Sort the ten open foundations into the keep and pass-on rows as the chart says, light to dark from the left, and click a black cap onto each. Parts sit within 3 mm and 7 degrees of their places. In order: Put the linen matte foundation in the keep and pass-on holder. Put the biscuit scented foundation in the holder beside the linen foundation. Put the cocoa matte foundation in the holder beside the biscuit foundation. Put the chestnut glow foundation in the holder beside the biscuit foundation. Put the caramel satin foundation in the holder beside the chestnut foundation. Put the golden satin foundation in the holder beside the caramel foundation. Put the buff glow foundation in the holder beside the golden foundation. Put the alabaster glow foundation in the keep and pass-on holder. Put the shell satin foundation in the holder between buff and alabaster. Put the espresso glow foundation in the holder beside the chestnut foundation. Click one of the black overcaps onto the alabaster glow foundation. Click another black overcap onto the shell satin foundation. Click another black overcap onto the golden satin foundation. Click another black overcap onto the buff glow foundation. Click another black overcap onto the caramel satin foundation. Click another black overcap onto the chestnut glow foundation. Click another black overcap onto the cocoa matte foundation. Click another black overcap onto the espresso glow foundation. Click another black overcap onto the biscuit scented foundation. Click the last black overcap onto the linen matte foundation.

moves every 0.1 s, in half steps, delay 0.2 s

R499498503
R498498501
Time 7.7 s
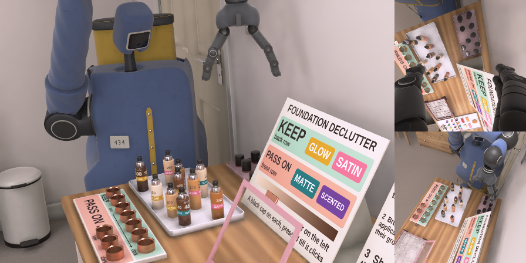C517 R524579640500600501600500498152t500408677i515590678m485590678e420506682

R495498498 B499500503
R492498493500502500500 B499500506
R488498490500504500500 B498500508
R484498486500504500500 B498499510
R480498483500506500500 B497499512
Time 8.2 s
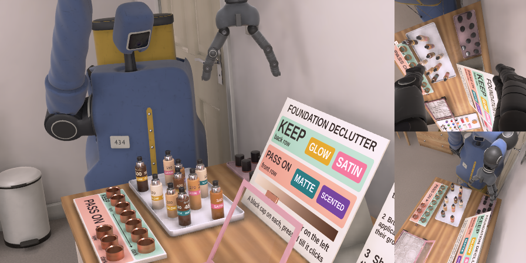C517 R524579640500600501600500499152t500408677i515590678m485590678e420506681

R476498476500506500500 B497499515
R474498475498506501500e483498493 B496499517
R472498472498506501500e479496495 B496499518
R470496473500508500500e477498491 B496499520
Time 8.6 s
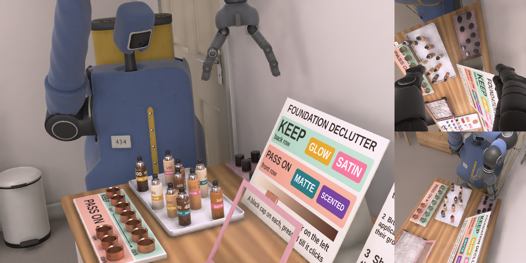C517 R524579640500600501600500498152t500408677i515590678m485590678e420506680

R468498469500508500500e477500487 B495499522
R465498467500508500500e475500486 B495499522
R465498467498510501500e476500488 B495499523
R465498467498510501500e477500487 B495499523
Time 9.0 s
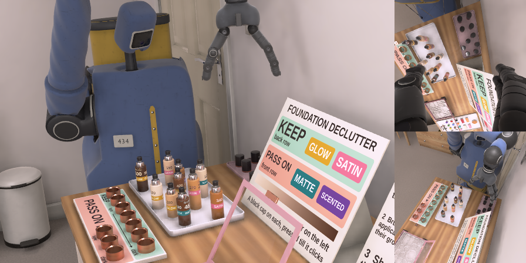C517 R524579640500600501600500499152t500408677i515590678m485590678e419506679

R465498467500508500500e476500488 B495499523
R465496467500508500500e476500488 B495499523
R466498468500510500500e478500489 B495499523
R468498469500510500500e478498489 B495499522
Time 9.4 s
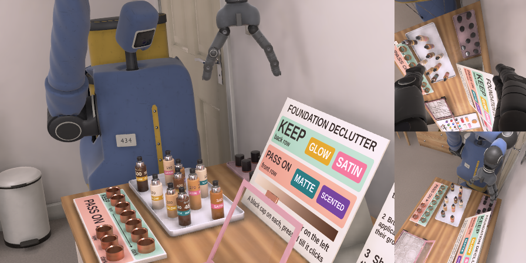C517 R524579640500600501600500499152t500408677i515590678m485590678e418505676

R469498471498508501500 B495499521
R472498472498506501500 B496499520
R474498475500506500500 B496499518
R477498478500506500500 B496499515
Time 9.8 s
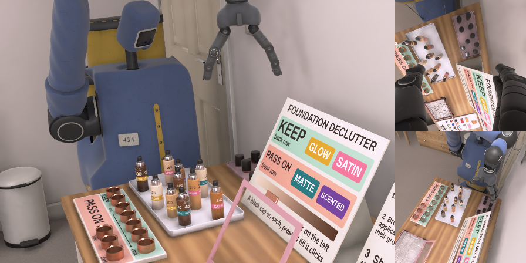C517 R525579640500600501600500499152t500408677i515590678m485590678e418505675

R480498483498506501500 B497499513
R485498485 B498499512
R489500488500502500500 B498499510
R491498491500502500500e496498500 B498500506
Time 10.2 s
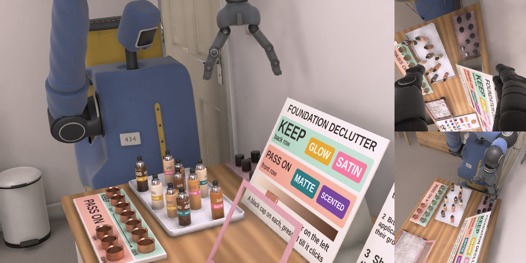C517 R525579641500600501600500499152t500408677i515590678m485590678e418505673

R494498497500502500500 B499500504
hold
hold
hold
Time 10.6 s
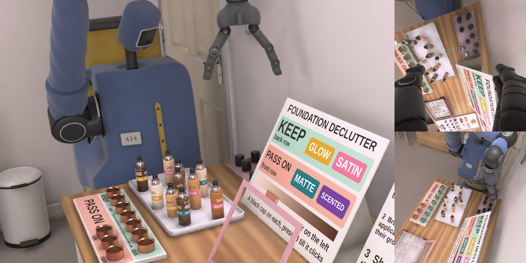C517 R525579641500600501600500500152t500408677i515590678m485590678e418505673

hold
R494506501500496500500t500505500i500495500m500495500e491500496
R486514498500492500500t500512500i500488500m500488500e479498495
R475524495500486500500t500511500i500489500m500489500e465494493
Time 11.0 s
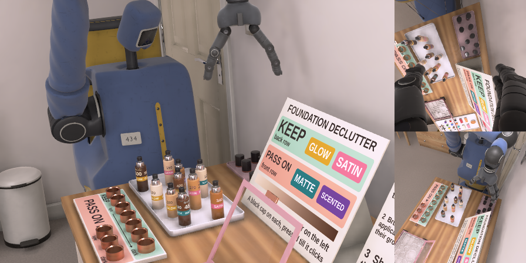C517 R525579641500600501600500500152t500408677i515590678m485590678e418505673

R465534493500480500500t500510499i500490499m500490499e452492494
R454544490499474498500t500507499i500490499m500490499e439494487
R446552487499470498500t500506500i500489500m500489500e432504472
R441558486499468498500t500506500i500488500m500488500
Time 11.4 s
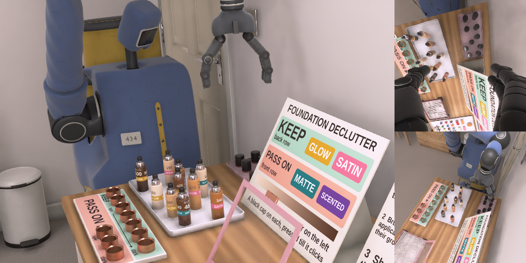C517 R520585639499600501600501510133t500421677i515577678m485577678e410503672

R441560486500466500500t500507500i500488500m500488500
R443560485498466501500t500508500i500488500m500488500e440522450
R444562488498468501500t500508500i500488500m500488500
R449566488500472500500t500508500i500488500m500488500
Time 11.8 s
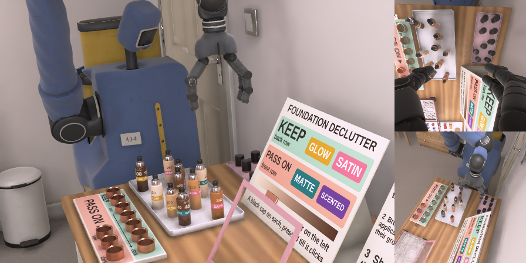C517 R507598636500600501594500533109t500430677i515562678m485562678e396505665

R459566490500476500500t500509500i500488500m500488500
R471560492500482500500t500509500i500488500m500488500
R483550498498488501500t500510500i500488500m500488500e484518477
R491538500t500510500i500488500m500488500e492512484
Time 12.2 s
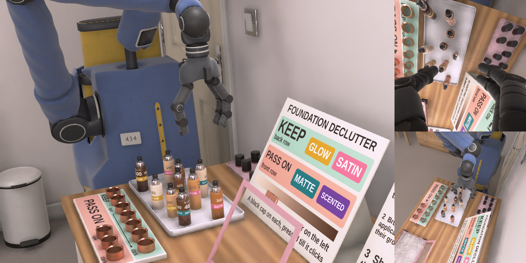C517 R496612633500600500585500553085t500440677i515547678m485547678e385510655

R497524504t500512500i500488500m500488500e497510486
R501510502t500512500i500495500m500495500e499506489
R501502502t500512500i500496500m500496500e499504494
Rt500512500e498502496
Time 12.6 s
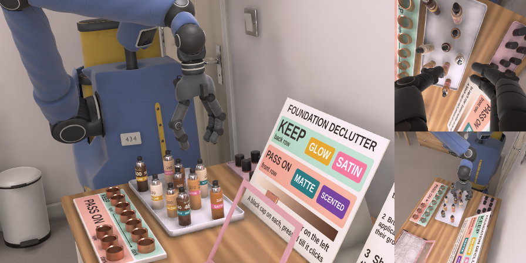C517 R493622632500600500582500558057t500453677i515533678m485533678e383513652

Rt500503499i500496499m500496499
Rt500511497i500490498m500490498
Rt500503500i500498500m500498500
Rt500511498i500494499m500494499
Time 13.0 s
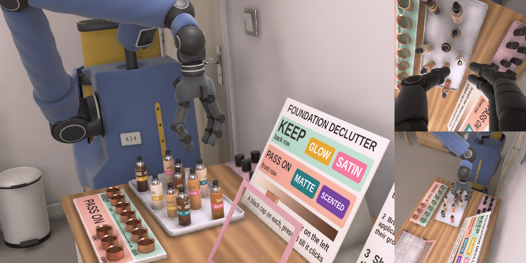C517 R493622632500600500582500557040t500466677i515529678m485529678e383513651

Rt500499501i500505501m500505501
R503498505t500498501
R503496505
hold
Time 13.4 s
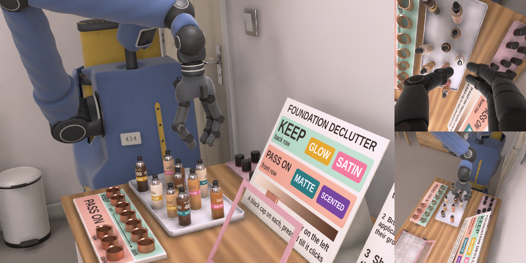C517 R493622632500600500582500557026t500474675i515523677m485523677e383513651

hold
hold
R496524505
R489548506
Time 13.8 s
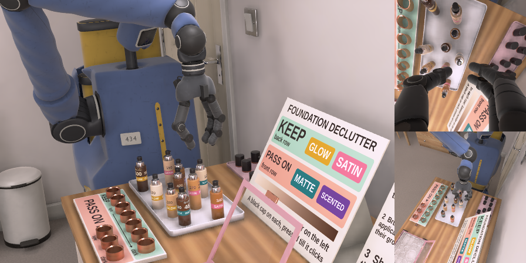C517 R493622633500600500582500557035t500471676i515528678m485528678e383513651

R493560504e497526468
R499558503e503524471
R502556504e507526469
R501552502e507526469
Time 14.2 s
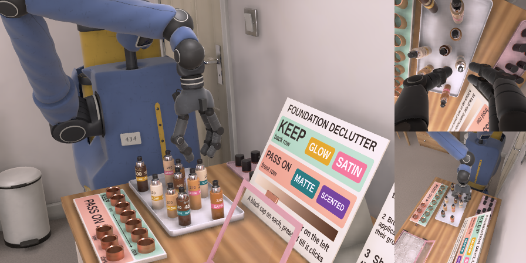C517 R491632633500600500582500557035t500470676i515528678m485528678e382517647

R501542502e505522475
R501532502t500504500i500496500m500496500e503516480
R501518502t500511500i500489500m500489500e500510487
R501508502t500506498i500495499m500495499e498506492
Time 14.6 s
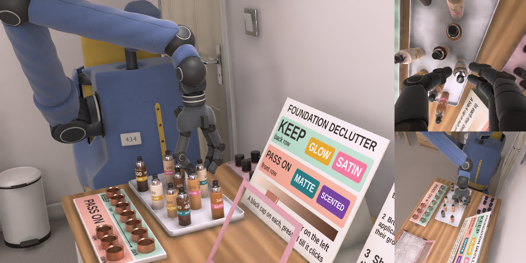C517 R492643633500600500582500557035t500471676i515528678m485528678e384521641

Rt500515494i500489496m500489496
Rt500523489i500484493m500483493
Rt500525488i500481492m500481492
R501498502500500500500t500525489i500480493m500479492
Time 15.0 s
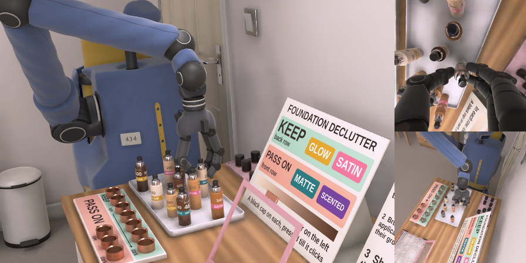C517 R491645633500600500582500558021t500478675i515521677m485522677e385522640

R501492502
R501470502
R498444501
R488414495e472468537
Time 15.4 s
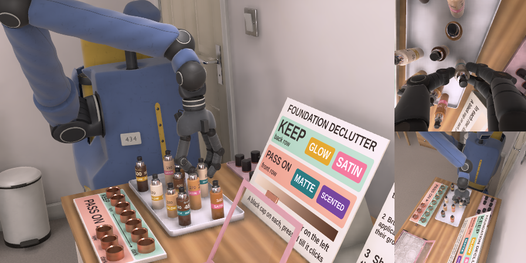C517 R491644633500600500582500558020t500479675i515521677m485521677e385523640

R475394482e462460549
R456398462500498500500e452466547
R437420445e447476537
R423448430501494502500e442488523
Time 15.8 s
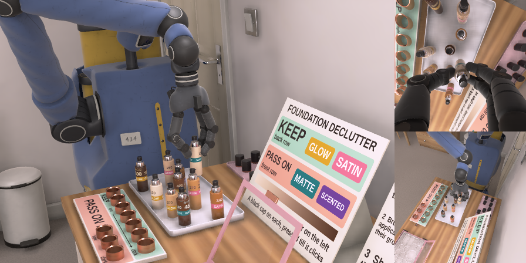C517 R487625630501600500582500558019t500479675i515521677m485521677e379516648

R414472421500490500500e442498514
R410492418500490500500e442506505
R409502416500490500500e448510500
R410506418498490501500e446528478
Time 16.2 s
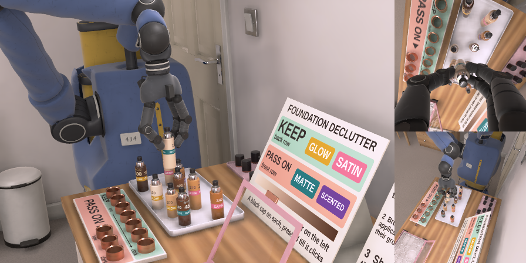C517 R470616614501600501578498562019t500479675i515521677m485521677e365513654

R408508419498488501500e446538470
R410516418501488502500e453530479
R411524420499490503500e461524486
R420540429e466528482
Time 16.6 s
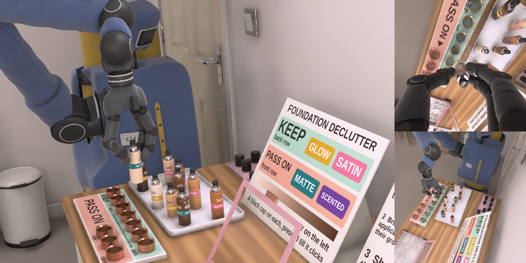C517 R450618595502600502573497568019t500479675i515521677m485521677e352518651

R432556438e469532475
R457558461e479530473
R483550484498500501500e487526475
R497530499e494518485
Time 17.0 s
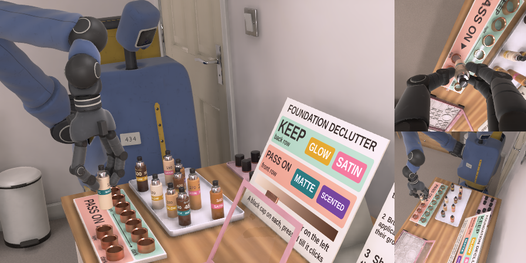C517 R433628580502600502571497571019t500479675i515521677m485521677e344524647

R501510502e498508492
R502500504
hold
hold
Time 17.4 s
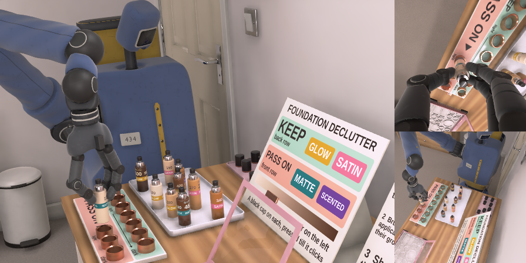C517 R432634579502600502571497571019t500479675i515521677m485521677e342527644

hold
R500508500502500499500
R500518500
R500526500502500499500
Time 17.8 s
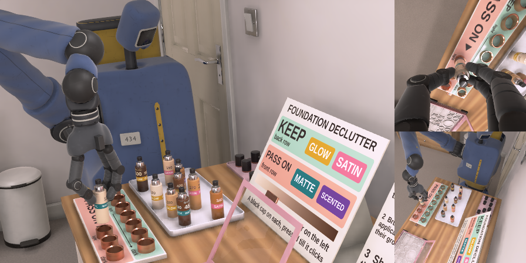C517 R432634579502600502571497571019t500479675i515521677m485521677e342527644

R501526502e492530475
R501524502e487536471
R501522502t500524490i500480492e488534472
R501514502
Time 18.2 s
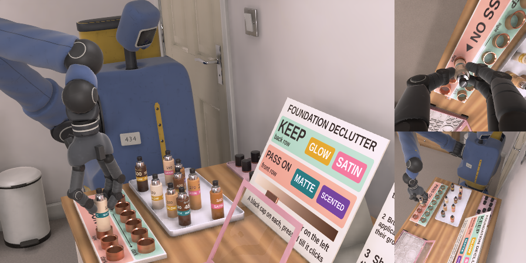C517 R432640579502600503571496571019t500479675i515521677m485521677e340531641

R502508504
hold
hold
hold
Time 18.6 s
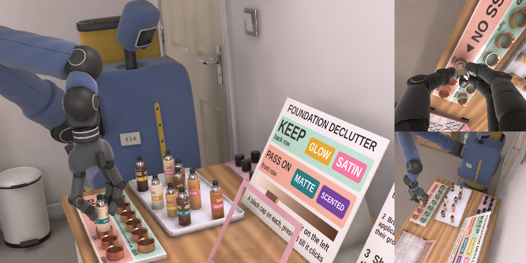C517 R432643579502600503571496571019t500479675i515521677m485521677e338536638

Rt500512495i500489496m500489496
R501498502t500499500i500499500m500499500
Rt500499500i500501500m500501500
Rt500499500i500502500m500502500
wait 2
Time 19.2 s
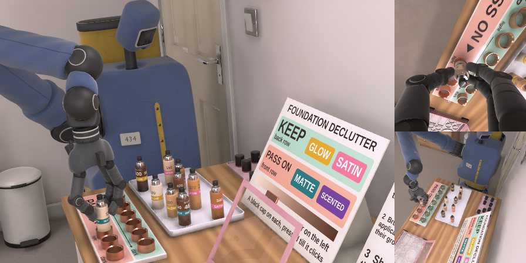C517 R432643579502600503571496571023t500477675i515522677m485523677e339536637

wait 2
R502472504t500497500i500503500m500503500
R502444504
R506412511
R511398521t500498500i500502500e519456537
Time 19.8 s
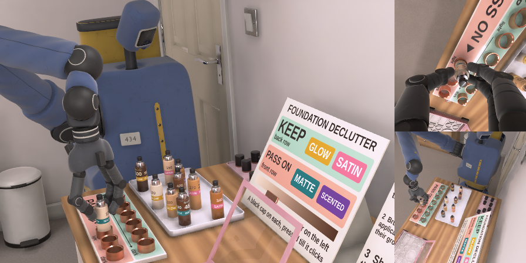C517 R432642579502600503571496571026t500476675i515524677m485525677e339535638

R530412550t500498501m500501501e523456535
R551442577t500498501i500502501e520468526
R563476596t500498501m500501501e518482513
R564500602499500503500
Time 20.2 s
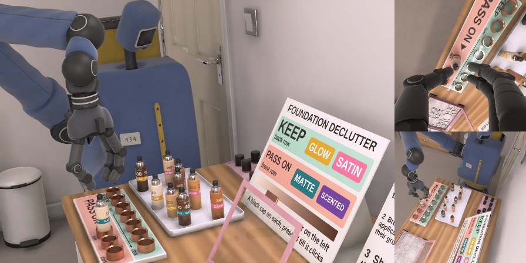C517 R435623584503600503571496571032t500472675i515527677m485527677e341526646

R566510605
R568510604t500499500e522496495
R568510604500500500500e528494497
R569508606e533494494
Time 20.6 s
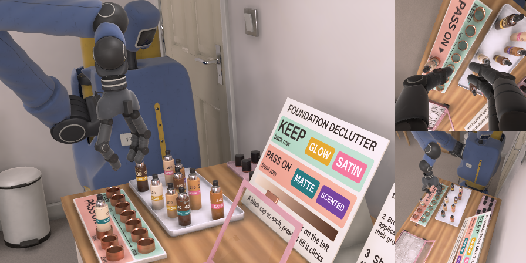C517 R449621605501600501571498571035t500471676i515528678m485528678e345523648

R566510605500500500500e538494491
R565510604e543494491
R564514602e547496491
R561518595502498499500
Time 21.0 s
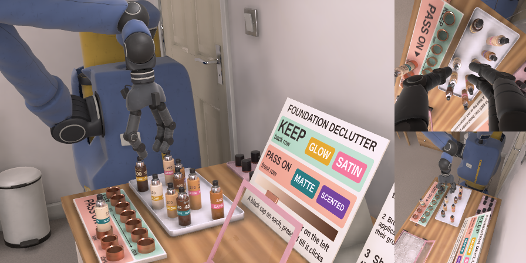C517 R463623627500600500571500571036t500470676i515528678m485528678e354520649

R543526566
R526530536502500499500
R510522515
R504510507
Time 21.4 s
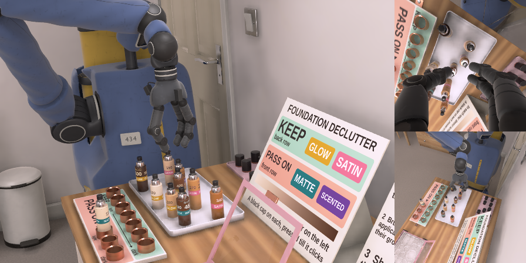C517 R475627646499600499570501571036t500470676i515528678m485528678e365518647

hold
hold
hold
R500528500
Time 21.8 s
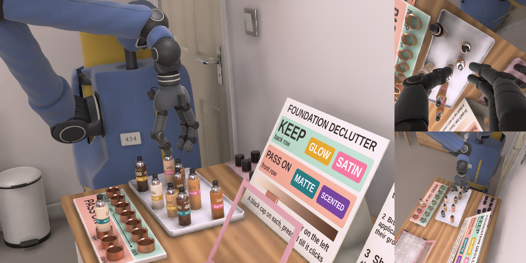C517 R476630647500600500570500571036t500470676i515528678m485528678e366519645

R502558499e509524470
R502568499e514528466
R501560502e511526469
R501548502
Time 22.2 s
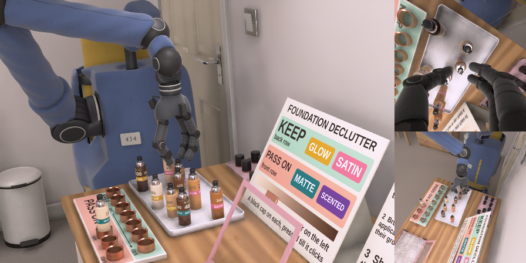C517 R476639647500600500570500571036t500470676i515528678m485528678e368522642

R499536503t500504500i500495500m500495500
R499522503t500511500i500488500m500488500
R501510502t500508500i500493500m500493500
Rt500506498i500495498m500495498
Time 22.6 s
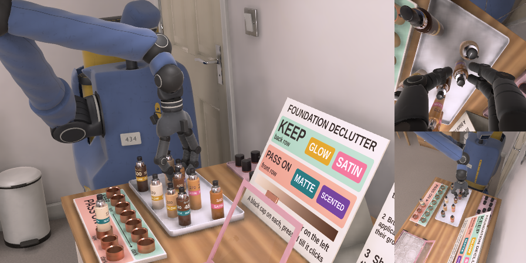C517 R476649647500600500570500571031t500472676i515526678m485526678e371527637

Rt500516493i500489495m500488495
Rt500526487i500480491m500480491
Rt500526487i500480491m500479491
R502494504t500527488i500478492m500477491
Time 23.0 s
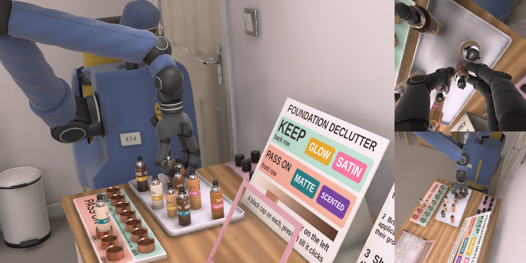C517 R476650647500600500570500571021t500477676i515521678m485521678e371527636

R502472504
R501442502
R501410502t500526488i500478491e475464542
R498388501e472454555
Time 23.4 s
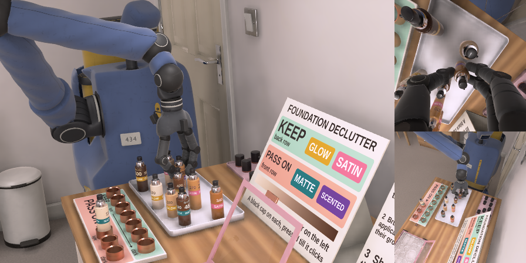C517 R476646647500600500570500571020t500478675i515521678m485521678e370527637

R493382486e469456557
R483392464e467466549
R468426431e464484530
R455462404e464500510
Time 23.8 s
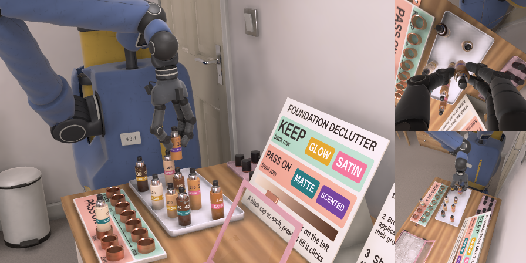C517 R475623645501600500570500571020t500478675i515520678m485521678e364518647

R449490389501500502500e469512496
R448500387500500500500e471514492
R449502389e477514490
R447500390498500501500e485514488
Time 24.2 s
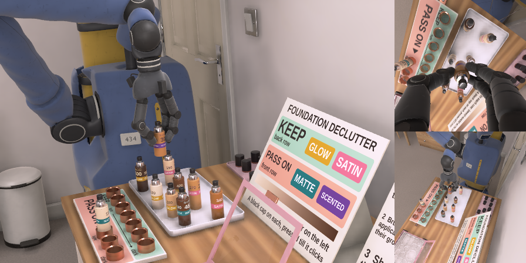C517 R465616623501600502570498571020t500478675i515520677m485521678e356517651

R446502388e488514486
R445504386498500501500e494514485
R448504387e502512483
R449506389498500501500e508514480
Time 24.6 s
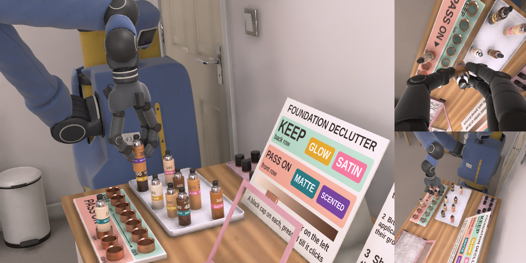C517 R453616599502600503570497571019t500478675i515520677m485521678e352520649

R450514391e509518475
R451530397498500501500e510526468
R462562423e501538459
R478588453e490546455
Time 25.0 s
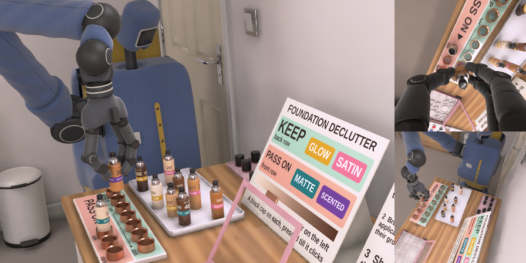C517 R442619575502600503570496571019t500478675i515520677m485521678e353523645

R491582478e487542462
R497560495e488532472
R501532502e492520484
R502512504
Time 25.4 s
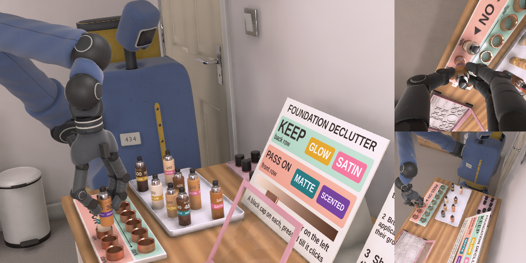C517 R437636565502600504570496571019t500478675i515520677m485521678e352531637

hold
hold
hold
R501508502
R501518502
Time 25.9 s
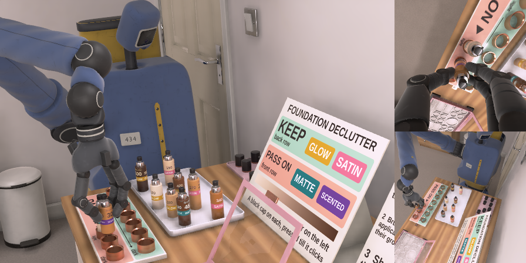C517 R437639566502600503570497571019t500478675i515520677m485521678e351533635

R501524502
R501524502
R501524502
R501522502
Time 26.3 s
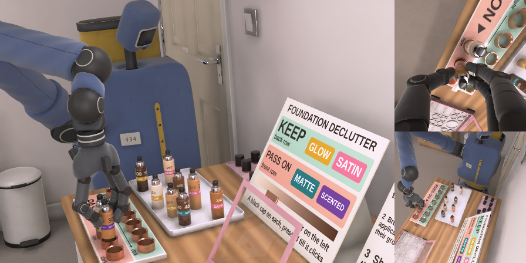C517 R437643565502600503570497571019t500478675i515520677m485521678e350535633

R502514504
R502506504
R501500502
hold
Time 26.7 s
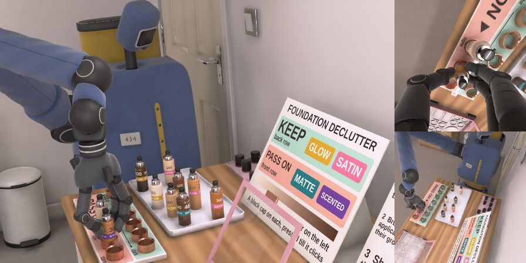C517 R437648565502600503570497571019t500478675i515520677m485521678e349538631

hold
Rt500513495i500489496m500488496
Rt500499500i500499500m500499500
R501496502t500499500i500501500m500501500
Rt500498500i500503500m500503500
hold
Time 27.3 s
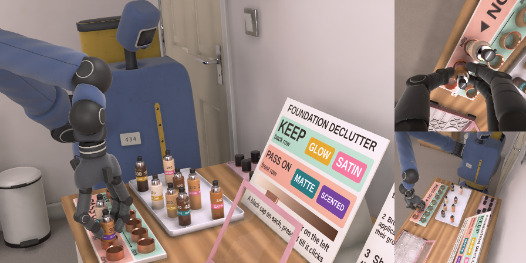C517 R437648565502600503570497571022t500477675i515521678m485522678e349538631

hold
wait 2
R502474504t500497500i500502500m500502500e505488509
R502444504e507476519
R503412505t500499500e515464528
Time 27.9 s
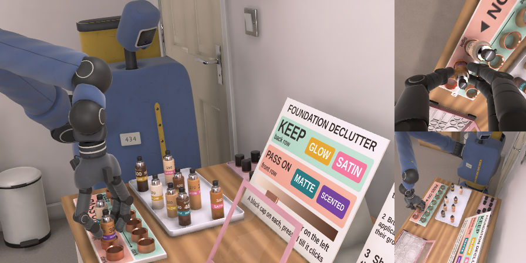C517 R437648565502600503570497571026t500475675i515524678m485524678e349538631

R509398509t500499500i500503500m500502500e524458533
R535402524t500498501m500502500e538458530
R564424541499500503500m500502500e549466520
R587464554t500498501e555480505
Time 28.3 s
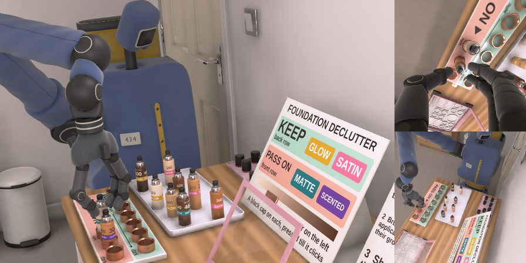C517 R438632566502600502570497571031t500473675i515526678m485526678e352530638

R598496562499502503500i500501500e554492495
R602510566498500501500e555500489
R602512566498500501500e556502487
R599516564498500501500e560506485
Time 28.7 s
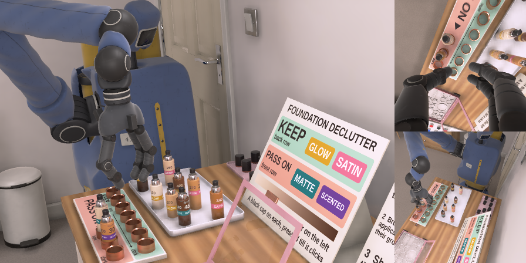C517 R455623576501600501571499571035t500471676i515528678m485528678e363524641

R592522556e556510482
R564528541e537516481
R534530523e515518481
R512520510
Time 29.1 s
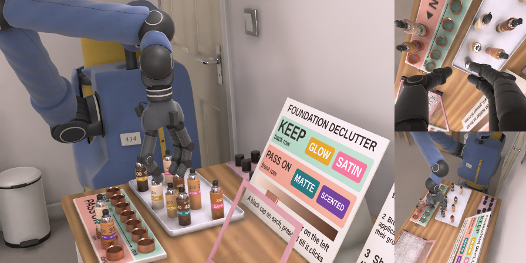C517 R476627589499600500571501571035t500471677i515528678m485528678e376524639

R502508504
hold
hold
hold
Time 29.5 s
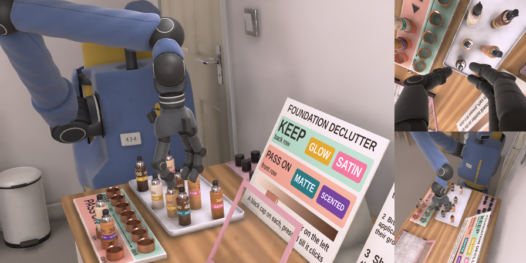C517 R480632592500600500571500571035t500471677i515529678m485528678e378526637

R501522502
R501546502
R500556500
R501548502
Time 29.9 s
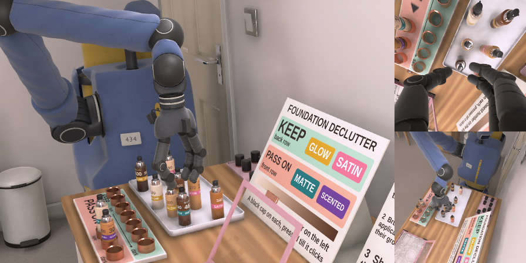C517 R480633592500600500571500571035t500471677i515529678m485528678e378527635

R502538504
R501528502t500504500i500496500m500496500e500514487
R501516502t500511500i500489500m500488500
R501508502t500511500i500489500
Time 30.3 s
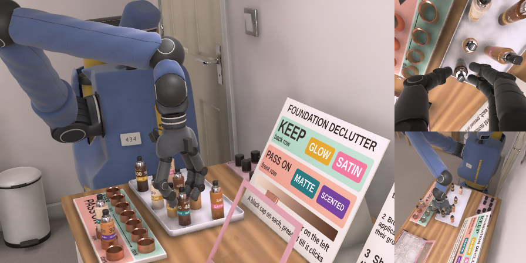C517 R480645592500600500570500571035t500471677i515529678m485528678e378533630

Rt500507498i500495499m500495499
Rt500516493i500490496m500489495
Rt500526487i500482492m500481491
Rt500526487i500481492m500480491
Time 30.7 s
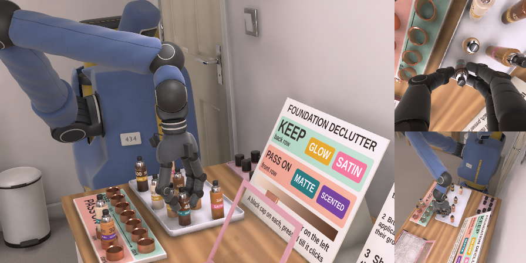C517 R480647592500600500570500571022t500477677i515522679m485522679e378533629

R501494502t500528487i500478491m500477491
R497472499
R489448492
R467436467
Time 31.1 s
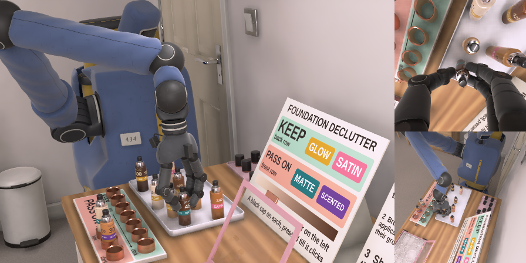C517 R480647592500600500570500571019t500479676i515521677m485521677e378534629

R443438442e473480521
R428458422502500499500e468490512
R420476415e467502501
R415488411500500500500e470510495
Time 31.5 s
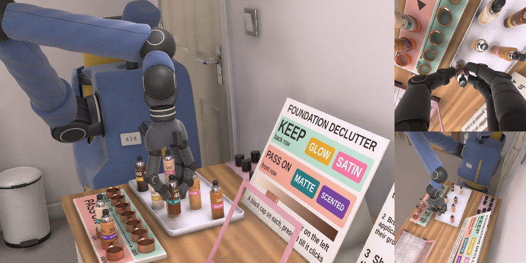C517 R473636585500600500571500571019t500479676i515521677m485521678e373529634

R415490411500500500500e477512494
R419492414500500500500e485512492
R425498422500500500500e490514489
R446512445e493516486
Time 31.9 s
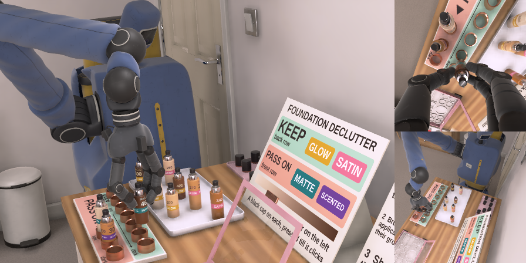C517 R455633565502600502570497571019t500479676i515521677m485521678e366530634

R471522470
R490516489
R499506498
hold
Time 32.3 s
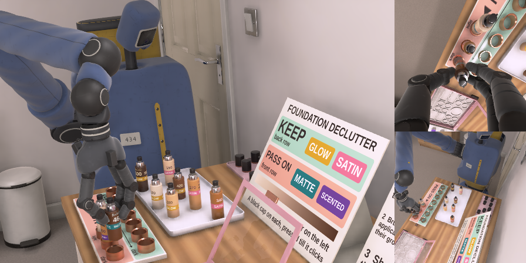C517 R443635552502600503570496571019t500479676i515521677m485521678e363533632

hold
R503510501
R503524501499500503500
R503526501
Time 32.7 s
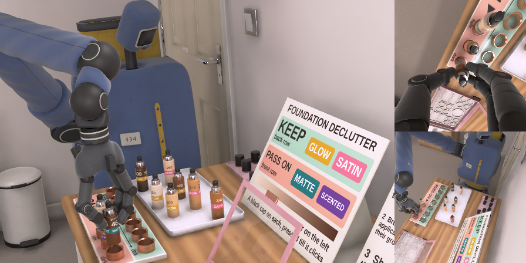C517 R442637552502600502570497571019t500479676i515521677m485521678e363533631

R503520501
R501520502
R501520502
R501514502
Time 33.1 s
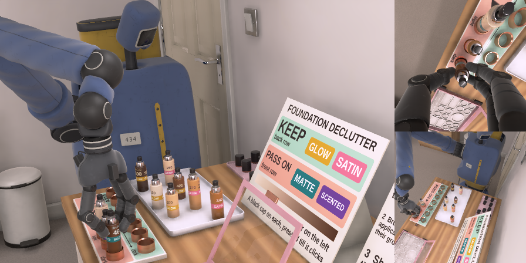C517 R443642551501600502570498571019t500479676i515521677m485521678e363536629

R501506502
R501502502
hold
hold
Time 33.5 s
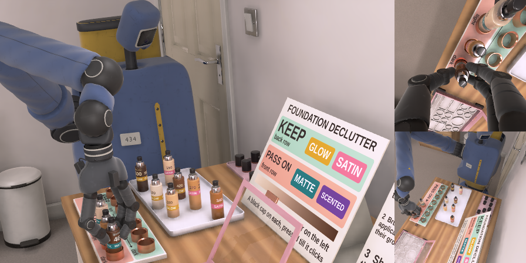C517 R442646552501600502570498571019t500479676i515521677m485521678e363538628

R501498502
hold
hold
hold
R501496502
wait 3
Rt500519492i500484494m500483494
R503498501t500506498i500495499m500495499
R503500501t500499500i500501500m500501500
Rt500498500i500502500m500502500
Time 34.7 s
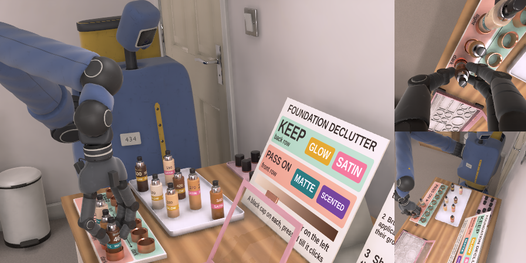C517 R442646552501600502570498571020t500479676i515521677m485521678e362538628

Rt500497500i500503500m500503500
hold
hold
hold
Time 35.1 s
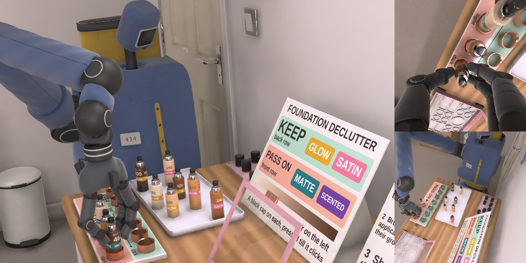C517 R443646551501600502570498571025t500476676i515524678m485524678e363538628

hold
hold
R502470504t500497500i500503500m500502500
R503438505t500496500m500503500
R506406515
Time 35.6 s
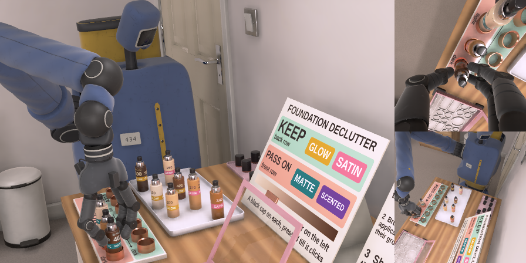C517 R443646551501600502570498571028t500475676i515525678m485525678e363538628

R511394530e520454539
R526412563500494500500t500499500e511454542
R540446594500486500500e495464539
R546478614501478502500
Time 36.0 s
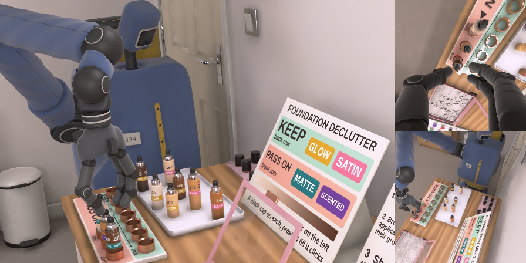C517 R444626556501600502570498571034t500471676i515528678m485528678e364530634

R548496619501476502500
R551504620500474500500
R550506623500474500500e489488514
R550506623500474500500e497486515
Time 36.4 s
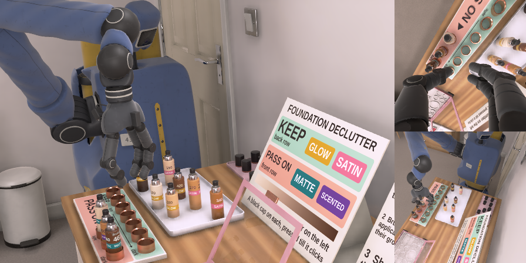C517 R454622580500600501558499582035t500471676i515528678m485528678e362523642

R551504624500474500500e502488512
R553506623502474499500e507490510
R549506621502474499500
R548508619502476499500
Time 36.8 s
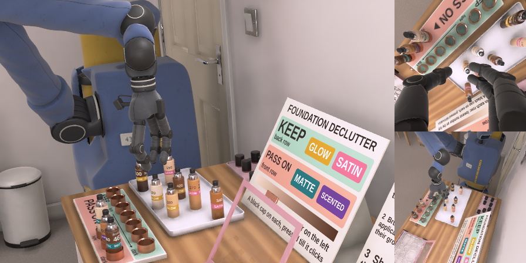C517 R465623606500600499541501591035t500470676i515528678m485528678e361519647

R547512611503482501500
R535522581503490501500e520504492
R520530548e511510486
R508524520e501512484
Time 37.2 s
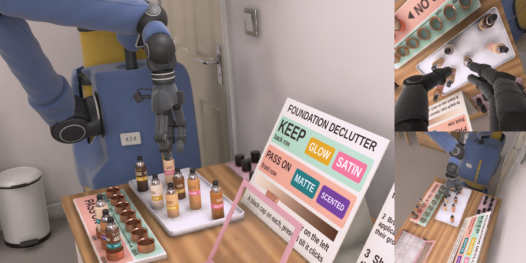C517 R475625629499600499527501596035t500471676i515528678m485528678e365517649

R504510507
hold
R502498504
hold
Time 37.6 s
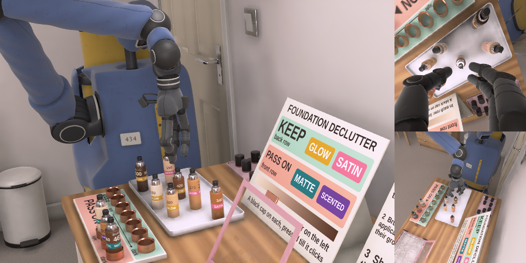C517 R476630633499600500526500597035t500470676i515528678m485528678e367518647

hold
R500528500
R500558500
R500568500e507530465
R503562501e507526469
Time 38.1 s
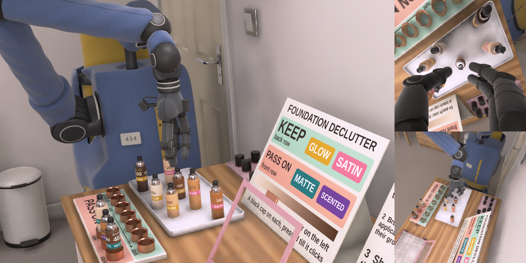C517 R476634633500600500526500597035t500470676i515528678m485528678e367519646

R501548502e506524472
R499536503t500503500i500496500m500496500e502520478
R501520502t500511500i500488500m500488500e500512487
R501510502i500489500m500489500
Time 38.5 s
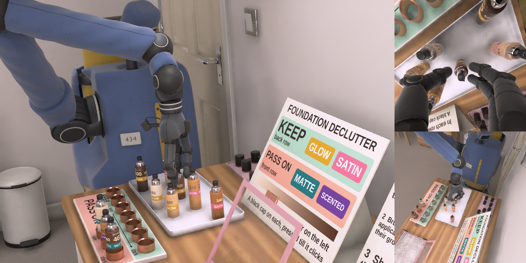C517 R476647633499600500526500597035t500471676i515528678m485528678e370525639

Rt500506498i500495498m500494498
Rt500515493i500489495m500489495
Rt500525488i500481492m500481491
Rt500526488i500480492m500479492
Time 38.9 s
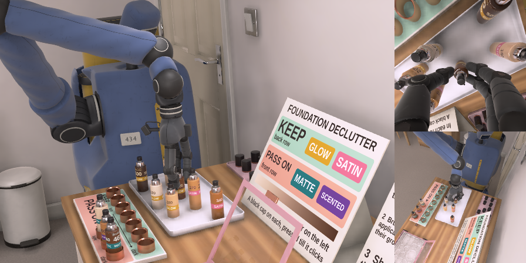C517 R476649633500600500526500597022t500477676i515521678m485521678e370526637

R502494504t500527488i500479492m500478492
R502470504
R500440500t500526488m500478491
R498408492i500478492e477466539
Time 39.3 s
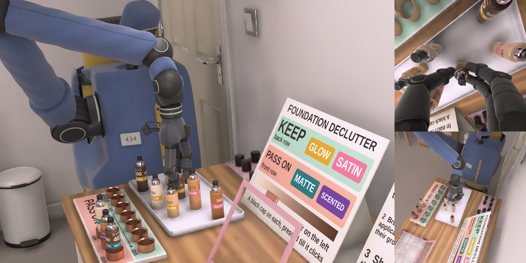C517 R476648633500600500526500597020t500479675i515521677m485521678e370526637

R493390479e477460550
R484394452e477466546
R475414425e482476534
R466444400e489488514
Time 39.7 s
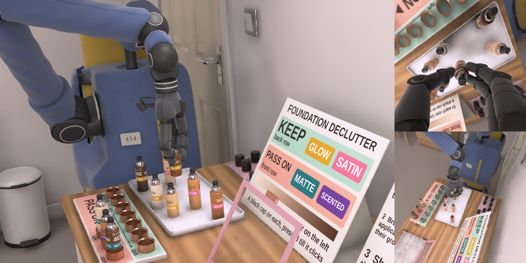C517 R475628629500600500526500597019t500479675i515521678m485521678e366519646

R462474387501500502500e497500499
R461498381503500501500e503512485
R459512382e506518477
R459524382e511522469
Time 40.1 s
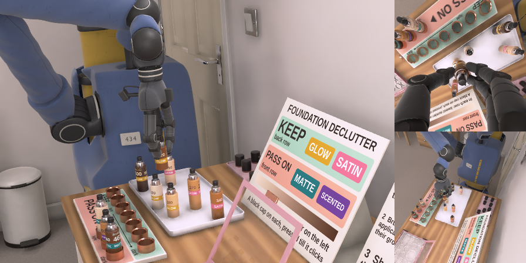C517 R467619607500600502526498597019t500479675i515521678m485521678e363516650

R461532385498500501500e516526465
R465550394e515534459
R470564412
R481564447
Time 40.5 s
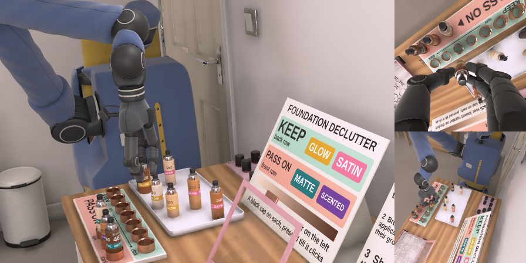C517 R458625582501600504526496597019t500479675i515521678m485521678e365521644

R492554477
R501532497
R501512502
hold
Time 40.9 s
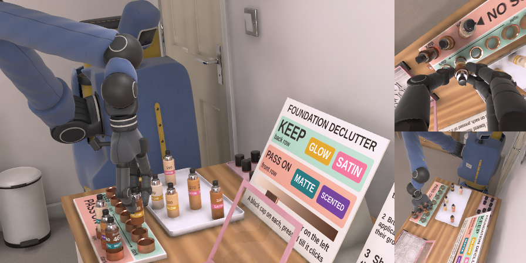C517 R454637571500600503526497597019t500479675i515521678m485521678e365528636

hold
hold
R502508504
R502518504501500502500e500524478
R502524504e494536467
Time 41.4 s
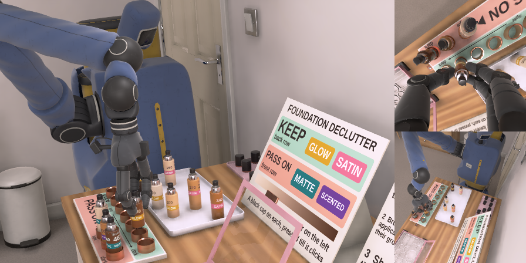C517 R454638571500600503526497597019t500479675i515521678m485521678e365529636

R501526502
R501524502
R502520504
R502514504
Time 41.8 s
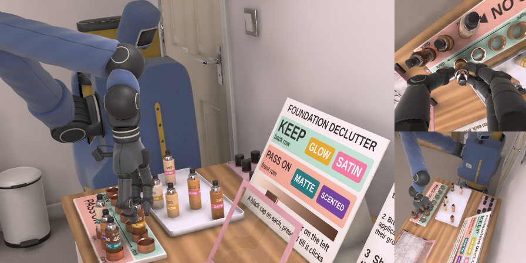C517 R454644571500600503526497597019t500479675i515521678m485521678e363534631

R501508502
hold
R501500502
hold
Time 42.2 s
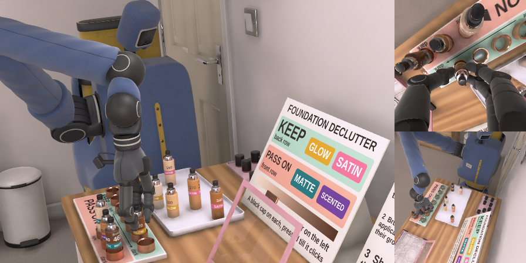C517 R454647571500600503526497597019t500479675i515521678m485521678e363536629

hold
Rt500513495i500489496m500488496
R501498502t500499500i500499500m500499500
Rt500499500i500501500m500501500
Rt500498500i500503500m500503500
Rt500498500
hold
R502494504t500497500i500504500m500504500
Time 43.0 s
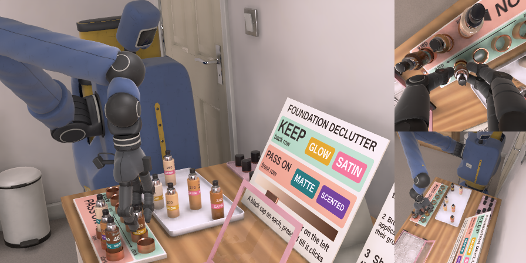C517 R455648571500600503526497597025t500476676i515523678m485523678e363536629

R502472504t500497500i500504500m500504500
R502446504t500497501
R505418506t500498501i500502500m500502500
R515400512t500498501e526456536
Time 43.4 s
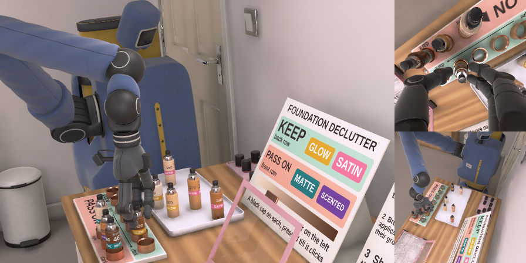C517 R455644571500600503526497597032t500472676i515527678m485527678e363535630

R546412528e546458532
R577436544e560472521
R597472553498500501500e566488506
R603494555e563498496
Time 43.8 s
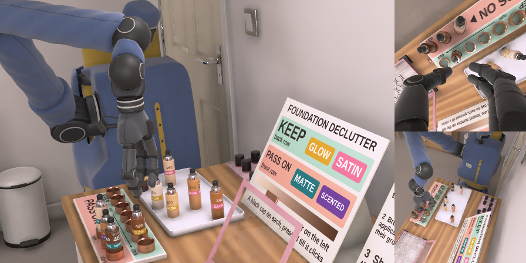C517 R461626575500600503526497597035t500470677i515528678m485528678e368526637

R605504558497500499500e564502494
R606506560
R601510560497500499500
R592514551
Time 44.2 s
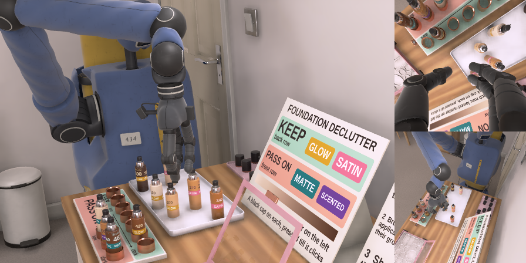C517 R483625587500600501526499597035t500470677i515528678m485528678e382524639

R564522537
R535528520
R512520510
hold
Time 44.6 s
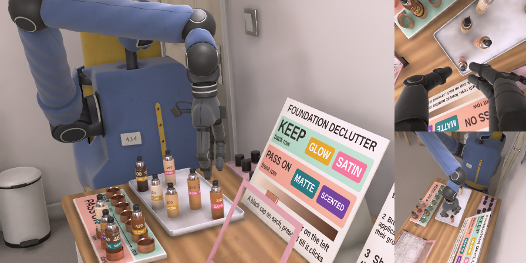C517 R500629596499600500526500597035t500470677i515528678m485528678e396526637

R501500502
hold
hold
hold
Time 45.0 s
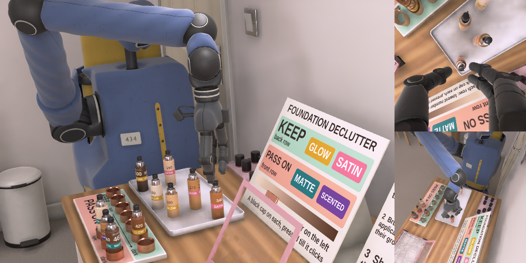C517 R501631597500600500526500597035t500470677i515528678m485528678e396527636

hold
hold
R502522504e502510490
R501548502e501522479
R501558502e500530473
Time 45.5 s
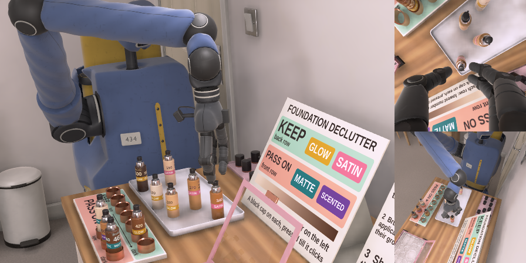C517 R501631597500600500526500597035t500470677i515528678m485528678e396528635

R501552502e500530473
R501542502e500524478
R502530504t500505500i500496500m500496500
R502518504t500512500i500488500m500488500
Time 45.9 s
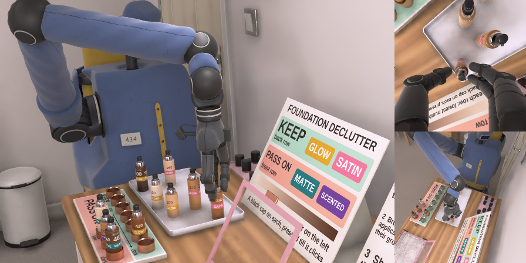C517 R501644596500600500526500597035t500470677i515528678m485528678e396532631

R501508502t500503499i500498500m500498500
Rt500511496i500491497m500491497
Rt500521491i500485494m500484494
Rt500528487i500479492m500477491
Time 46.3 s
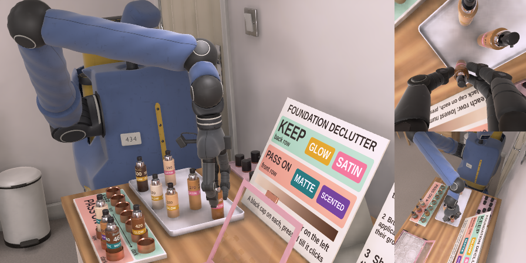C517 R501647597500600500526500597025t500476677i515523678m485524678e396535629

hold
R499494503i500479492m500477491
R496472502t500526488
R487448500
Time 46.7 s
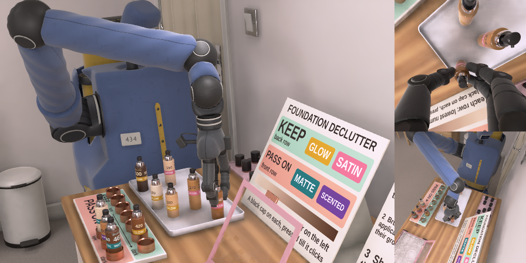C517 R501648597500600500526500597020t500479675i515521677m485522677e396535629

R456434494
R422434484e433470523
R399450478502500499500e415478519
R386470476503500501500e410490513
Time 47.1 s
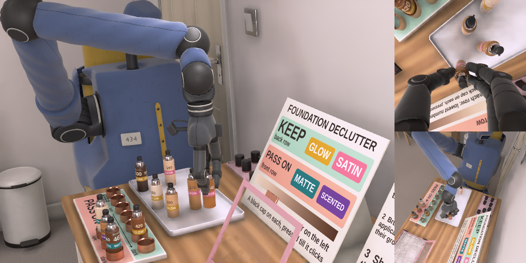C517 R494637595500600500526500597020t500479675i515521677m485522677e391531632

R382484473504500503500e409498511
R383486475e412500512
R387492478503500501500e415504510
R394504478e423508508
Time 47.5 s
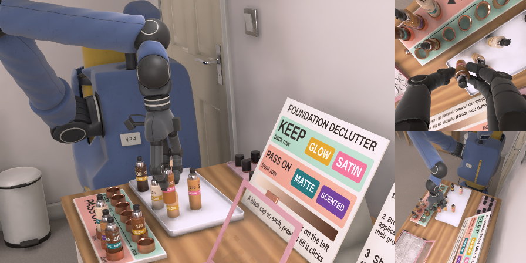C517 R469631589501600502526498597020t500479675i515521677m485522677e371527636

R429522485
R468532494
R493526499
R500510500
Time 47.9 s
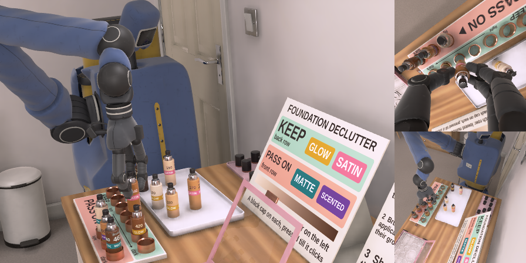C517 R450634585501600503526497597020t500479675i515521677m485522677e353529638

hold
hold
hold
hold
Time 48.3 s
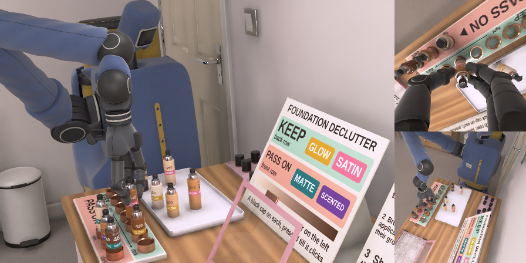C517 R450637585500600503526497597020t500479675i515521677m485522677e353531637

R500508504
R497518504
R497524504
R499522503
R501520502
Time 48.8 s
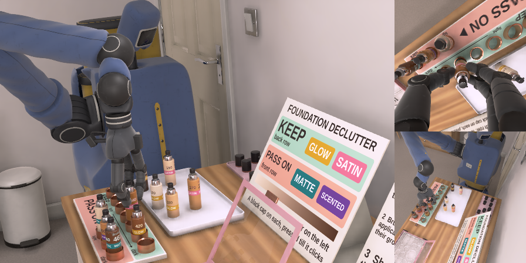C517 R449639585500600503526497597020t500479675i515521677m485522677e352532636

R502518504
R502512504
R501506502
R501502502
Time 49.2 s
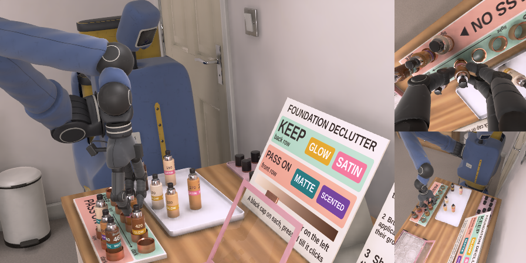C517 R449645585500600503526497597019t500479675i515521677m485522677e351535633

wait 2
Rt500513495i500489496m500488496
Rt500499500i500499500m500499500
R501496502t500499500i500501500m500501500
Rt500498500i500503500m500503500
hold
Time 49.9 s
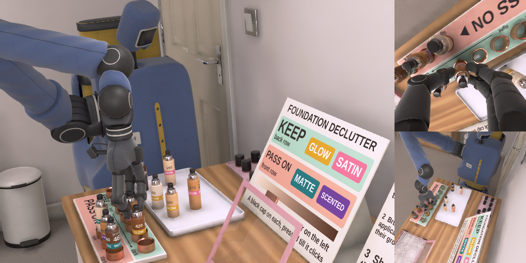C517 R449646585500600503526497597021t500478676i515522677m485522678e351535633

R502498504
R502494504t500497500i500503500m500503500
R502476504e505488509
R502452504t500497500i500502500m500502500e506476520
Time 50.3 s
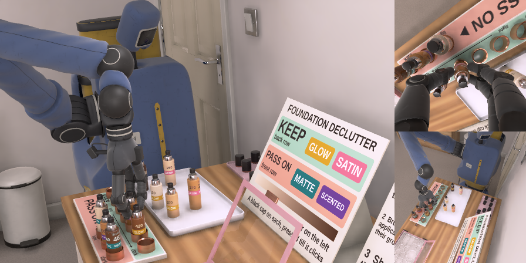C517 R449646585500600503526497597026t500476676i515525677m485525678e351535633

R505422506t500497500i500501500e509468529
R510406511i500501500e515462533
R533412528t500498500m500501500e529462530
R558430546498500501500t500499501i500501501e543466523
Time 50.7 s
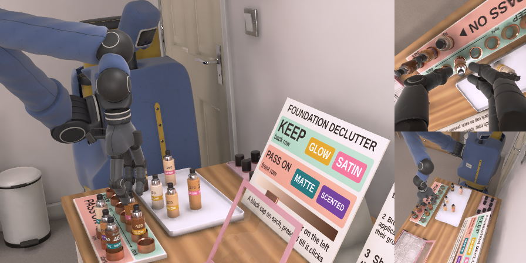C517 R450634586501600503526497597033t500472676i515527677m485528678e352530637

R579462560t500499501e550478510
R587486567498500501500e554490499
R589502571e554496492
R589506571498500501500e556498491
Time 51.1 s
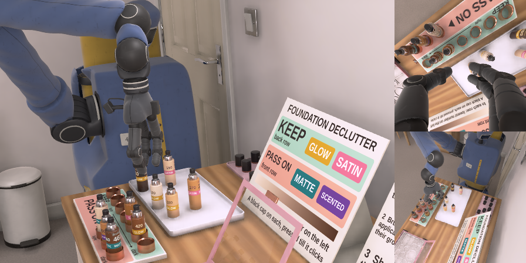C517 R463621596500600501526499597035t500470677i515528678m485528678e360522643

R585508568e555500489
R577514561e551506489
R553520542
R527526522
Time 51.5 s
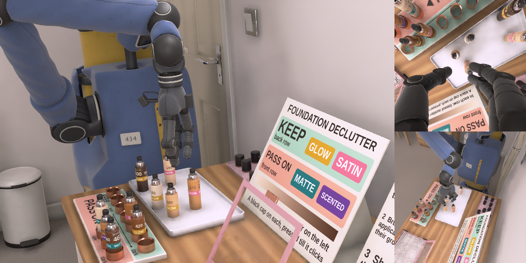C517 R481623610499600500526501597036t500470677i515528678m485528678e373521642

R509518509
R503508505
R502500504499500498500
hold
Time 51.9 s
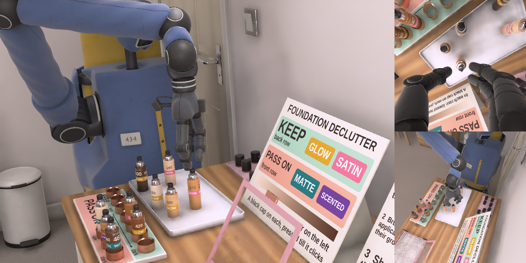C517 R487628614499600500526500597036t500470677i515528678m485529678e379523640

hold
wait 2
R500522500
R500548500
R500556500
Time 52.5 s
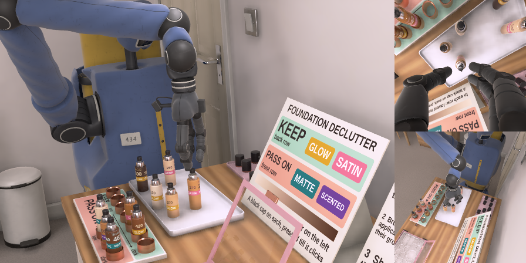C517 R487628614500600500526500597036t500470677i515528678m485529678e379523640

R501548502e501522477
R502540504e502516483
R502528504t500504500i500495500m500496500
R501516502t500512500i500488500m500488500
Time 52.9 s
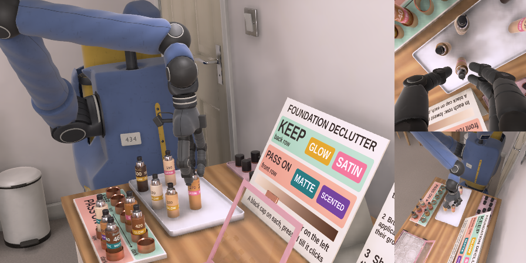C517 R487639614500600500526500597036t500470677i515528678m485529678e379528634

R501508502t500508500i500493500m500492500
Rt500507498i500494498m500495499
Rt500516493i500488495m500488495
Rt500526487i500480491m500480491
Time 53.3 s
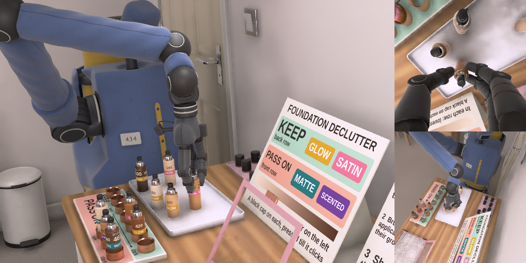C517 R487644614500600500526500597023t500477677i515522679m485523679e379530633

Rt500526487i500480491m500479491
R501494502t500528487i500478491m500477491
R501472502
R499444503
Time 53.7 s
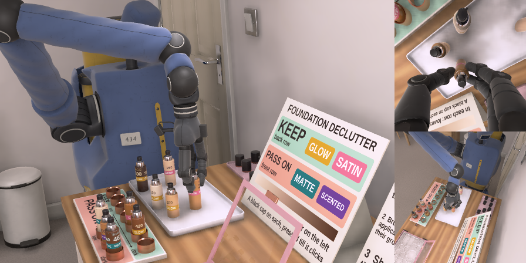C517 R487644614500600500526500597020t500479676i515520677m485522677e379530632

R496412502
R488390499e487452549
R469386492e475450556
R444400484e459458555
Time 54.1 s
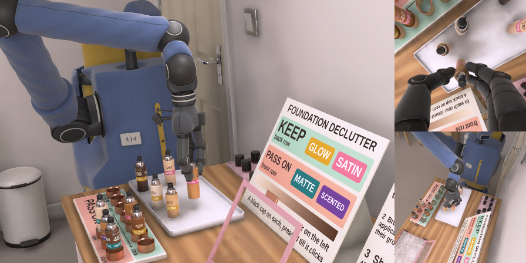C517 R486634614500600500526500597019t500479676i515520677m485522677e378526637

R417442471503500501500e444464556
R397484461e429482537
R391518460503500501500e421508508
R395540462503500501500e421524491
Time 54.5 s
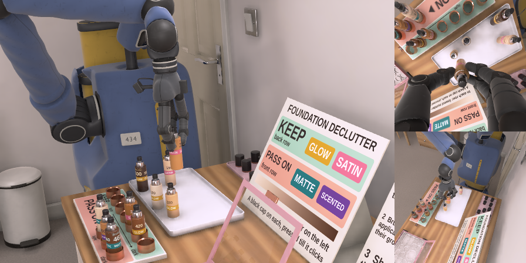C517 R474614610501600501526499597019t500479676i515520677m485522677e368516649

R406556466e425542473
R421564474e432550465
R451562483e457542470
R481548494e484526477
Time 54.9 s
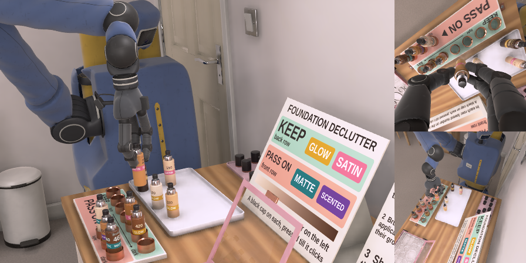C517 R452622601501600503526497597019t500479676i515520677m485522677e350521649

R498526501
R502508504
hold
hold
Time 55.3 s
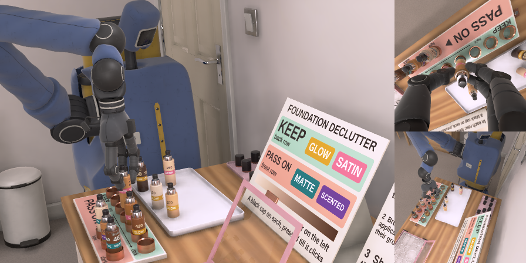C517 R445633599500600503526497597019t500479676i515520677m485522677e344527644

hold
hold
R501510502
R498522501499500498500
R498524501
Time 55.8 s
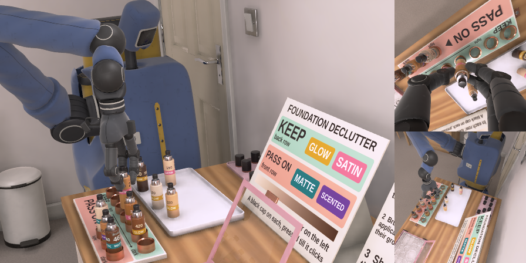C517 R444633599500600502526498597019t500479676i515520677m485522677e344527644

R499520503
R501520502
R501520502
R501514502
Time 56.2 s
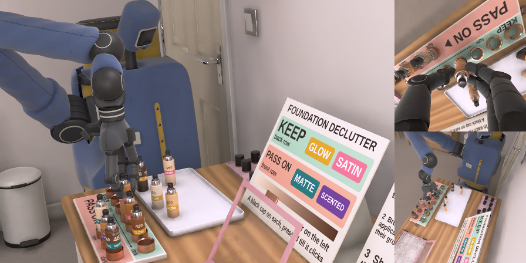C517 R444639599501600502526498597019t500479676i515520677m485522677e343530641

R502506504
hold
hold
hold
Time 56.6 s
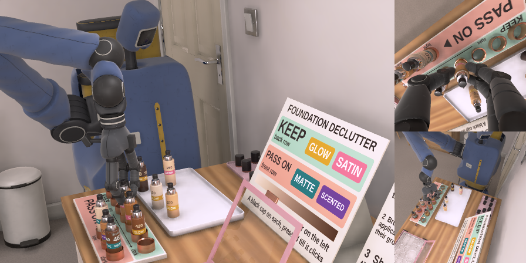C517 R444642599501600502526498597019t500479676i515520677m485522677e342532640

Rt500514495i500489497m500488496
Rt500499500i500499500m500499500
Rt500499500i500501500m500501500
Rt500498500i500503500m500502500
Rt500498500m500502500
hold
Rm500501500
R501496502
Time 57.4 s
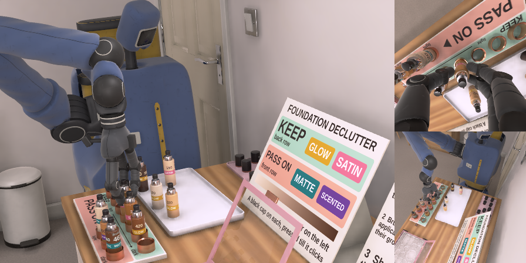C517 R444642599501600502526498597026t500476676i515523678m485525678e342532639

hold
Rm500499500
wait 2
R504474503t500497500i500504500m500502500e504488512
R506446503t500496500m500503500e508476523
R520418508i500504500e517466529
R540410511t500498500e536462526
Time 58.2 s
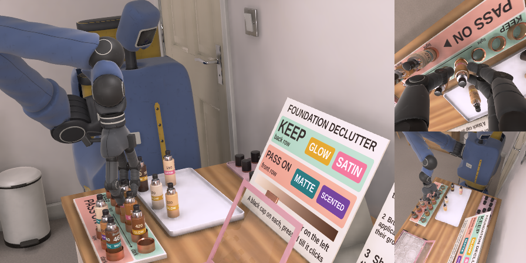C517 R444641598501600502526498597028t500474676i515524678m485526678e343531641

R571434519498500501500e563466512
R598470523496500502500e583478495
R605506524e588496479
R595532523498500501500e578510468
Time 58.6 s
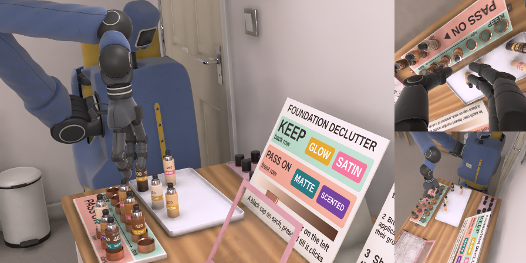C517 R453624601501600501526498597035t500471676i515528678m485528678e351522646

R559542514
R527540509
R507526505
R502512504
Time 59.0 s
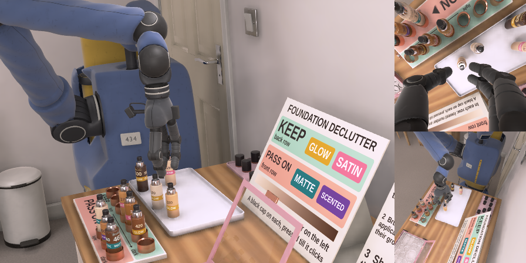C517 R472629604499600500526500597035t500471676i515528678m485528678e367522642

hold
hold
hold
hold
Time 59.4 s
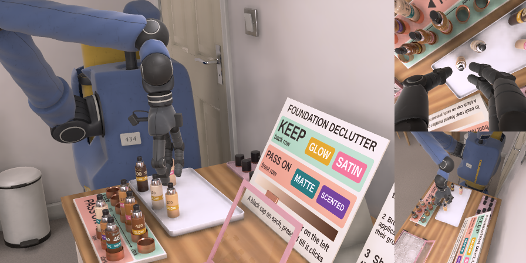C517 R473633605500600500526500597035t500471676i515528678m485528678e367525639

hold
R501522502
R500546500
R500556500e503524476
R501550502
R502538504
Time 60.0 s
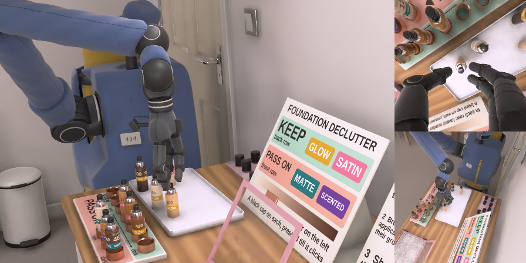C517 R472638605500600500526500597035t500471676i515528678m485528678e367527637

R501528502t500503500i500496500m500496500
R501516502t500511500i500488500m500488500
R501506502t500508500i500493500m500493500
Rt500505498i500496498m500496498
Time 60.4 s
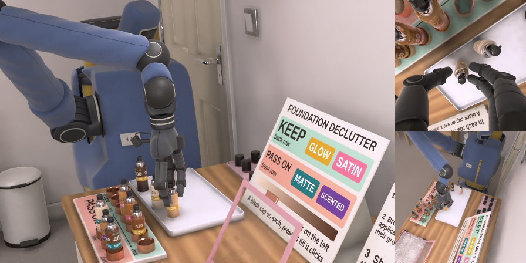C517 R472648605500600500526500597034t500471676i515528678m485527678e368531633

R501500502t500514494i500490495m500489495
Rt500524488i500482492m500480491
Rt500524488i500481492m500480492
R499494503t500521492i500483495m500482494
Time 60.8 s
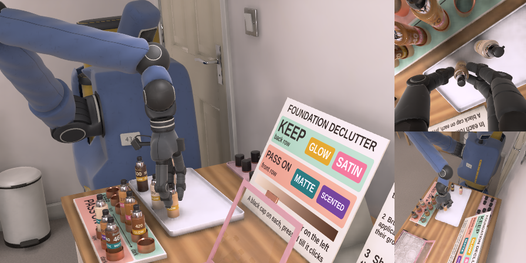C517 R472649605500600500526500597022t500478676i515521677m485522677e368532632

R500476504t500516494i500486496m500485495
R498452505
R491424505e488468533
R481406507t500519493i500485495m500483495e480460544
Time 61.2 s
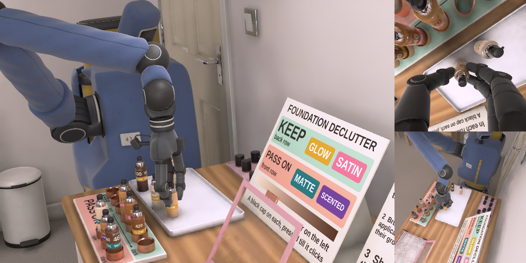C517 R472648605500600500526500597020t500479675i515521677m485522677e368531633

R464400512501504502500t500521491i500483493m500481493e464462548
R445410515501508502500t500524489i500481492m500479492e450470546
R424430519503514501500t500525488i500480492m500478491e430482543
R408454523504520500500e415494535
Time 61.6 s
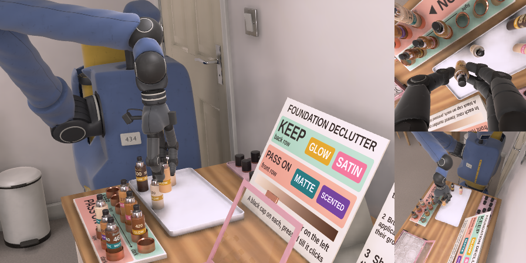C517 R468630606501600500527500596020t500479675i515521677m485522678e362523642

R405492525503518501500
R410526522503516501500
R436562515
R464580510e466538475
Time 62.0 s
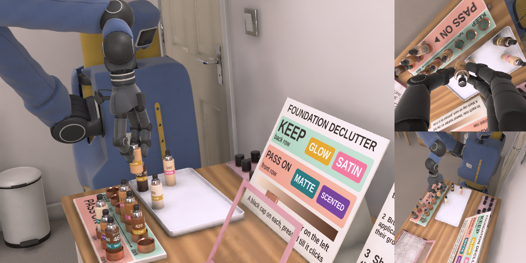C517 R449620610502600501538498592019t500479675i515521677m485521678e344521650

R488570506
R497546504
R499524503
R499508503
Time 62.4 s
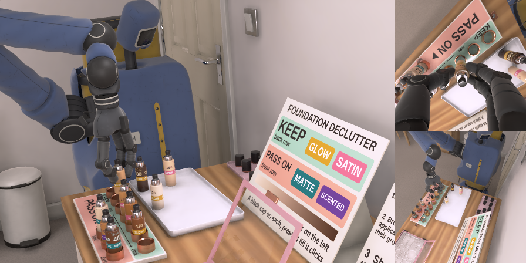C517 R439635612501600502542497591019t500479675i515521677m485521678e334529646

hold
hold
R501508502501500502500
R501520502499500503500
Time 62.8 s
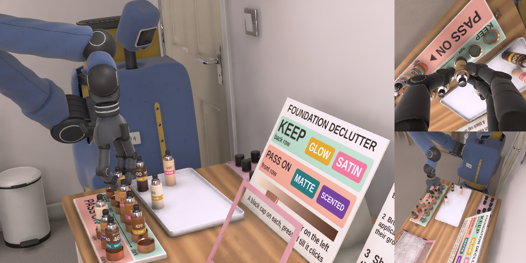C517 R439638612501600502542497591019t500479675i515521677m485521678e334531644

R501526502
R502524504
R501524502e501512488
R501522502e500510491
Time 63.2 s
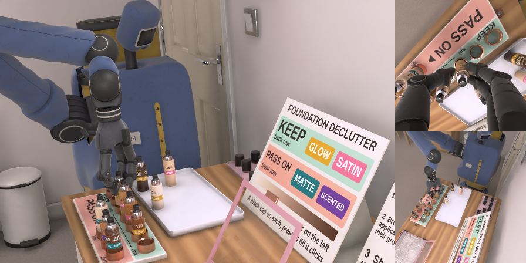C517 R439642612500600502542498591019t500479675i515521677m485521678e335532642

R501514502
R501508502
hold
hold
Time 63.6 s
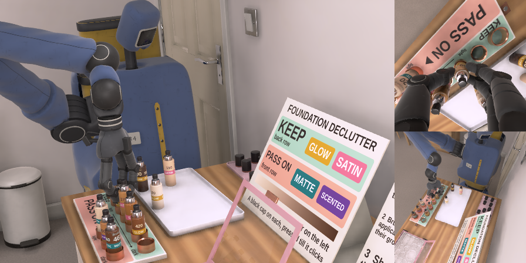C517 R439647612500600502542498591019t500479675i515521677m485521677e335534641

Rt500519493i500485495m500483494
Rt500506498i500495499m500494499
Rt500499500i500501500m500501500
Rt500498500i500502500m500502500
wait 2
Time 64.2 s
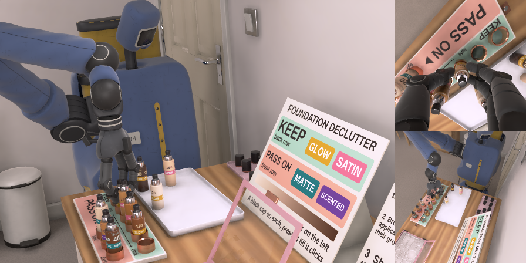C517 R439647612500600502542498591023t500477675i515522677m485523678e335534641

hold
hold
R502470504t500497500i500503500m500503500
R505440504
R510408506e505464536
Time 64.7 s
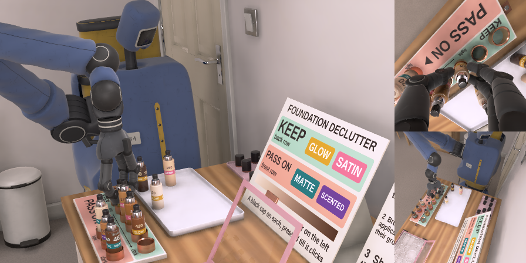C517 R439648612500600502542498591025t500476675i515523678m485524678e335534640

R521394510t500498500i500502500m500502500e519452542
R550398519t500498501i500502500e543450534
R576424526498500501500t500498501e564458519
R592478529496500502500t500498501m500501500e574480491
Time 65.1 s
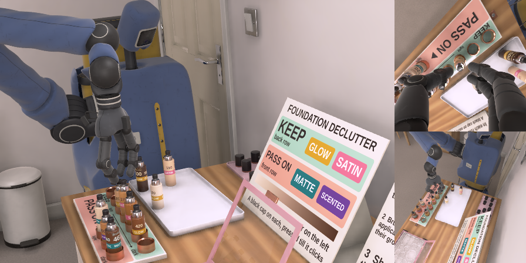C517 R441631613500600502542498591031t500473675i515526678m485527678e336527648

R589528528e572502469
R558552520e544516464
R525550509e515522468
R505530504
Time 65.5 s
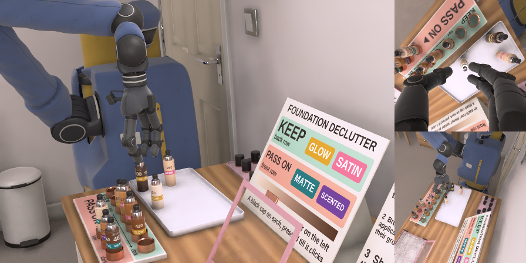C517 R459624618499600500542500591035t500471676i515528678m485528678e352521648

R502512504
R502502504499500498500
hold
hold
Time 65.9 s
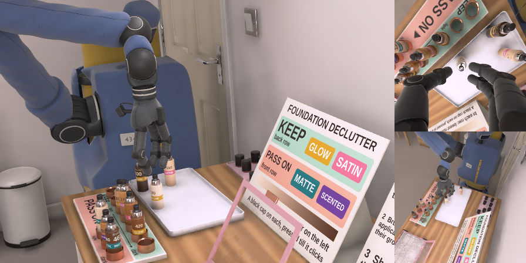C517 R462632619500600500542500591035t500471676i515528678m485528678e355524644

hold
R503524501
R504550503
R503558501e505526470
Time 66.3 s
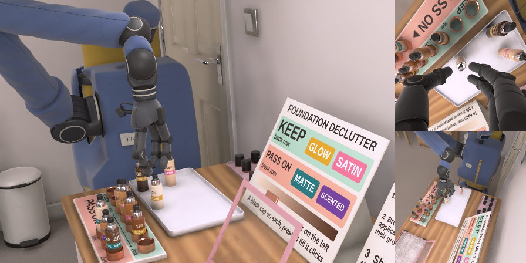C517 R462632619500600500542500591035t500471676i515528678m485528678e354524643

R501552502e503522476
R502542504
R501530502t500504500i500497500m500496500
R501518502t500511500i500489500m500489500
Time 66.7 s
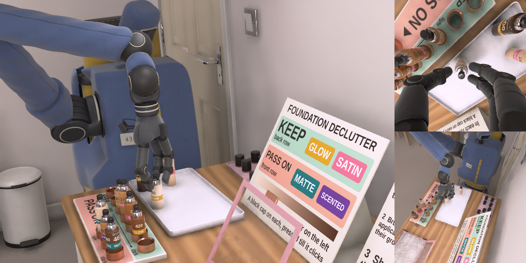C517 R462644619500600500542500591035t500471676i515528678m485528678e356529638

R499508503t500505500i500497500m500496500
Rt500507498i500495499m500495499
Rt500516493i500488496m500489496
Rt500519492i500485495m500486495
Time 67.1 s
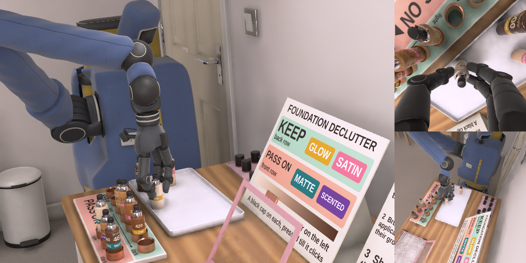C517 R462649619500600500542500591023t500477677i515523678m485522678e356531635

hold
R501494502t500518493i500484495m500485495
R498474505
R489452510
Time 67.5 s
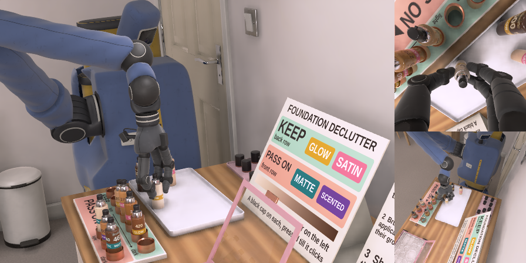C517 R462649619500600500542500591020t500479675i515522678m485522677e356531635

R465438527i500484494e455476539
R438436541t500520492i500483494m500484495e428480549
R416452555503500501500t500523490i500481492m500482493e405494547
R405476561504500500500t500525488i500478491m500480492e397510540
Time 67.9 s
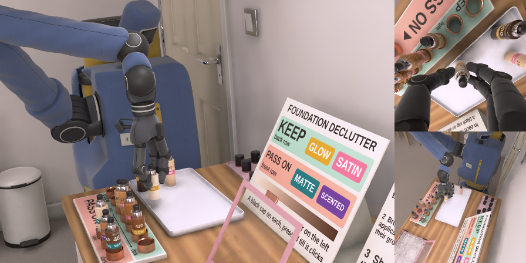C517 R458641622500600500542500591020t500479676i515522678m485521677e351528640

R403490561t500526488i500477491m500479492e396518538
R411498558503500501500e406524535
R438512541504500503500e436524520
R467522524e468520503
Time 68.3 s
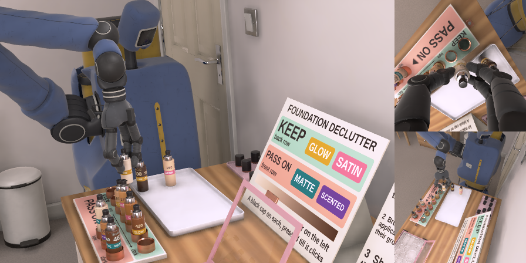C517 R439634634501600501542499591020t500479675i515522677m485521677e329528650

R488518511e488512495
R498506505
hold
hold
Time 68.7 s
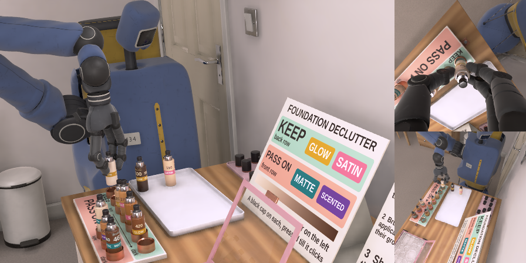C517 R429638639501600502542498591019t500479675i515522677m485521677e320532653

R501498502
hold
R501500502
R500506500
R500516500502500499500
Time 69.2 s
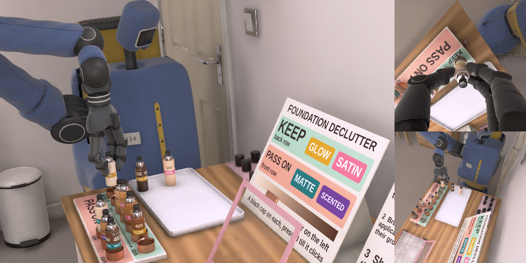C517 R429638640500600502542498591019t500479675i515522677m485521677e320532653

R503522501
R503524501
R502524504
R501522502
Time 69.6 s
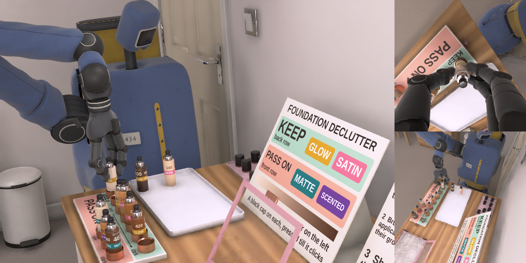C517 R429642639501600503542497591019t500479675i515522677m485521677e320534650

R501514502e497506495
R501506502
hold
hold
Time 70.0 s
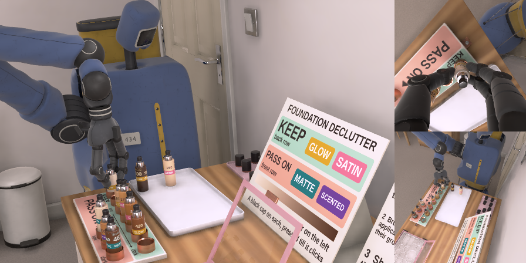C517 R429647639501600503542497591019t500479675i515521677m485521677e321536648

Rt500520492i500483494m500484494
Rt500507497i500494498m500494498
Rt500499500i500501500m500501500
R501498502t500498500i500502500m500502500
Rt500498500i500503500m500503500
hold
Rt500499500
hold
Rt500499500
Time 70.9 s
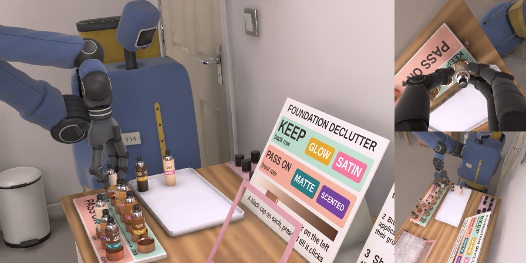C517 R429647639501600503542497591027t500475676i515525678m485525678e321536648

Rt500498500m500501500
hold
R501494502t500496501i500503500m500503500
R502472504t500496501m500503500
R502446504
R508414507e495470539
R523398513e510456545
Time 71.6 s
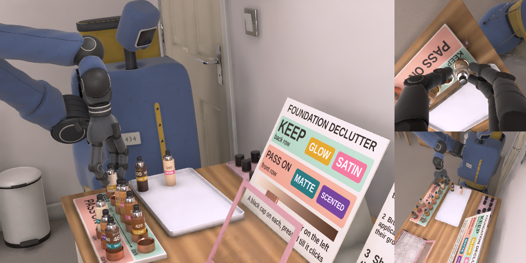C517 R429643639501600503542497591034t500471677i515528678m485528678e320535649

R556412530e542450528
R586442543498500501500e573452507
R605474551496500502500e594458490
R612496555e603468480
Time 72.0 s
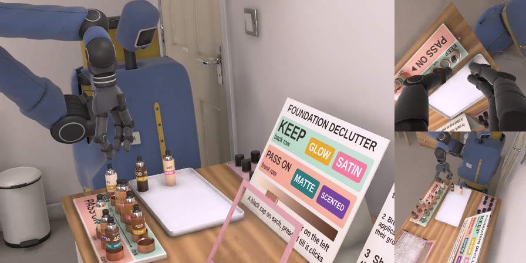C517 R437625643501600503542497591035t500470677i515528678m485528678e324526657

R610510555498500501500e605478477
R601516551e598486476
R574524538499500498500e568498476
R542530521e538508473
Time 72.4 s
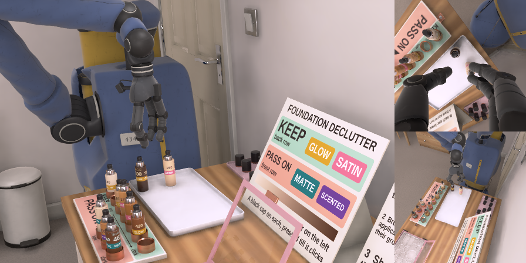C517 R460624654499600500542501591035t500470677i515528678m485528678e347517655

R516522510
R505510504
hold
hold
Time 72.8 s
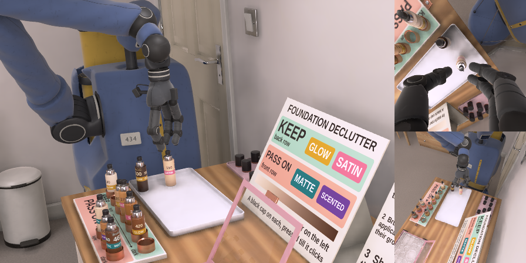C517 R468629658499600500542501591035t500470677i515528678m485528678e359516651

hold
hold
R503524501
R503550501
R501558502e513524468
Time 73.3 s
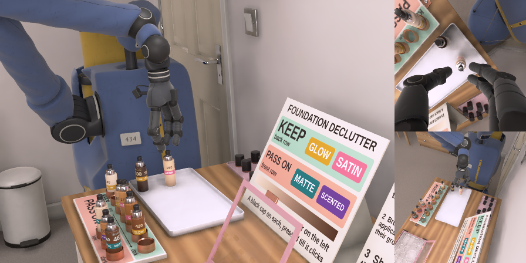C517 R468630658500600500542500591035t500470677i515528678m485528678e359517651

R501554502e510520472
R501542502e509518475
R501532502t500504500i500496500m500496500e505516479
R501518502t500512500i500489500m500489500e501510488
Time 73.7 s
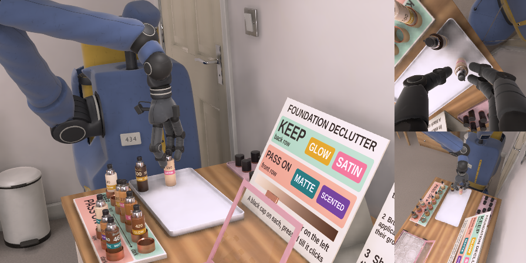C517 R468642658500600500542500591035t500470677i515528678m485528678e362521645

R502508504t500508500i500493500m500493500
Rt500507498i500495499m500495499
Rt500516492i500488495m500489495
Rt500526487i500480492m500481492
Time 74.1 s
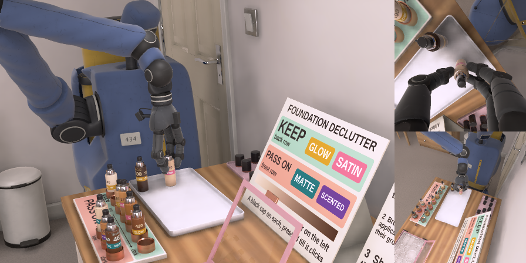C517 R468646658500600500542500591023t500477677i515523678m485522678e364523642

Rt500526487i500479492m500480492
R501494502t500522491i500482494m500483494
R501476502t500518493i500484495m500485495
R498452501
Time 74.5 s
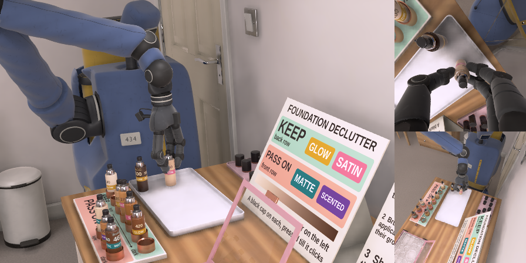C517 R468646658500600500542500591020t500479675i515522677m485521677e364523642

R494422497e463476537
R488402490t500520492i500483494m500484495e453470549
R474396480500502500500t500523490i500481492m500482493e445474551
R462404466500506500500t500525488i500479491m500480492e439480547
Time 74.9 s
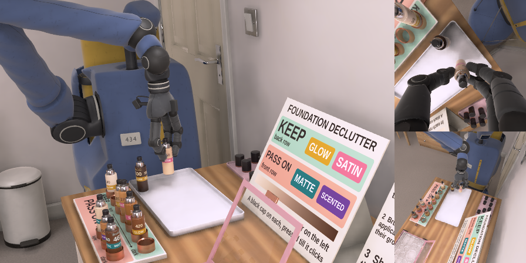C517 R467634657500600500542500591020t500479676i515522678m485521677e360520647

R444424448500516500500t500526488i500478491m500479492e433494537
R431446437503528501500e432506524
R422470428503534501500e432518513
R420492424501534502500e435524505
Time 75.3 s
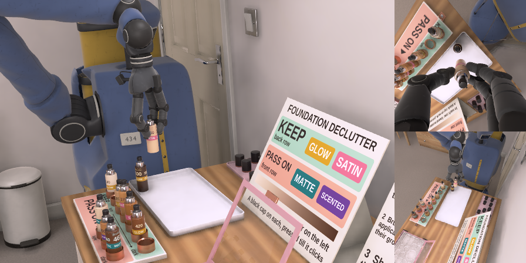C517 R457616647501600500549499587019t500479675i515521677m485521677e346516657

R423520430501530502500e440534493
R431546437501522502500e448540482
R448572453499512503500e462544470
R468584469e476542463
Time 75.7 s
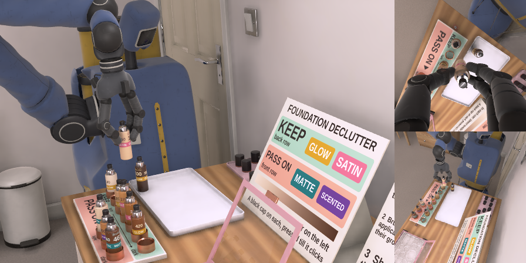C517 R440617632502600503568496573019t500479675i515521677m485521677e331521658

R486572487e488534468
R496550497e494524476
R499526503e495514487
R501508502
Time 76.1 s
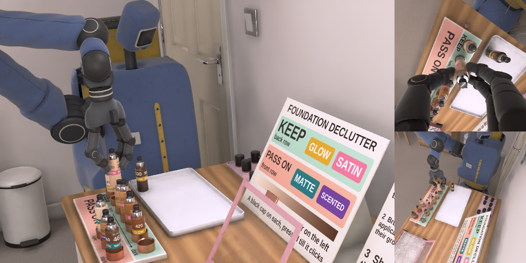C517 R434633626501600503570497571019t500479675i515521677m485521677e326530651

R501500502
hold
hold
R501508502499500498500
R503518501
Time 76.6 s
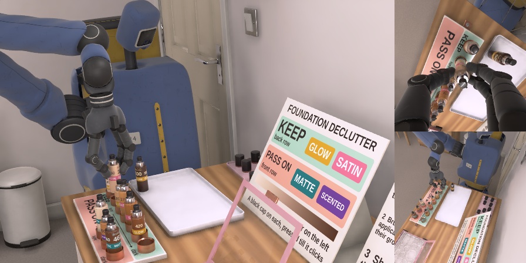C517 R434635626501600502570498571019t500479675i515521677m485521677e326531649

R501524502
R501524502
R501522502
R501520502
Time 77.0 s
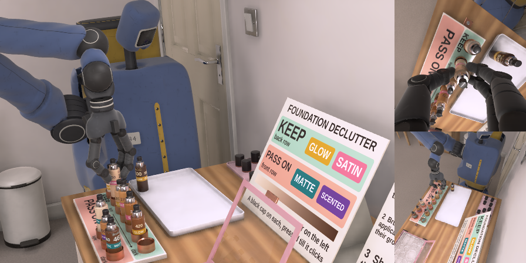C517 R434639626502600502570497571019t500479675i515521677m485521677e325533647

R501514502e497508495
R502508504e496504497
Re495504498
hold
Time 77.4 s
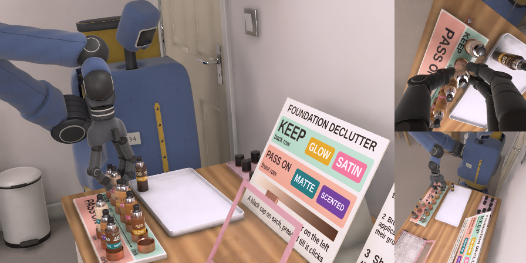C517 R434644626502600502570497571019t500479675i515521677m485521677e325535645

hold
Rt500513495i500488496m500489496
R501498502t500499500i500499500m500499500
Rt500499500i500501500m500501500
R501498502t500498500i500503500m500503500
hold
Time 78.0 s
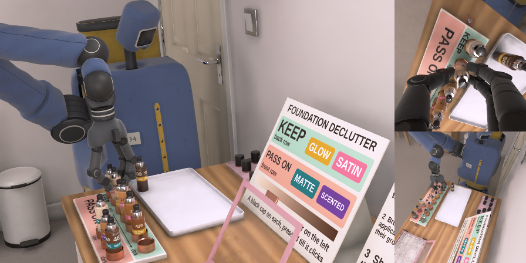C517 R434644626502600502570497571022t500477676i515522678m485522678e325535645

Rt500499500
Ri500501500m500501500
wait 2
Rt500499500
Rt500498500m500501500
hold
Rt500498500i500501500
R501486502t500496500i500503500m500503500
R502466504
R503440505e493480526
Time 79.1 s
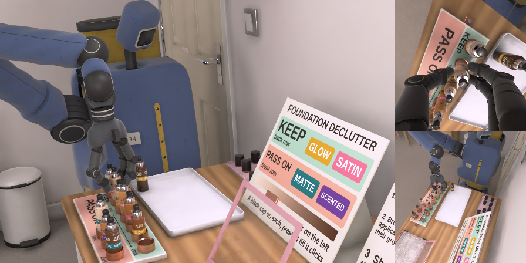C517 R434644626502600502570497571029t500474676i515525678m485525678e325535645

R504416507e495468539
R512406523e503462541
R527414547e515460537
R540438567499500503500e528462528
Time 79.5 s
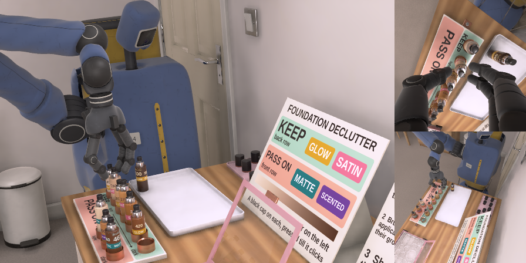C517 R434633626502600502570497571035t500470676i515528678m485528678e325531651

R551470584497500504500e537468515
R551502589497500504500e540480499
R546532580e536494483
R532546558
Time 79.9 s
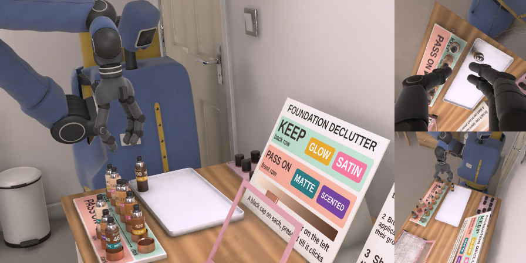C517 R442620639501600500570499571035t500470676i515528678m485528678e331522658

R517546529
R505534509
R502518504
hold
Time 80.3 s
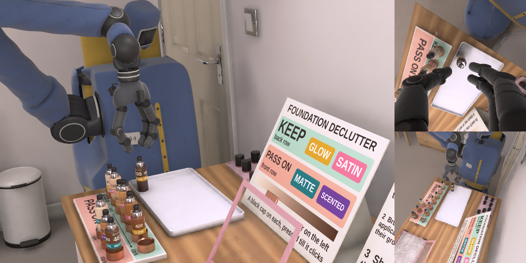C517 R449628651500600499570501571035t500470676i515528678m485528678e338521654

R502500504
hold
hold
R501524502
R501550502e508518476
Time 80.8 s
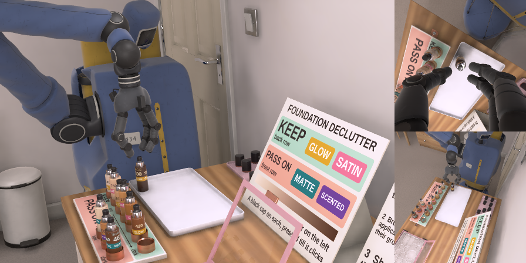C517 R449630651500600500570500571035t500470676i515528678m485528678e338522652

R500558500e510520472
R501552502e508520471
R501542502
R501530502t500503500i500496500m500497500
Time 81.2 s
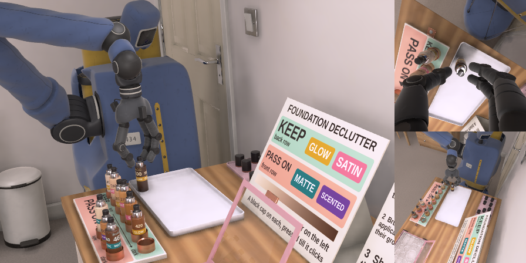C517 R449639651500600500570500571035t500470676i515528678m485528678e340525648

R502518504t500510500i500489500m500489500
R502508504t500510500i500489500m500489500
Rt500501500i500498500m500498500
Rt500511496i500492497m500493497
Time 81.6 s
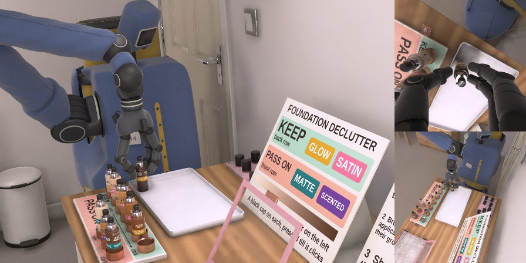C517 R449647651500600500570500571028t500474676i515524678m485525678e342528644

Rt500522490i500484493m500485493
Rt500527487i500479491m500481492
R500494500m500481492
R502472495t500527488i500478491m500479492
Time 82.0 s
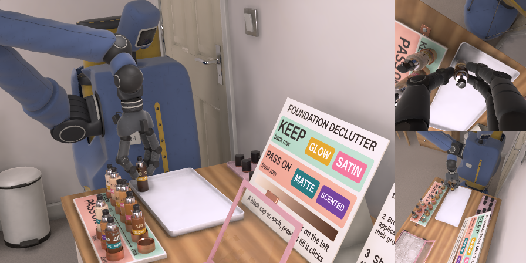C517 R449647651500600500570500571021t500477676i515521678m485520677e342528643

R504446482
R507428453e490482528
R511422422t500526488e498480526
R513428399e509484513
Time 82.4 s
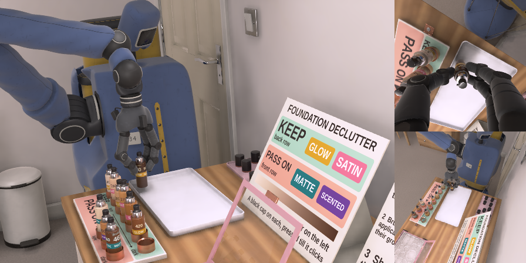C517 R449642649501600500570500571019t500479675i515521677m485520677e340527645

R513440387e520488503
R515450382e530490498
R515454382498500501500e538490496
R515456382e546490494
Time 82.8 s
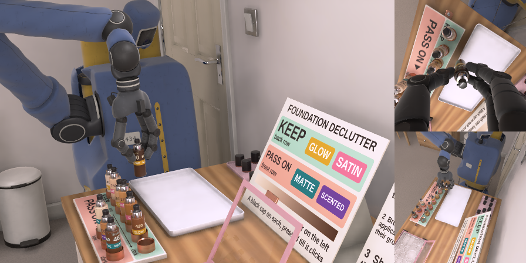C517 R451627629501600501570499571019t500479675i515521677m485520677e342523649

R514456380498502501500e552490491
R516456379e561490491
R516458379497500499500e569490489
R516466379e575496484
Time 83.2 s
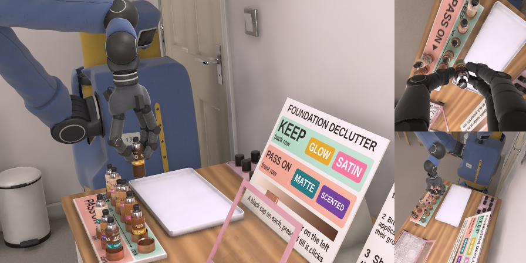C517 R454618602501600502571498571019t500479675i515521677m485520677e352521648

R514478380e580504476
R513510383e575520463
R515546395e561538448
R510584425498500501500e530552441
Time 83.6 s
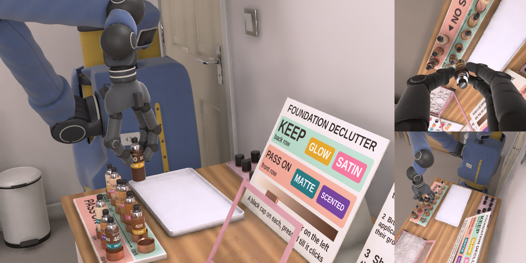C517 R457611576502600503571497571019t500479675i515521677m485520677e368520645

R506602456e502556443
R502588483e486548455
R503562496e484534470
R502532504
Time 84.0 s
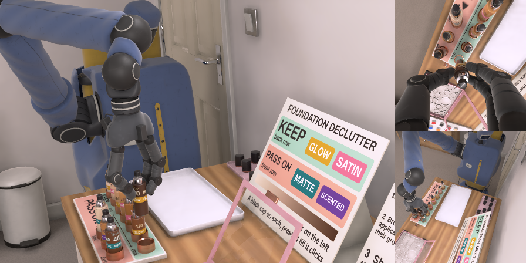C517 R459627558501600504571497571019t500479675i515521677m485520677e376529634

R502512504
hold
R501500502
hold
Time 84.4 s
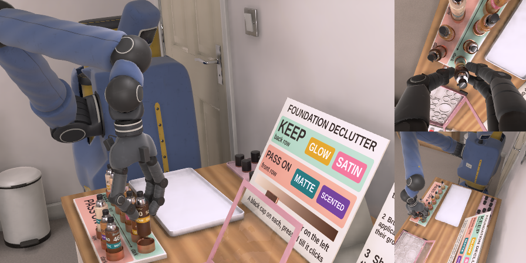C517 R459636558501600502570497571019t500479675i515521677m485520677e374533630

hold
R502506504499500498500
R502518504
R499524503
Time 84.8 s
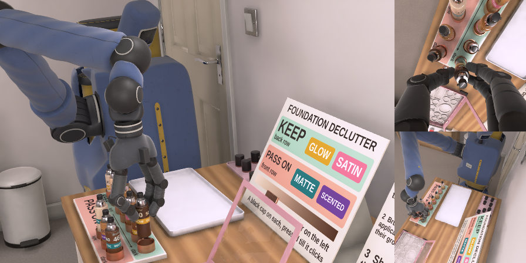C517 R459636558501600502570497571019t500479675i515521677m485520677e373533630

R501524502
R502524504499500498500
R502522504
R501516502
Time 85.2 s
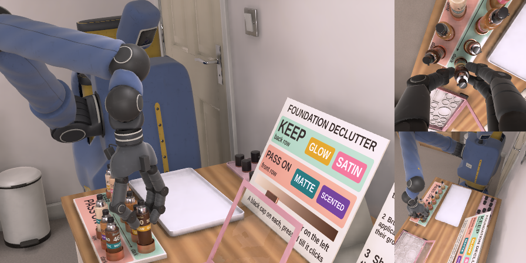C517 R459642558502600502570497571019t500479675i515521677m485520677e371536628

R501508502
hold
hold
Rt500513495i500488496m500489496
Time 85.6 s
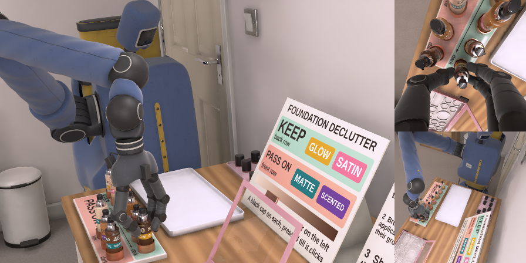C517 R459646558503600502570497571019t500479675i515521677m485520677e370538626

Rt500499500i500499500m500499500
Rt500499500i500501500m500501500
Rt500498500i500503500m500503500
R501498502
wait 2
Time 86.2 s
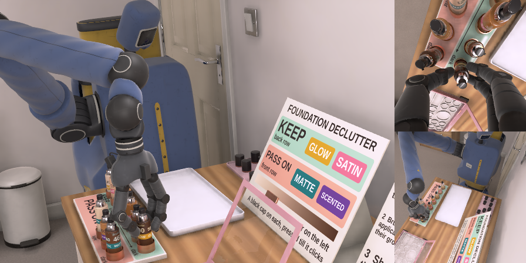C517 R459646558503600502570497571025t500476675i515523678m485523678e370538626

hold
R502472504
R502442504e516476519
R502410504e524460533
R503394510i500501500m500501500e528456537
R516392530t500499500e527454540
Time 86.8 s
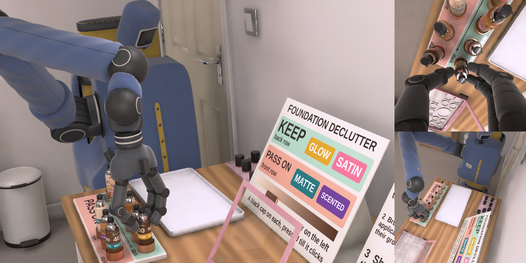C517 R459640558503600502570497571026t500475675i515524678m485524677e371536628

R530410554t500498501i500502500m500502500
R546452580501496502500t500498501
R553490598501492502500t500498501
R559512605501492502500
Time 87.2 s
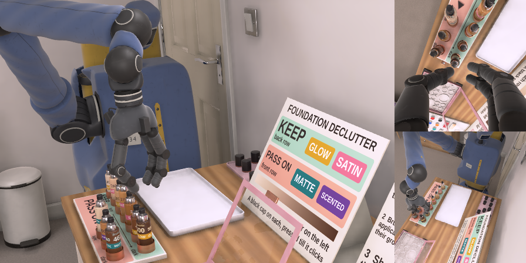C517 R462619564503600501570497571028t500475675i515525678m485525678e374525638

R560518606501492502500e505496502
R561520608500490500500e510498502
R561520608500490500500e512502498
R558522607502492499500e518504495
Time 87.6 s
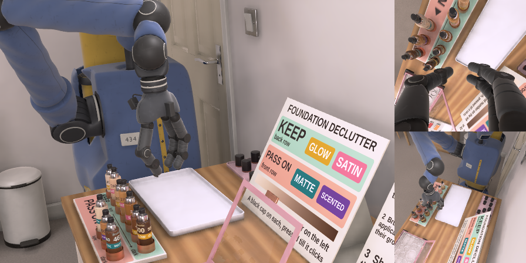C517 R474620585502600501566498575030t500473676i515526678m485526678e375523640

R560520606502492499500
R560520606502490499500
R560520606502490499500
R561520608502492499500e543502496
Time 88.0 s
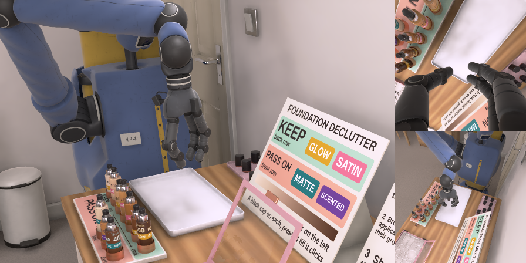C517 R487624608501600500561499579031t500473676i515526678m485526678e379522641

R563520607502492499500e549500499
R561520608502490499500
R560522606502490499500
R560522606500492500500
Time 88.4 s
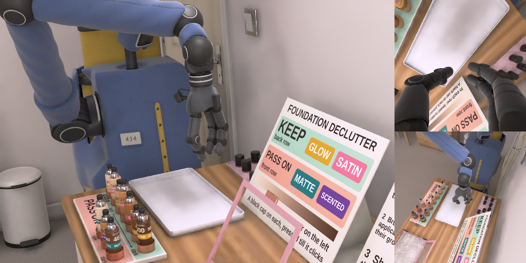C517 R500629631501600500556500583031t500473676i515526678m485526678e389521641

R561522608500492500500e570504509
R560520606502490499500e570502513
R560520606502490499500
R560520606502492499500
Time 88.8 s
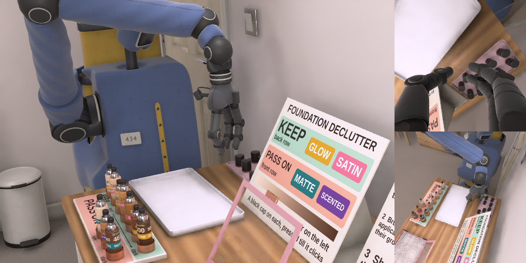C517 R512634653500600499550500587031t500473676i515526678m485526678e403521643

R560522606502492499500
R557524601500492500500e580510524
R552526595e576510526
R537530567502498499500e557516511
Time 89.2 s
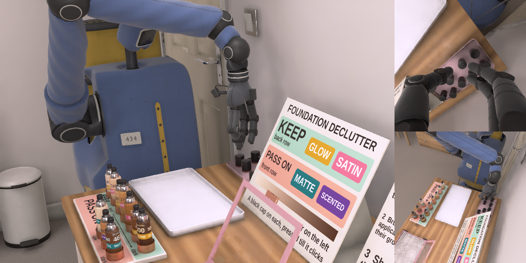C517 R525638676500600499544500590031t500473676i515526678m485526678e420522648

R521532536
R506524512
R500510504
hold
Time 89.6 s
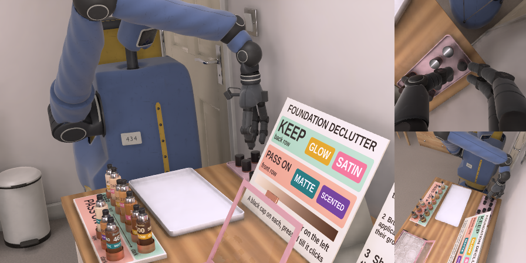C517 R533645690500600499542501591031t500473676i515526678m485526678e434524652

hold
hold
hold
R500500500
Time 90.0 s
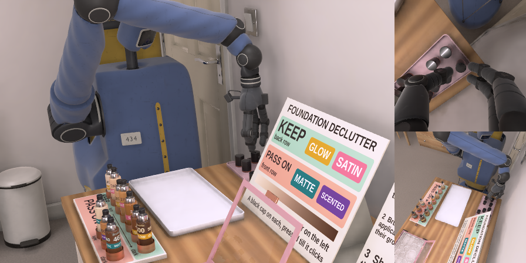C517 R533646691500600500542500591031t500473676i515526678m485526678e434525651

hold
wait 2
R496512502
R496524502
R498528501
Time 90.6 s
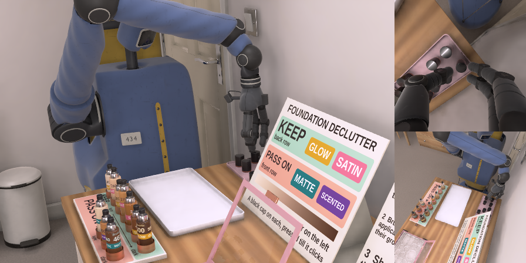C517 R533646691500600500542500591031t500473676i515526678m485526678e434526650

R501522502t500504500i500496500m500497500
R499516503t500511500i500489500m500489500
R499508503i500489500
Rt500506498i500496499m500496499
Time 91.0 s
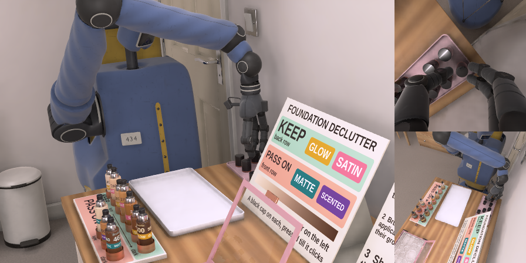C517 R533652691500600500542500591029t500474676i515525678m485525678e436528648

Rt500515493i500489495m500489495
Rt500525487i500481491m500481491
Rt500526487i500480491m500480491
R501494502t500527487i500478491m500478491
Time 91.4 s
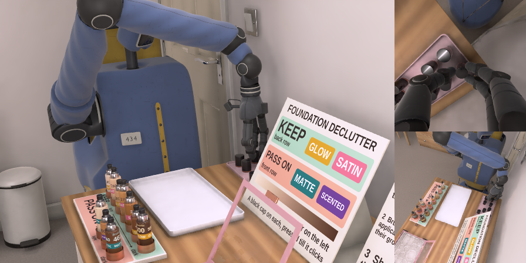C517 R533653691500600500542500591018t500480676i515520678m485520678e436529648

R499472503
R496446500e475472517
R477420491e449460520
R456410480e425458512
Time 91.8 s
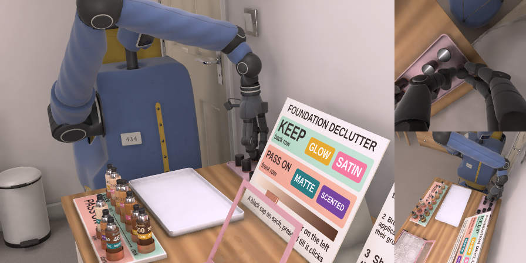C517 R533651691500600500542500591015t500481675i515519677m485520677e435528648

R425426465e401468493
R404454455e389482477
R394474447503500501500e381494470
R390482445
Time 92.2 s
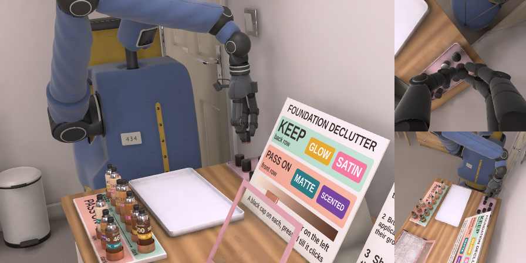C517 R523635686501600500542500591015t500482675i515519677m485520677e419520650

R389484447
R389484447501500502500e377506485
R391484446e375506493
R391484446501500502500e376510497
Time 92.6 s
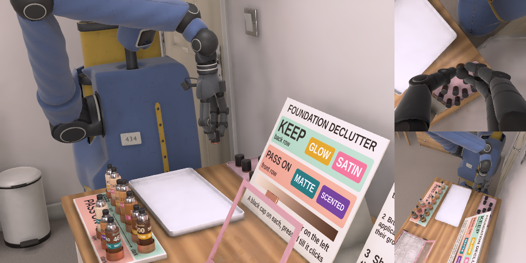C517 R500630674502600501542498591015t500482675i515519677m485520677e392520644

R391484446e379514502
R391484446502500504500e380516508
R391484446e381520514
R389484447e384522520
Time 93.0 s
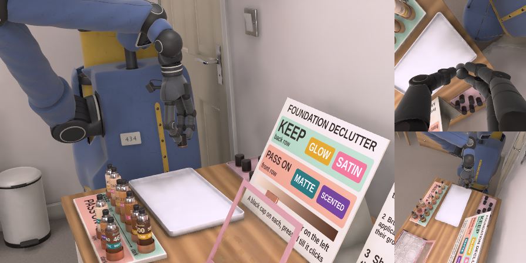C517 R476627662502600502542497591015t500482675i515519677m485520677e364522643

R389484447501500502500e386524523
R391486446e392526527
R394488447e402528528
R401494452e414526529
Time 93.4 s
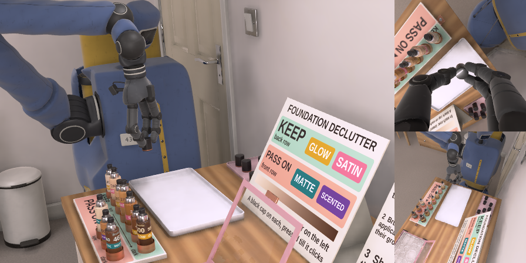C517 R451623650502600504542495591015t500482675i515519677m485520677e337527647

R431508466e443510530
R460520480e471496526
R485518492e490494516
hold
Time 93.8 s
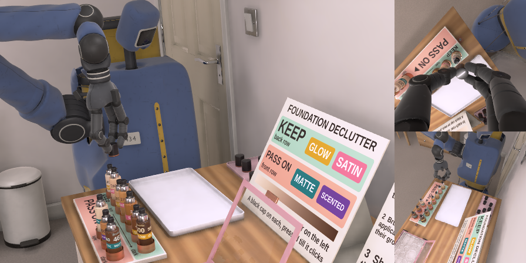C517 R431623640503600505542494591015t500482675i515519677m485520677e319532653

R501500502
hold
hold
hold
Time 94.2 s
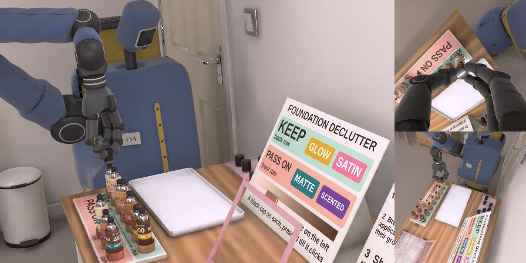C517 R429626639501600504542496591015t500482675i515519677m485520677e318531655

hold
R502498504t500525488
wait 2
R503508505
R503518505
R502524504
R502528504
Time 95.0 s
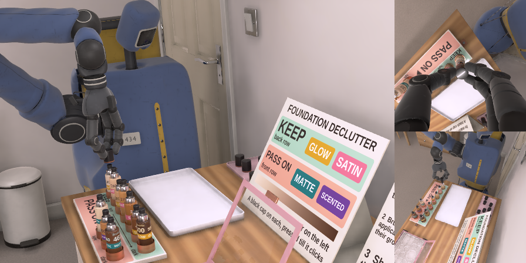C517 R429627640501600504542496591015t500481675i515519677m485520677e318532655

R502528504
R501524502
R501518502e496508493
R501512502e498506496
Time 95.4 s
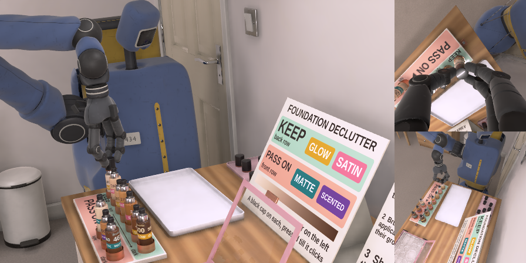C517 R429633640501600504542496591015t500481675i515519677m485520677e319534651

R502508504e495508496
Re495508496
hold
hold
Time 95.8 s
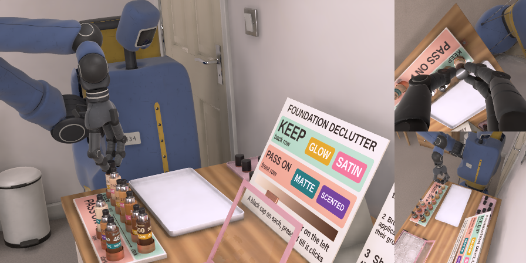C517 R429635640501600504542496591015t500481675i515518677m485519677e319535651

R501506502t500519492i500484494m500483494
R501504502t500507497i500494498m500494498
R502502504t500499500i500501500m500501500
Rt500498500i500502500m500502500
Rt500498500i500503500m500503500
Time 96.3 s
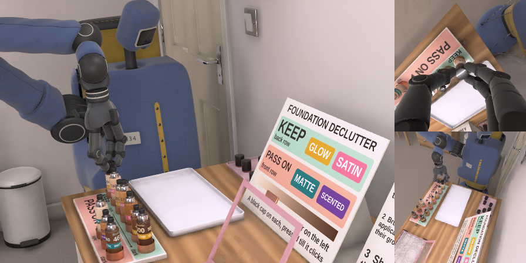C517 R429635640501600504542496591016t500481675i515518677m485520677e319535651

Rt500497500i500504500m500504500
hold
Rm500501500
R501498502
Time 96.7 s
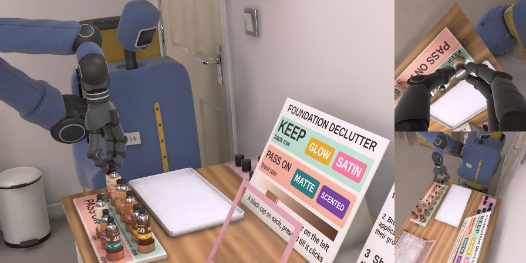C517 R429636640501600504542496591023t500477675i515522677m485523677e319535651

hold
R502482504
R505458506t500498500i500501500m500501500
R526442516501502502500t500497501i500502501
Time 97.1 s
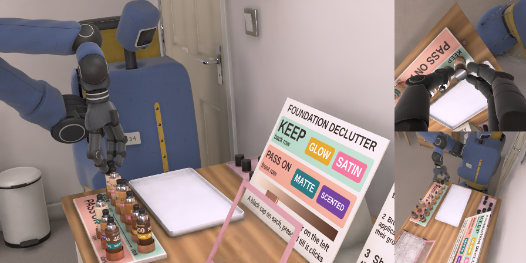C517 R429635640501600504542496591026t500476676i515524677m485524677e319535650

R556438530e544458515
R584458544501508502500m500501501e567458503
R600492554498518501500i500501500m500501501e583470482
R605516554498524501500t500499500e592482465
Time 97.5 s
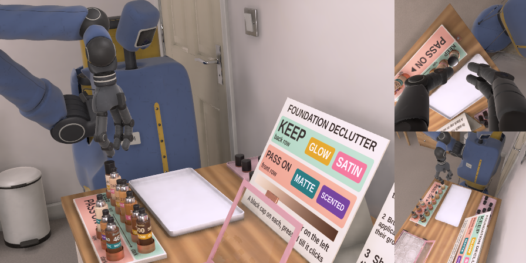C517 R437624644501600504543496590030t500473676i515526678m485525677e324529654

R606524556499524498500e598488463
R608524556499524498500e601490465
R606524557499524498500e608492469
R606524557501524497500e611496474
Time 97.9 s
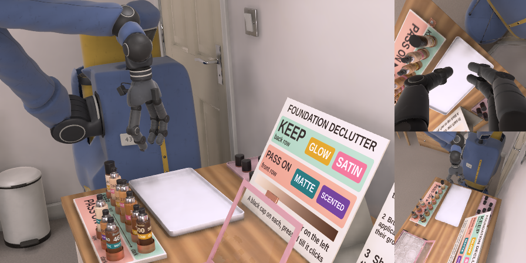C517 R460627655500600502558498581031t500472676i515526678m485526678e346522649

R608524556501524497500e613498479
R607524555499524498500e618502484
R608524556499524498500e621506489
R608524556499524498500e619508495
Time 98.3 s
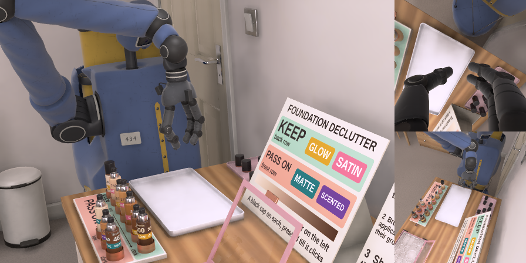C517 R483632667500600501572499570032t500472676i515526678m485526678e372519645

R606524557499524498500e620510501
R603526555499520498500e617514504
R602530553499516498500e613518509
R579534540499512498500e588520504
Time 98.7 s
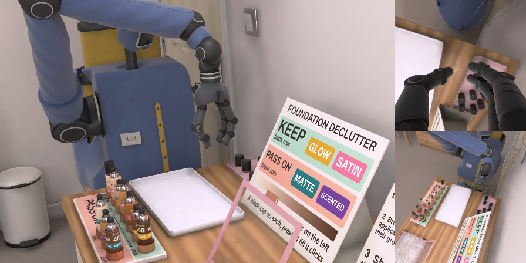C517 R506638679499600500583501556032t500472676i515526678m485526678e400519646

R549536524e558522495
R522528511e525518487
R505514504501500497500e505512488
R501504502e498506492
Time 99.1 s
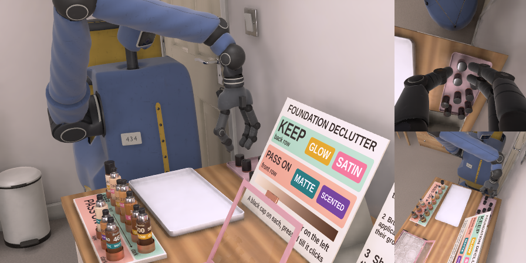C517 R520645686499600500587501550032t500472676i515526678m485526678e421522648

hold
hold
hold
hold
hold
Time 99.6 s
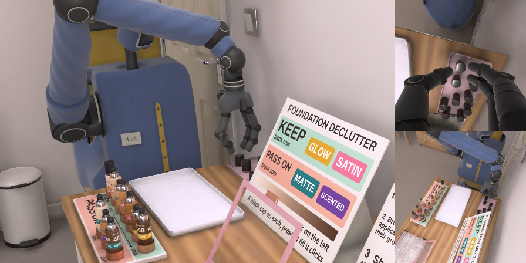C517 R521646686500600500586500550032t500472676i515526678m485526678e422524647

hold
R499500503
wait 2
R501500502
R499512503
R496524502
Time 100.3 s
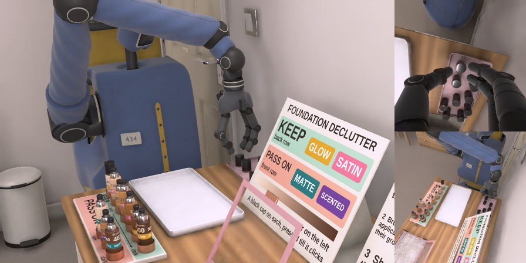C517 R520646686500600500586500550032t500472676i515526678m485526678e422524647

R498530501
R501526502t500504500i500496500m500495500
R501518502t500512500i500488500m500488500
R501508502t500502500i500499500m500499500
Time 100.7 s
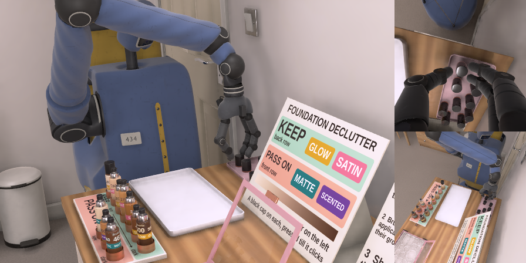C517 R520652686500600500586500550031t500472676i515526678m485526678e423526645

Rt500508497i500494498m500493497
Rt500517492i500487495m500486494
Rt500527487i500479491m500478491
Ri500479492
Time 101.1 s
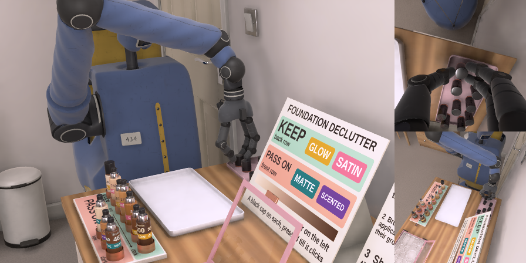C517 R520654686500600500586500550018t500479676i515520677m485520677e424527644

R499494503m500479492
R496474500
R490450494e466476513
R466434477e434468512
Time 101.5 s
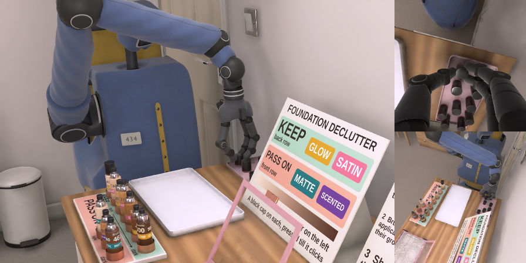C517 R520653686500600500586500550015t500481675i515519677m485519677e424527644

R439430462500498500500e404470502
R418444446502494499500e386480489
R408462435502490499500e381492483
R403472431501490502500e380498486
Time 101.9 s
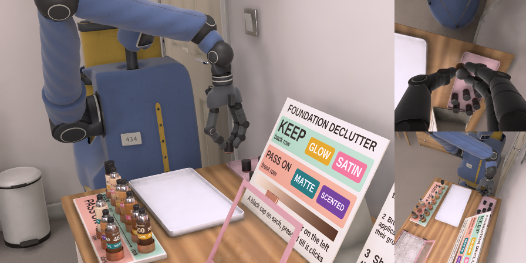C517 R510639679501600500586499551015t500481675i515519677m485518677e410521646

R402472434501490502500e379502493
R402472434500490500500e380504499
R404472433500490500500e383506505
R404472433501490502500e388508511
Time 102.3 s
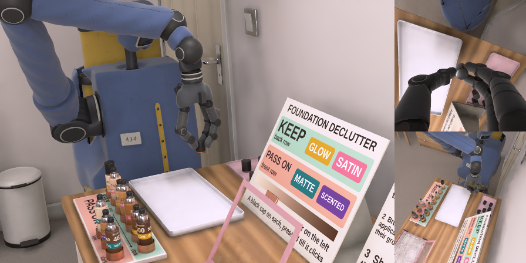C517 R489633664502600502582497558015t500481675i515519677m485518677e383520643

R402474434501490502500e392510513
R402474434499490503500e397510518
R402472434499490503500e401512522
R404472433498490501500e407514526
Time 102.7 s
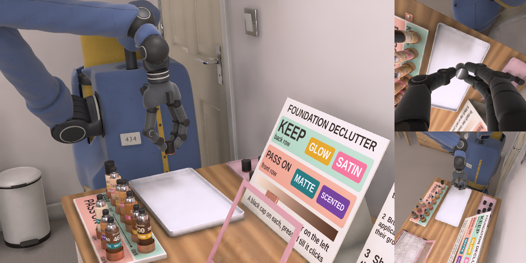C517 R467628649503600503577496564015t500481675i515519677m485518677e357522644

R404474433498490501500e413514527
R405478434499492503500e422514527
R411482438499494503500e433516523
R438500455499496503500e456516511
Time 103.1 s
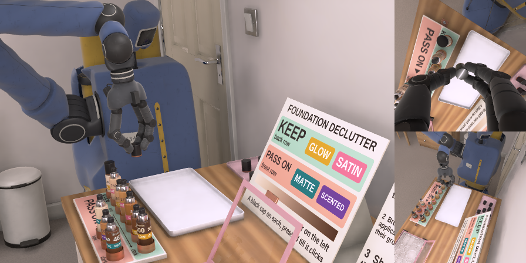C517 R446622635504600504572494569015t500481675i515519677m485519677e335526649

R466516475
R488516490
R497506499
R501500502
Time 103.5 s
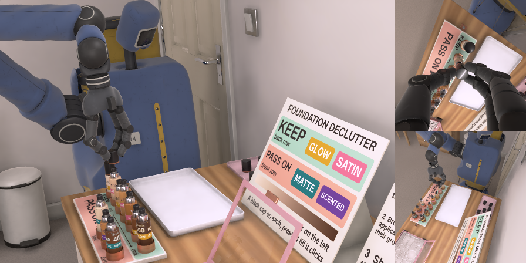C517 R434624626504600505570494571015t500481675i515518677m485519677e324530652

hold
hold
R500508500
R500520500
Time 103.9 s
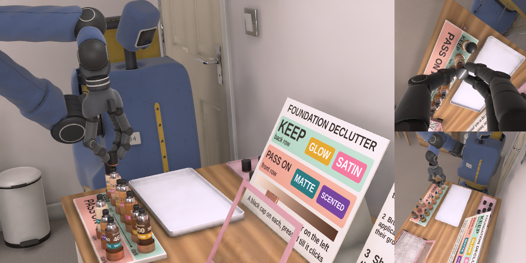C517 R434624626503600504570495571015t500481675i515518677m485519677e324530652

R500524500
R501524502
R502522504
R502522504
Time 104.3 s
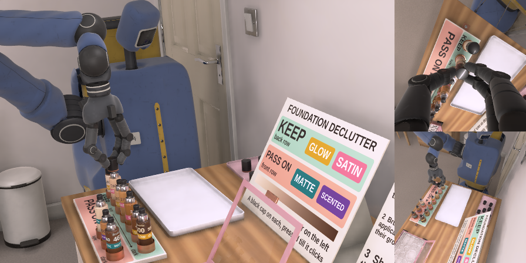C517 R434629625503600504570495571015t500481675i515518677m485519677e324532650

R501516502e495510494
R501512502e495506498
hold
R501504502
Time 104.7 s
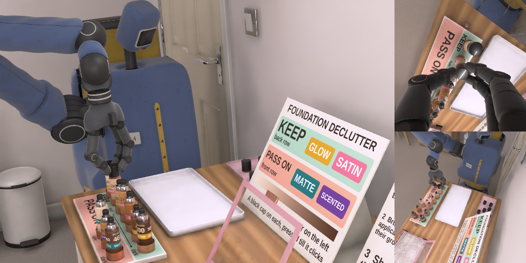C517 R434633625503600504570495571015t500481675i515519677m485519677e324534648

hold
Rt500524489i500480491m500478491
Rt500518493i500484494m500483494
R501502502t500506498i500495498m500494498
R501500502t500499500i500501500m500501500
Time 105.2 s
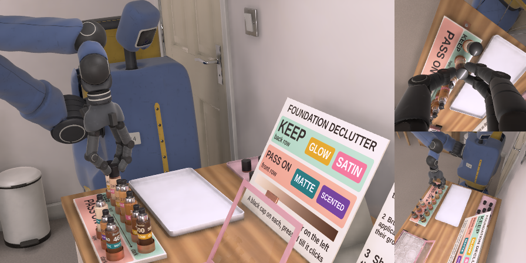C517 R434633626503600504570495571015t500481675i515518677m485518677e324534648

R501500502t500498499i500502500m500502500
Rt500497500i500503500m500503500
Rt500497500i500503500m500503500
Rm500503500
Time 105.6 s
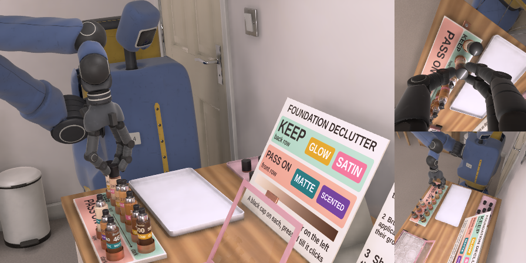C517 R434633625503600504570495571019t500479675i515521677m485520677e324534648

Rt500499500
Rm500501500
R502496504
hold
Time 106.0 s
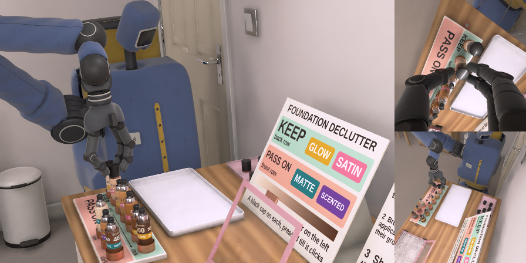C517 R434633625503600504570495571025t500476675i515523677m485524677e324534648

R502496504t500499500i500502500m500501500
Rt500497501m500502500
Ri500502501
hold
R502484504t500498501i500501501
R505460504
R523444515500498500500
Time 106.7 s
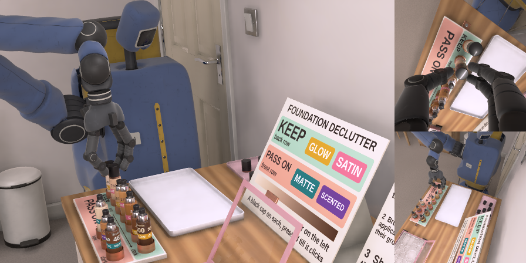C517 R434633626503600504570495571030t500474676i515526678m485526678e324534648

R554440530500494500500e541462515
R581458543498480501500e565458504
R597490553498462501500e582468489
R604516556498450501500e590478478
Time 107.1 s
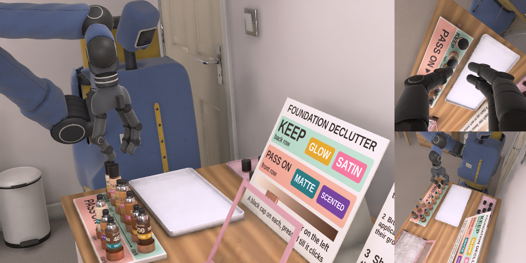C517 R442622630503600504567495574031t500472676i515526678m485526678e329528651

R606526557499446498500e594484476
R606526557499444498500e594486478
R605526558499444498500e599488482
R606526560499446498500e603490485
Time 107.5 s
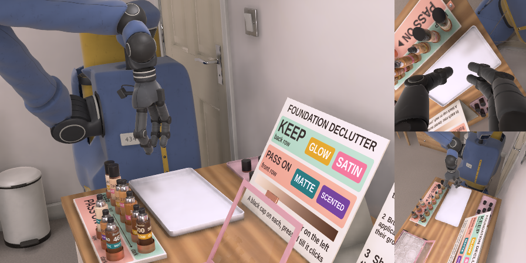C517 R464625641500600503536497593031t500472676i515526678m485526678e350521649

R605528558498446496500e604494488
R607528559498444496500e608494496
R606526557499446498500e609496502
R606526557499446498500e610500508
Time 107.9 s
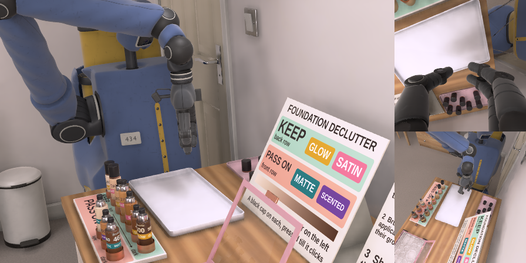C517 R487631654499600502496498600031t500472676i515526678m485526678e374517647

R606526557498444496500e610500513
R604528556498450496500e608504516
R600530554498460496500e606508517
R579534544499472498500
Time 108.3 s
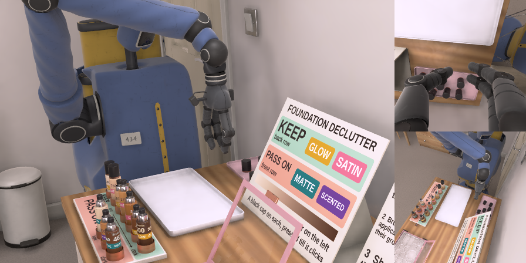C517 R510637666499600501457499590031t500472676i515526678m485526678e400515650

R551536528
R524530512
R507516505
R501504502
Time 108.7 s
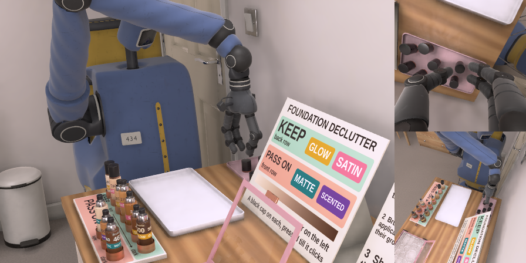C517 R524645674499600500442499582031t500472676i515526678m485526678e420517654

hold
hold
hold
hold
R500500500
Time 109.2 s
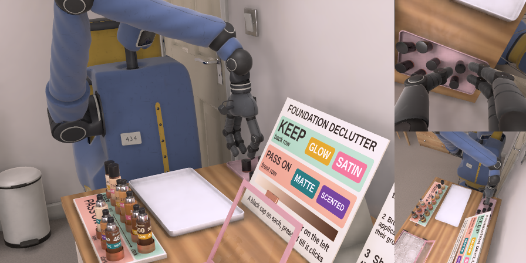C517 R524646674500600500443500582031t500472676i515526678m485526678e421519652

hold
hold
hold
R502516504
R504534503
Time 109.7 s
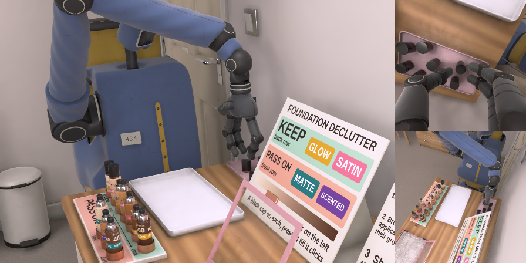C517 R524646673500600500443500582031t500472676i515526678m485526678e421519652

R504542503
R503534501t500504500i500495500m500497501
R501522502t500512500i500488500m500489501
R501510502t500505500i500496500m500496500
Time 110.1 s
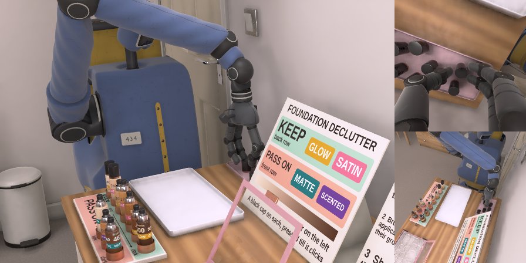C517 R525653674500600500443500582031t500472677i515526678m485526678e424522649

Rt500507498i500494498m500494498
Rt500516492i500487494m500487494
Rt500526487i500479491m500479491
Rt500526487m500479491
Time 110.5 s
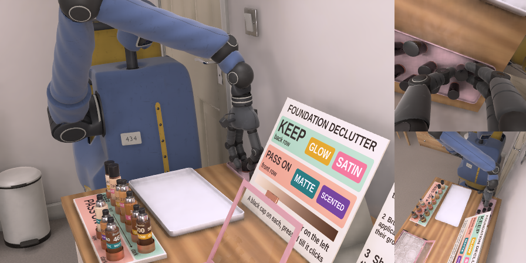C517 R525656674500600500443500582018t500479676i515519678m485521678e425523648

R501494502t500521491i500483494m500482493
R497472499t500517493i500486495m500484494e484484513
R489446492
R465430471
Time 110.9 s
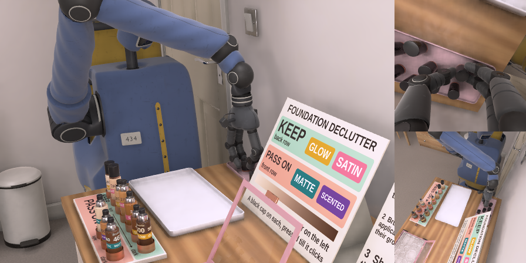C517 R525655673500600500443500582015t500481675i515518677m485520677e425523648

R441428447
R423444430t500519492i500485494m500483494e402478497
R414462421501500502500t500522490i500482493m500481493e402486494
R412472417t500524489i500480492m500479492e404492493
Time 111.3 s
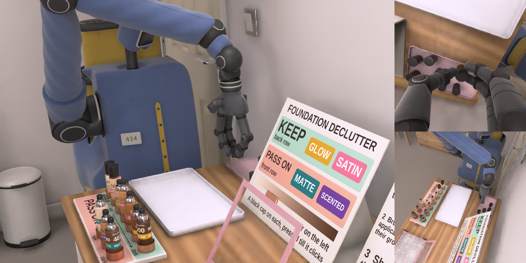C517 R515641665500600500443500582016t500481675i515518677m485520677e412517651

R412472417t500526488i500479491m500478491e410494497
R410472418500500504500e413494502
R410472418e420496506
R411472416e422496511
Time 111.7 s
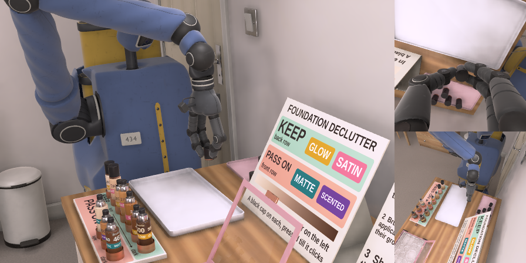C517 R496635647500600501443499582015t500481675i515518677m485520677e389515649

R411472416500500504500e428496513
R411472416e436496515
R412470417e439500509
R409470416499500503500e438518489
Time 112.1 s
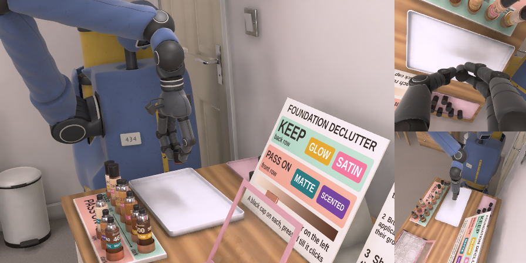C517 R476629628499600502442497582015t500481675i515518677m485520677e371514651

R411472416500500504500e445520490
R412478417e459508503
R417480423e467500510
R441498447e479504502
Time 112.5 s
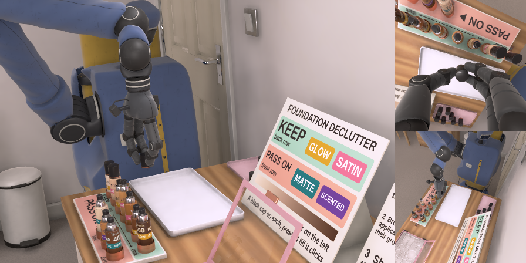C517 R456624609498600504442496582015t500481675i515518677m485520677e356517651

R466516468
R488516486
R498506496t500520491i500483494m500481493
Rt500517493i500486495m500484494
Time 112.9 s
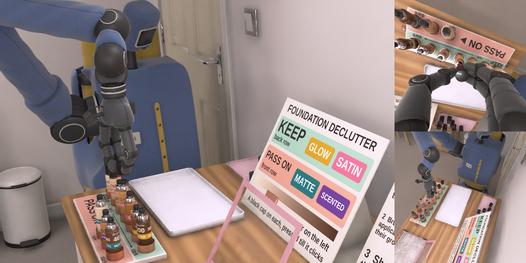C517 R445625599497600504442495582015t500481675i515518677m485520677e350518651

hold
hold
R503502501
R504510498
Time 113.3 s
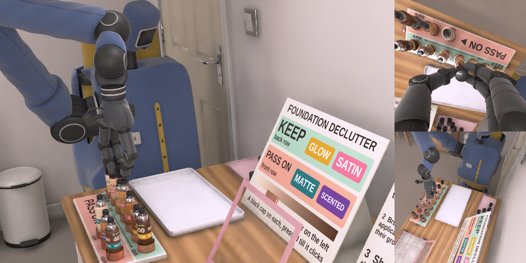C517 R444625599497600503442496582016t500481675i515518677m485520678e350519651

R504522498502500499500
R503528501
R501528502500500500500
R501522502
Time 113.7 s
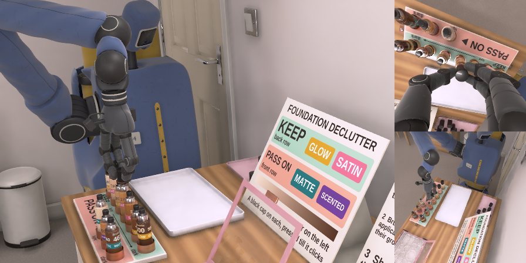C517 R445629598497600504443495582016t500481675i515518677m485520678e350520649

R502516504
R502510504
Rt500519492i500485494m500483494
Rt500521490i500483493m500481492
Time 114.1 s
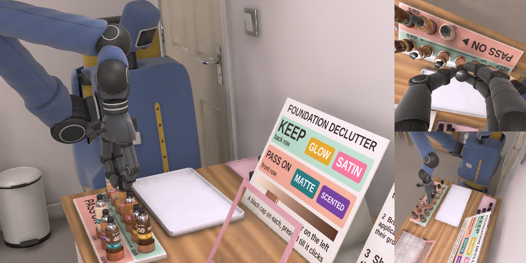C517 R445634598497600504442495582015t500481675i515518677m485520678e350523646

Rt500524489i500480492m500479491
Rt500525488m500478491
Rt500519492i500485494m500483494
R501500502t500507497i500495498m500494498
R501498502t500499500i500501500m500501500
Rt500498500i500502500m500502500
Rt500497500i500503500m500503500
Rt500496500i500504500m500504500
hold
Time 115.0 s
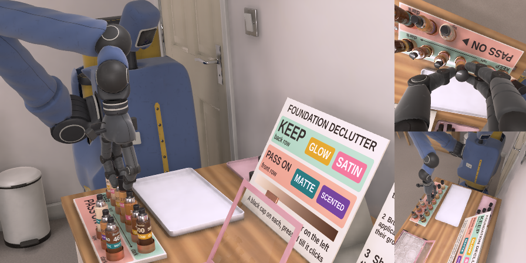C517 R445634598497600504442495582019t500479675i515520677m485522678e350523646

hold
Rt500498500i500503500
Rt500498501
R502494504t500497501
hold
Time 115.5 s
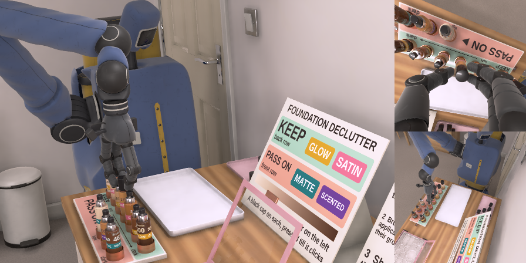C517 R445634598497600504442495582027t500475675i515524677m485526678e350523646

hold
R501498502
hold
R501486502i500501500
R502462504e505484518
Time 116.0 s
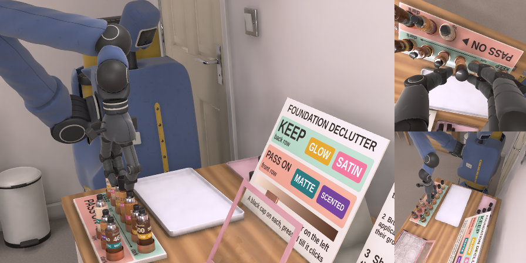C517 R445633598497600504443495582031t500472676i515526678m485526678e350523646

R513438511e515472528
R534422525e528466533
R560436541500498500500
R580476555500496500500
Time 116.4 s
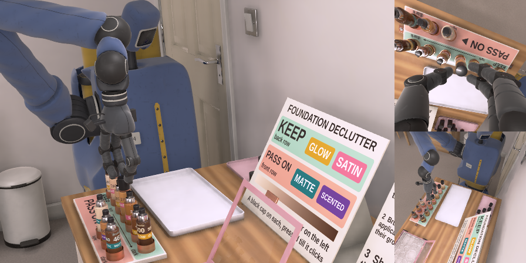C517 R446626599497600504443495582031t500472676i515526678m485526678e351519650

R594510564500494500500
R597524565500494500500e560502480
R598526566499494498500e562504481
R599526568498494496500e563508478
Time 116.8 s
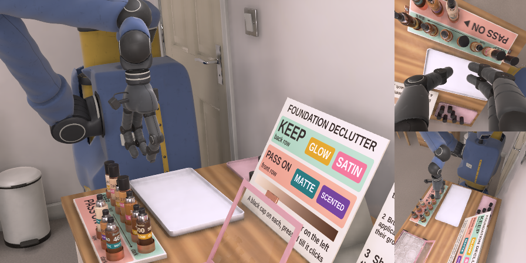C517 R462620609497600503440496580031t500472676i515527678m485526678e361515652

R598528566498494496500e567512477
R597528565501494497500e572512478
R598528566501494497500e576514481
R597528565500494496500e578514484
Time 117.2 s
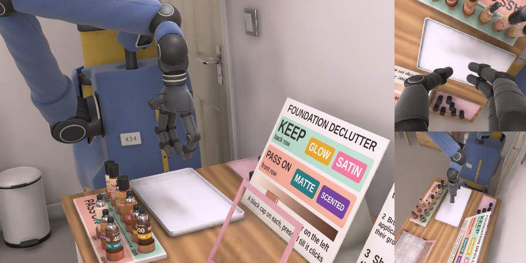C517 R483626623497600501437497578031t500472676i515527678m485526678e377515649

R598528566500494496500
R598526566499494498500
R598526566499494498500
R598528566498494496500e589518501
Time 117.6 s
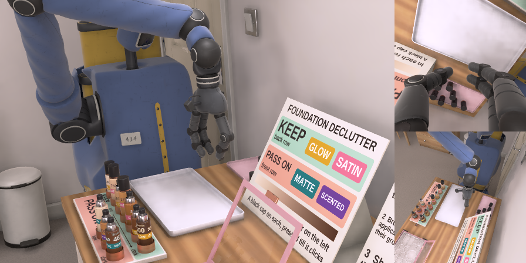C517 R503632637498600501434498575031t500472676i515527678m485526678e395517647

R594530564500494496500e586518505
R590532559501494497500
R572534548
R545536531
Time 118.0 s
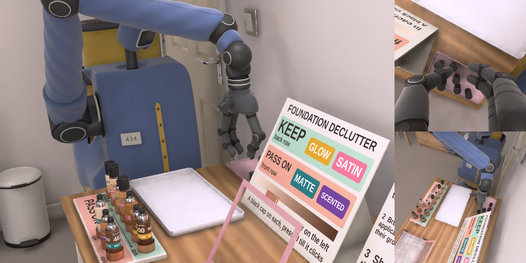C517 R524638651499600500430499572031t500472676i515527678m485526678e416520649

R518528513
R505514504
R501504502499500498500
hold
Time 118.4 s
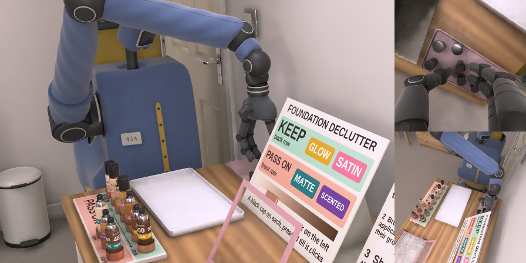C517 R535646658499600500429499570031t500472676i515527678m485526678e428525648

hold
hold
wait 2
R498500501
hold
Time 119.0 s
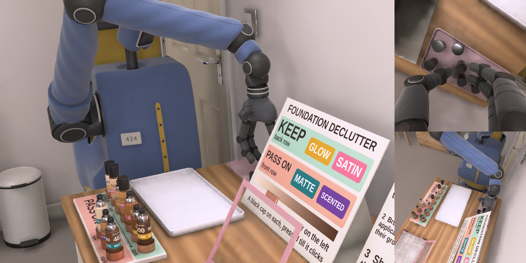C517 R535646658500600500429500570031t500472676i515527678m485526678e428525648

hold
hold
R501516502
R501534502
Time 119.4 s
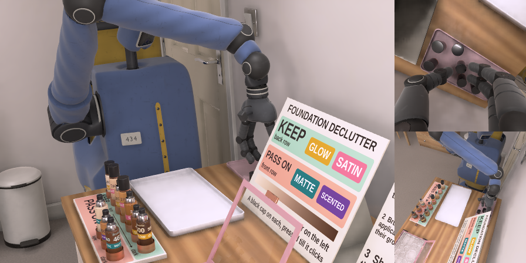C517 R535647658500600500429500570031t500472676i515527678m485526678e428525648

R501540502
R501534502t500503500i500497500m500497500
R501520502t500511500i500489500m500489500e506510495
R501508502t500511500e504504498
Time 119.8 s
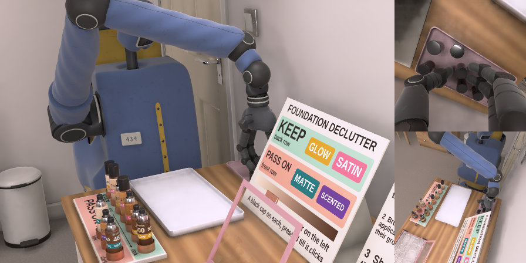C517 R535654658500600500429500570031t500472676i515527678m485526678e430528645

Rt500503500i500498500m500498500e501502497
R501500502t500509495i500495497m500493496
Rt500519490i500488494m500485493
Rt500524488i500483493m500481492
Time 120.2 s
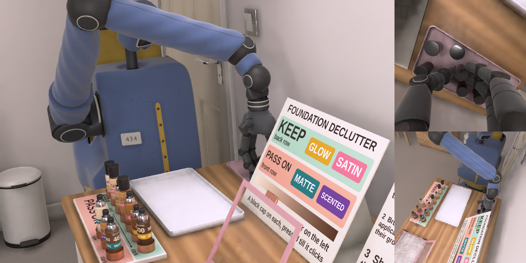C517 R535655658500600500429500570019t500479677i515520678m485521678e430529644

R500494504m500481492
R499472503t500521491m500481493
R496444500t500517493i500487495m500484494
R477418491
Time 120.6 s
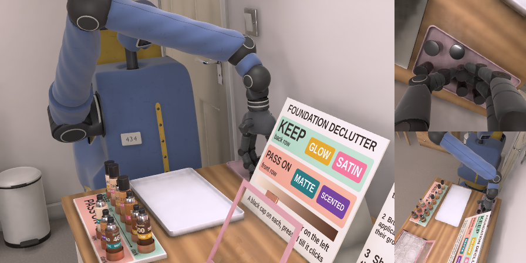C517 R535655658500600500429500570015t500481675i515519677m485520677e430529644

R453408479500498500500e431454523
R422428466500490500500t500518492i500486495m500483494e411458515
R400454455499480503500t500521491i500484494m500481493
R389474447500474504500t500524489i500481493m500479492
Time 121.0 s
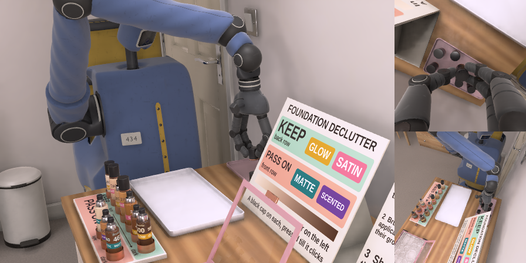C517 R528638654501600500428501569016t500481675i515519677m485520677e421521649

R389480447500472504500t500525488i500481492m500478491
R387484448500472504500e399484505
R387484448500472504500e401482513
R388484450500472504500e405486516
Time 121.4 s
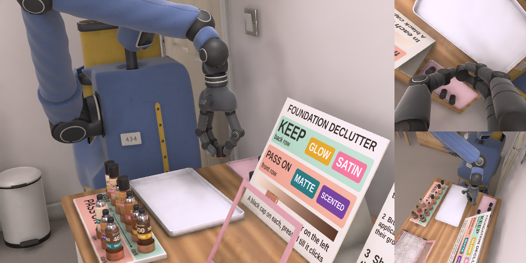C517 R504633643499600500416499554015t500481675i515519677m485520677e398516649

R390484449500472504500e408490518
R389484447500472504500e410492522
R387484448500472504500e413496518
R387482448498472505500e409516498
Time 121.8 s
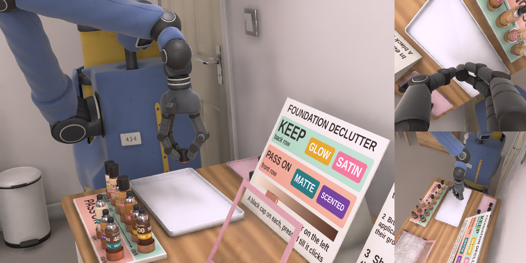C517 R479630631498600500406498535015t500481675i515519677m485520677e375513652

R387484448498472505500
R392488448500476504500
R402492454500482504500e423526495
R427506468497490504500e442534480
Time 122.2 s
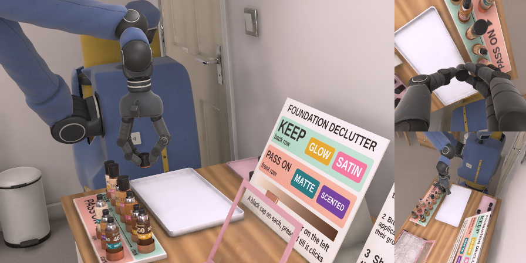C517 R454627619497600500401497515015t500481675i515519677m485520677e354515654

R458522479497496504500
R485518492
Rt500522490i500482493m500479492
R502500504t500517493i500487495m500483494
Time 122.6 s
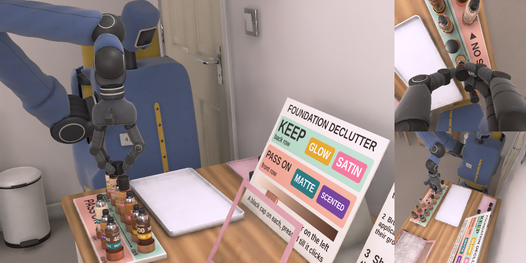C517 R440629613496600500400496508015t500481675i515519677m485520677e341521652

Rt500516493m500484494
hold
R501498502
R501498502
R502502499
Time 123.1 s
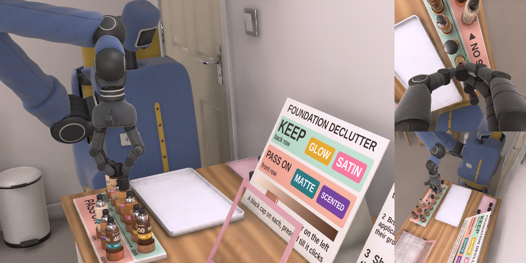C517 R440630613495600499400495509016t500481675i515519677m485520677e341521652

R501508497
R502520499
R501528502
R501528502
R501522502
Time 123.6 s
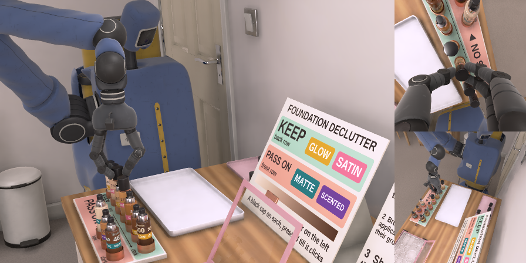C517 R440632612495600499400495509016t500481675i515519677m485520677e342522650

R501516502
R501510502
R501504502
Rt500518493i500486495m500483493
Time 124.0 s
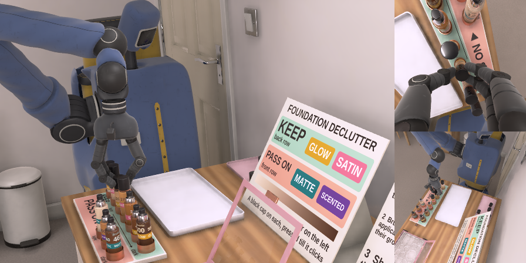C517 R440638612495600499400495509016t500481675i515519677m485520677e342525647

Rt500521491i500484494m500481492
Rt500524489i500482493m500479491
Rt500519492i500485495m500483494
R501498502t500506498i500495499m500494499
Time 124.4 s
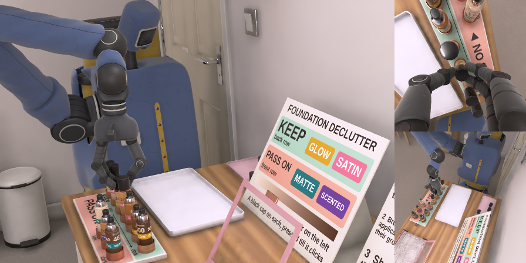C517 R440638612495600499400495509015t500481675i515518677m485519677e341525647

R501496502t500499500i500501500m500501500
R501496502t500498500i500502500m500502500
Rt500497500i500503500m500503500
Rt500497500i500504500m500503500
Rm500503500
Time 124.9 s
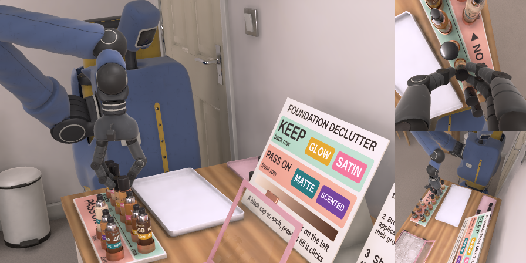C517 R440638612495600499400495509020t500478676i515521677m485522678e341525647

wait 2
R502496504t500498500
Ri500501500m500501500
Rt500497500i500502500
Rt500498501
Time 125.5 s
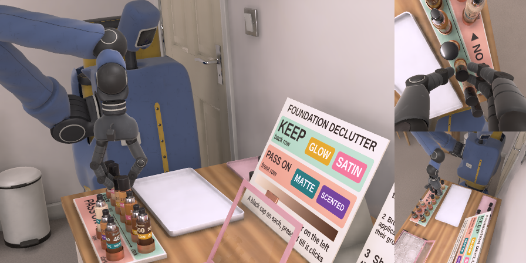C517 R440638612495600499400495509026t500475676i515524678m485525678e341525647

Rm500501500
hold
R502484504
R502462504e500486518
R505432504e503472532
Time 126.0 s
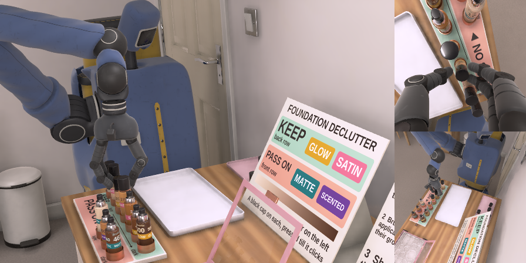C517 R440638612495600499400495509031t500472677i515526678m485526678e341525647

R511404508e509462543
R533406521e527462538
R566434540500498500500e551468521
R592470551502496499500e565478500
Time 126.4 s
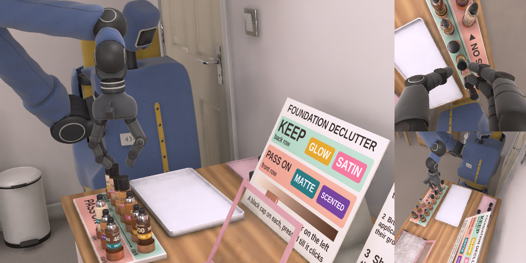C517 R442622613496600499400496509031t500472677i515526678m485526678e342519654

R602500557502494499500
R602516557502494499500
R603522559501494497500
R604522561501494497500e577504478
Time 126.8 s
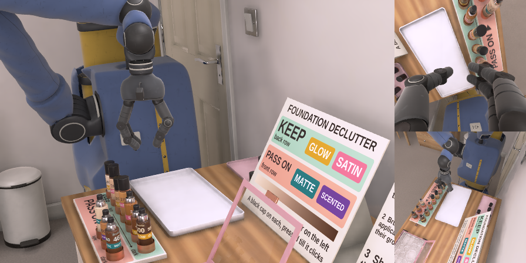C517 R461617624496600499400496505031t500472677i515526678m485526678e356513656

R604522561501492497500e581504483
R606522560501492497500e583508482
R605522558502494495500e582510480
R603522559502494495500
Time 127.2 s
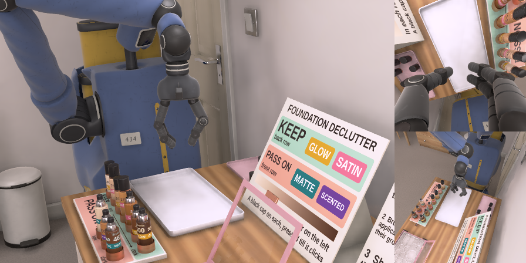C517 R484622636496600499400496500031t500472677i515526678m485526678e374513652

R604522561500494496500
R606522560501494497500
R606522560501492497500e595516500
R605526558500494496500e594518503
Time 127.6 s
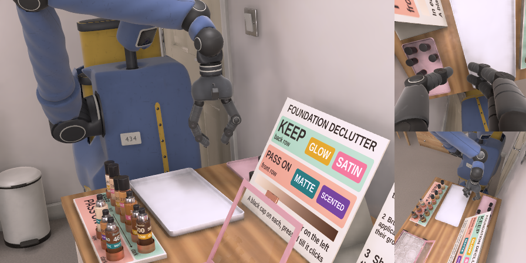C517 R506627649498600499400498496031t500472677i515526678m485526678e394514650

R602534557500496496500e595522500
R596546549501496497500e596530498
R587560542501498497500e593538492
R571560533e576540490
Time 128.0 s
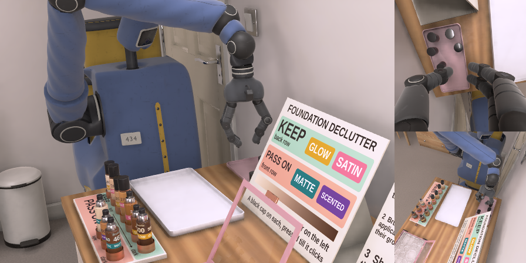C517 R528633661499600499400499492031t500472677i515526678m485526678e417517652

R550550522e554534490
R529532512e529522491
R512514505
hold
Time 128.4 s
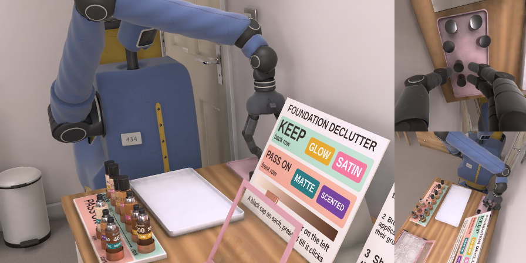C517 R542645667499600500400499491031t500472677i515526678m485526678e434524652

R499500503
hold
hold
hold
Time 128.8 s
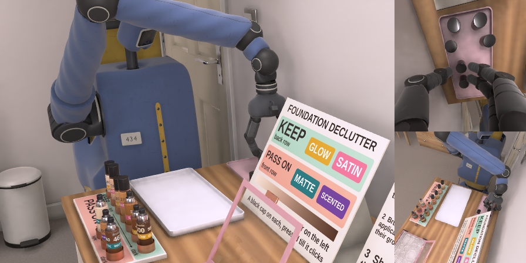C517 R542646667500600500400500491031t500472677i515526678m485526678e436525652

hold
hold
R500498500
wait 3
R499514503
R498526501
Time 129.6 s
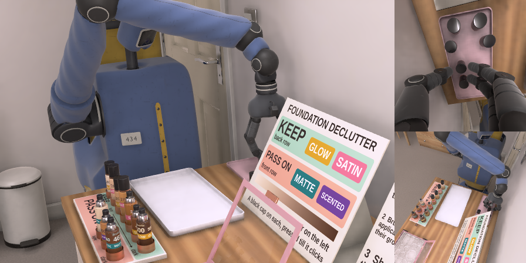C517 R542646667500600500400500491031t500472677i515526678m485526678e435525652

R500530500
R501526502t500504500i500497500m500497500
R499518503t500512500i500489500m500489500
R501508502m500489500
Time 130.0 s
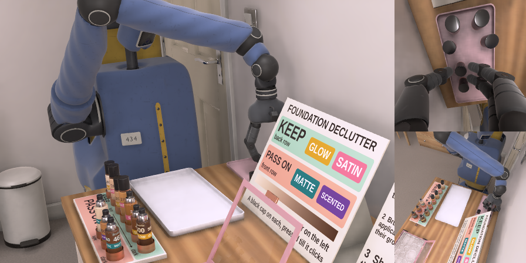C517 R542651667500600500400500491031t500472677i515526678m485526678e437528650

Rt500507498i500495499m500495499
Rt500516492i500490495m500489495
Rt500526486i500483492m500482491
Rt500525487i500481492m500480491
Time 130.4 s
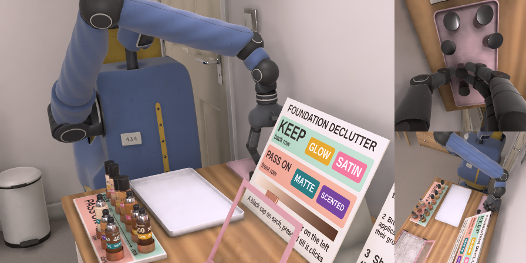C517 R542654667500600500400500491018t500479678i515520678m485520679e438529649

R496494502t500526487i500478491m500477491
R484478495
R467458488
R444438475
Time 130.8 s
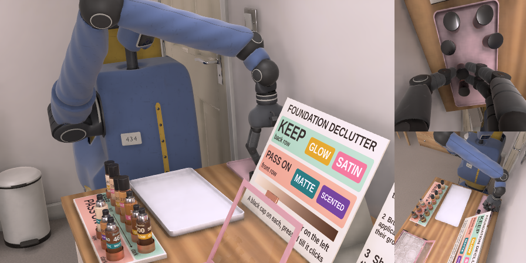C517 R542654667500600500400500491015t500482675i515519677m485520677e437529649

R427426464
R416428451e402462502
R413436441e400468502
R413448433499496503500e406474502
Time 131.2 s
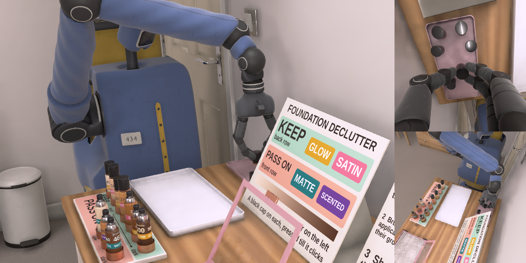C517 R531642661501600500400501491015t500482675i515519677m485520677e423523648

R409460425500492504500e413480502
R411470420500490504500e419484504
R412478417500490504500
R414482416497488504500
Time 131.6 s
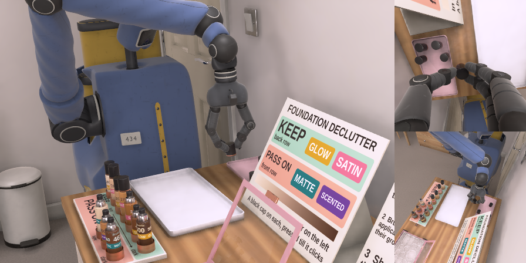C517 R512631646500600500401500488015t500482675i515519677m485520677e401516649

R415484415497488504500
R415484414497490504500e442492510
R413484415497490504500
R414482416497488504500
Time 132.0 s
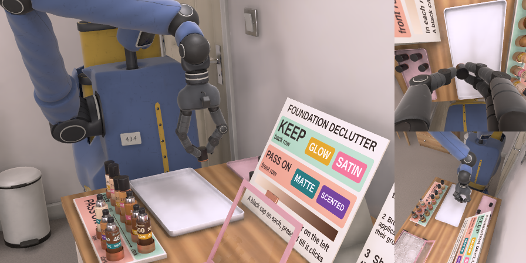C517 R492627628499600500402499480015t500482675i515519677m485520677e384515649

R415484414497488504500
R415484414496490505500
R413486415496490505500e457518486
R416488417497492504500
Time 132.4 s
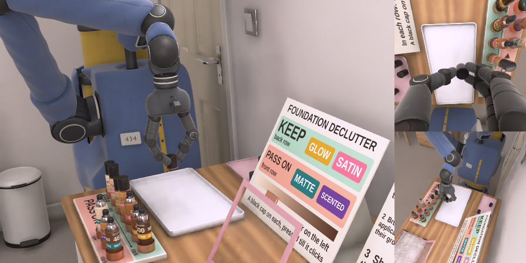C517 R473624609498600499404498471015t500482675i515519677m485520677e371514651

R421498422
R445508445497498504500
R467516467
R488514486
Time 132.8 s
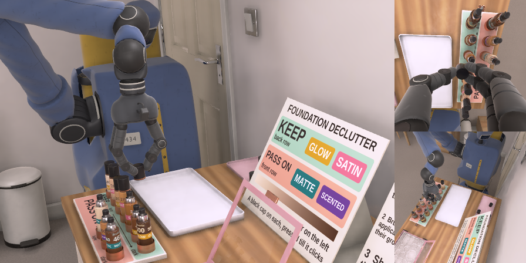C517 R455622591497600499406497466015t500482675i515519677m485520677e361518649

R498506496
R502500504
hold
hold
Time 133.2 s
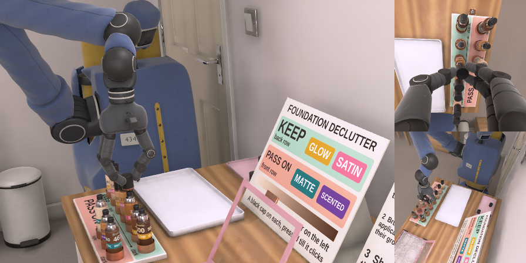C517 R450625586496600498406495466015t500482675i515519677m485520677e359519647

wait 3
R504496503
hold
Rt500525488m500477490
hold
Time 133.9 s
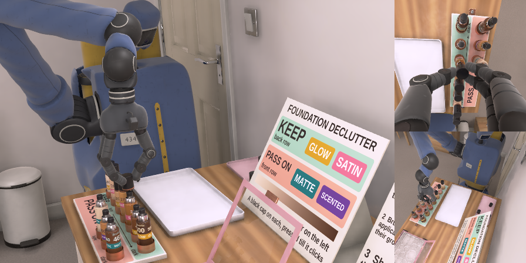C517 R450625586496600497406495466015t500482675i515519677m485520677e360519647

hold
R501508502
R501520502
R503524501
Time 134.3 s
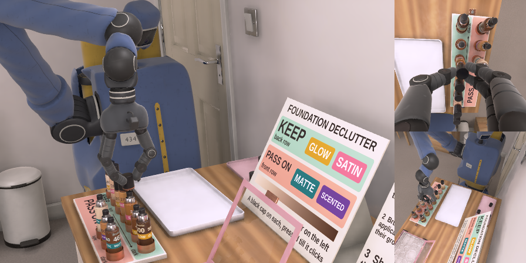C517 R451625586496600497406495466015t500482675i515519677m485520677e360519647

R503524501
R502524504
R500522504
R501516502
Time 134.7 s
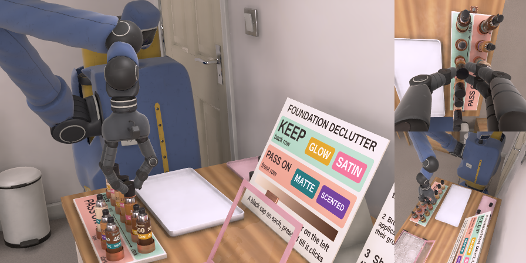C517 R451631586495600497406495466015t500482675i515519677m485520677e359521645

R501512502
hold
hold
hold
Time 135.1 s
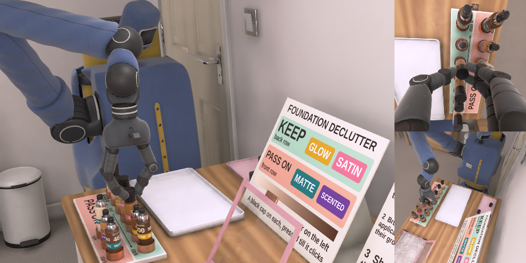C517 R451634586496600497406495466015t500482675i515519677m485520677e359523643

R501502502t500513495i500488496m500488496
R501500502t500499500i500499500m500499500
Rt500499500i500501500m500501500
R501500502t500498500i500503500m500503500
Rt500497500i500504500m500504500
Rt500497500i500504500m500504500
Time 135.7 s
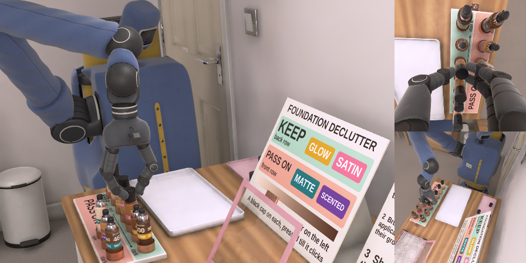C517 R451634586495600497406495466019t500480676i515521677m485521677e359523643

hold
Rt500498500i500501500m500501500
R502482504t500497500i500501500
R502458504t500497500m500501500e512480519
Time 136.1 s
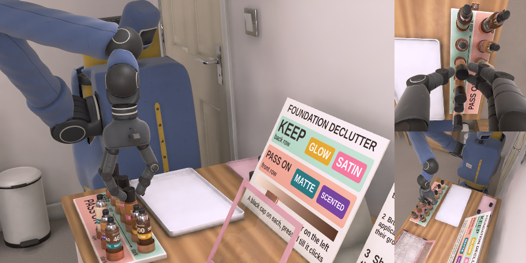C517 R451635586496600497406495466026t500476676i515525677m485525677e359523643

R515434515t500497501i500501501
R532418531m500501501
R554432548501504502500
R576468564501510502500
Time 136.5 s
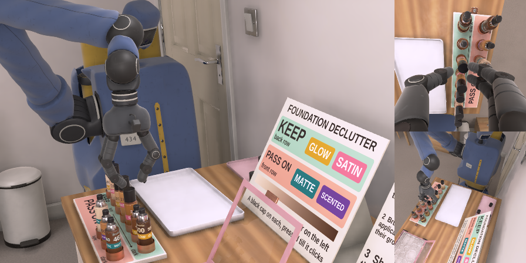C517 R453625588496600497406495466031t500473676i515526678m485526677e360519647

R590502573500514500500
R589516576500516500500e549506486
R590522577502516499500e553508484
R591522579501516497500e555510480
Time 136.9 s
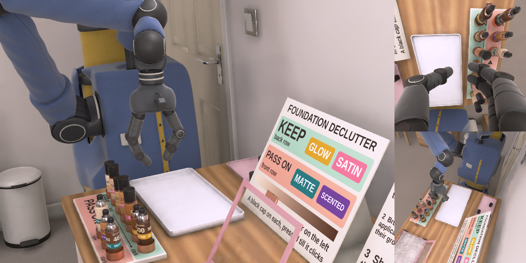C517 R469620601495600497404494473032t500472677i515526678m485527678e370515650

R591522579501516497500e557514479
R590524577501516497500e561516479
R591524575501518497500e567518481
R592524574501518497500e574520482
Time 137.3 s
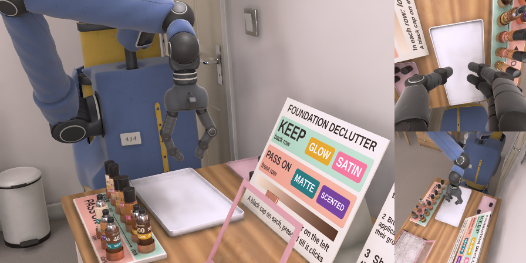C517 R488625618495600498401495485032t500472677i515526678m485527678e383516647

R595524570501526497500e578524482
R597524565503538496500e581530478
R600524558502548495500e584536479
R603526555502554495500e587540482
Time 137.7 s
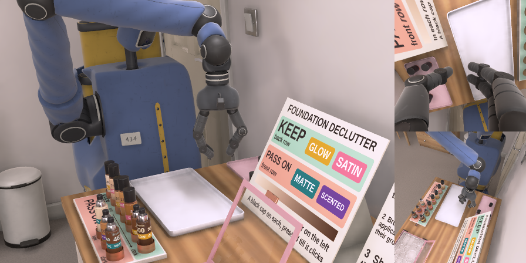C517 R508630633496600498400496503032t500472677i515526678m485527678e400519645

R603528555500554496500
R605528554500554496500
R603530550500548496500
R596532547500542496500
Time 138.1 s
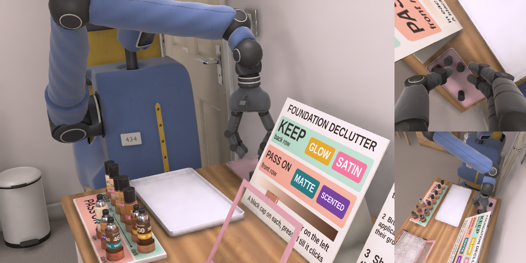C517 R531636645498600500409498542032t500472677i515526678m485527678e420527643

R576534537500528496500
R543534523
R518526509
R505514504
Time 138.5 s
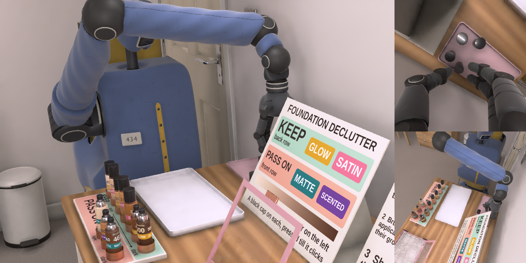C517 R549644653499600500423499564032t500472677i515526678m485527678e439536643

hold
hold
hold
hold
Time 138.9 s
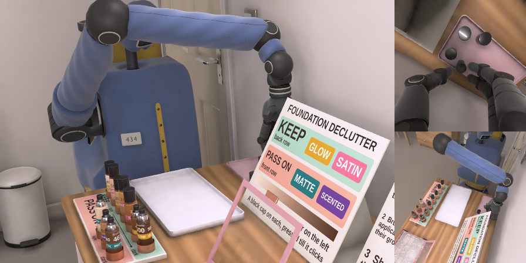C517 R550646654500600500423500564032t500472677i515526678m485527678e442538642

hold
hold
R498500501
hold
R498498501
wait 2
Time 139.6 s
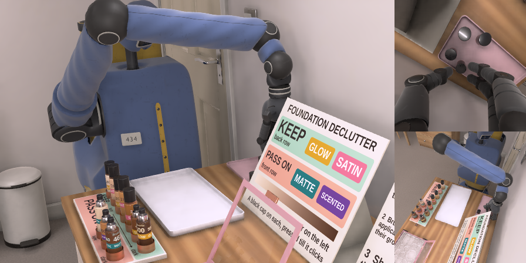C517 R550647654500600500423500564032t500472677i515526678m485527678e441538641

R501512502e506504499
R504526503
R502530504
R501526502t500505500i500495500m500495500
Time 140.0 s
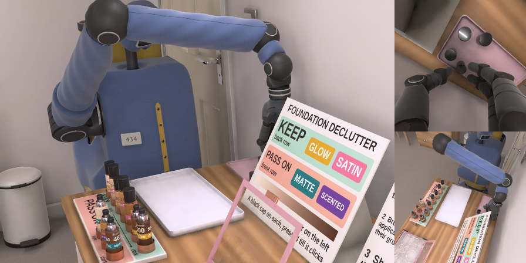C517 R550649654500600500423500564032t500472677i515526678m485527678e441538641

R500516500t500512500i500488500m500488500
R501508502t500508498i500494498m500494498
Rt500501500i500497500m500499500
Rt500511496i500492497m500492497
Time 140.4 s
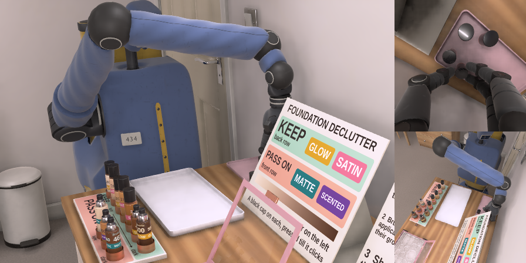C517 R550654654500600500423500564019t500478677i515520679m485521679e443541639

Rt500522491i500484494m500483494
Rt500530485i500477490m500476490
R498494501t500528486
R494474501m500476490
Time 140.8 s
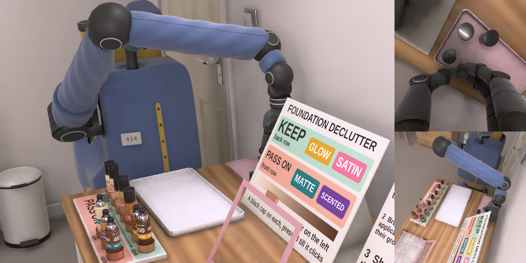C517 R550654654500600500423500564016t500481676i515519678m485520678e443542639

R484448504500502500500t500526487
R457428504500516500500
R428422499500532500500e425458499
R405428491503546501500e401446504
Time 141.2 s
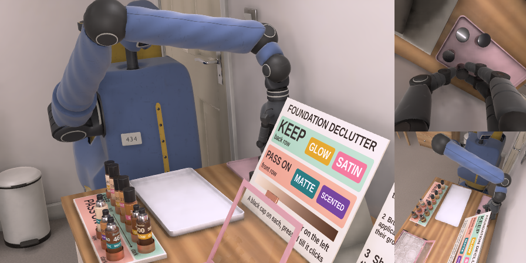C517 R548647654500600500424500565015t500482676i515519678m485520678e440539640

R394442483503558501500e392454500
R395458462503560501500e390460501
R399468440504556503500e396476491
R408478422504550503500e408498478
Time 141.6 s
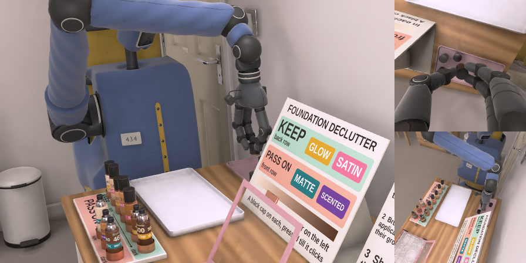C517 R527633651501600500453500588015t500482676i515519678m485520678e420529640

R416488413504544503500e418496489
R419490409504544503500e423488504
R420486411501544502500e427496498
R419488409501544502500e430510487
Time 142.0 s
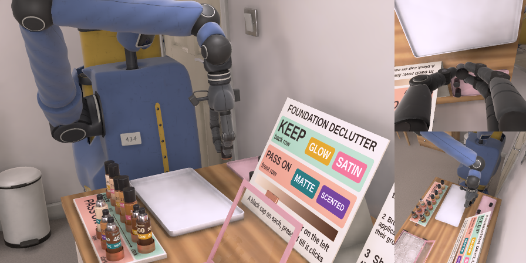C517 R508629633501600503487497599015t500482676i515519678m485520678e398525638

R421492408501542502500e438500498
R421492408501542502500e446490512
R422488410499542503500e446496505
R421486408498544501500e449510493
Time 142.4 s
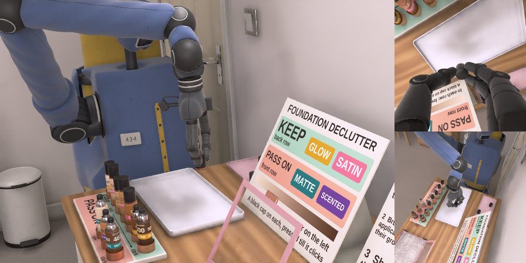C517 R490627613502600504520495598015t500482676i515519678m485520678e382525637

R421490408500544500500e452516489
R421490408501544502500
R422490410499542503500e470504502
R423494414499534503500e479492511
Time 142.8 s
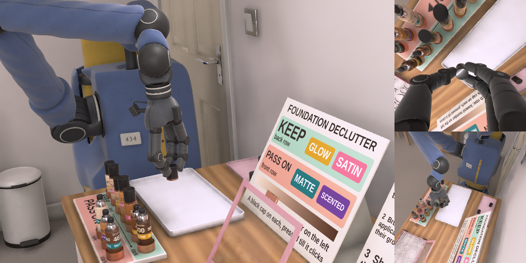C517 R472625593503600505551494586015t500482676i515519678m485520678e369526637

R428496418499526503500e482500505
R449508441498516501500e486512491
R472522467
R492518489
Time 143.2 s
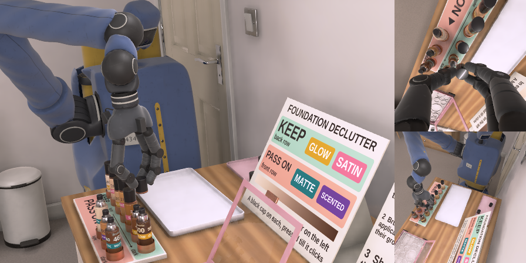C517 R456625574504600505570494571015t500482676i515518678m485520678e363526638

R500506500
hold
hold
R501498502
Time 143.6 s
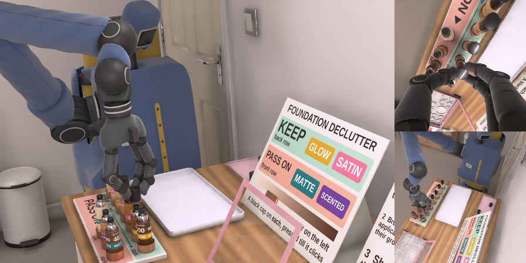C517 R454628571503600504570495571015t500482676i515518678m485520678e362528637

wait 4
R503496505
hold
hold
hold
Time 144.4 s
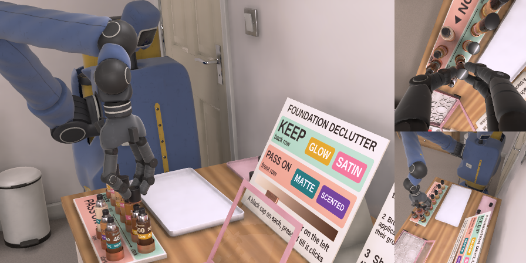C517 R454628571503600504570495571015t500482676i515518678m485520678e362528637

R503508501
R503520501
R501526502
R501524502
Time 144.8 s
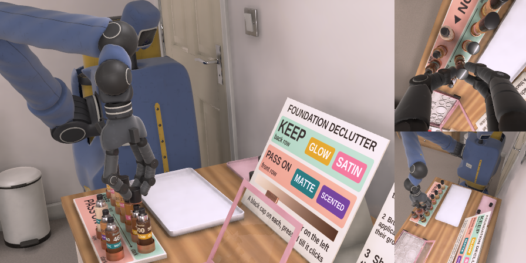C517 R454630572503600504570495571015t500482676i515518678m485520678e362529636

R501520502
R501520502
R501518502
R501512502
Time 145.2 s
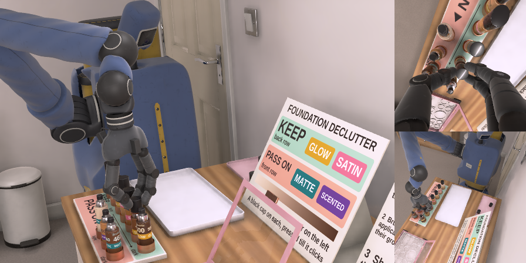C517 R454635571503600504570495571015t500482676i515518678m485520678e361532634

R502504504
hold
R501502502
hold
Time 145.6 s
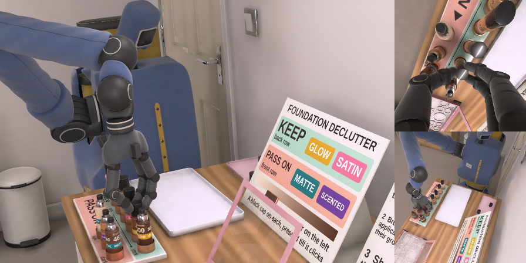C517 R454638572503600504570495571015t500482675i515518677m485520678e360533632

Rt500519492i500483494m500481493
R501500502t500507498i500494498m500493498
R501498502t500499500i500501500m500501500
Rt500498500i500502500m500502500
Rt500497500i500503500m500503500
Rt500497500i500504500m500504500
Rt500494500i500505500m500505500
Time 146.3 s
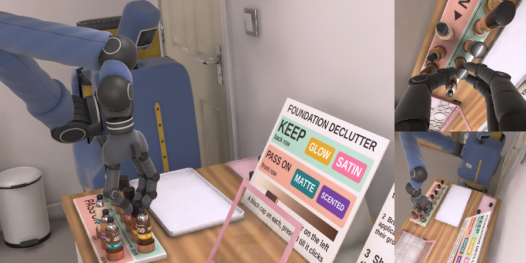C517 R454637571503600504570495571019t500479676i515520678m485522678e360533632

Rm500503500
hold
R503486505e505494504
R504464507e509482513
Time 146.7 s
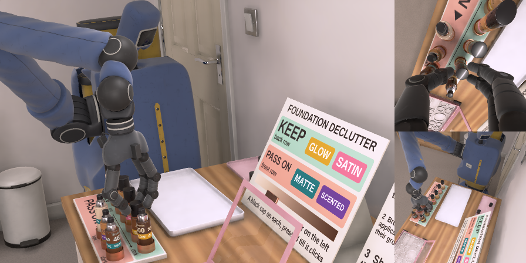C517 R454638571503600504570495571030t500474676i515525678m485526678e360533632

R516446521e514476518
R537438546e518474522
R557450572500498500500e524476519
R570480587498496501500e523488509
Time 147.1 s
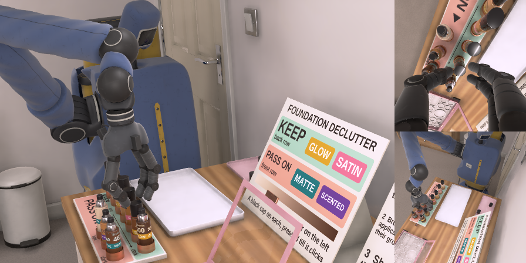C517 R455631573503600504570495571031t500472676i515526678m485527678e361529636

R578506594497496499500e522500495
R578518594499496498500e524504490
R578516594499494498500e528504490
R579516596498494496500e534506491
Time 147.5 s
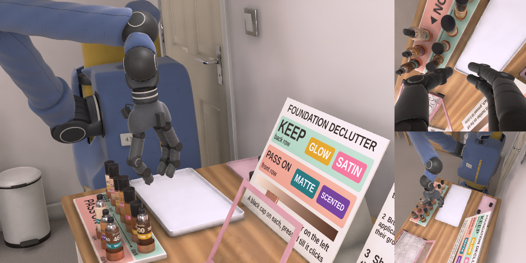C517 R469627590503600502569496572031t500472676i515526678m485527678e366526638

R580518598e540506490
R578518597501496497500e546506489
R578518597500494496500e551506489
R577518595498494496500e555506494
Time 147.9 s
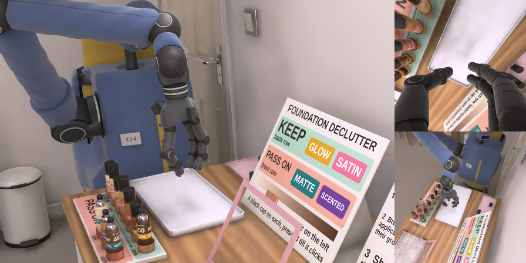C517 R486630611504600500567497575031t500472676i515526678m485527678e375525638

R578518597e563506496
R579518596499496498500e571506497
R580518594498494496500e574506500
R585518589498494496500e581506505
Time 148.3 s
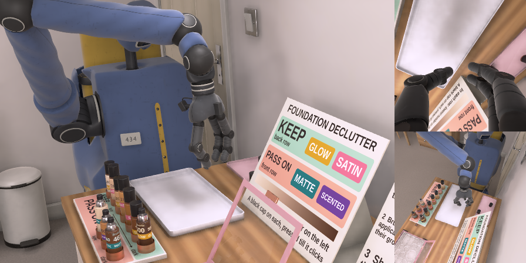C517 R503635631505600499564497577031t500472676i515526678m485527678e389525638

R592518574498492496500e589508510
R605518547495488496500e595510514
R612518516494484492500e595514514
R612516485494482492500e585518512
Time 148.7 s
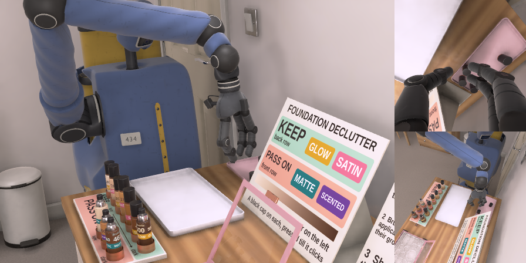C517 R521639649507600497560498580031t500472676i515526678m485527678e408525640

R594516465495486494500
R561520461495494496500
R529520469
R510512481
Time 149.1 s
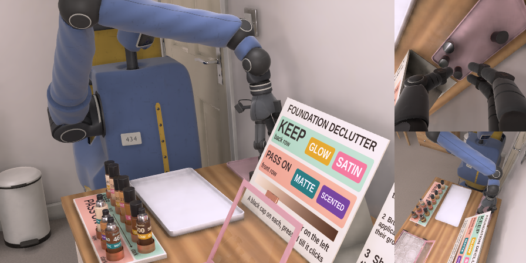C517 R544643648510599494550500586031t500472676i515526678m485527678e427528644

R501504493
hold
hold
hold
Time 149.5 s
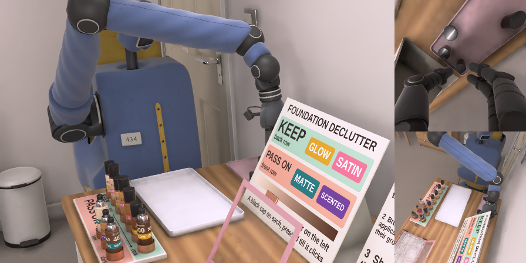C517 R548646644512599494550500587031t500472676i515526678m485527678e430531643

hold
hold
R500500500
hold
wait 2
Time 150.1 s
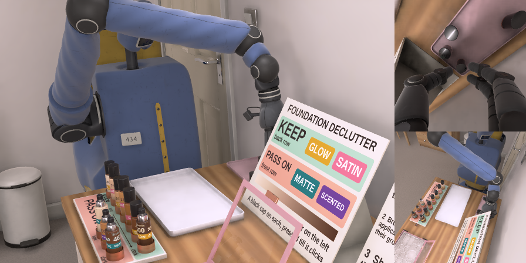C517 R548647643512599493550500587031t500472676i515526678m485527678e430531643

R501512502
R502526499
R504532498
R504526500t500503500i500496500m500496500
R504516503t500511500i500488500m500488500
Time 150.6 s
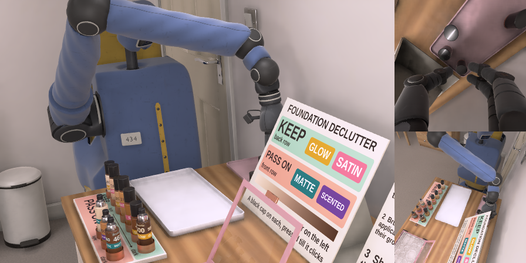C517 R548650643512599493550500587031t500472676i515526678m485527678e431532641

R502506504
Rt500506498i500495498m500494498
R501500502t500515493i500490495m500488494
Rt500525487i500482491m500480490e501498502
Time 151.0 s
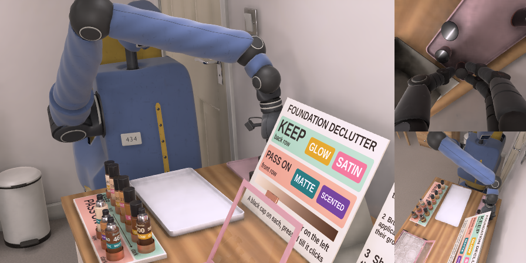C517 R549654643512599493550500587019t500478677i515519679m485520679e432535640

Rt500526487i500481492m500479491
Rt500526488i500480492m500478491
R499494503m500477491
R495474512i500479492
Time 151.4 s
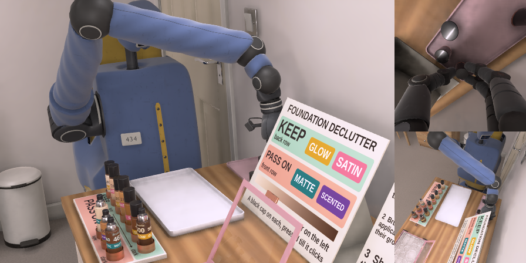C517 R549654643512599493550500587015t500481675i515518677m485519677e432534640

R487450523
R465424523
R439412513e428454517
R415418492e407458508
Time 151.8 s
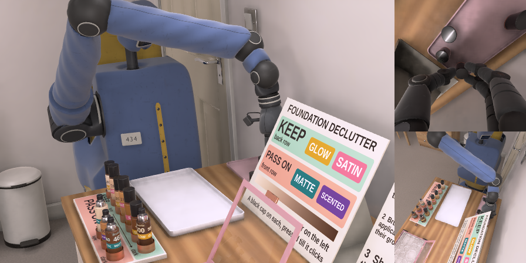C517 R547649645512599493550500587015t500481675i515518677m485520678e430531642

R401434470503502501500e394470496
R399452449505504502500e392484488
R399464435504504503500e399492487
R406474423e408500487
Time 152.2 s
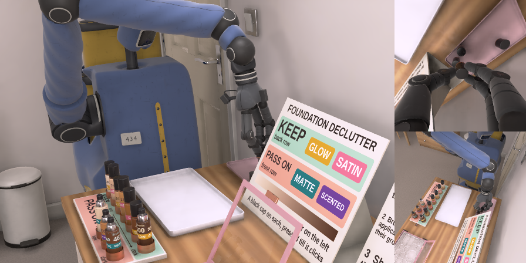C517 R531632643513599493551500586015t500481675i515518677m485520678e410522644

R410482414502502504500e417504487
R414488407e424506488
R415490407501504502500e429508490
R416490408e434510494
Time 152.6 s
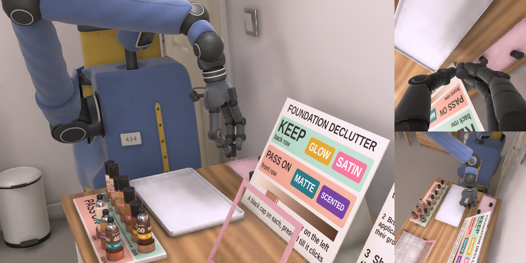C517 R510626627512599495552498585015t500481675i515518677m485520678e389522641

R416490408501502502500e439510496
R418488407501502502500e446508496
R418488407e452508498
R418490407499502503500e456508498
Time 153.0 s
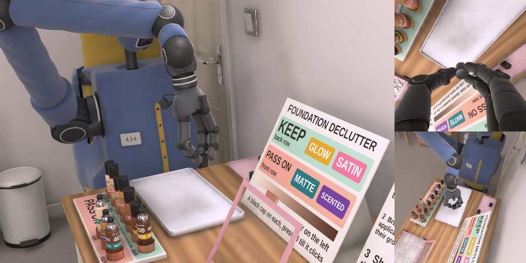C517 R491625607512599497554496584015t500481675i515518677m485520678e373524640

R416490408499504503500e463508499
R418488407e468508499
R419490409499502503500e474508498
R419490409501502502500e482508496
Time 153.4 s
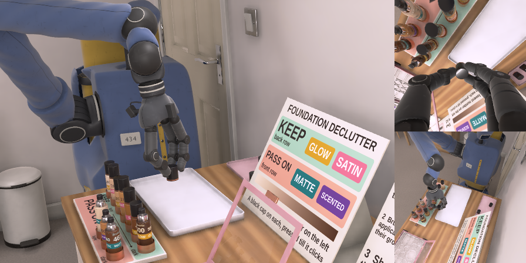C517 R473623586511599498555496583015t500481675i515518677m485520678e363525639

R419490409e488508495
R419492409499502503500e494510492
R424498415e498512488
R449512441e497516486
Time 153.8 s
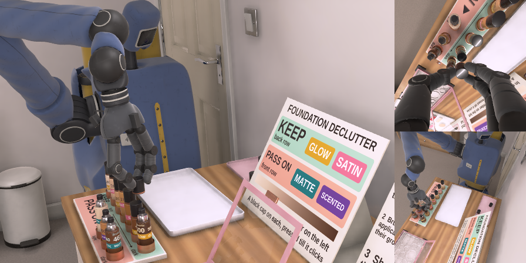C517 R455621566511599499556494583015t500481675i515518677m485520678e357527639

R472522467e497516486
R489516488
R497506499498502501500
R502500504
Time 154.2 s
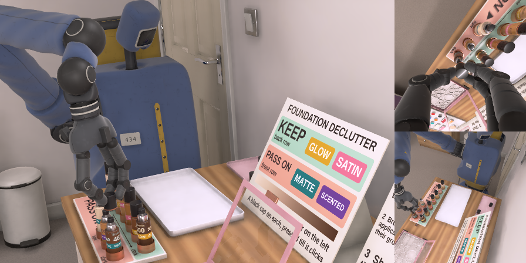C517 R442624552511599499557495582015t500481675i515518677m485520678e356530637

hold
hold
hold
hold
R502496504t500524489i500479491m500476490
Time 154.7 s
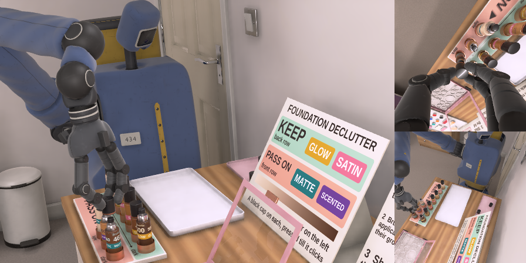C517 R442625552510599498557495582015t500481675i515518677m485520678e356530636

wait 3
R502508504
R502518504e494526476
R501526502e489536470
R503528501e491532473
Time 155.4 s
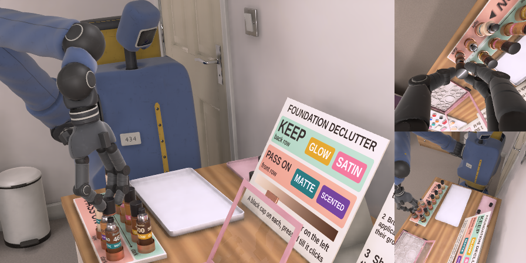C517 R442627552510599498557495582015t500481675i515518677m485519678e355530636

R504524503500500500500
R502522504
R499518503
R501512502
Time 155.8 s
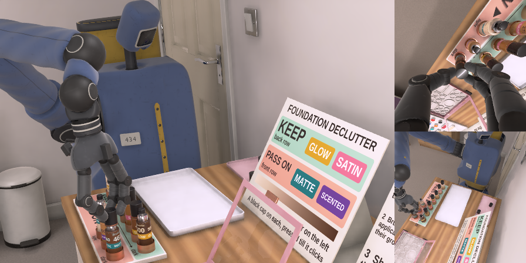C517 R442633552510599499557495582015t500481675i515518677m485519678e353536632

R502504504
hold
hold
hold
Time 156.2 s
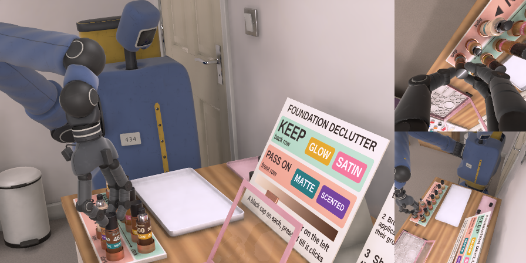C517 R442635552510599499557495582015t500481675i515518677m485519678e352537631

R501498502t500512496i500489496m500488496
R501496502t500501500i500499500m500499500
Rt500499500i500501500m500501500
Rt500498499i500503500m500503500
Rt500497499i500503499m500503499
Rt500495500i500506500m500505500
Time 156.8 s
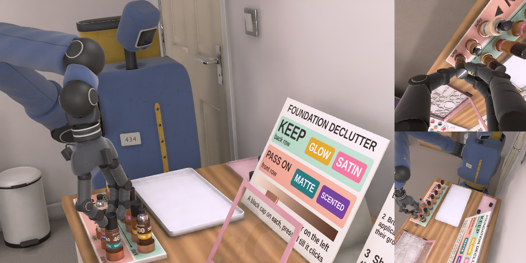C517 R442635552510599499557495582019t500479676i515520678m485521678e352537631

Rt500494501i500506500
Rt500496501
R505478504t500498501i500502501
R505456506
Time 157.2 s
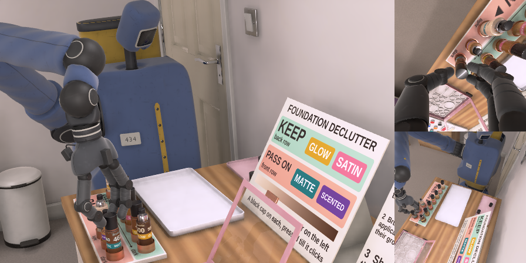C517 R442635552510599499557495582029t500474675i515525677m485525678e352537631

R520438526
R542434550
R565456572501500502500e529472517
R576490585502500504500e533482508
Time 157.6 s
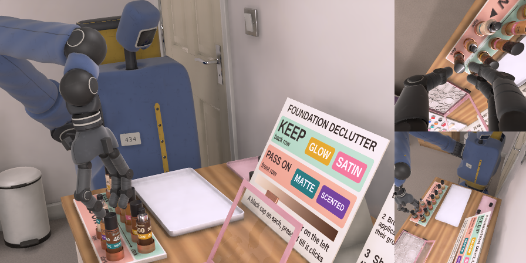C517 R444627554511599499557495582032t500472676i515527678m485526678e354534633

R580514589
R580520589502500504500
R580518589
R584518592501498502500e544498493
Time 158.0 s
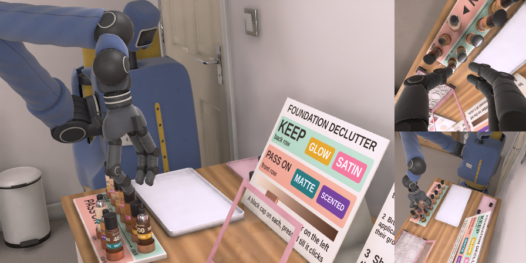C517 R459624571509600499558496582032t500472676i515527678m485526678e359529636

R581518591501498502500e547496496
R582518593501500502500e553500493
R581518591501500502500e555504489
R580518589503500501500e561504491
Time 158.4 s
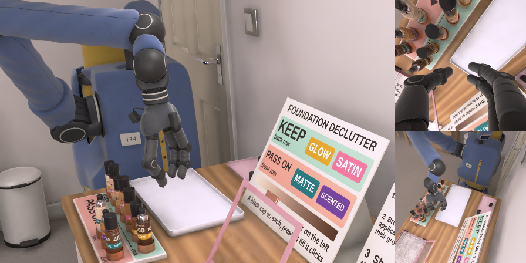C517 R477628590506600499557498582032t500472676i515527678m485526678e369528635

R580518589503500501500
R581520591502500504500
R581518591
R581518591501500502500e577504501
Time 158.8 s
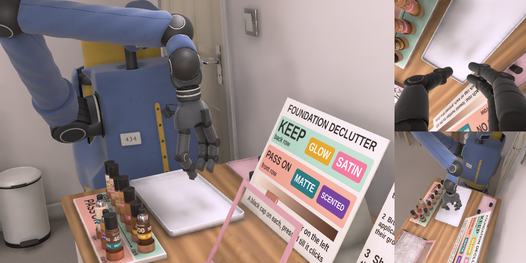C517 R494633609504600499557499582032t500472676i515527678m485526678e383528635

R581520591e580504506
R581520591501498502500e583506509
R577522588e583512509
R576524585503500501500e581514508
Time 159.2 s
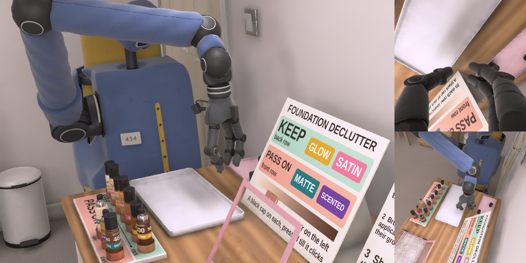C517 R511637628501600499558500582032t500472676i515527678m485526678e401528636

R556528564
R533532537
R513524516
R505512506
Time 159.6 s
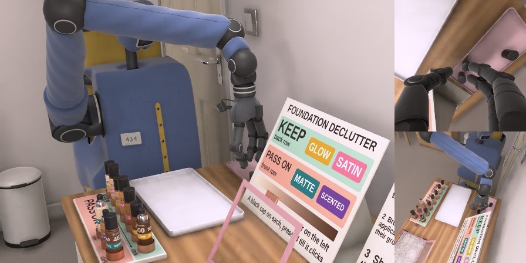C517 R526643645500600500557501582032t500472676i515527678m485526678e418530639

hold
R499500503
hold
hold
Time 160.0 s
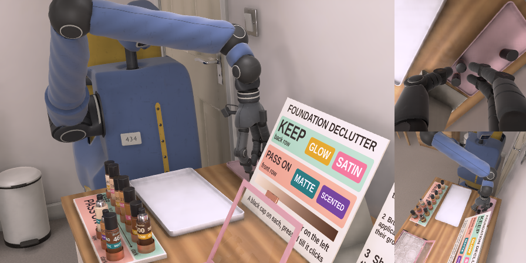C517 R528646647500600500557500582032t500472676i515527678m485526678e420532637

hold
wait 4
R501514502
R501528502
R501530502
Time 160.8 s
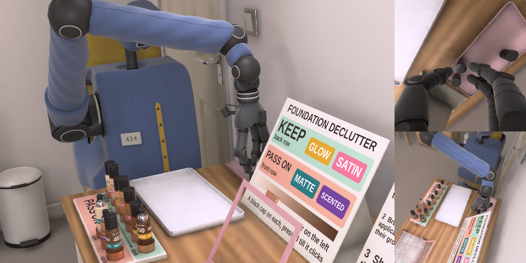C517 R528646647500600500557500582032t500472676i515527678m485526678e420532637

R503524501t500503501i500495500m500496500
R502516504t500511501i500487500m500488500
R501508502t500509500i500492500m500492500
Rt500508497i500493498m500493498
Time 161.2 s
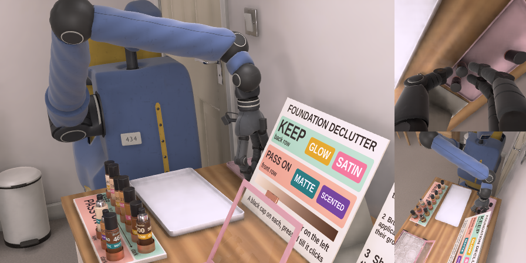C517 R528653647500600500557500582031t500473676i515526678m485526678e421535634

R501500502t500517492i500488494m500487494
Rt500526487i500480491m500479491
Rt500527487i500479491m500479491
R501494502t500527487i500478491m500478491
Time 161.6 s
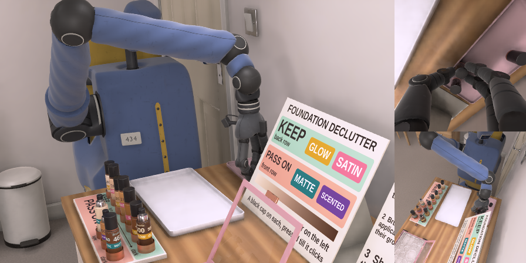C517 R528654647500600500557500582017t500479676i515519678m485519678e421536634

R499474498
R494452492e484474517
R476436472
R457430448
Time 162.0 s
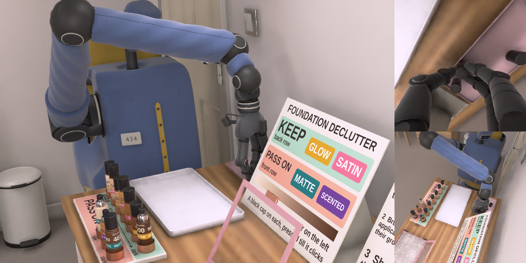C517 R528652647500600500557500582015t500481676i515518677m485519677e421535634

R442444427501502502500
R433462415e431490493
R431474412500504500500e430494491
R431476410500504500500e434496494
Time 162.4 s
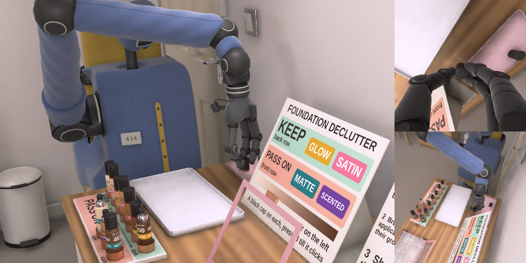C517 R519639636500600500558499582015t500481676i515518677m485519677e409529636

R431476410500502500500e439498496
R431474410500502500500e444498496
R431474412500504500500e449498497
R430476413501504502500e457498500
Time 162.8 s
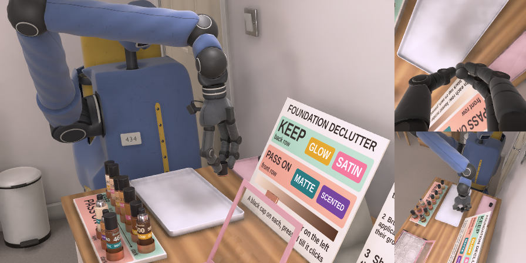C517 R504634616501600502559498581015t500481676i515518677m485519677e394528635

R431476410501504502500e462500501
R431474410e467500501
R431476412500502500500e471500501
R431476410500504500500
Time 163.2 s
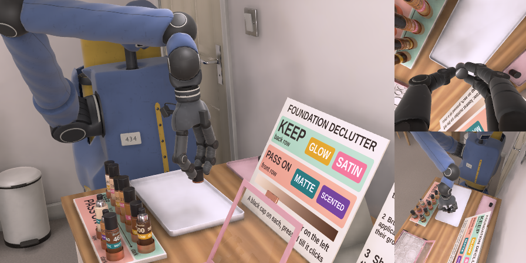C517 R489629596502600503561496579015t500481676i515518677m485519677e383528635

R431474410
R431476412498502501500
R433480415498502501500e499500498
R439486421498502501500e505502497
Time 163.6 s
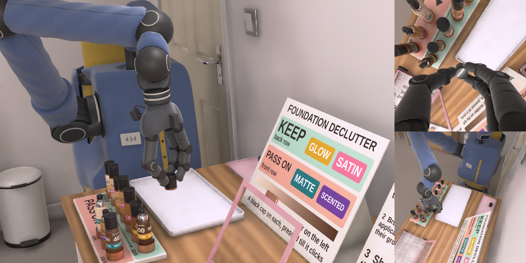C517 R473624576503600505563495578015t500481676i515518677m485519677e377528635

R457500443
R477516469
R492516489
R499508498
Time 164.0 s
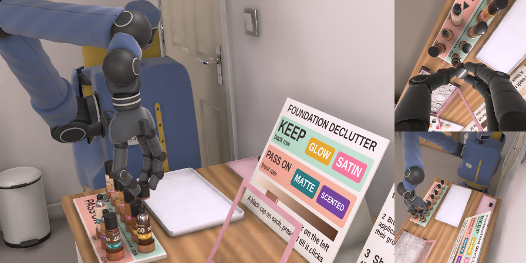C517 R460622559504600505564494577015t500481676i515518677m485519677e375528635

R502500504
hold
hold
hold
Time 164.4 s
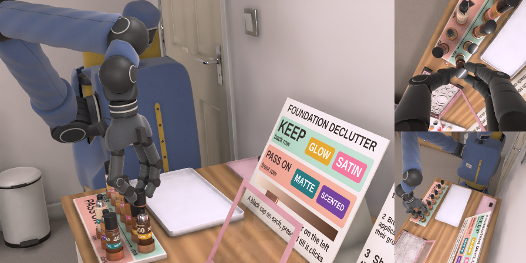C517 R459625558503600504564495577015t500481676i515518677m485519677e375529633

R504504503
R505512502
R504522503m500477490
R502528504
R502528504
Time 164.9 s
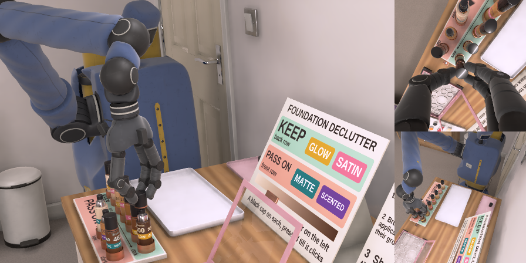C517 R459626558503600504564495577015t500481676i515518677m485519677e375530633

R501522502
R501516502
R502510504
R502504504
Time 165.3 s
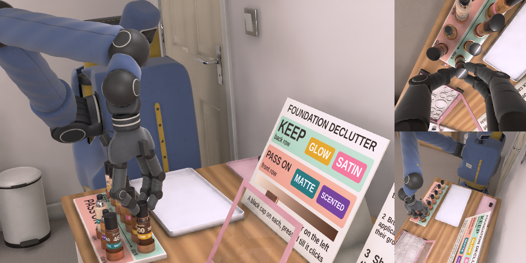C517 R459633558503600504564495577015t500481676i515518677m485519677e373533630

hold
hold
R501500502t500513495i500489496m500488496
R501498502t500499500i500499500m500499500
Rt500499500i500501500m500501500
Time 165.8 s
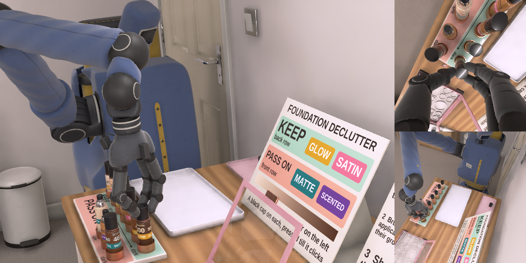C517 R459634558503600504564495577015t500481676i515518677m485519677e373534629

Rt500498500i500503500m500503500
Rt500497500i500504500m500504500
Rt500495500i500506500m500505500
Rt500495500i500506500
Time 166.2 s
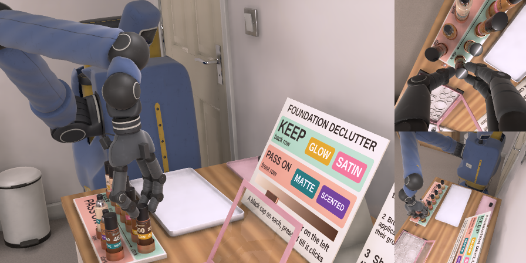C517 R459634558503600504564495577020t500478676i515520678m485521678e373534629

Ri500504500m500503500
R502488504
R503466505
R507444517e516474521
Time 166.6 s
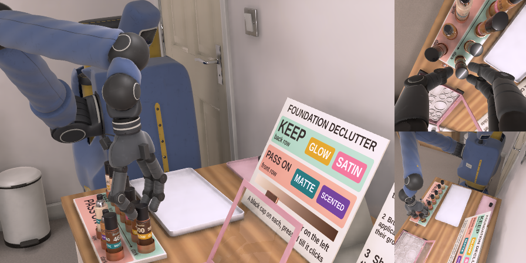C517 R459634558503600504564495577031t500473676i515526678m485526678e373534629

R514432545e509466531
R526440572e500470530
R544474592e495484516
R559506600500502500500e498498501
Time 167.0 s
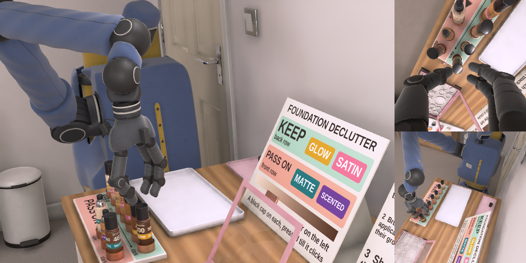C517 R461624562503600504564495577032t500472676i515527678m485526678e374529634

R571522598500504500500e504508491
R578522594498506496500e513510486
R585520593496506497500e520510487
R586518591495508496500e529512487
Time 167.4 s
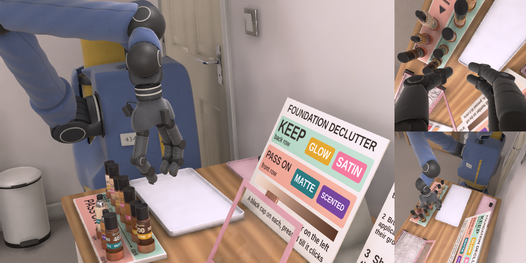C517 R472623582503600502565496576032t500472676i515527678m485526678e373526637

R587520590495508496500e536512488
R586522588495508496500e544510489
R586520588495506496500e551508489
R585520589495506496500e557508493
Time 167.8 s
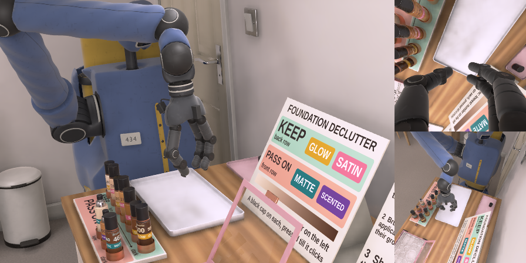C517 R490628601505600498569498572032t500472676i515527678m485526678e380527636

R585520589495508496500e563508496
R586522588495508496500e570508500
R586522588495506496500e576508503
R585524586495506496500e580510506
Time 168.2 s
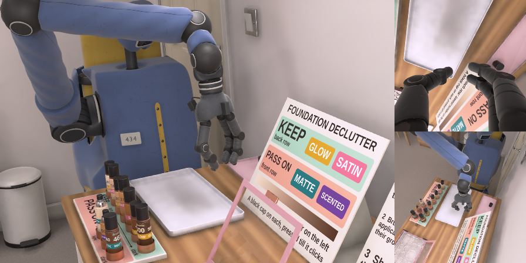C517 R509632620507600493573500568032t500472676i515527678m485526678e394527635

R583532574e583516504
R574542556499502498500e579522500
R554546526e556526491
R528538501
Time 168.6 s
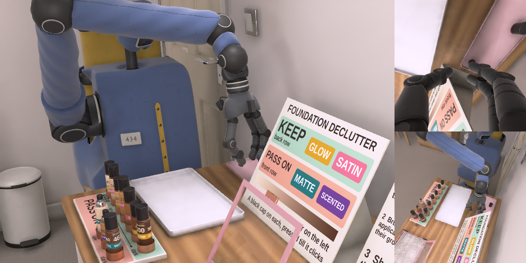C517 R527638637508599489576501565032t500472676i515527678m485526678e412529638

R510520493
R504506498
R501498502499500498500
R501498502
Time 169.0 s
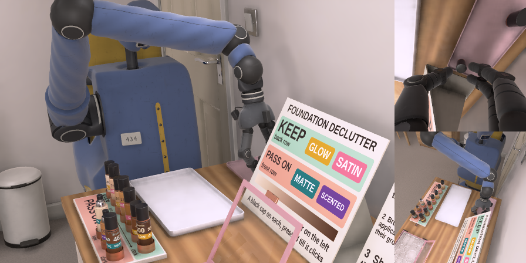C517 R535647640508599489576501565032t500472676i515527678m485526678e421533637

hold
hold
R502512499
R504526498
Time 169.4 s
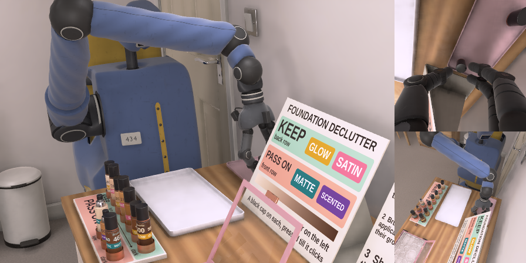C517 R535647639509599489576500565032t500472676i515527678m485526678e421533636

R504532498
R503528501t500503500i500497500m500497500
R503516501t500511500i500489500m500489500
R501506502i500489500m500489500
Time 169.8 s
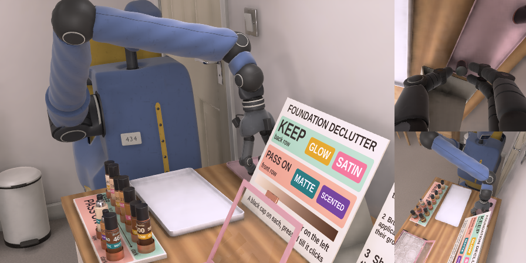C517 R535652639509599489576500565032t500472676i515527678m485526678e422536634

Rt500502500i500498500m500498500
R500500500t500511495i500492496m500492496
Rt500522489i500484493m500484493
R501500502t500526487i500480491m500480491
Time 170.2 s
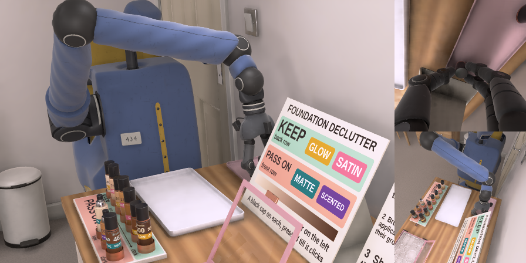C517 R535654639509599489576500565020t500478677i515521678m485520678e423537633

R499496503
R486480498t500525489i500478492m500479492
R468462490e459480503
R439452473500498500500e428476499
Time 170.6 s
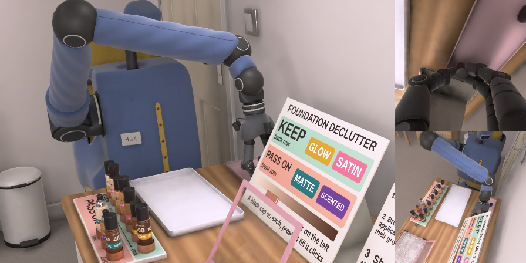C517 R535654638509599489576500565015t500481675i515519677m485518677e423537633

R415452454502494499500e403480492
R403456440503492501500e390486487
R401460436503490501500e393492490
R402464438504488503500e395496494
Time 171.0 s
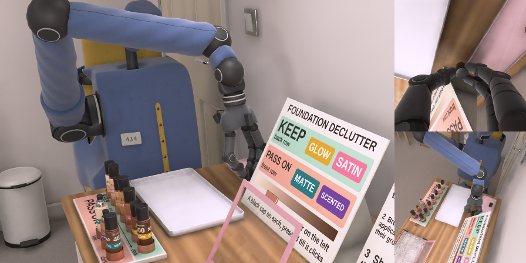C517 R520644631510599490574499567015t500481675i515519678m485518677e407532633

R402462438504488503500e399496501
R402460438503490501500e402496506
R402462438501490502500e408496510
R402462438502488504500e414496513
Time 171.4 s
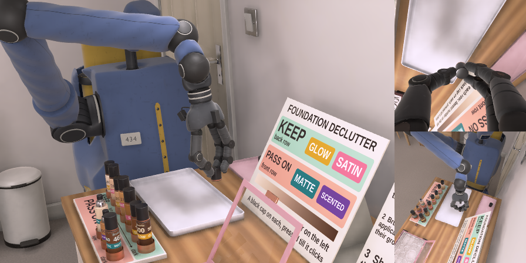C517 R498636617511599494568497573015t500481675i515519678m485518677e383530632

R401462436504488503500e420498515
R403462435503490501500e423498517
R403462435501490502500e431500520
R404466433499492503500e442500519
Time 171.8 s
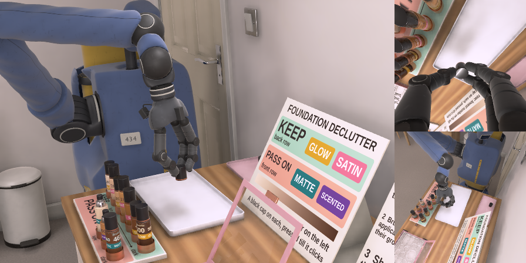C517 R477628602511599497562495579015t500481675i515519678m485518677e362530635

R408472426501494502500e452502516
R413480419
R416488413499500503500
R423496412
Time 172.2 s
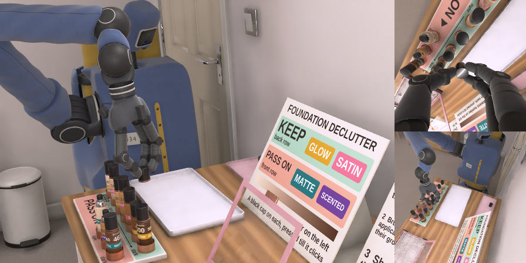C517 R456622587512599499557494582015t500481675i515519678m485518677e348530639

R430504417e490508494
R451516440
R474524468
R492520489i500478490
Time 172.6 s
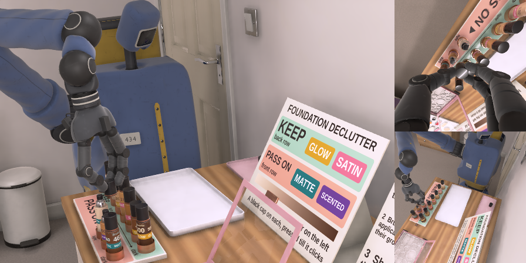C517 R439623568511599500557494582015t500481675i515519678m485518677e342532639

R499508498
hold
hold
hold
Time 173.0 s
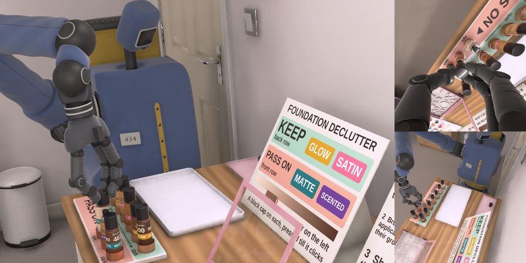C517 R437626565511599499557495582015t500481675i515519677m485518677e341534638

hold
R503510501501500502500
R503522501504500503500
R503526501
R503526501
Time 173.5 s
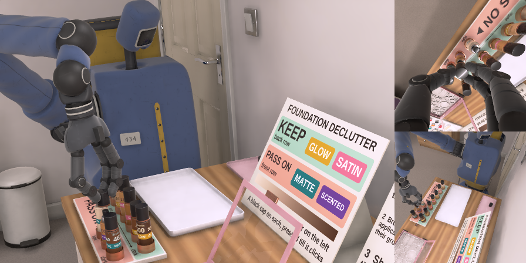C517 R437627565510599499557495582015t500481675i515519677m485518677e342534637

R502524504
R502522504
R501518502
R501514502e497508495
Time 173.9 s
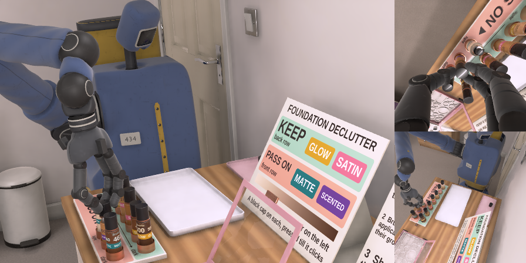C517 R437634565509600501557494582015t500481675i515519677m485518677e342537634

R501506502
hold
hold
R501500502t500513495i500489496m500490496
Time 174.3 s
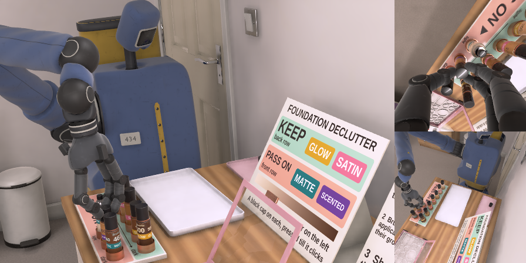C517 R437636565509600500557494582015t500481675i515519677m485518677e342538634

Rt500499500i500499500m500499500
R502498504t500499500i500501500m500501500
Rt500498500i500502500m500502500
Rt500497500i500503500m500503500
Rt500495500i500505500m500505500
Rt500494500i500505500m500506500
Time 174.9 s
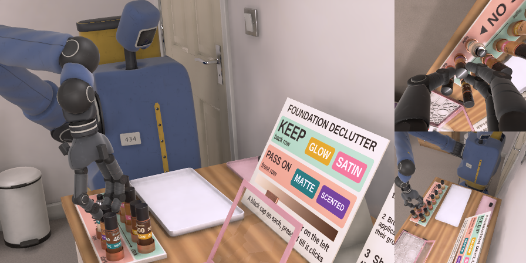C517 R437636565509600500557494582020t500478675i515521678m485520678e342538634

R502490504t500496501m500504500
R503468505
R509446513
R532432540498498501500
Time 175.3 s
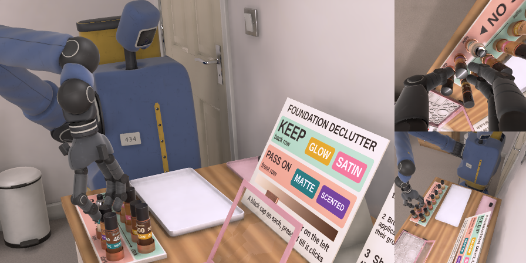C517 R437636565509600500557494582031t500472676i515526678m485526678e342538634

R558440564498494501500e529466521
R576470585499488503500e534474514
R582500593501484502500e536486499
R586514595501482502500e539492493
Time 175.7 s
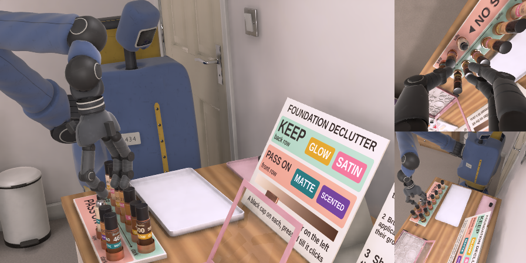C517 R444624573509600500556495583032t500472676i515527678m485526678e345532639

R586516595501482502500e543494491
R585516598501480502500e547494491
R585516598501480502500e552494491
R587516597501480502500e558496490
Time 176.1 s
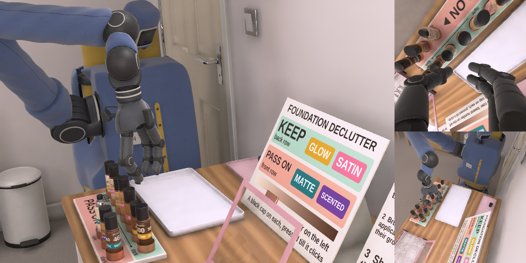C517 R462626593507600500545497589032t500472676i515527678m485526678e354528639

R587516597500480500500e563496492
R587516597500482500500e567494494
R587516597501482502500e574496495
R587516597501480502500e580498497
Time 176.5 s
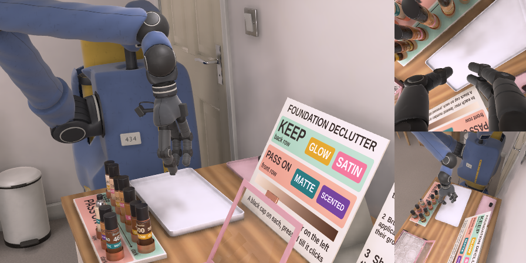C517 R480630613505600500531498595032t500472676i515527678m485526678e368525639

R586516595501480502500e581498500
R585516598500480500500e585498503
R585516598500482500500e588500508
R585516598501482502500e592500513
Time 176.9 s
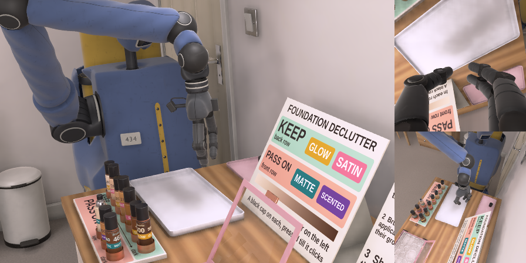C517 R498633634503600500518499598032t500472676i515527678m485526678e386523640

R587516597501480502500e597502517
R586516595500480500500e597502522
R584518596500482500500e596506524
R583520594500484500500e597510526
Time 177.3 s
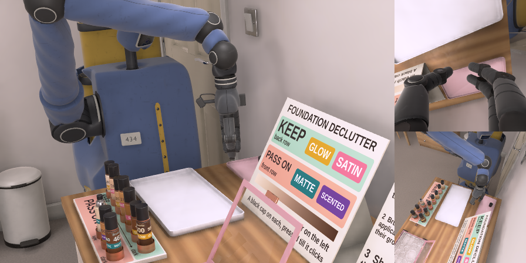C517 R517637655501600500503500600032t500472676i515527678m485526678e407522644

R574524586500488500500e590514525
R551530559e565518511
R528532533
R511520512
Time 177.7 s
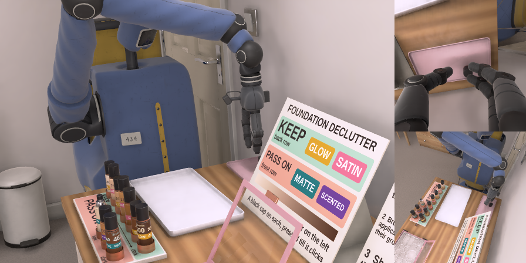C517 R534642674500600499492501600032t500472676i515527678m485526678e429523651

R502506504
R498500501
hold
hold
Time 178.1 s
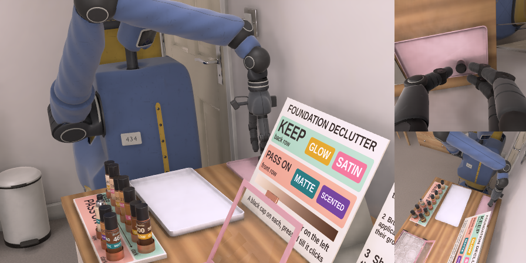C517 R538646678500600500491500600032t500472676i515527678m485526678e434525651

R501500502
R501514502
R500528500
R500532500
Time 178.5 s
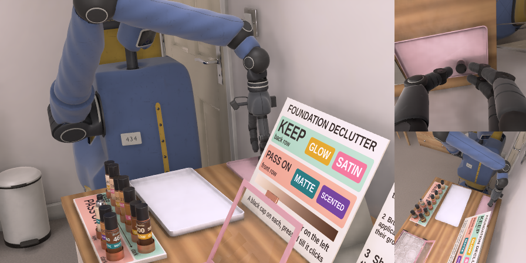C517 R538647678500600500491500600032t500472676i515527678m485526678e434525650

R501528502t500504500i500497500m500497500
R499516503t500512500i500489500m500489500
R499508503
Rt500502499i500499500m500499500
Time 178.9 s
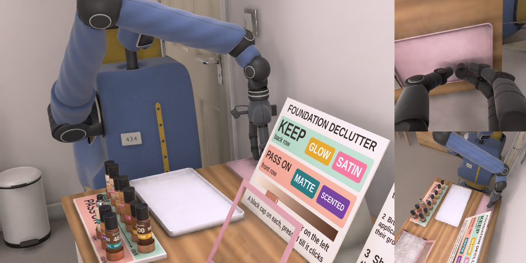C517 R538654678500600500491500600028t500474676i515525678m485525678e436529648

Rt500509495i500495497m500494497
Rt500520490i500487494m500486493
Rt500526487i500481492m500480491
R500494500t500524488
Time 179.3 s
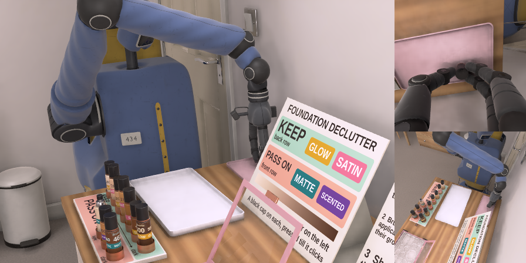C517 R537654678500600500491500600017t500480675i515520677m485520677e436529647

R496472497t500525488i500480492m500479492
R489450492e473474514
R468434474t500524489
R445430450
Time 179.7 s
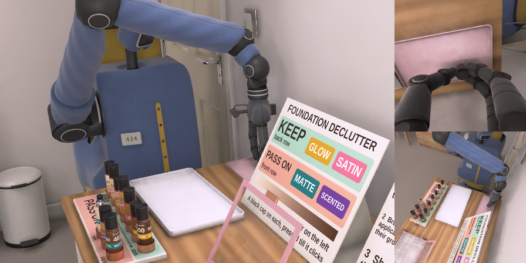C517 R537651677500600500491500600015t500482675i515519677m485520677e435528648

R425444429501504502500
R416466422503506501500e403488478
R413476419503506501500
R412476417501508502500
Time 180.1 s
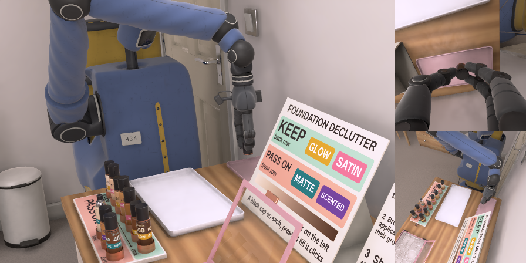C517 R524638665501600500493500600015t500482675i515519677m485520677e419522647

R412476417499508503500e408494487
R414476421499508503500e411494494
R414474421501508502500e413496498
R413476419501506502500
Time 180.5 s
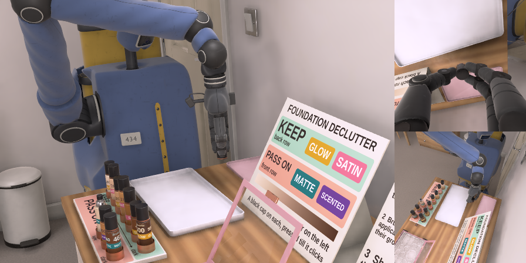C517 R505634647501600502498498600015t500482675i515519677m485520677e397521643

R414476416499506503500
R414476416499508503500e427500507
R415476418501508502500e430500509
R413476419499508503500e435500509
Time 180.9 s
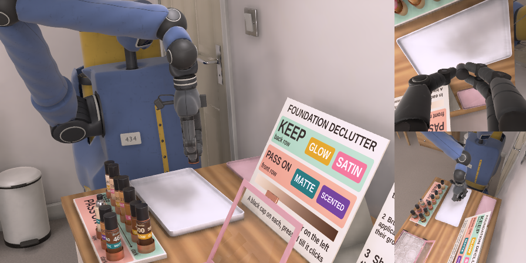C517 R485629629501600503504497600015t500482675i515519677m485520677e377521642

R413476419499508503500e442500510
R415474418499506503500e447502512
R415476418499506503500e455502512
R415476418499508503500e462500513
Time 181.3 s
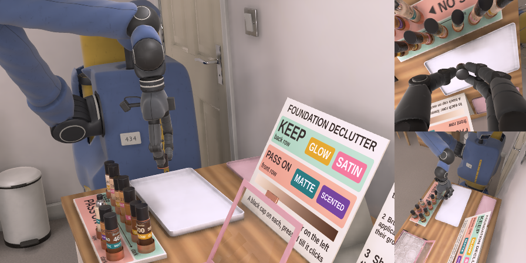C517 R466624611501600504509496599015t500482675i515519677m485520677e361521644

R415474418499508503500e467500510
R415476418499508503500m500478491e473502509
R416484420499506503500e478504505
R424498427e483508498
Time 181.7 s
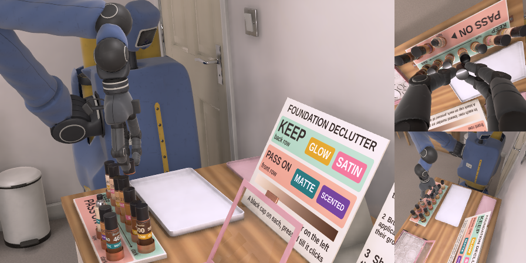C517 R447620593501600505515495599015t500482675i515519677m485520677e351522647

R448516448e487514489
R476532476e492518484
R495526494e495512487
R500508500498502501500
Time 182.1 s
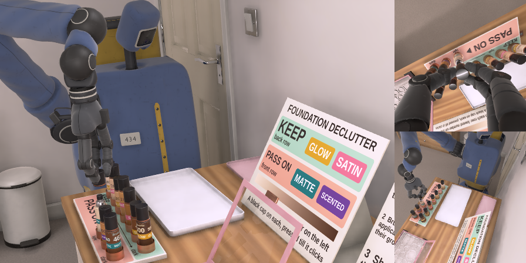C517 R433621579501600506517494598015t500482675i515519677m485520677e346524647

hold
R502498504498500501500
hold
hold
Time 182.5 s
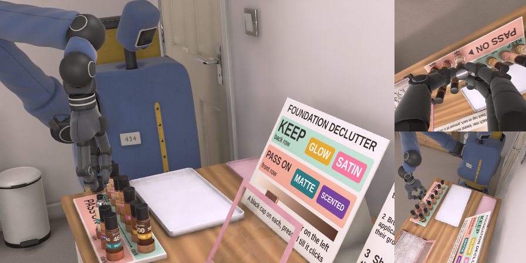C517 R432624579501600505517495598015t500482675i515519677m485520677e345525645

hold
R501496502
hold
R501494502
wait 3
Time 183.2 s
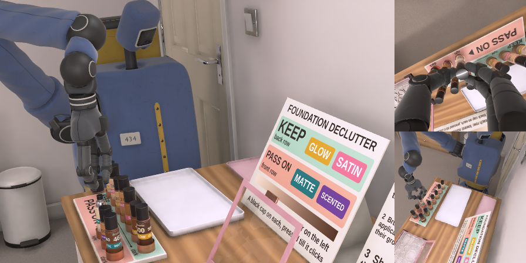C517 R432624579500600505517495598015t500482675i515519677m485520677e345525645

R505506502
R505516502
R504524500
R503528501t500523490
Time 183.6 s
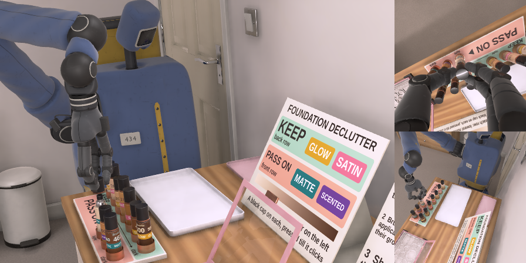C517 R433625579500600505517495598015t500482675i515519677m485520677e345525645

R501528502
R502524504
R502516504
R501512502
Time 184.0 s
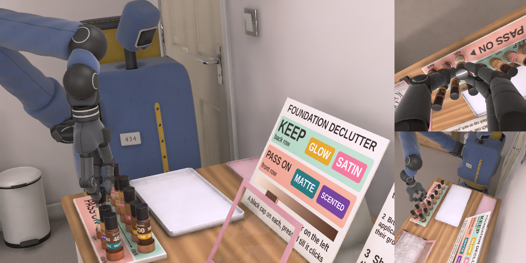C517 R433631578500600505517495598015t500482675i515519677m485520677e344528642

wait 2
R501502502t500518492i500485494m500483493
R501500502t500506498i500495498m500494498
Rt500499500i500501500m500501500
Rt500498500i500502500m500502500
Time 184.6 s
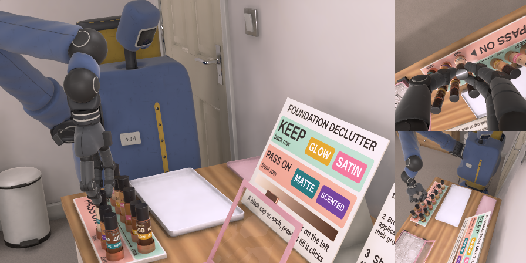C517 R433633578500600505517495598017t500481675i515520677m485520677e344530641

Rt500497500i500503500m500503500
Rt500497500i500503500m500503500
hold
Rm500501500
hold
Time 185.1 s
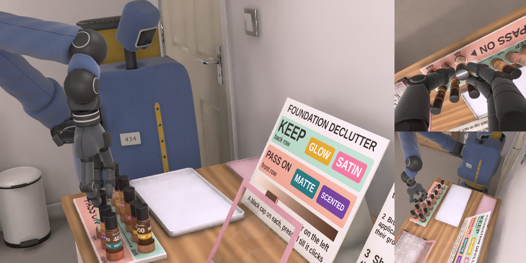C517 R433634578500600505517495598024t500477675i515523677m485524677e344530641

hold
R501470502e508488511
R502438504t500495500i500504500m500503500e515474524
R507404510500500500500t500486501i500513501m500513501e524460533
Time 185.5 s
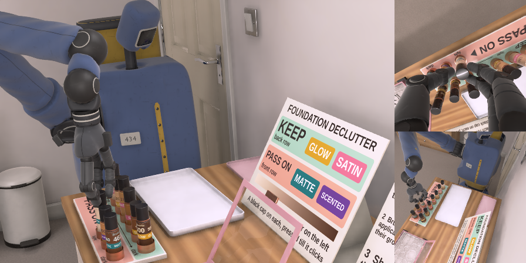C517 R433633578500600505517495598025t500477675i515524677m485524677e344530641

R516390519t500478501i500522501m500521501e534452539
R541394540t500473501i500527501m500526501e545452542
R565414561t500475500i500525500m500525500e557442554
R580434576e558446551
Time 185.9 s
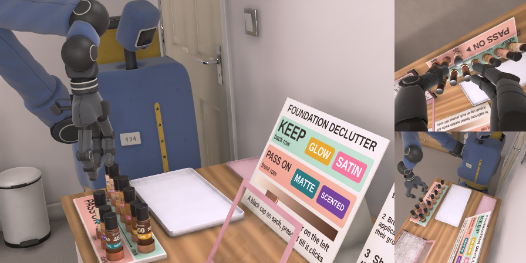C517 R435613581501600505517495598058t500459676i515540678m485540678e348521649

R587446585e550464535
R587456585e542478521
R588458583e542482516
R589458584e544482515
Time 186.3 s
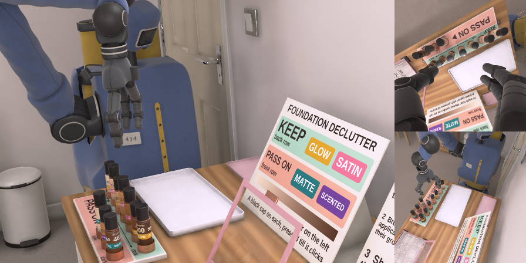C517 R453599597500600504517496598098t500439676i515560678m485560678e359510660

R583460581e544486515
R565466565e536488513
R545478544e526488516
R523488522e514492511
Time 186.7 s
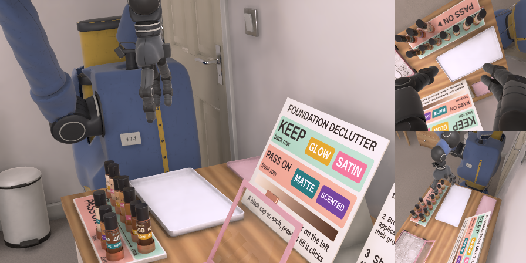C517 R471591614500600504517496598099t500439676i515560678m485560678e369505665

R508496507e503500501
R501498502
hold
hold
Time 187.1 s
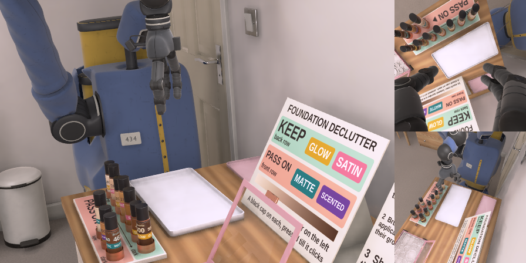C517 R475589618500600505517495598099t500439676i515560678m485560678e373503668

hold
R502498504
hold
R502498504
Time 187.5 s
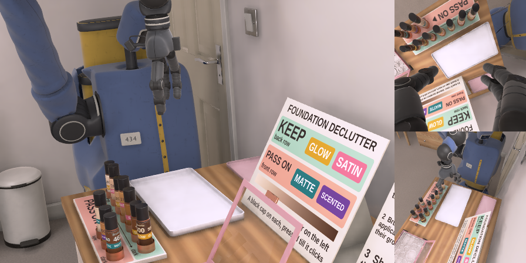C517 R475589618500600505517495598099t500439676i515560678m485560678e373503668

hold
hold
hold
hold
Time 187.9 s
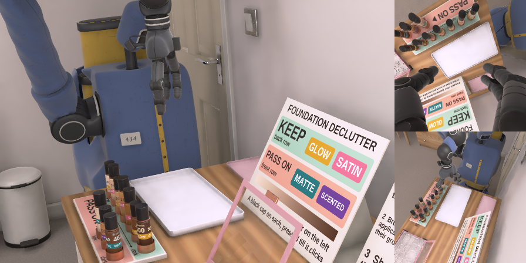C517 R475589618500600505517495598099t500439676i515560678m485560678e373503668

done
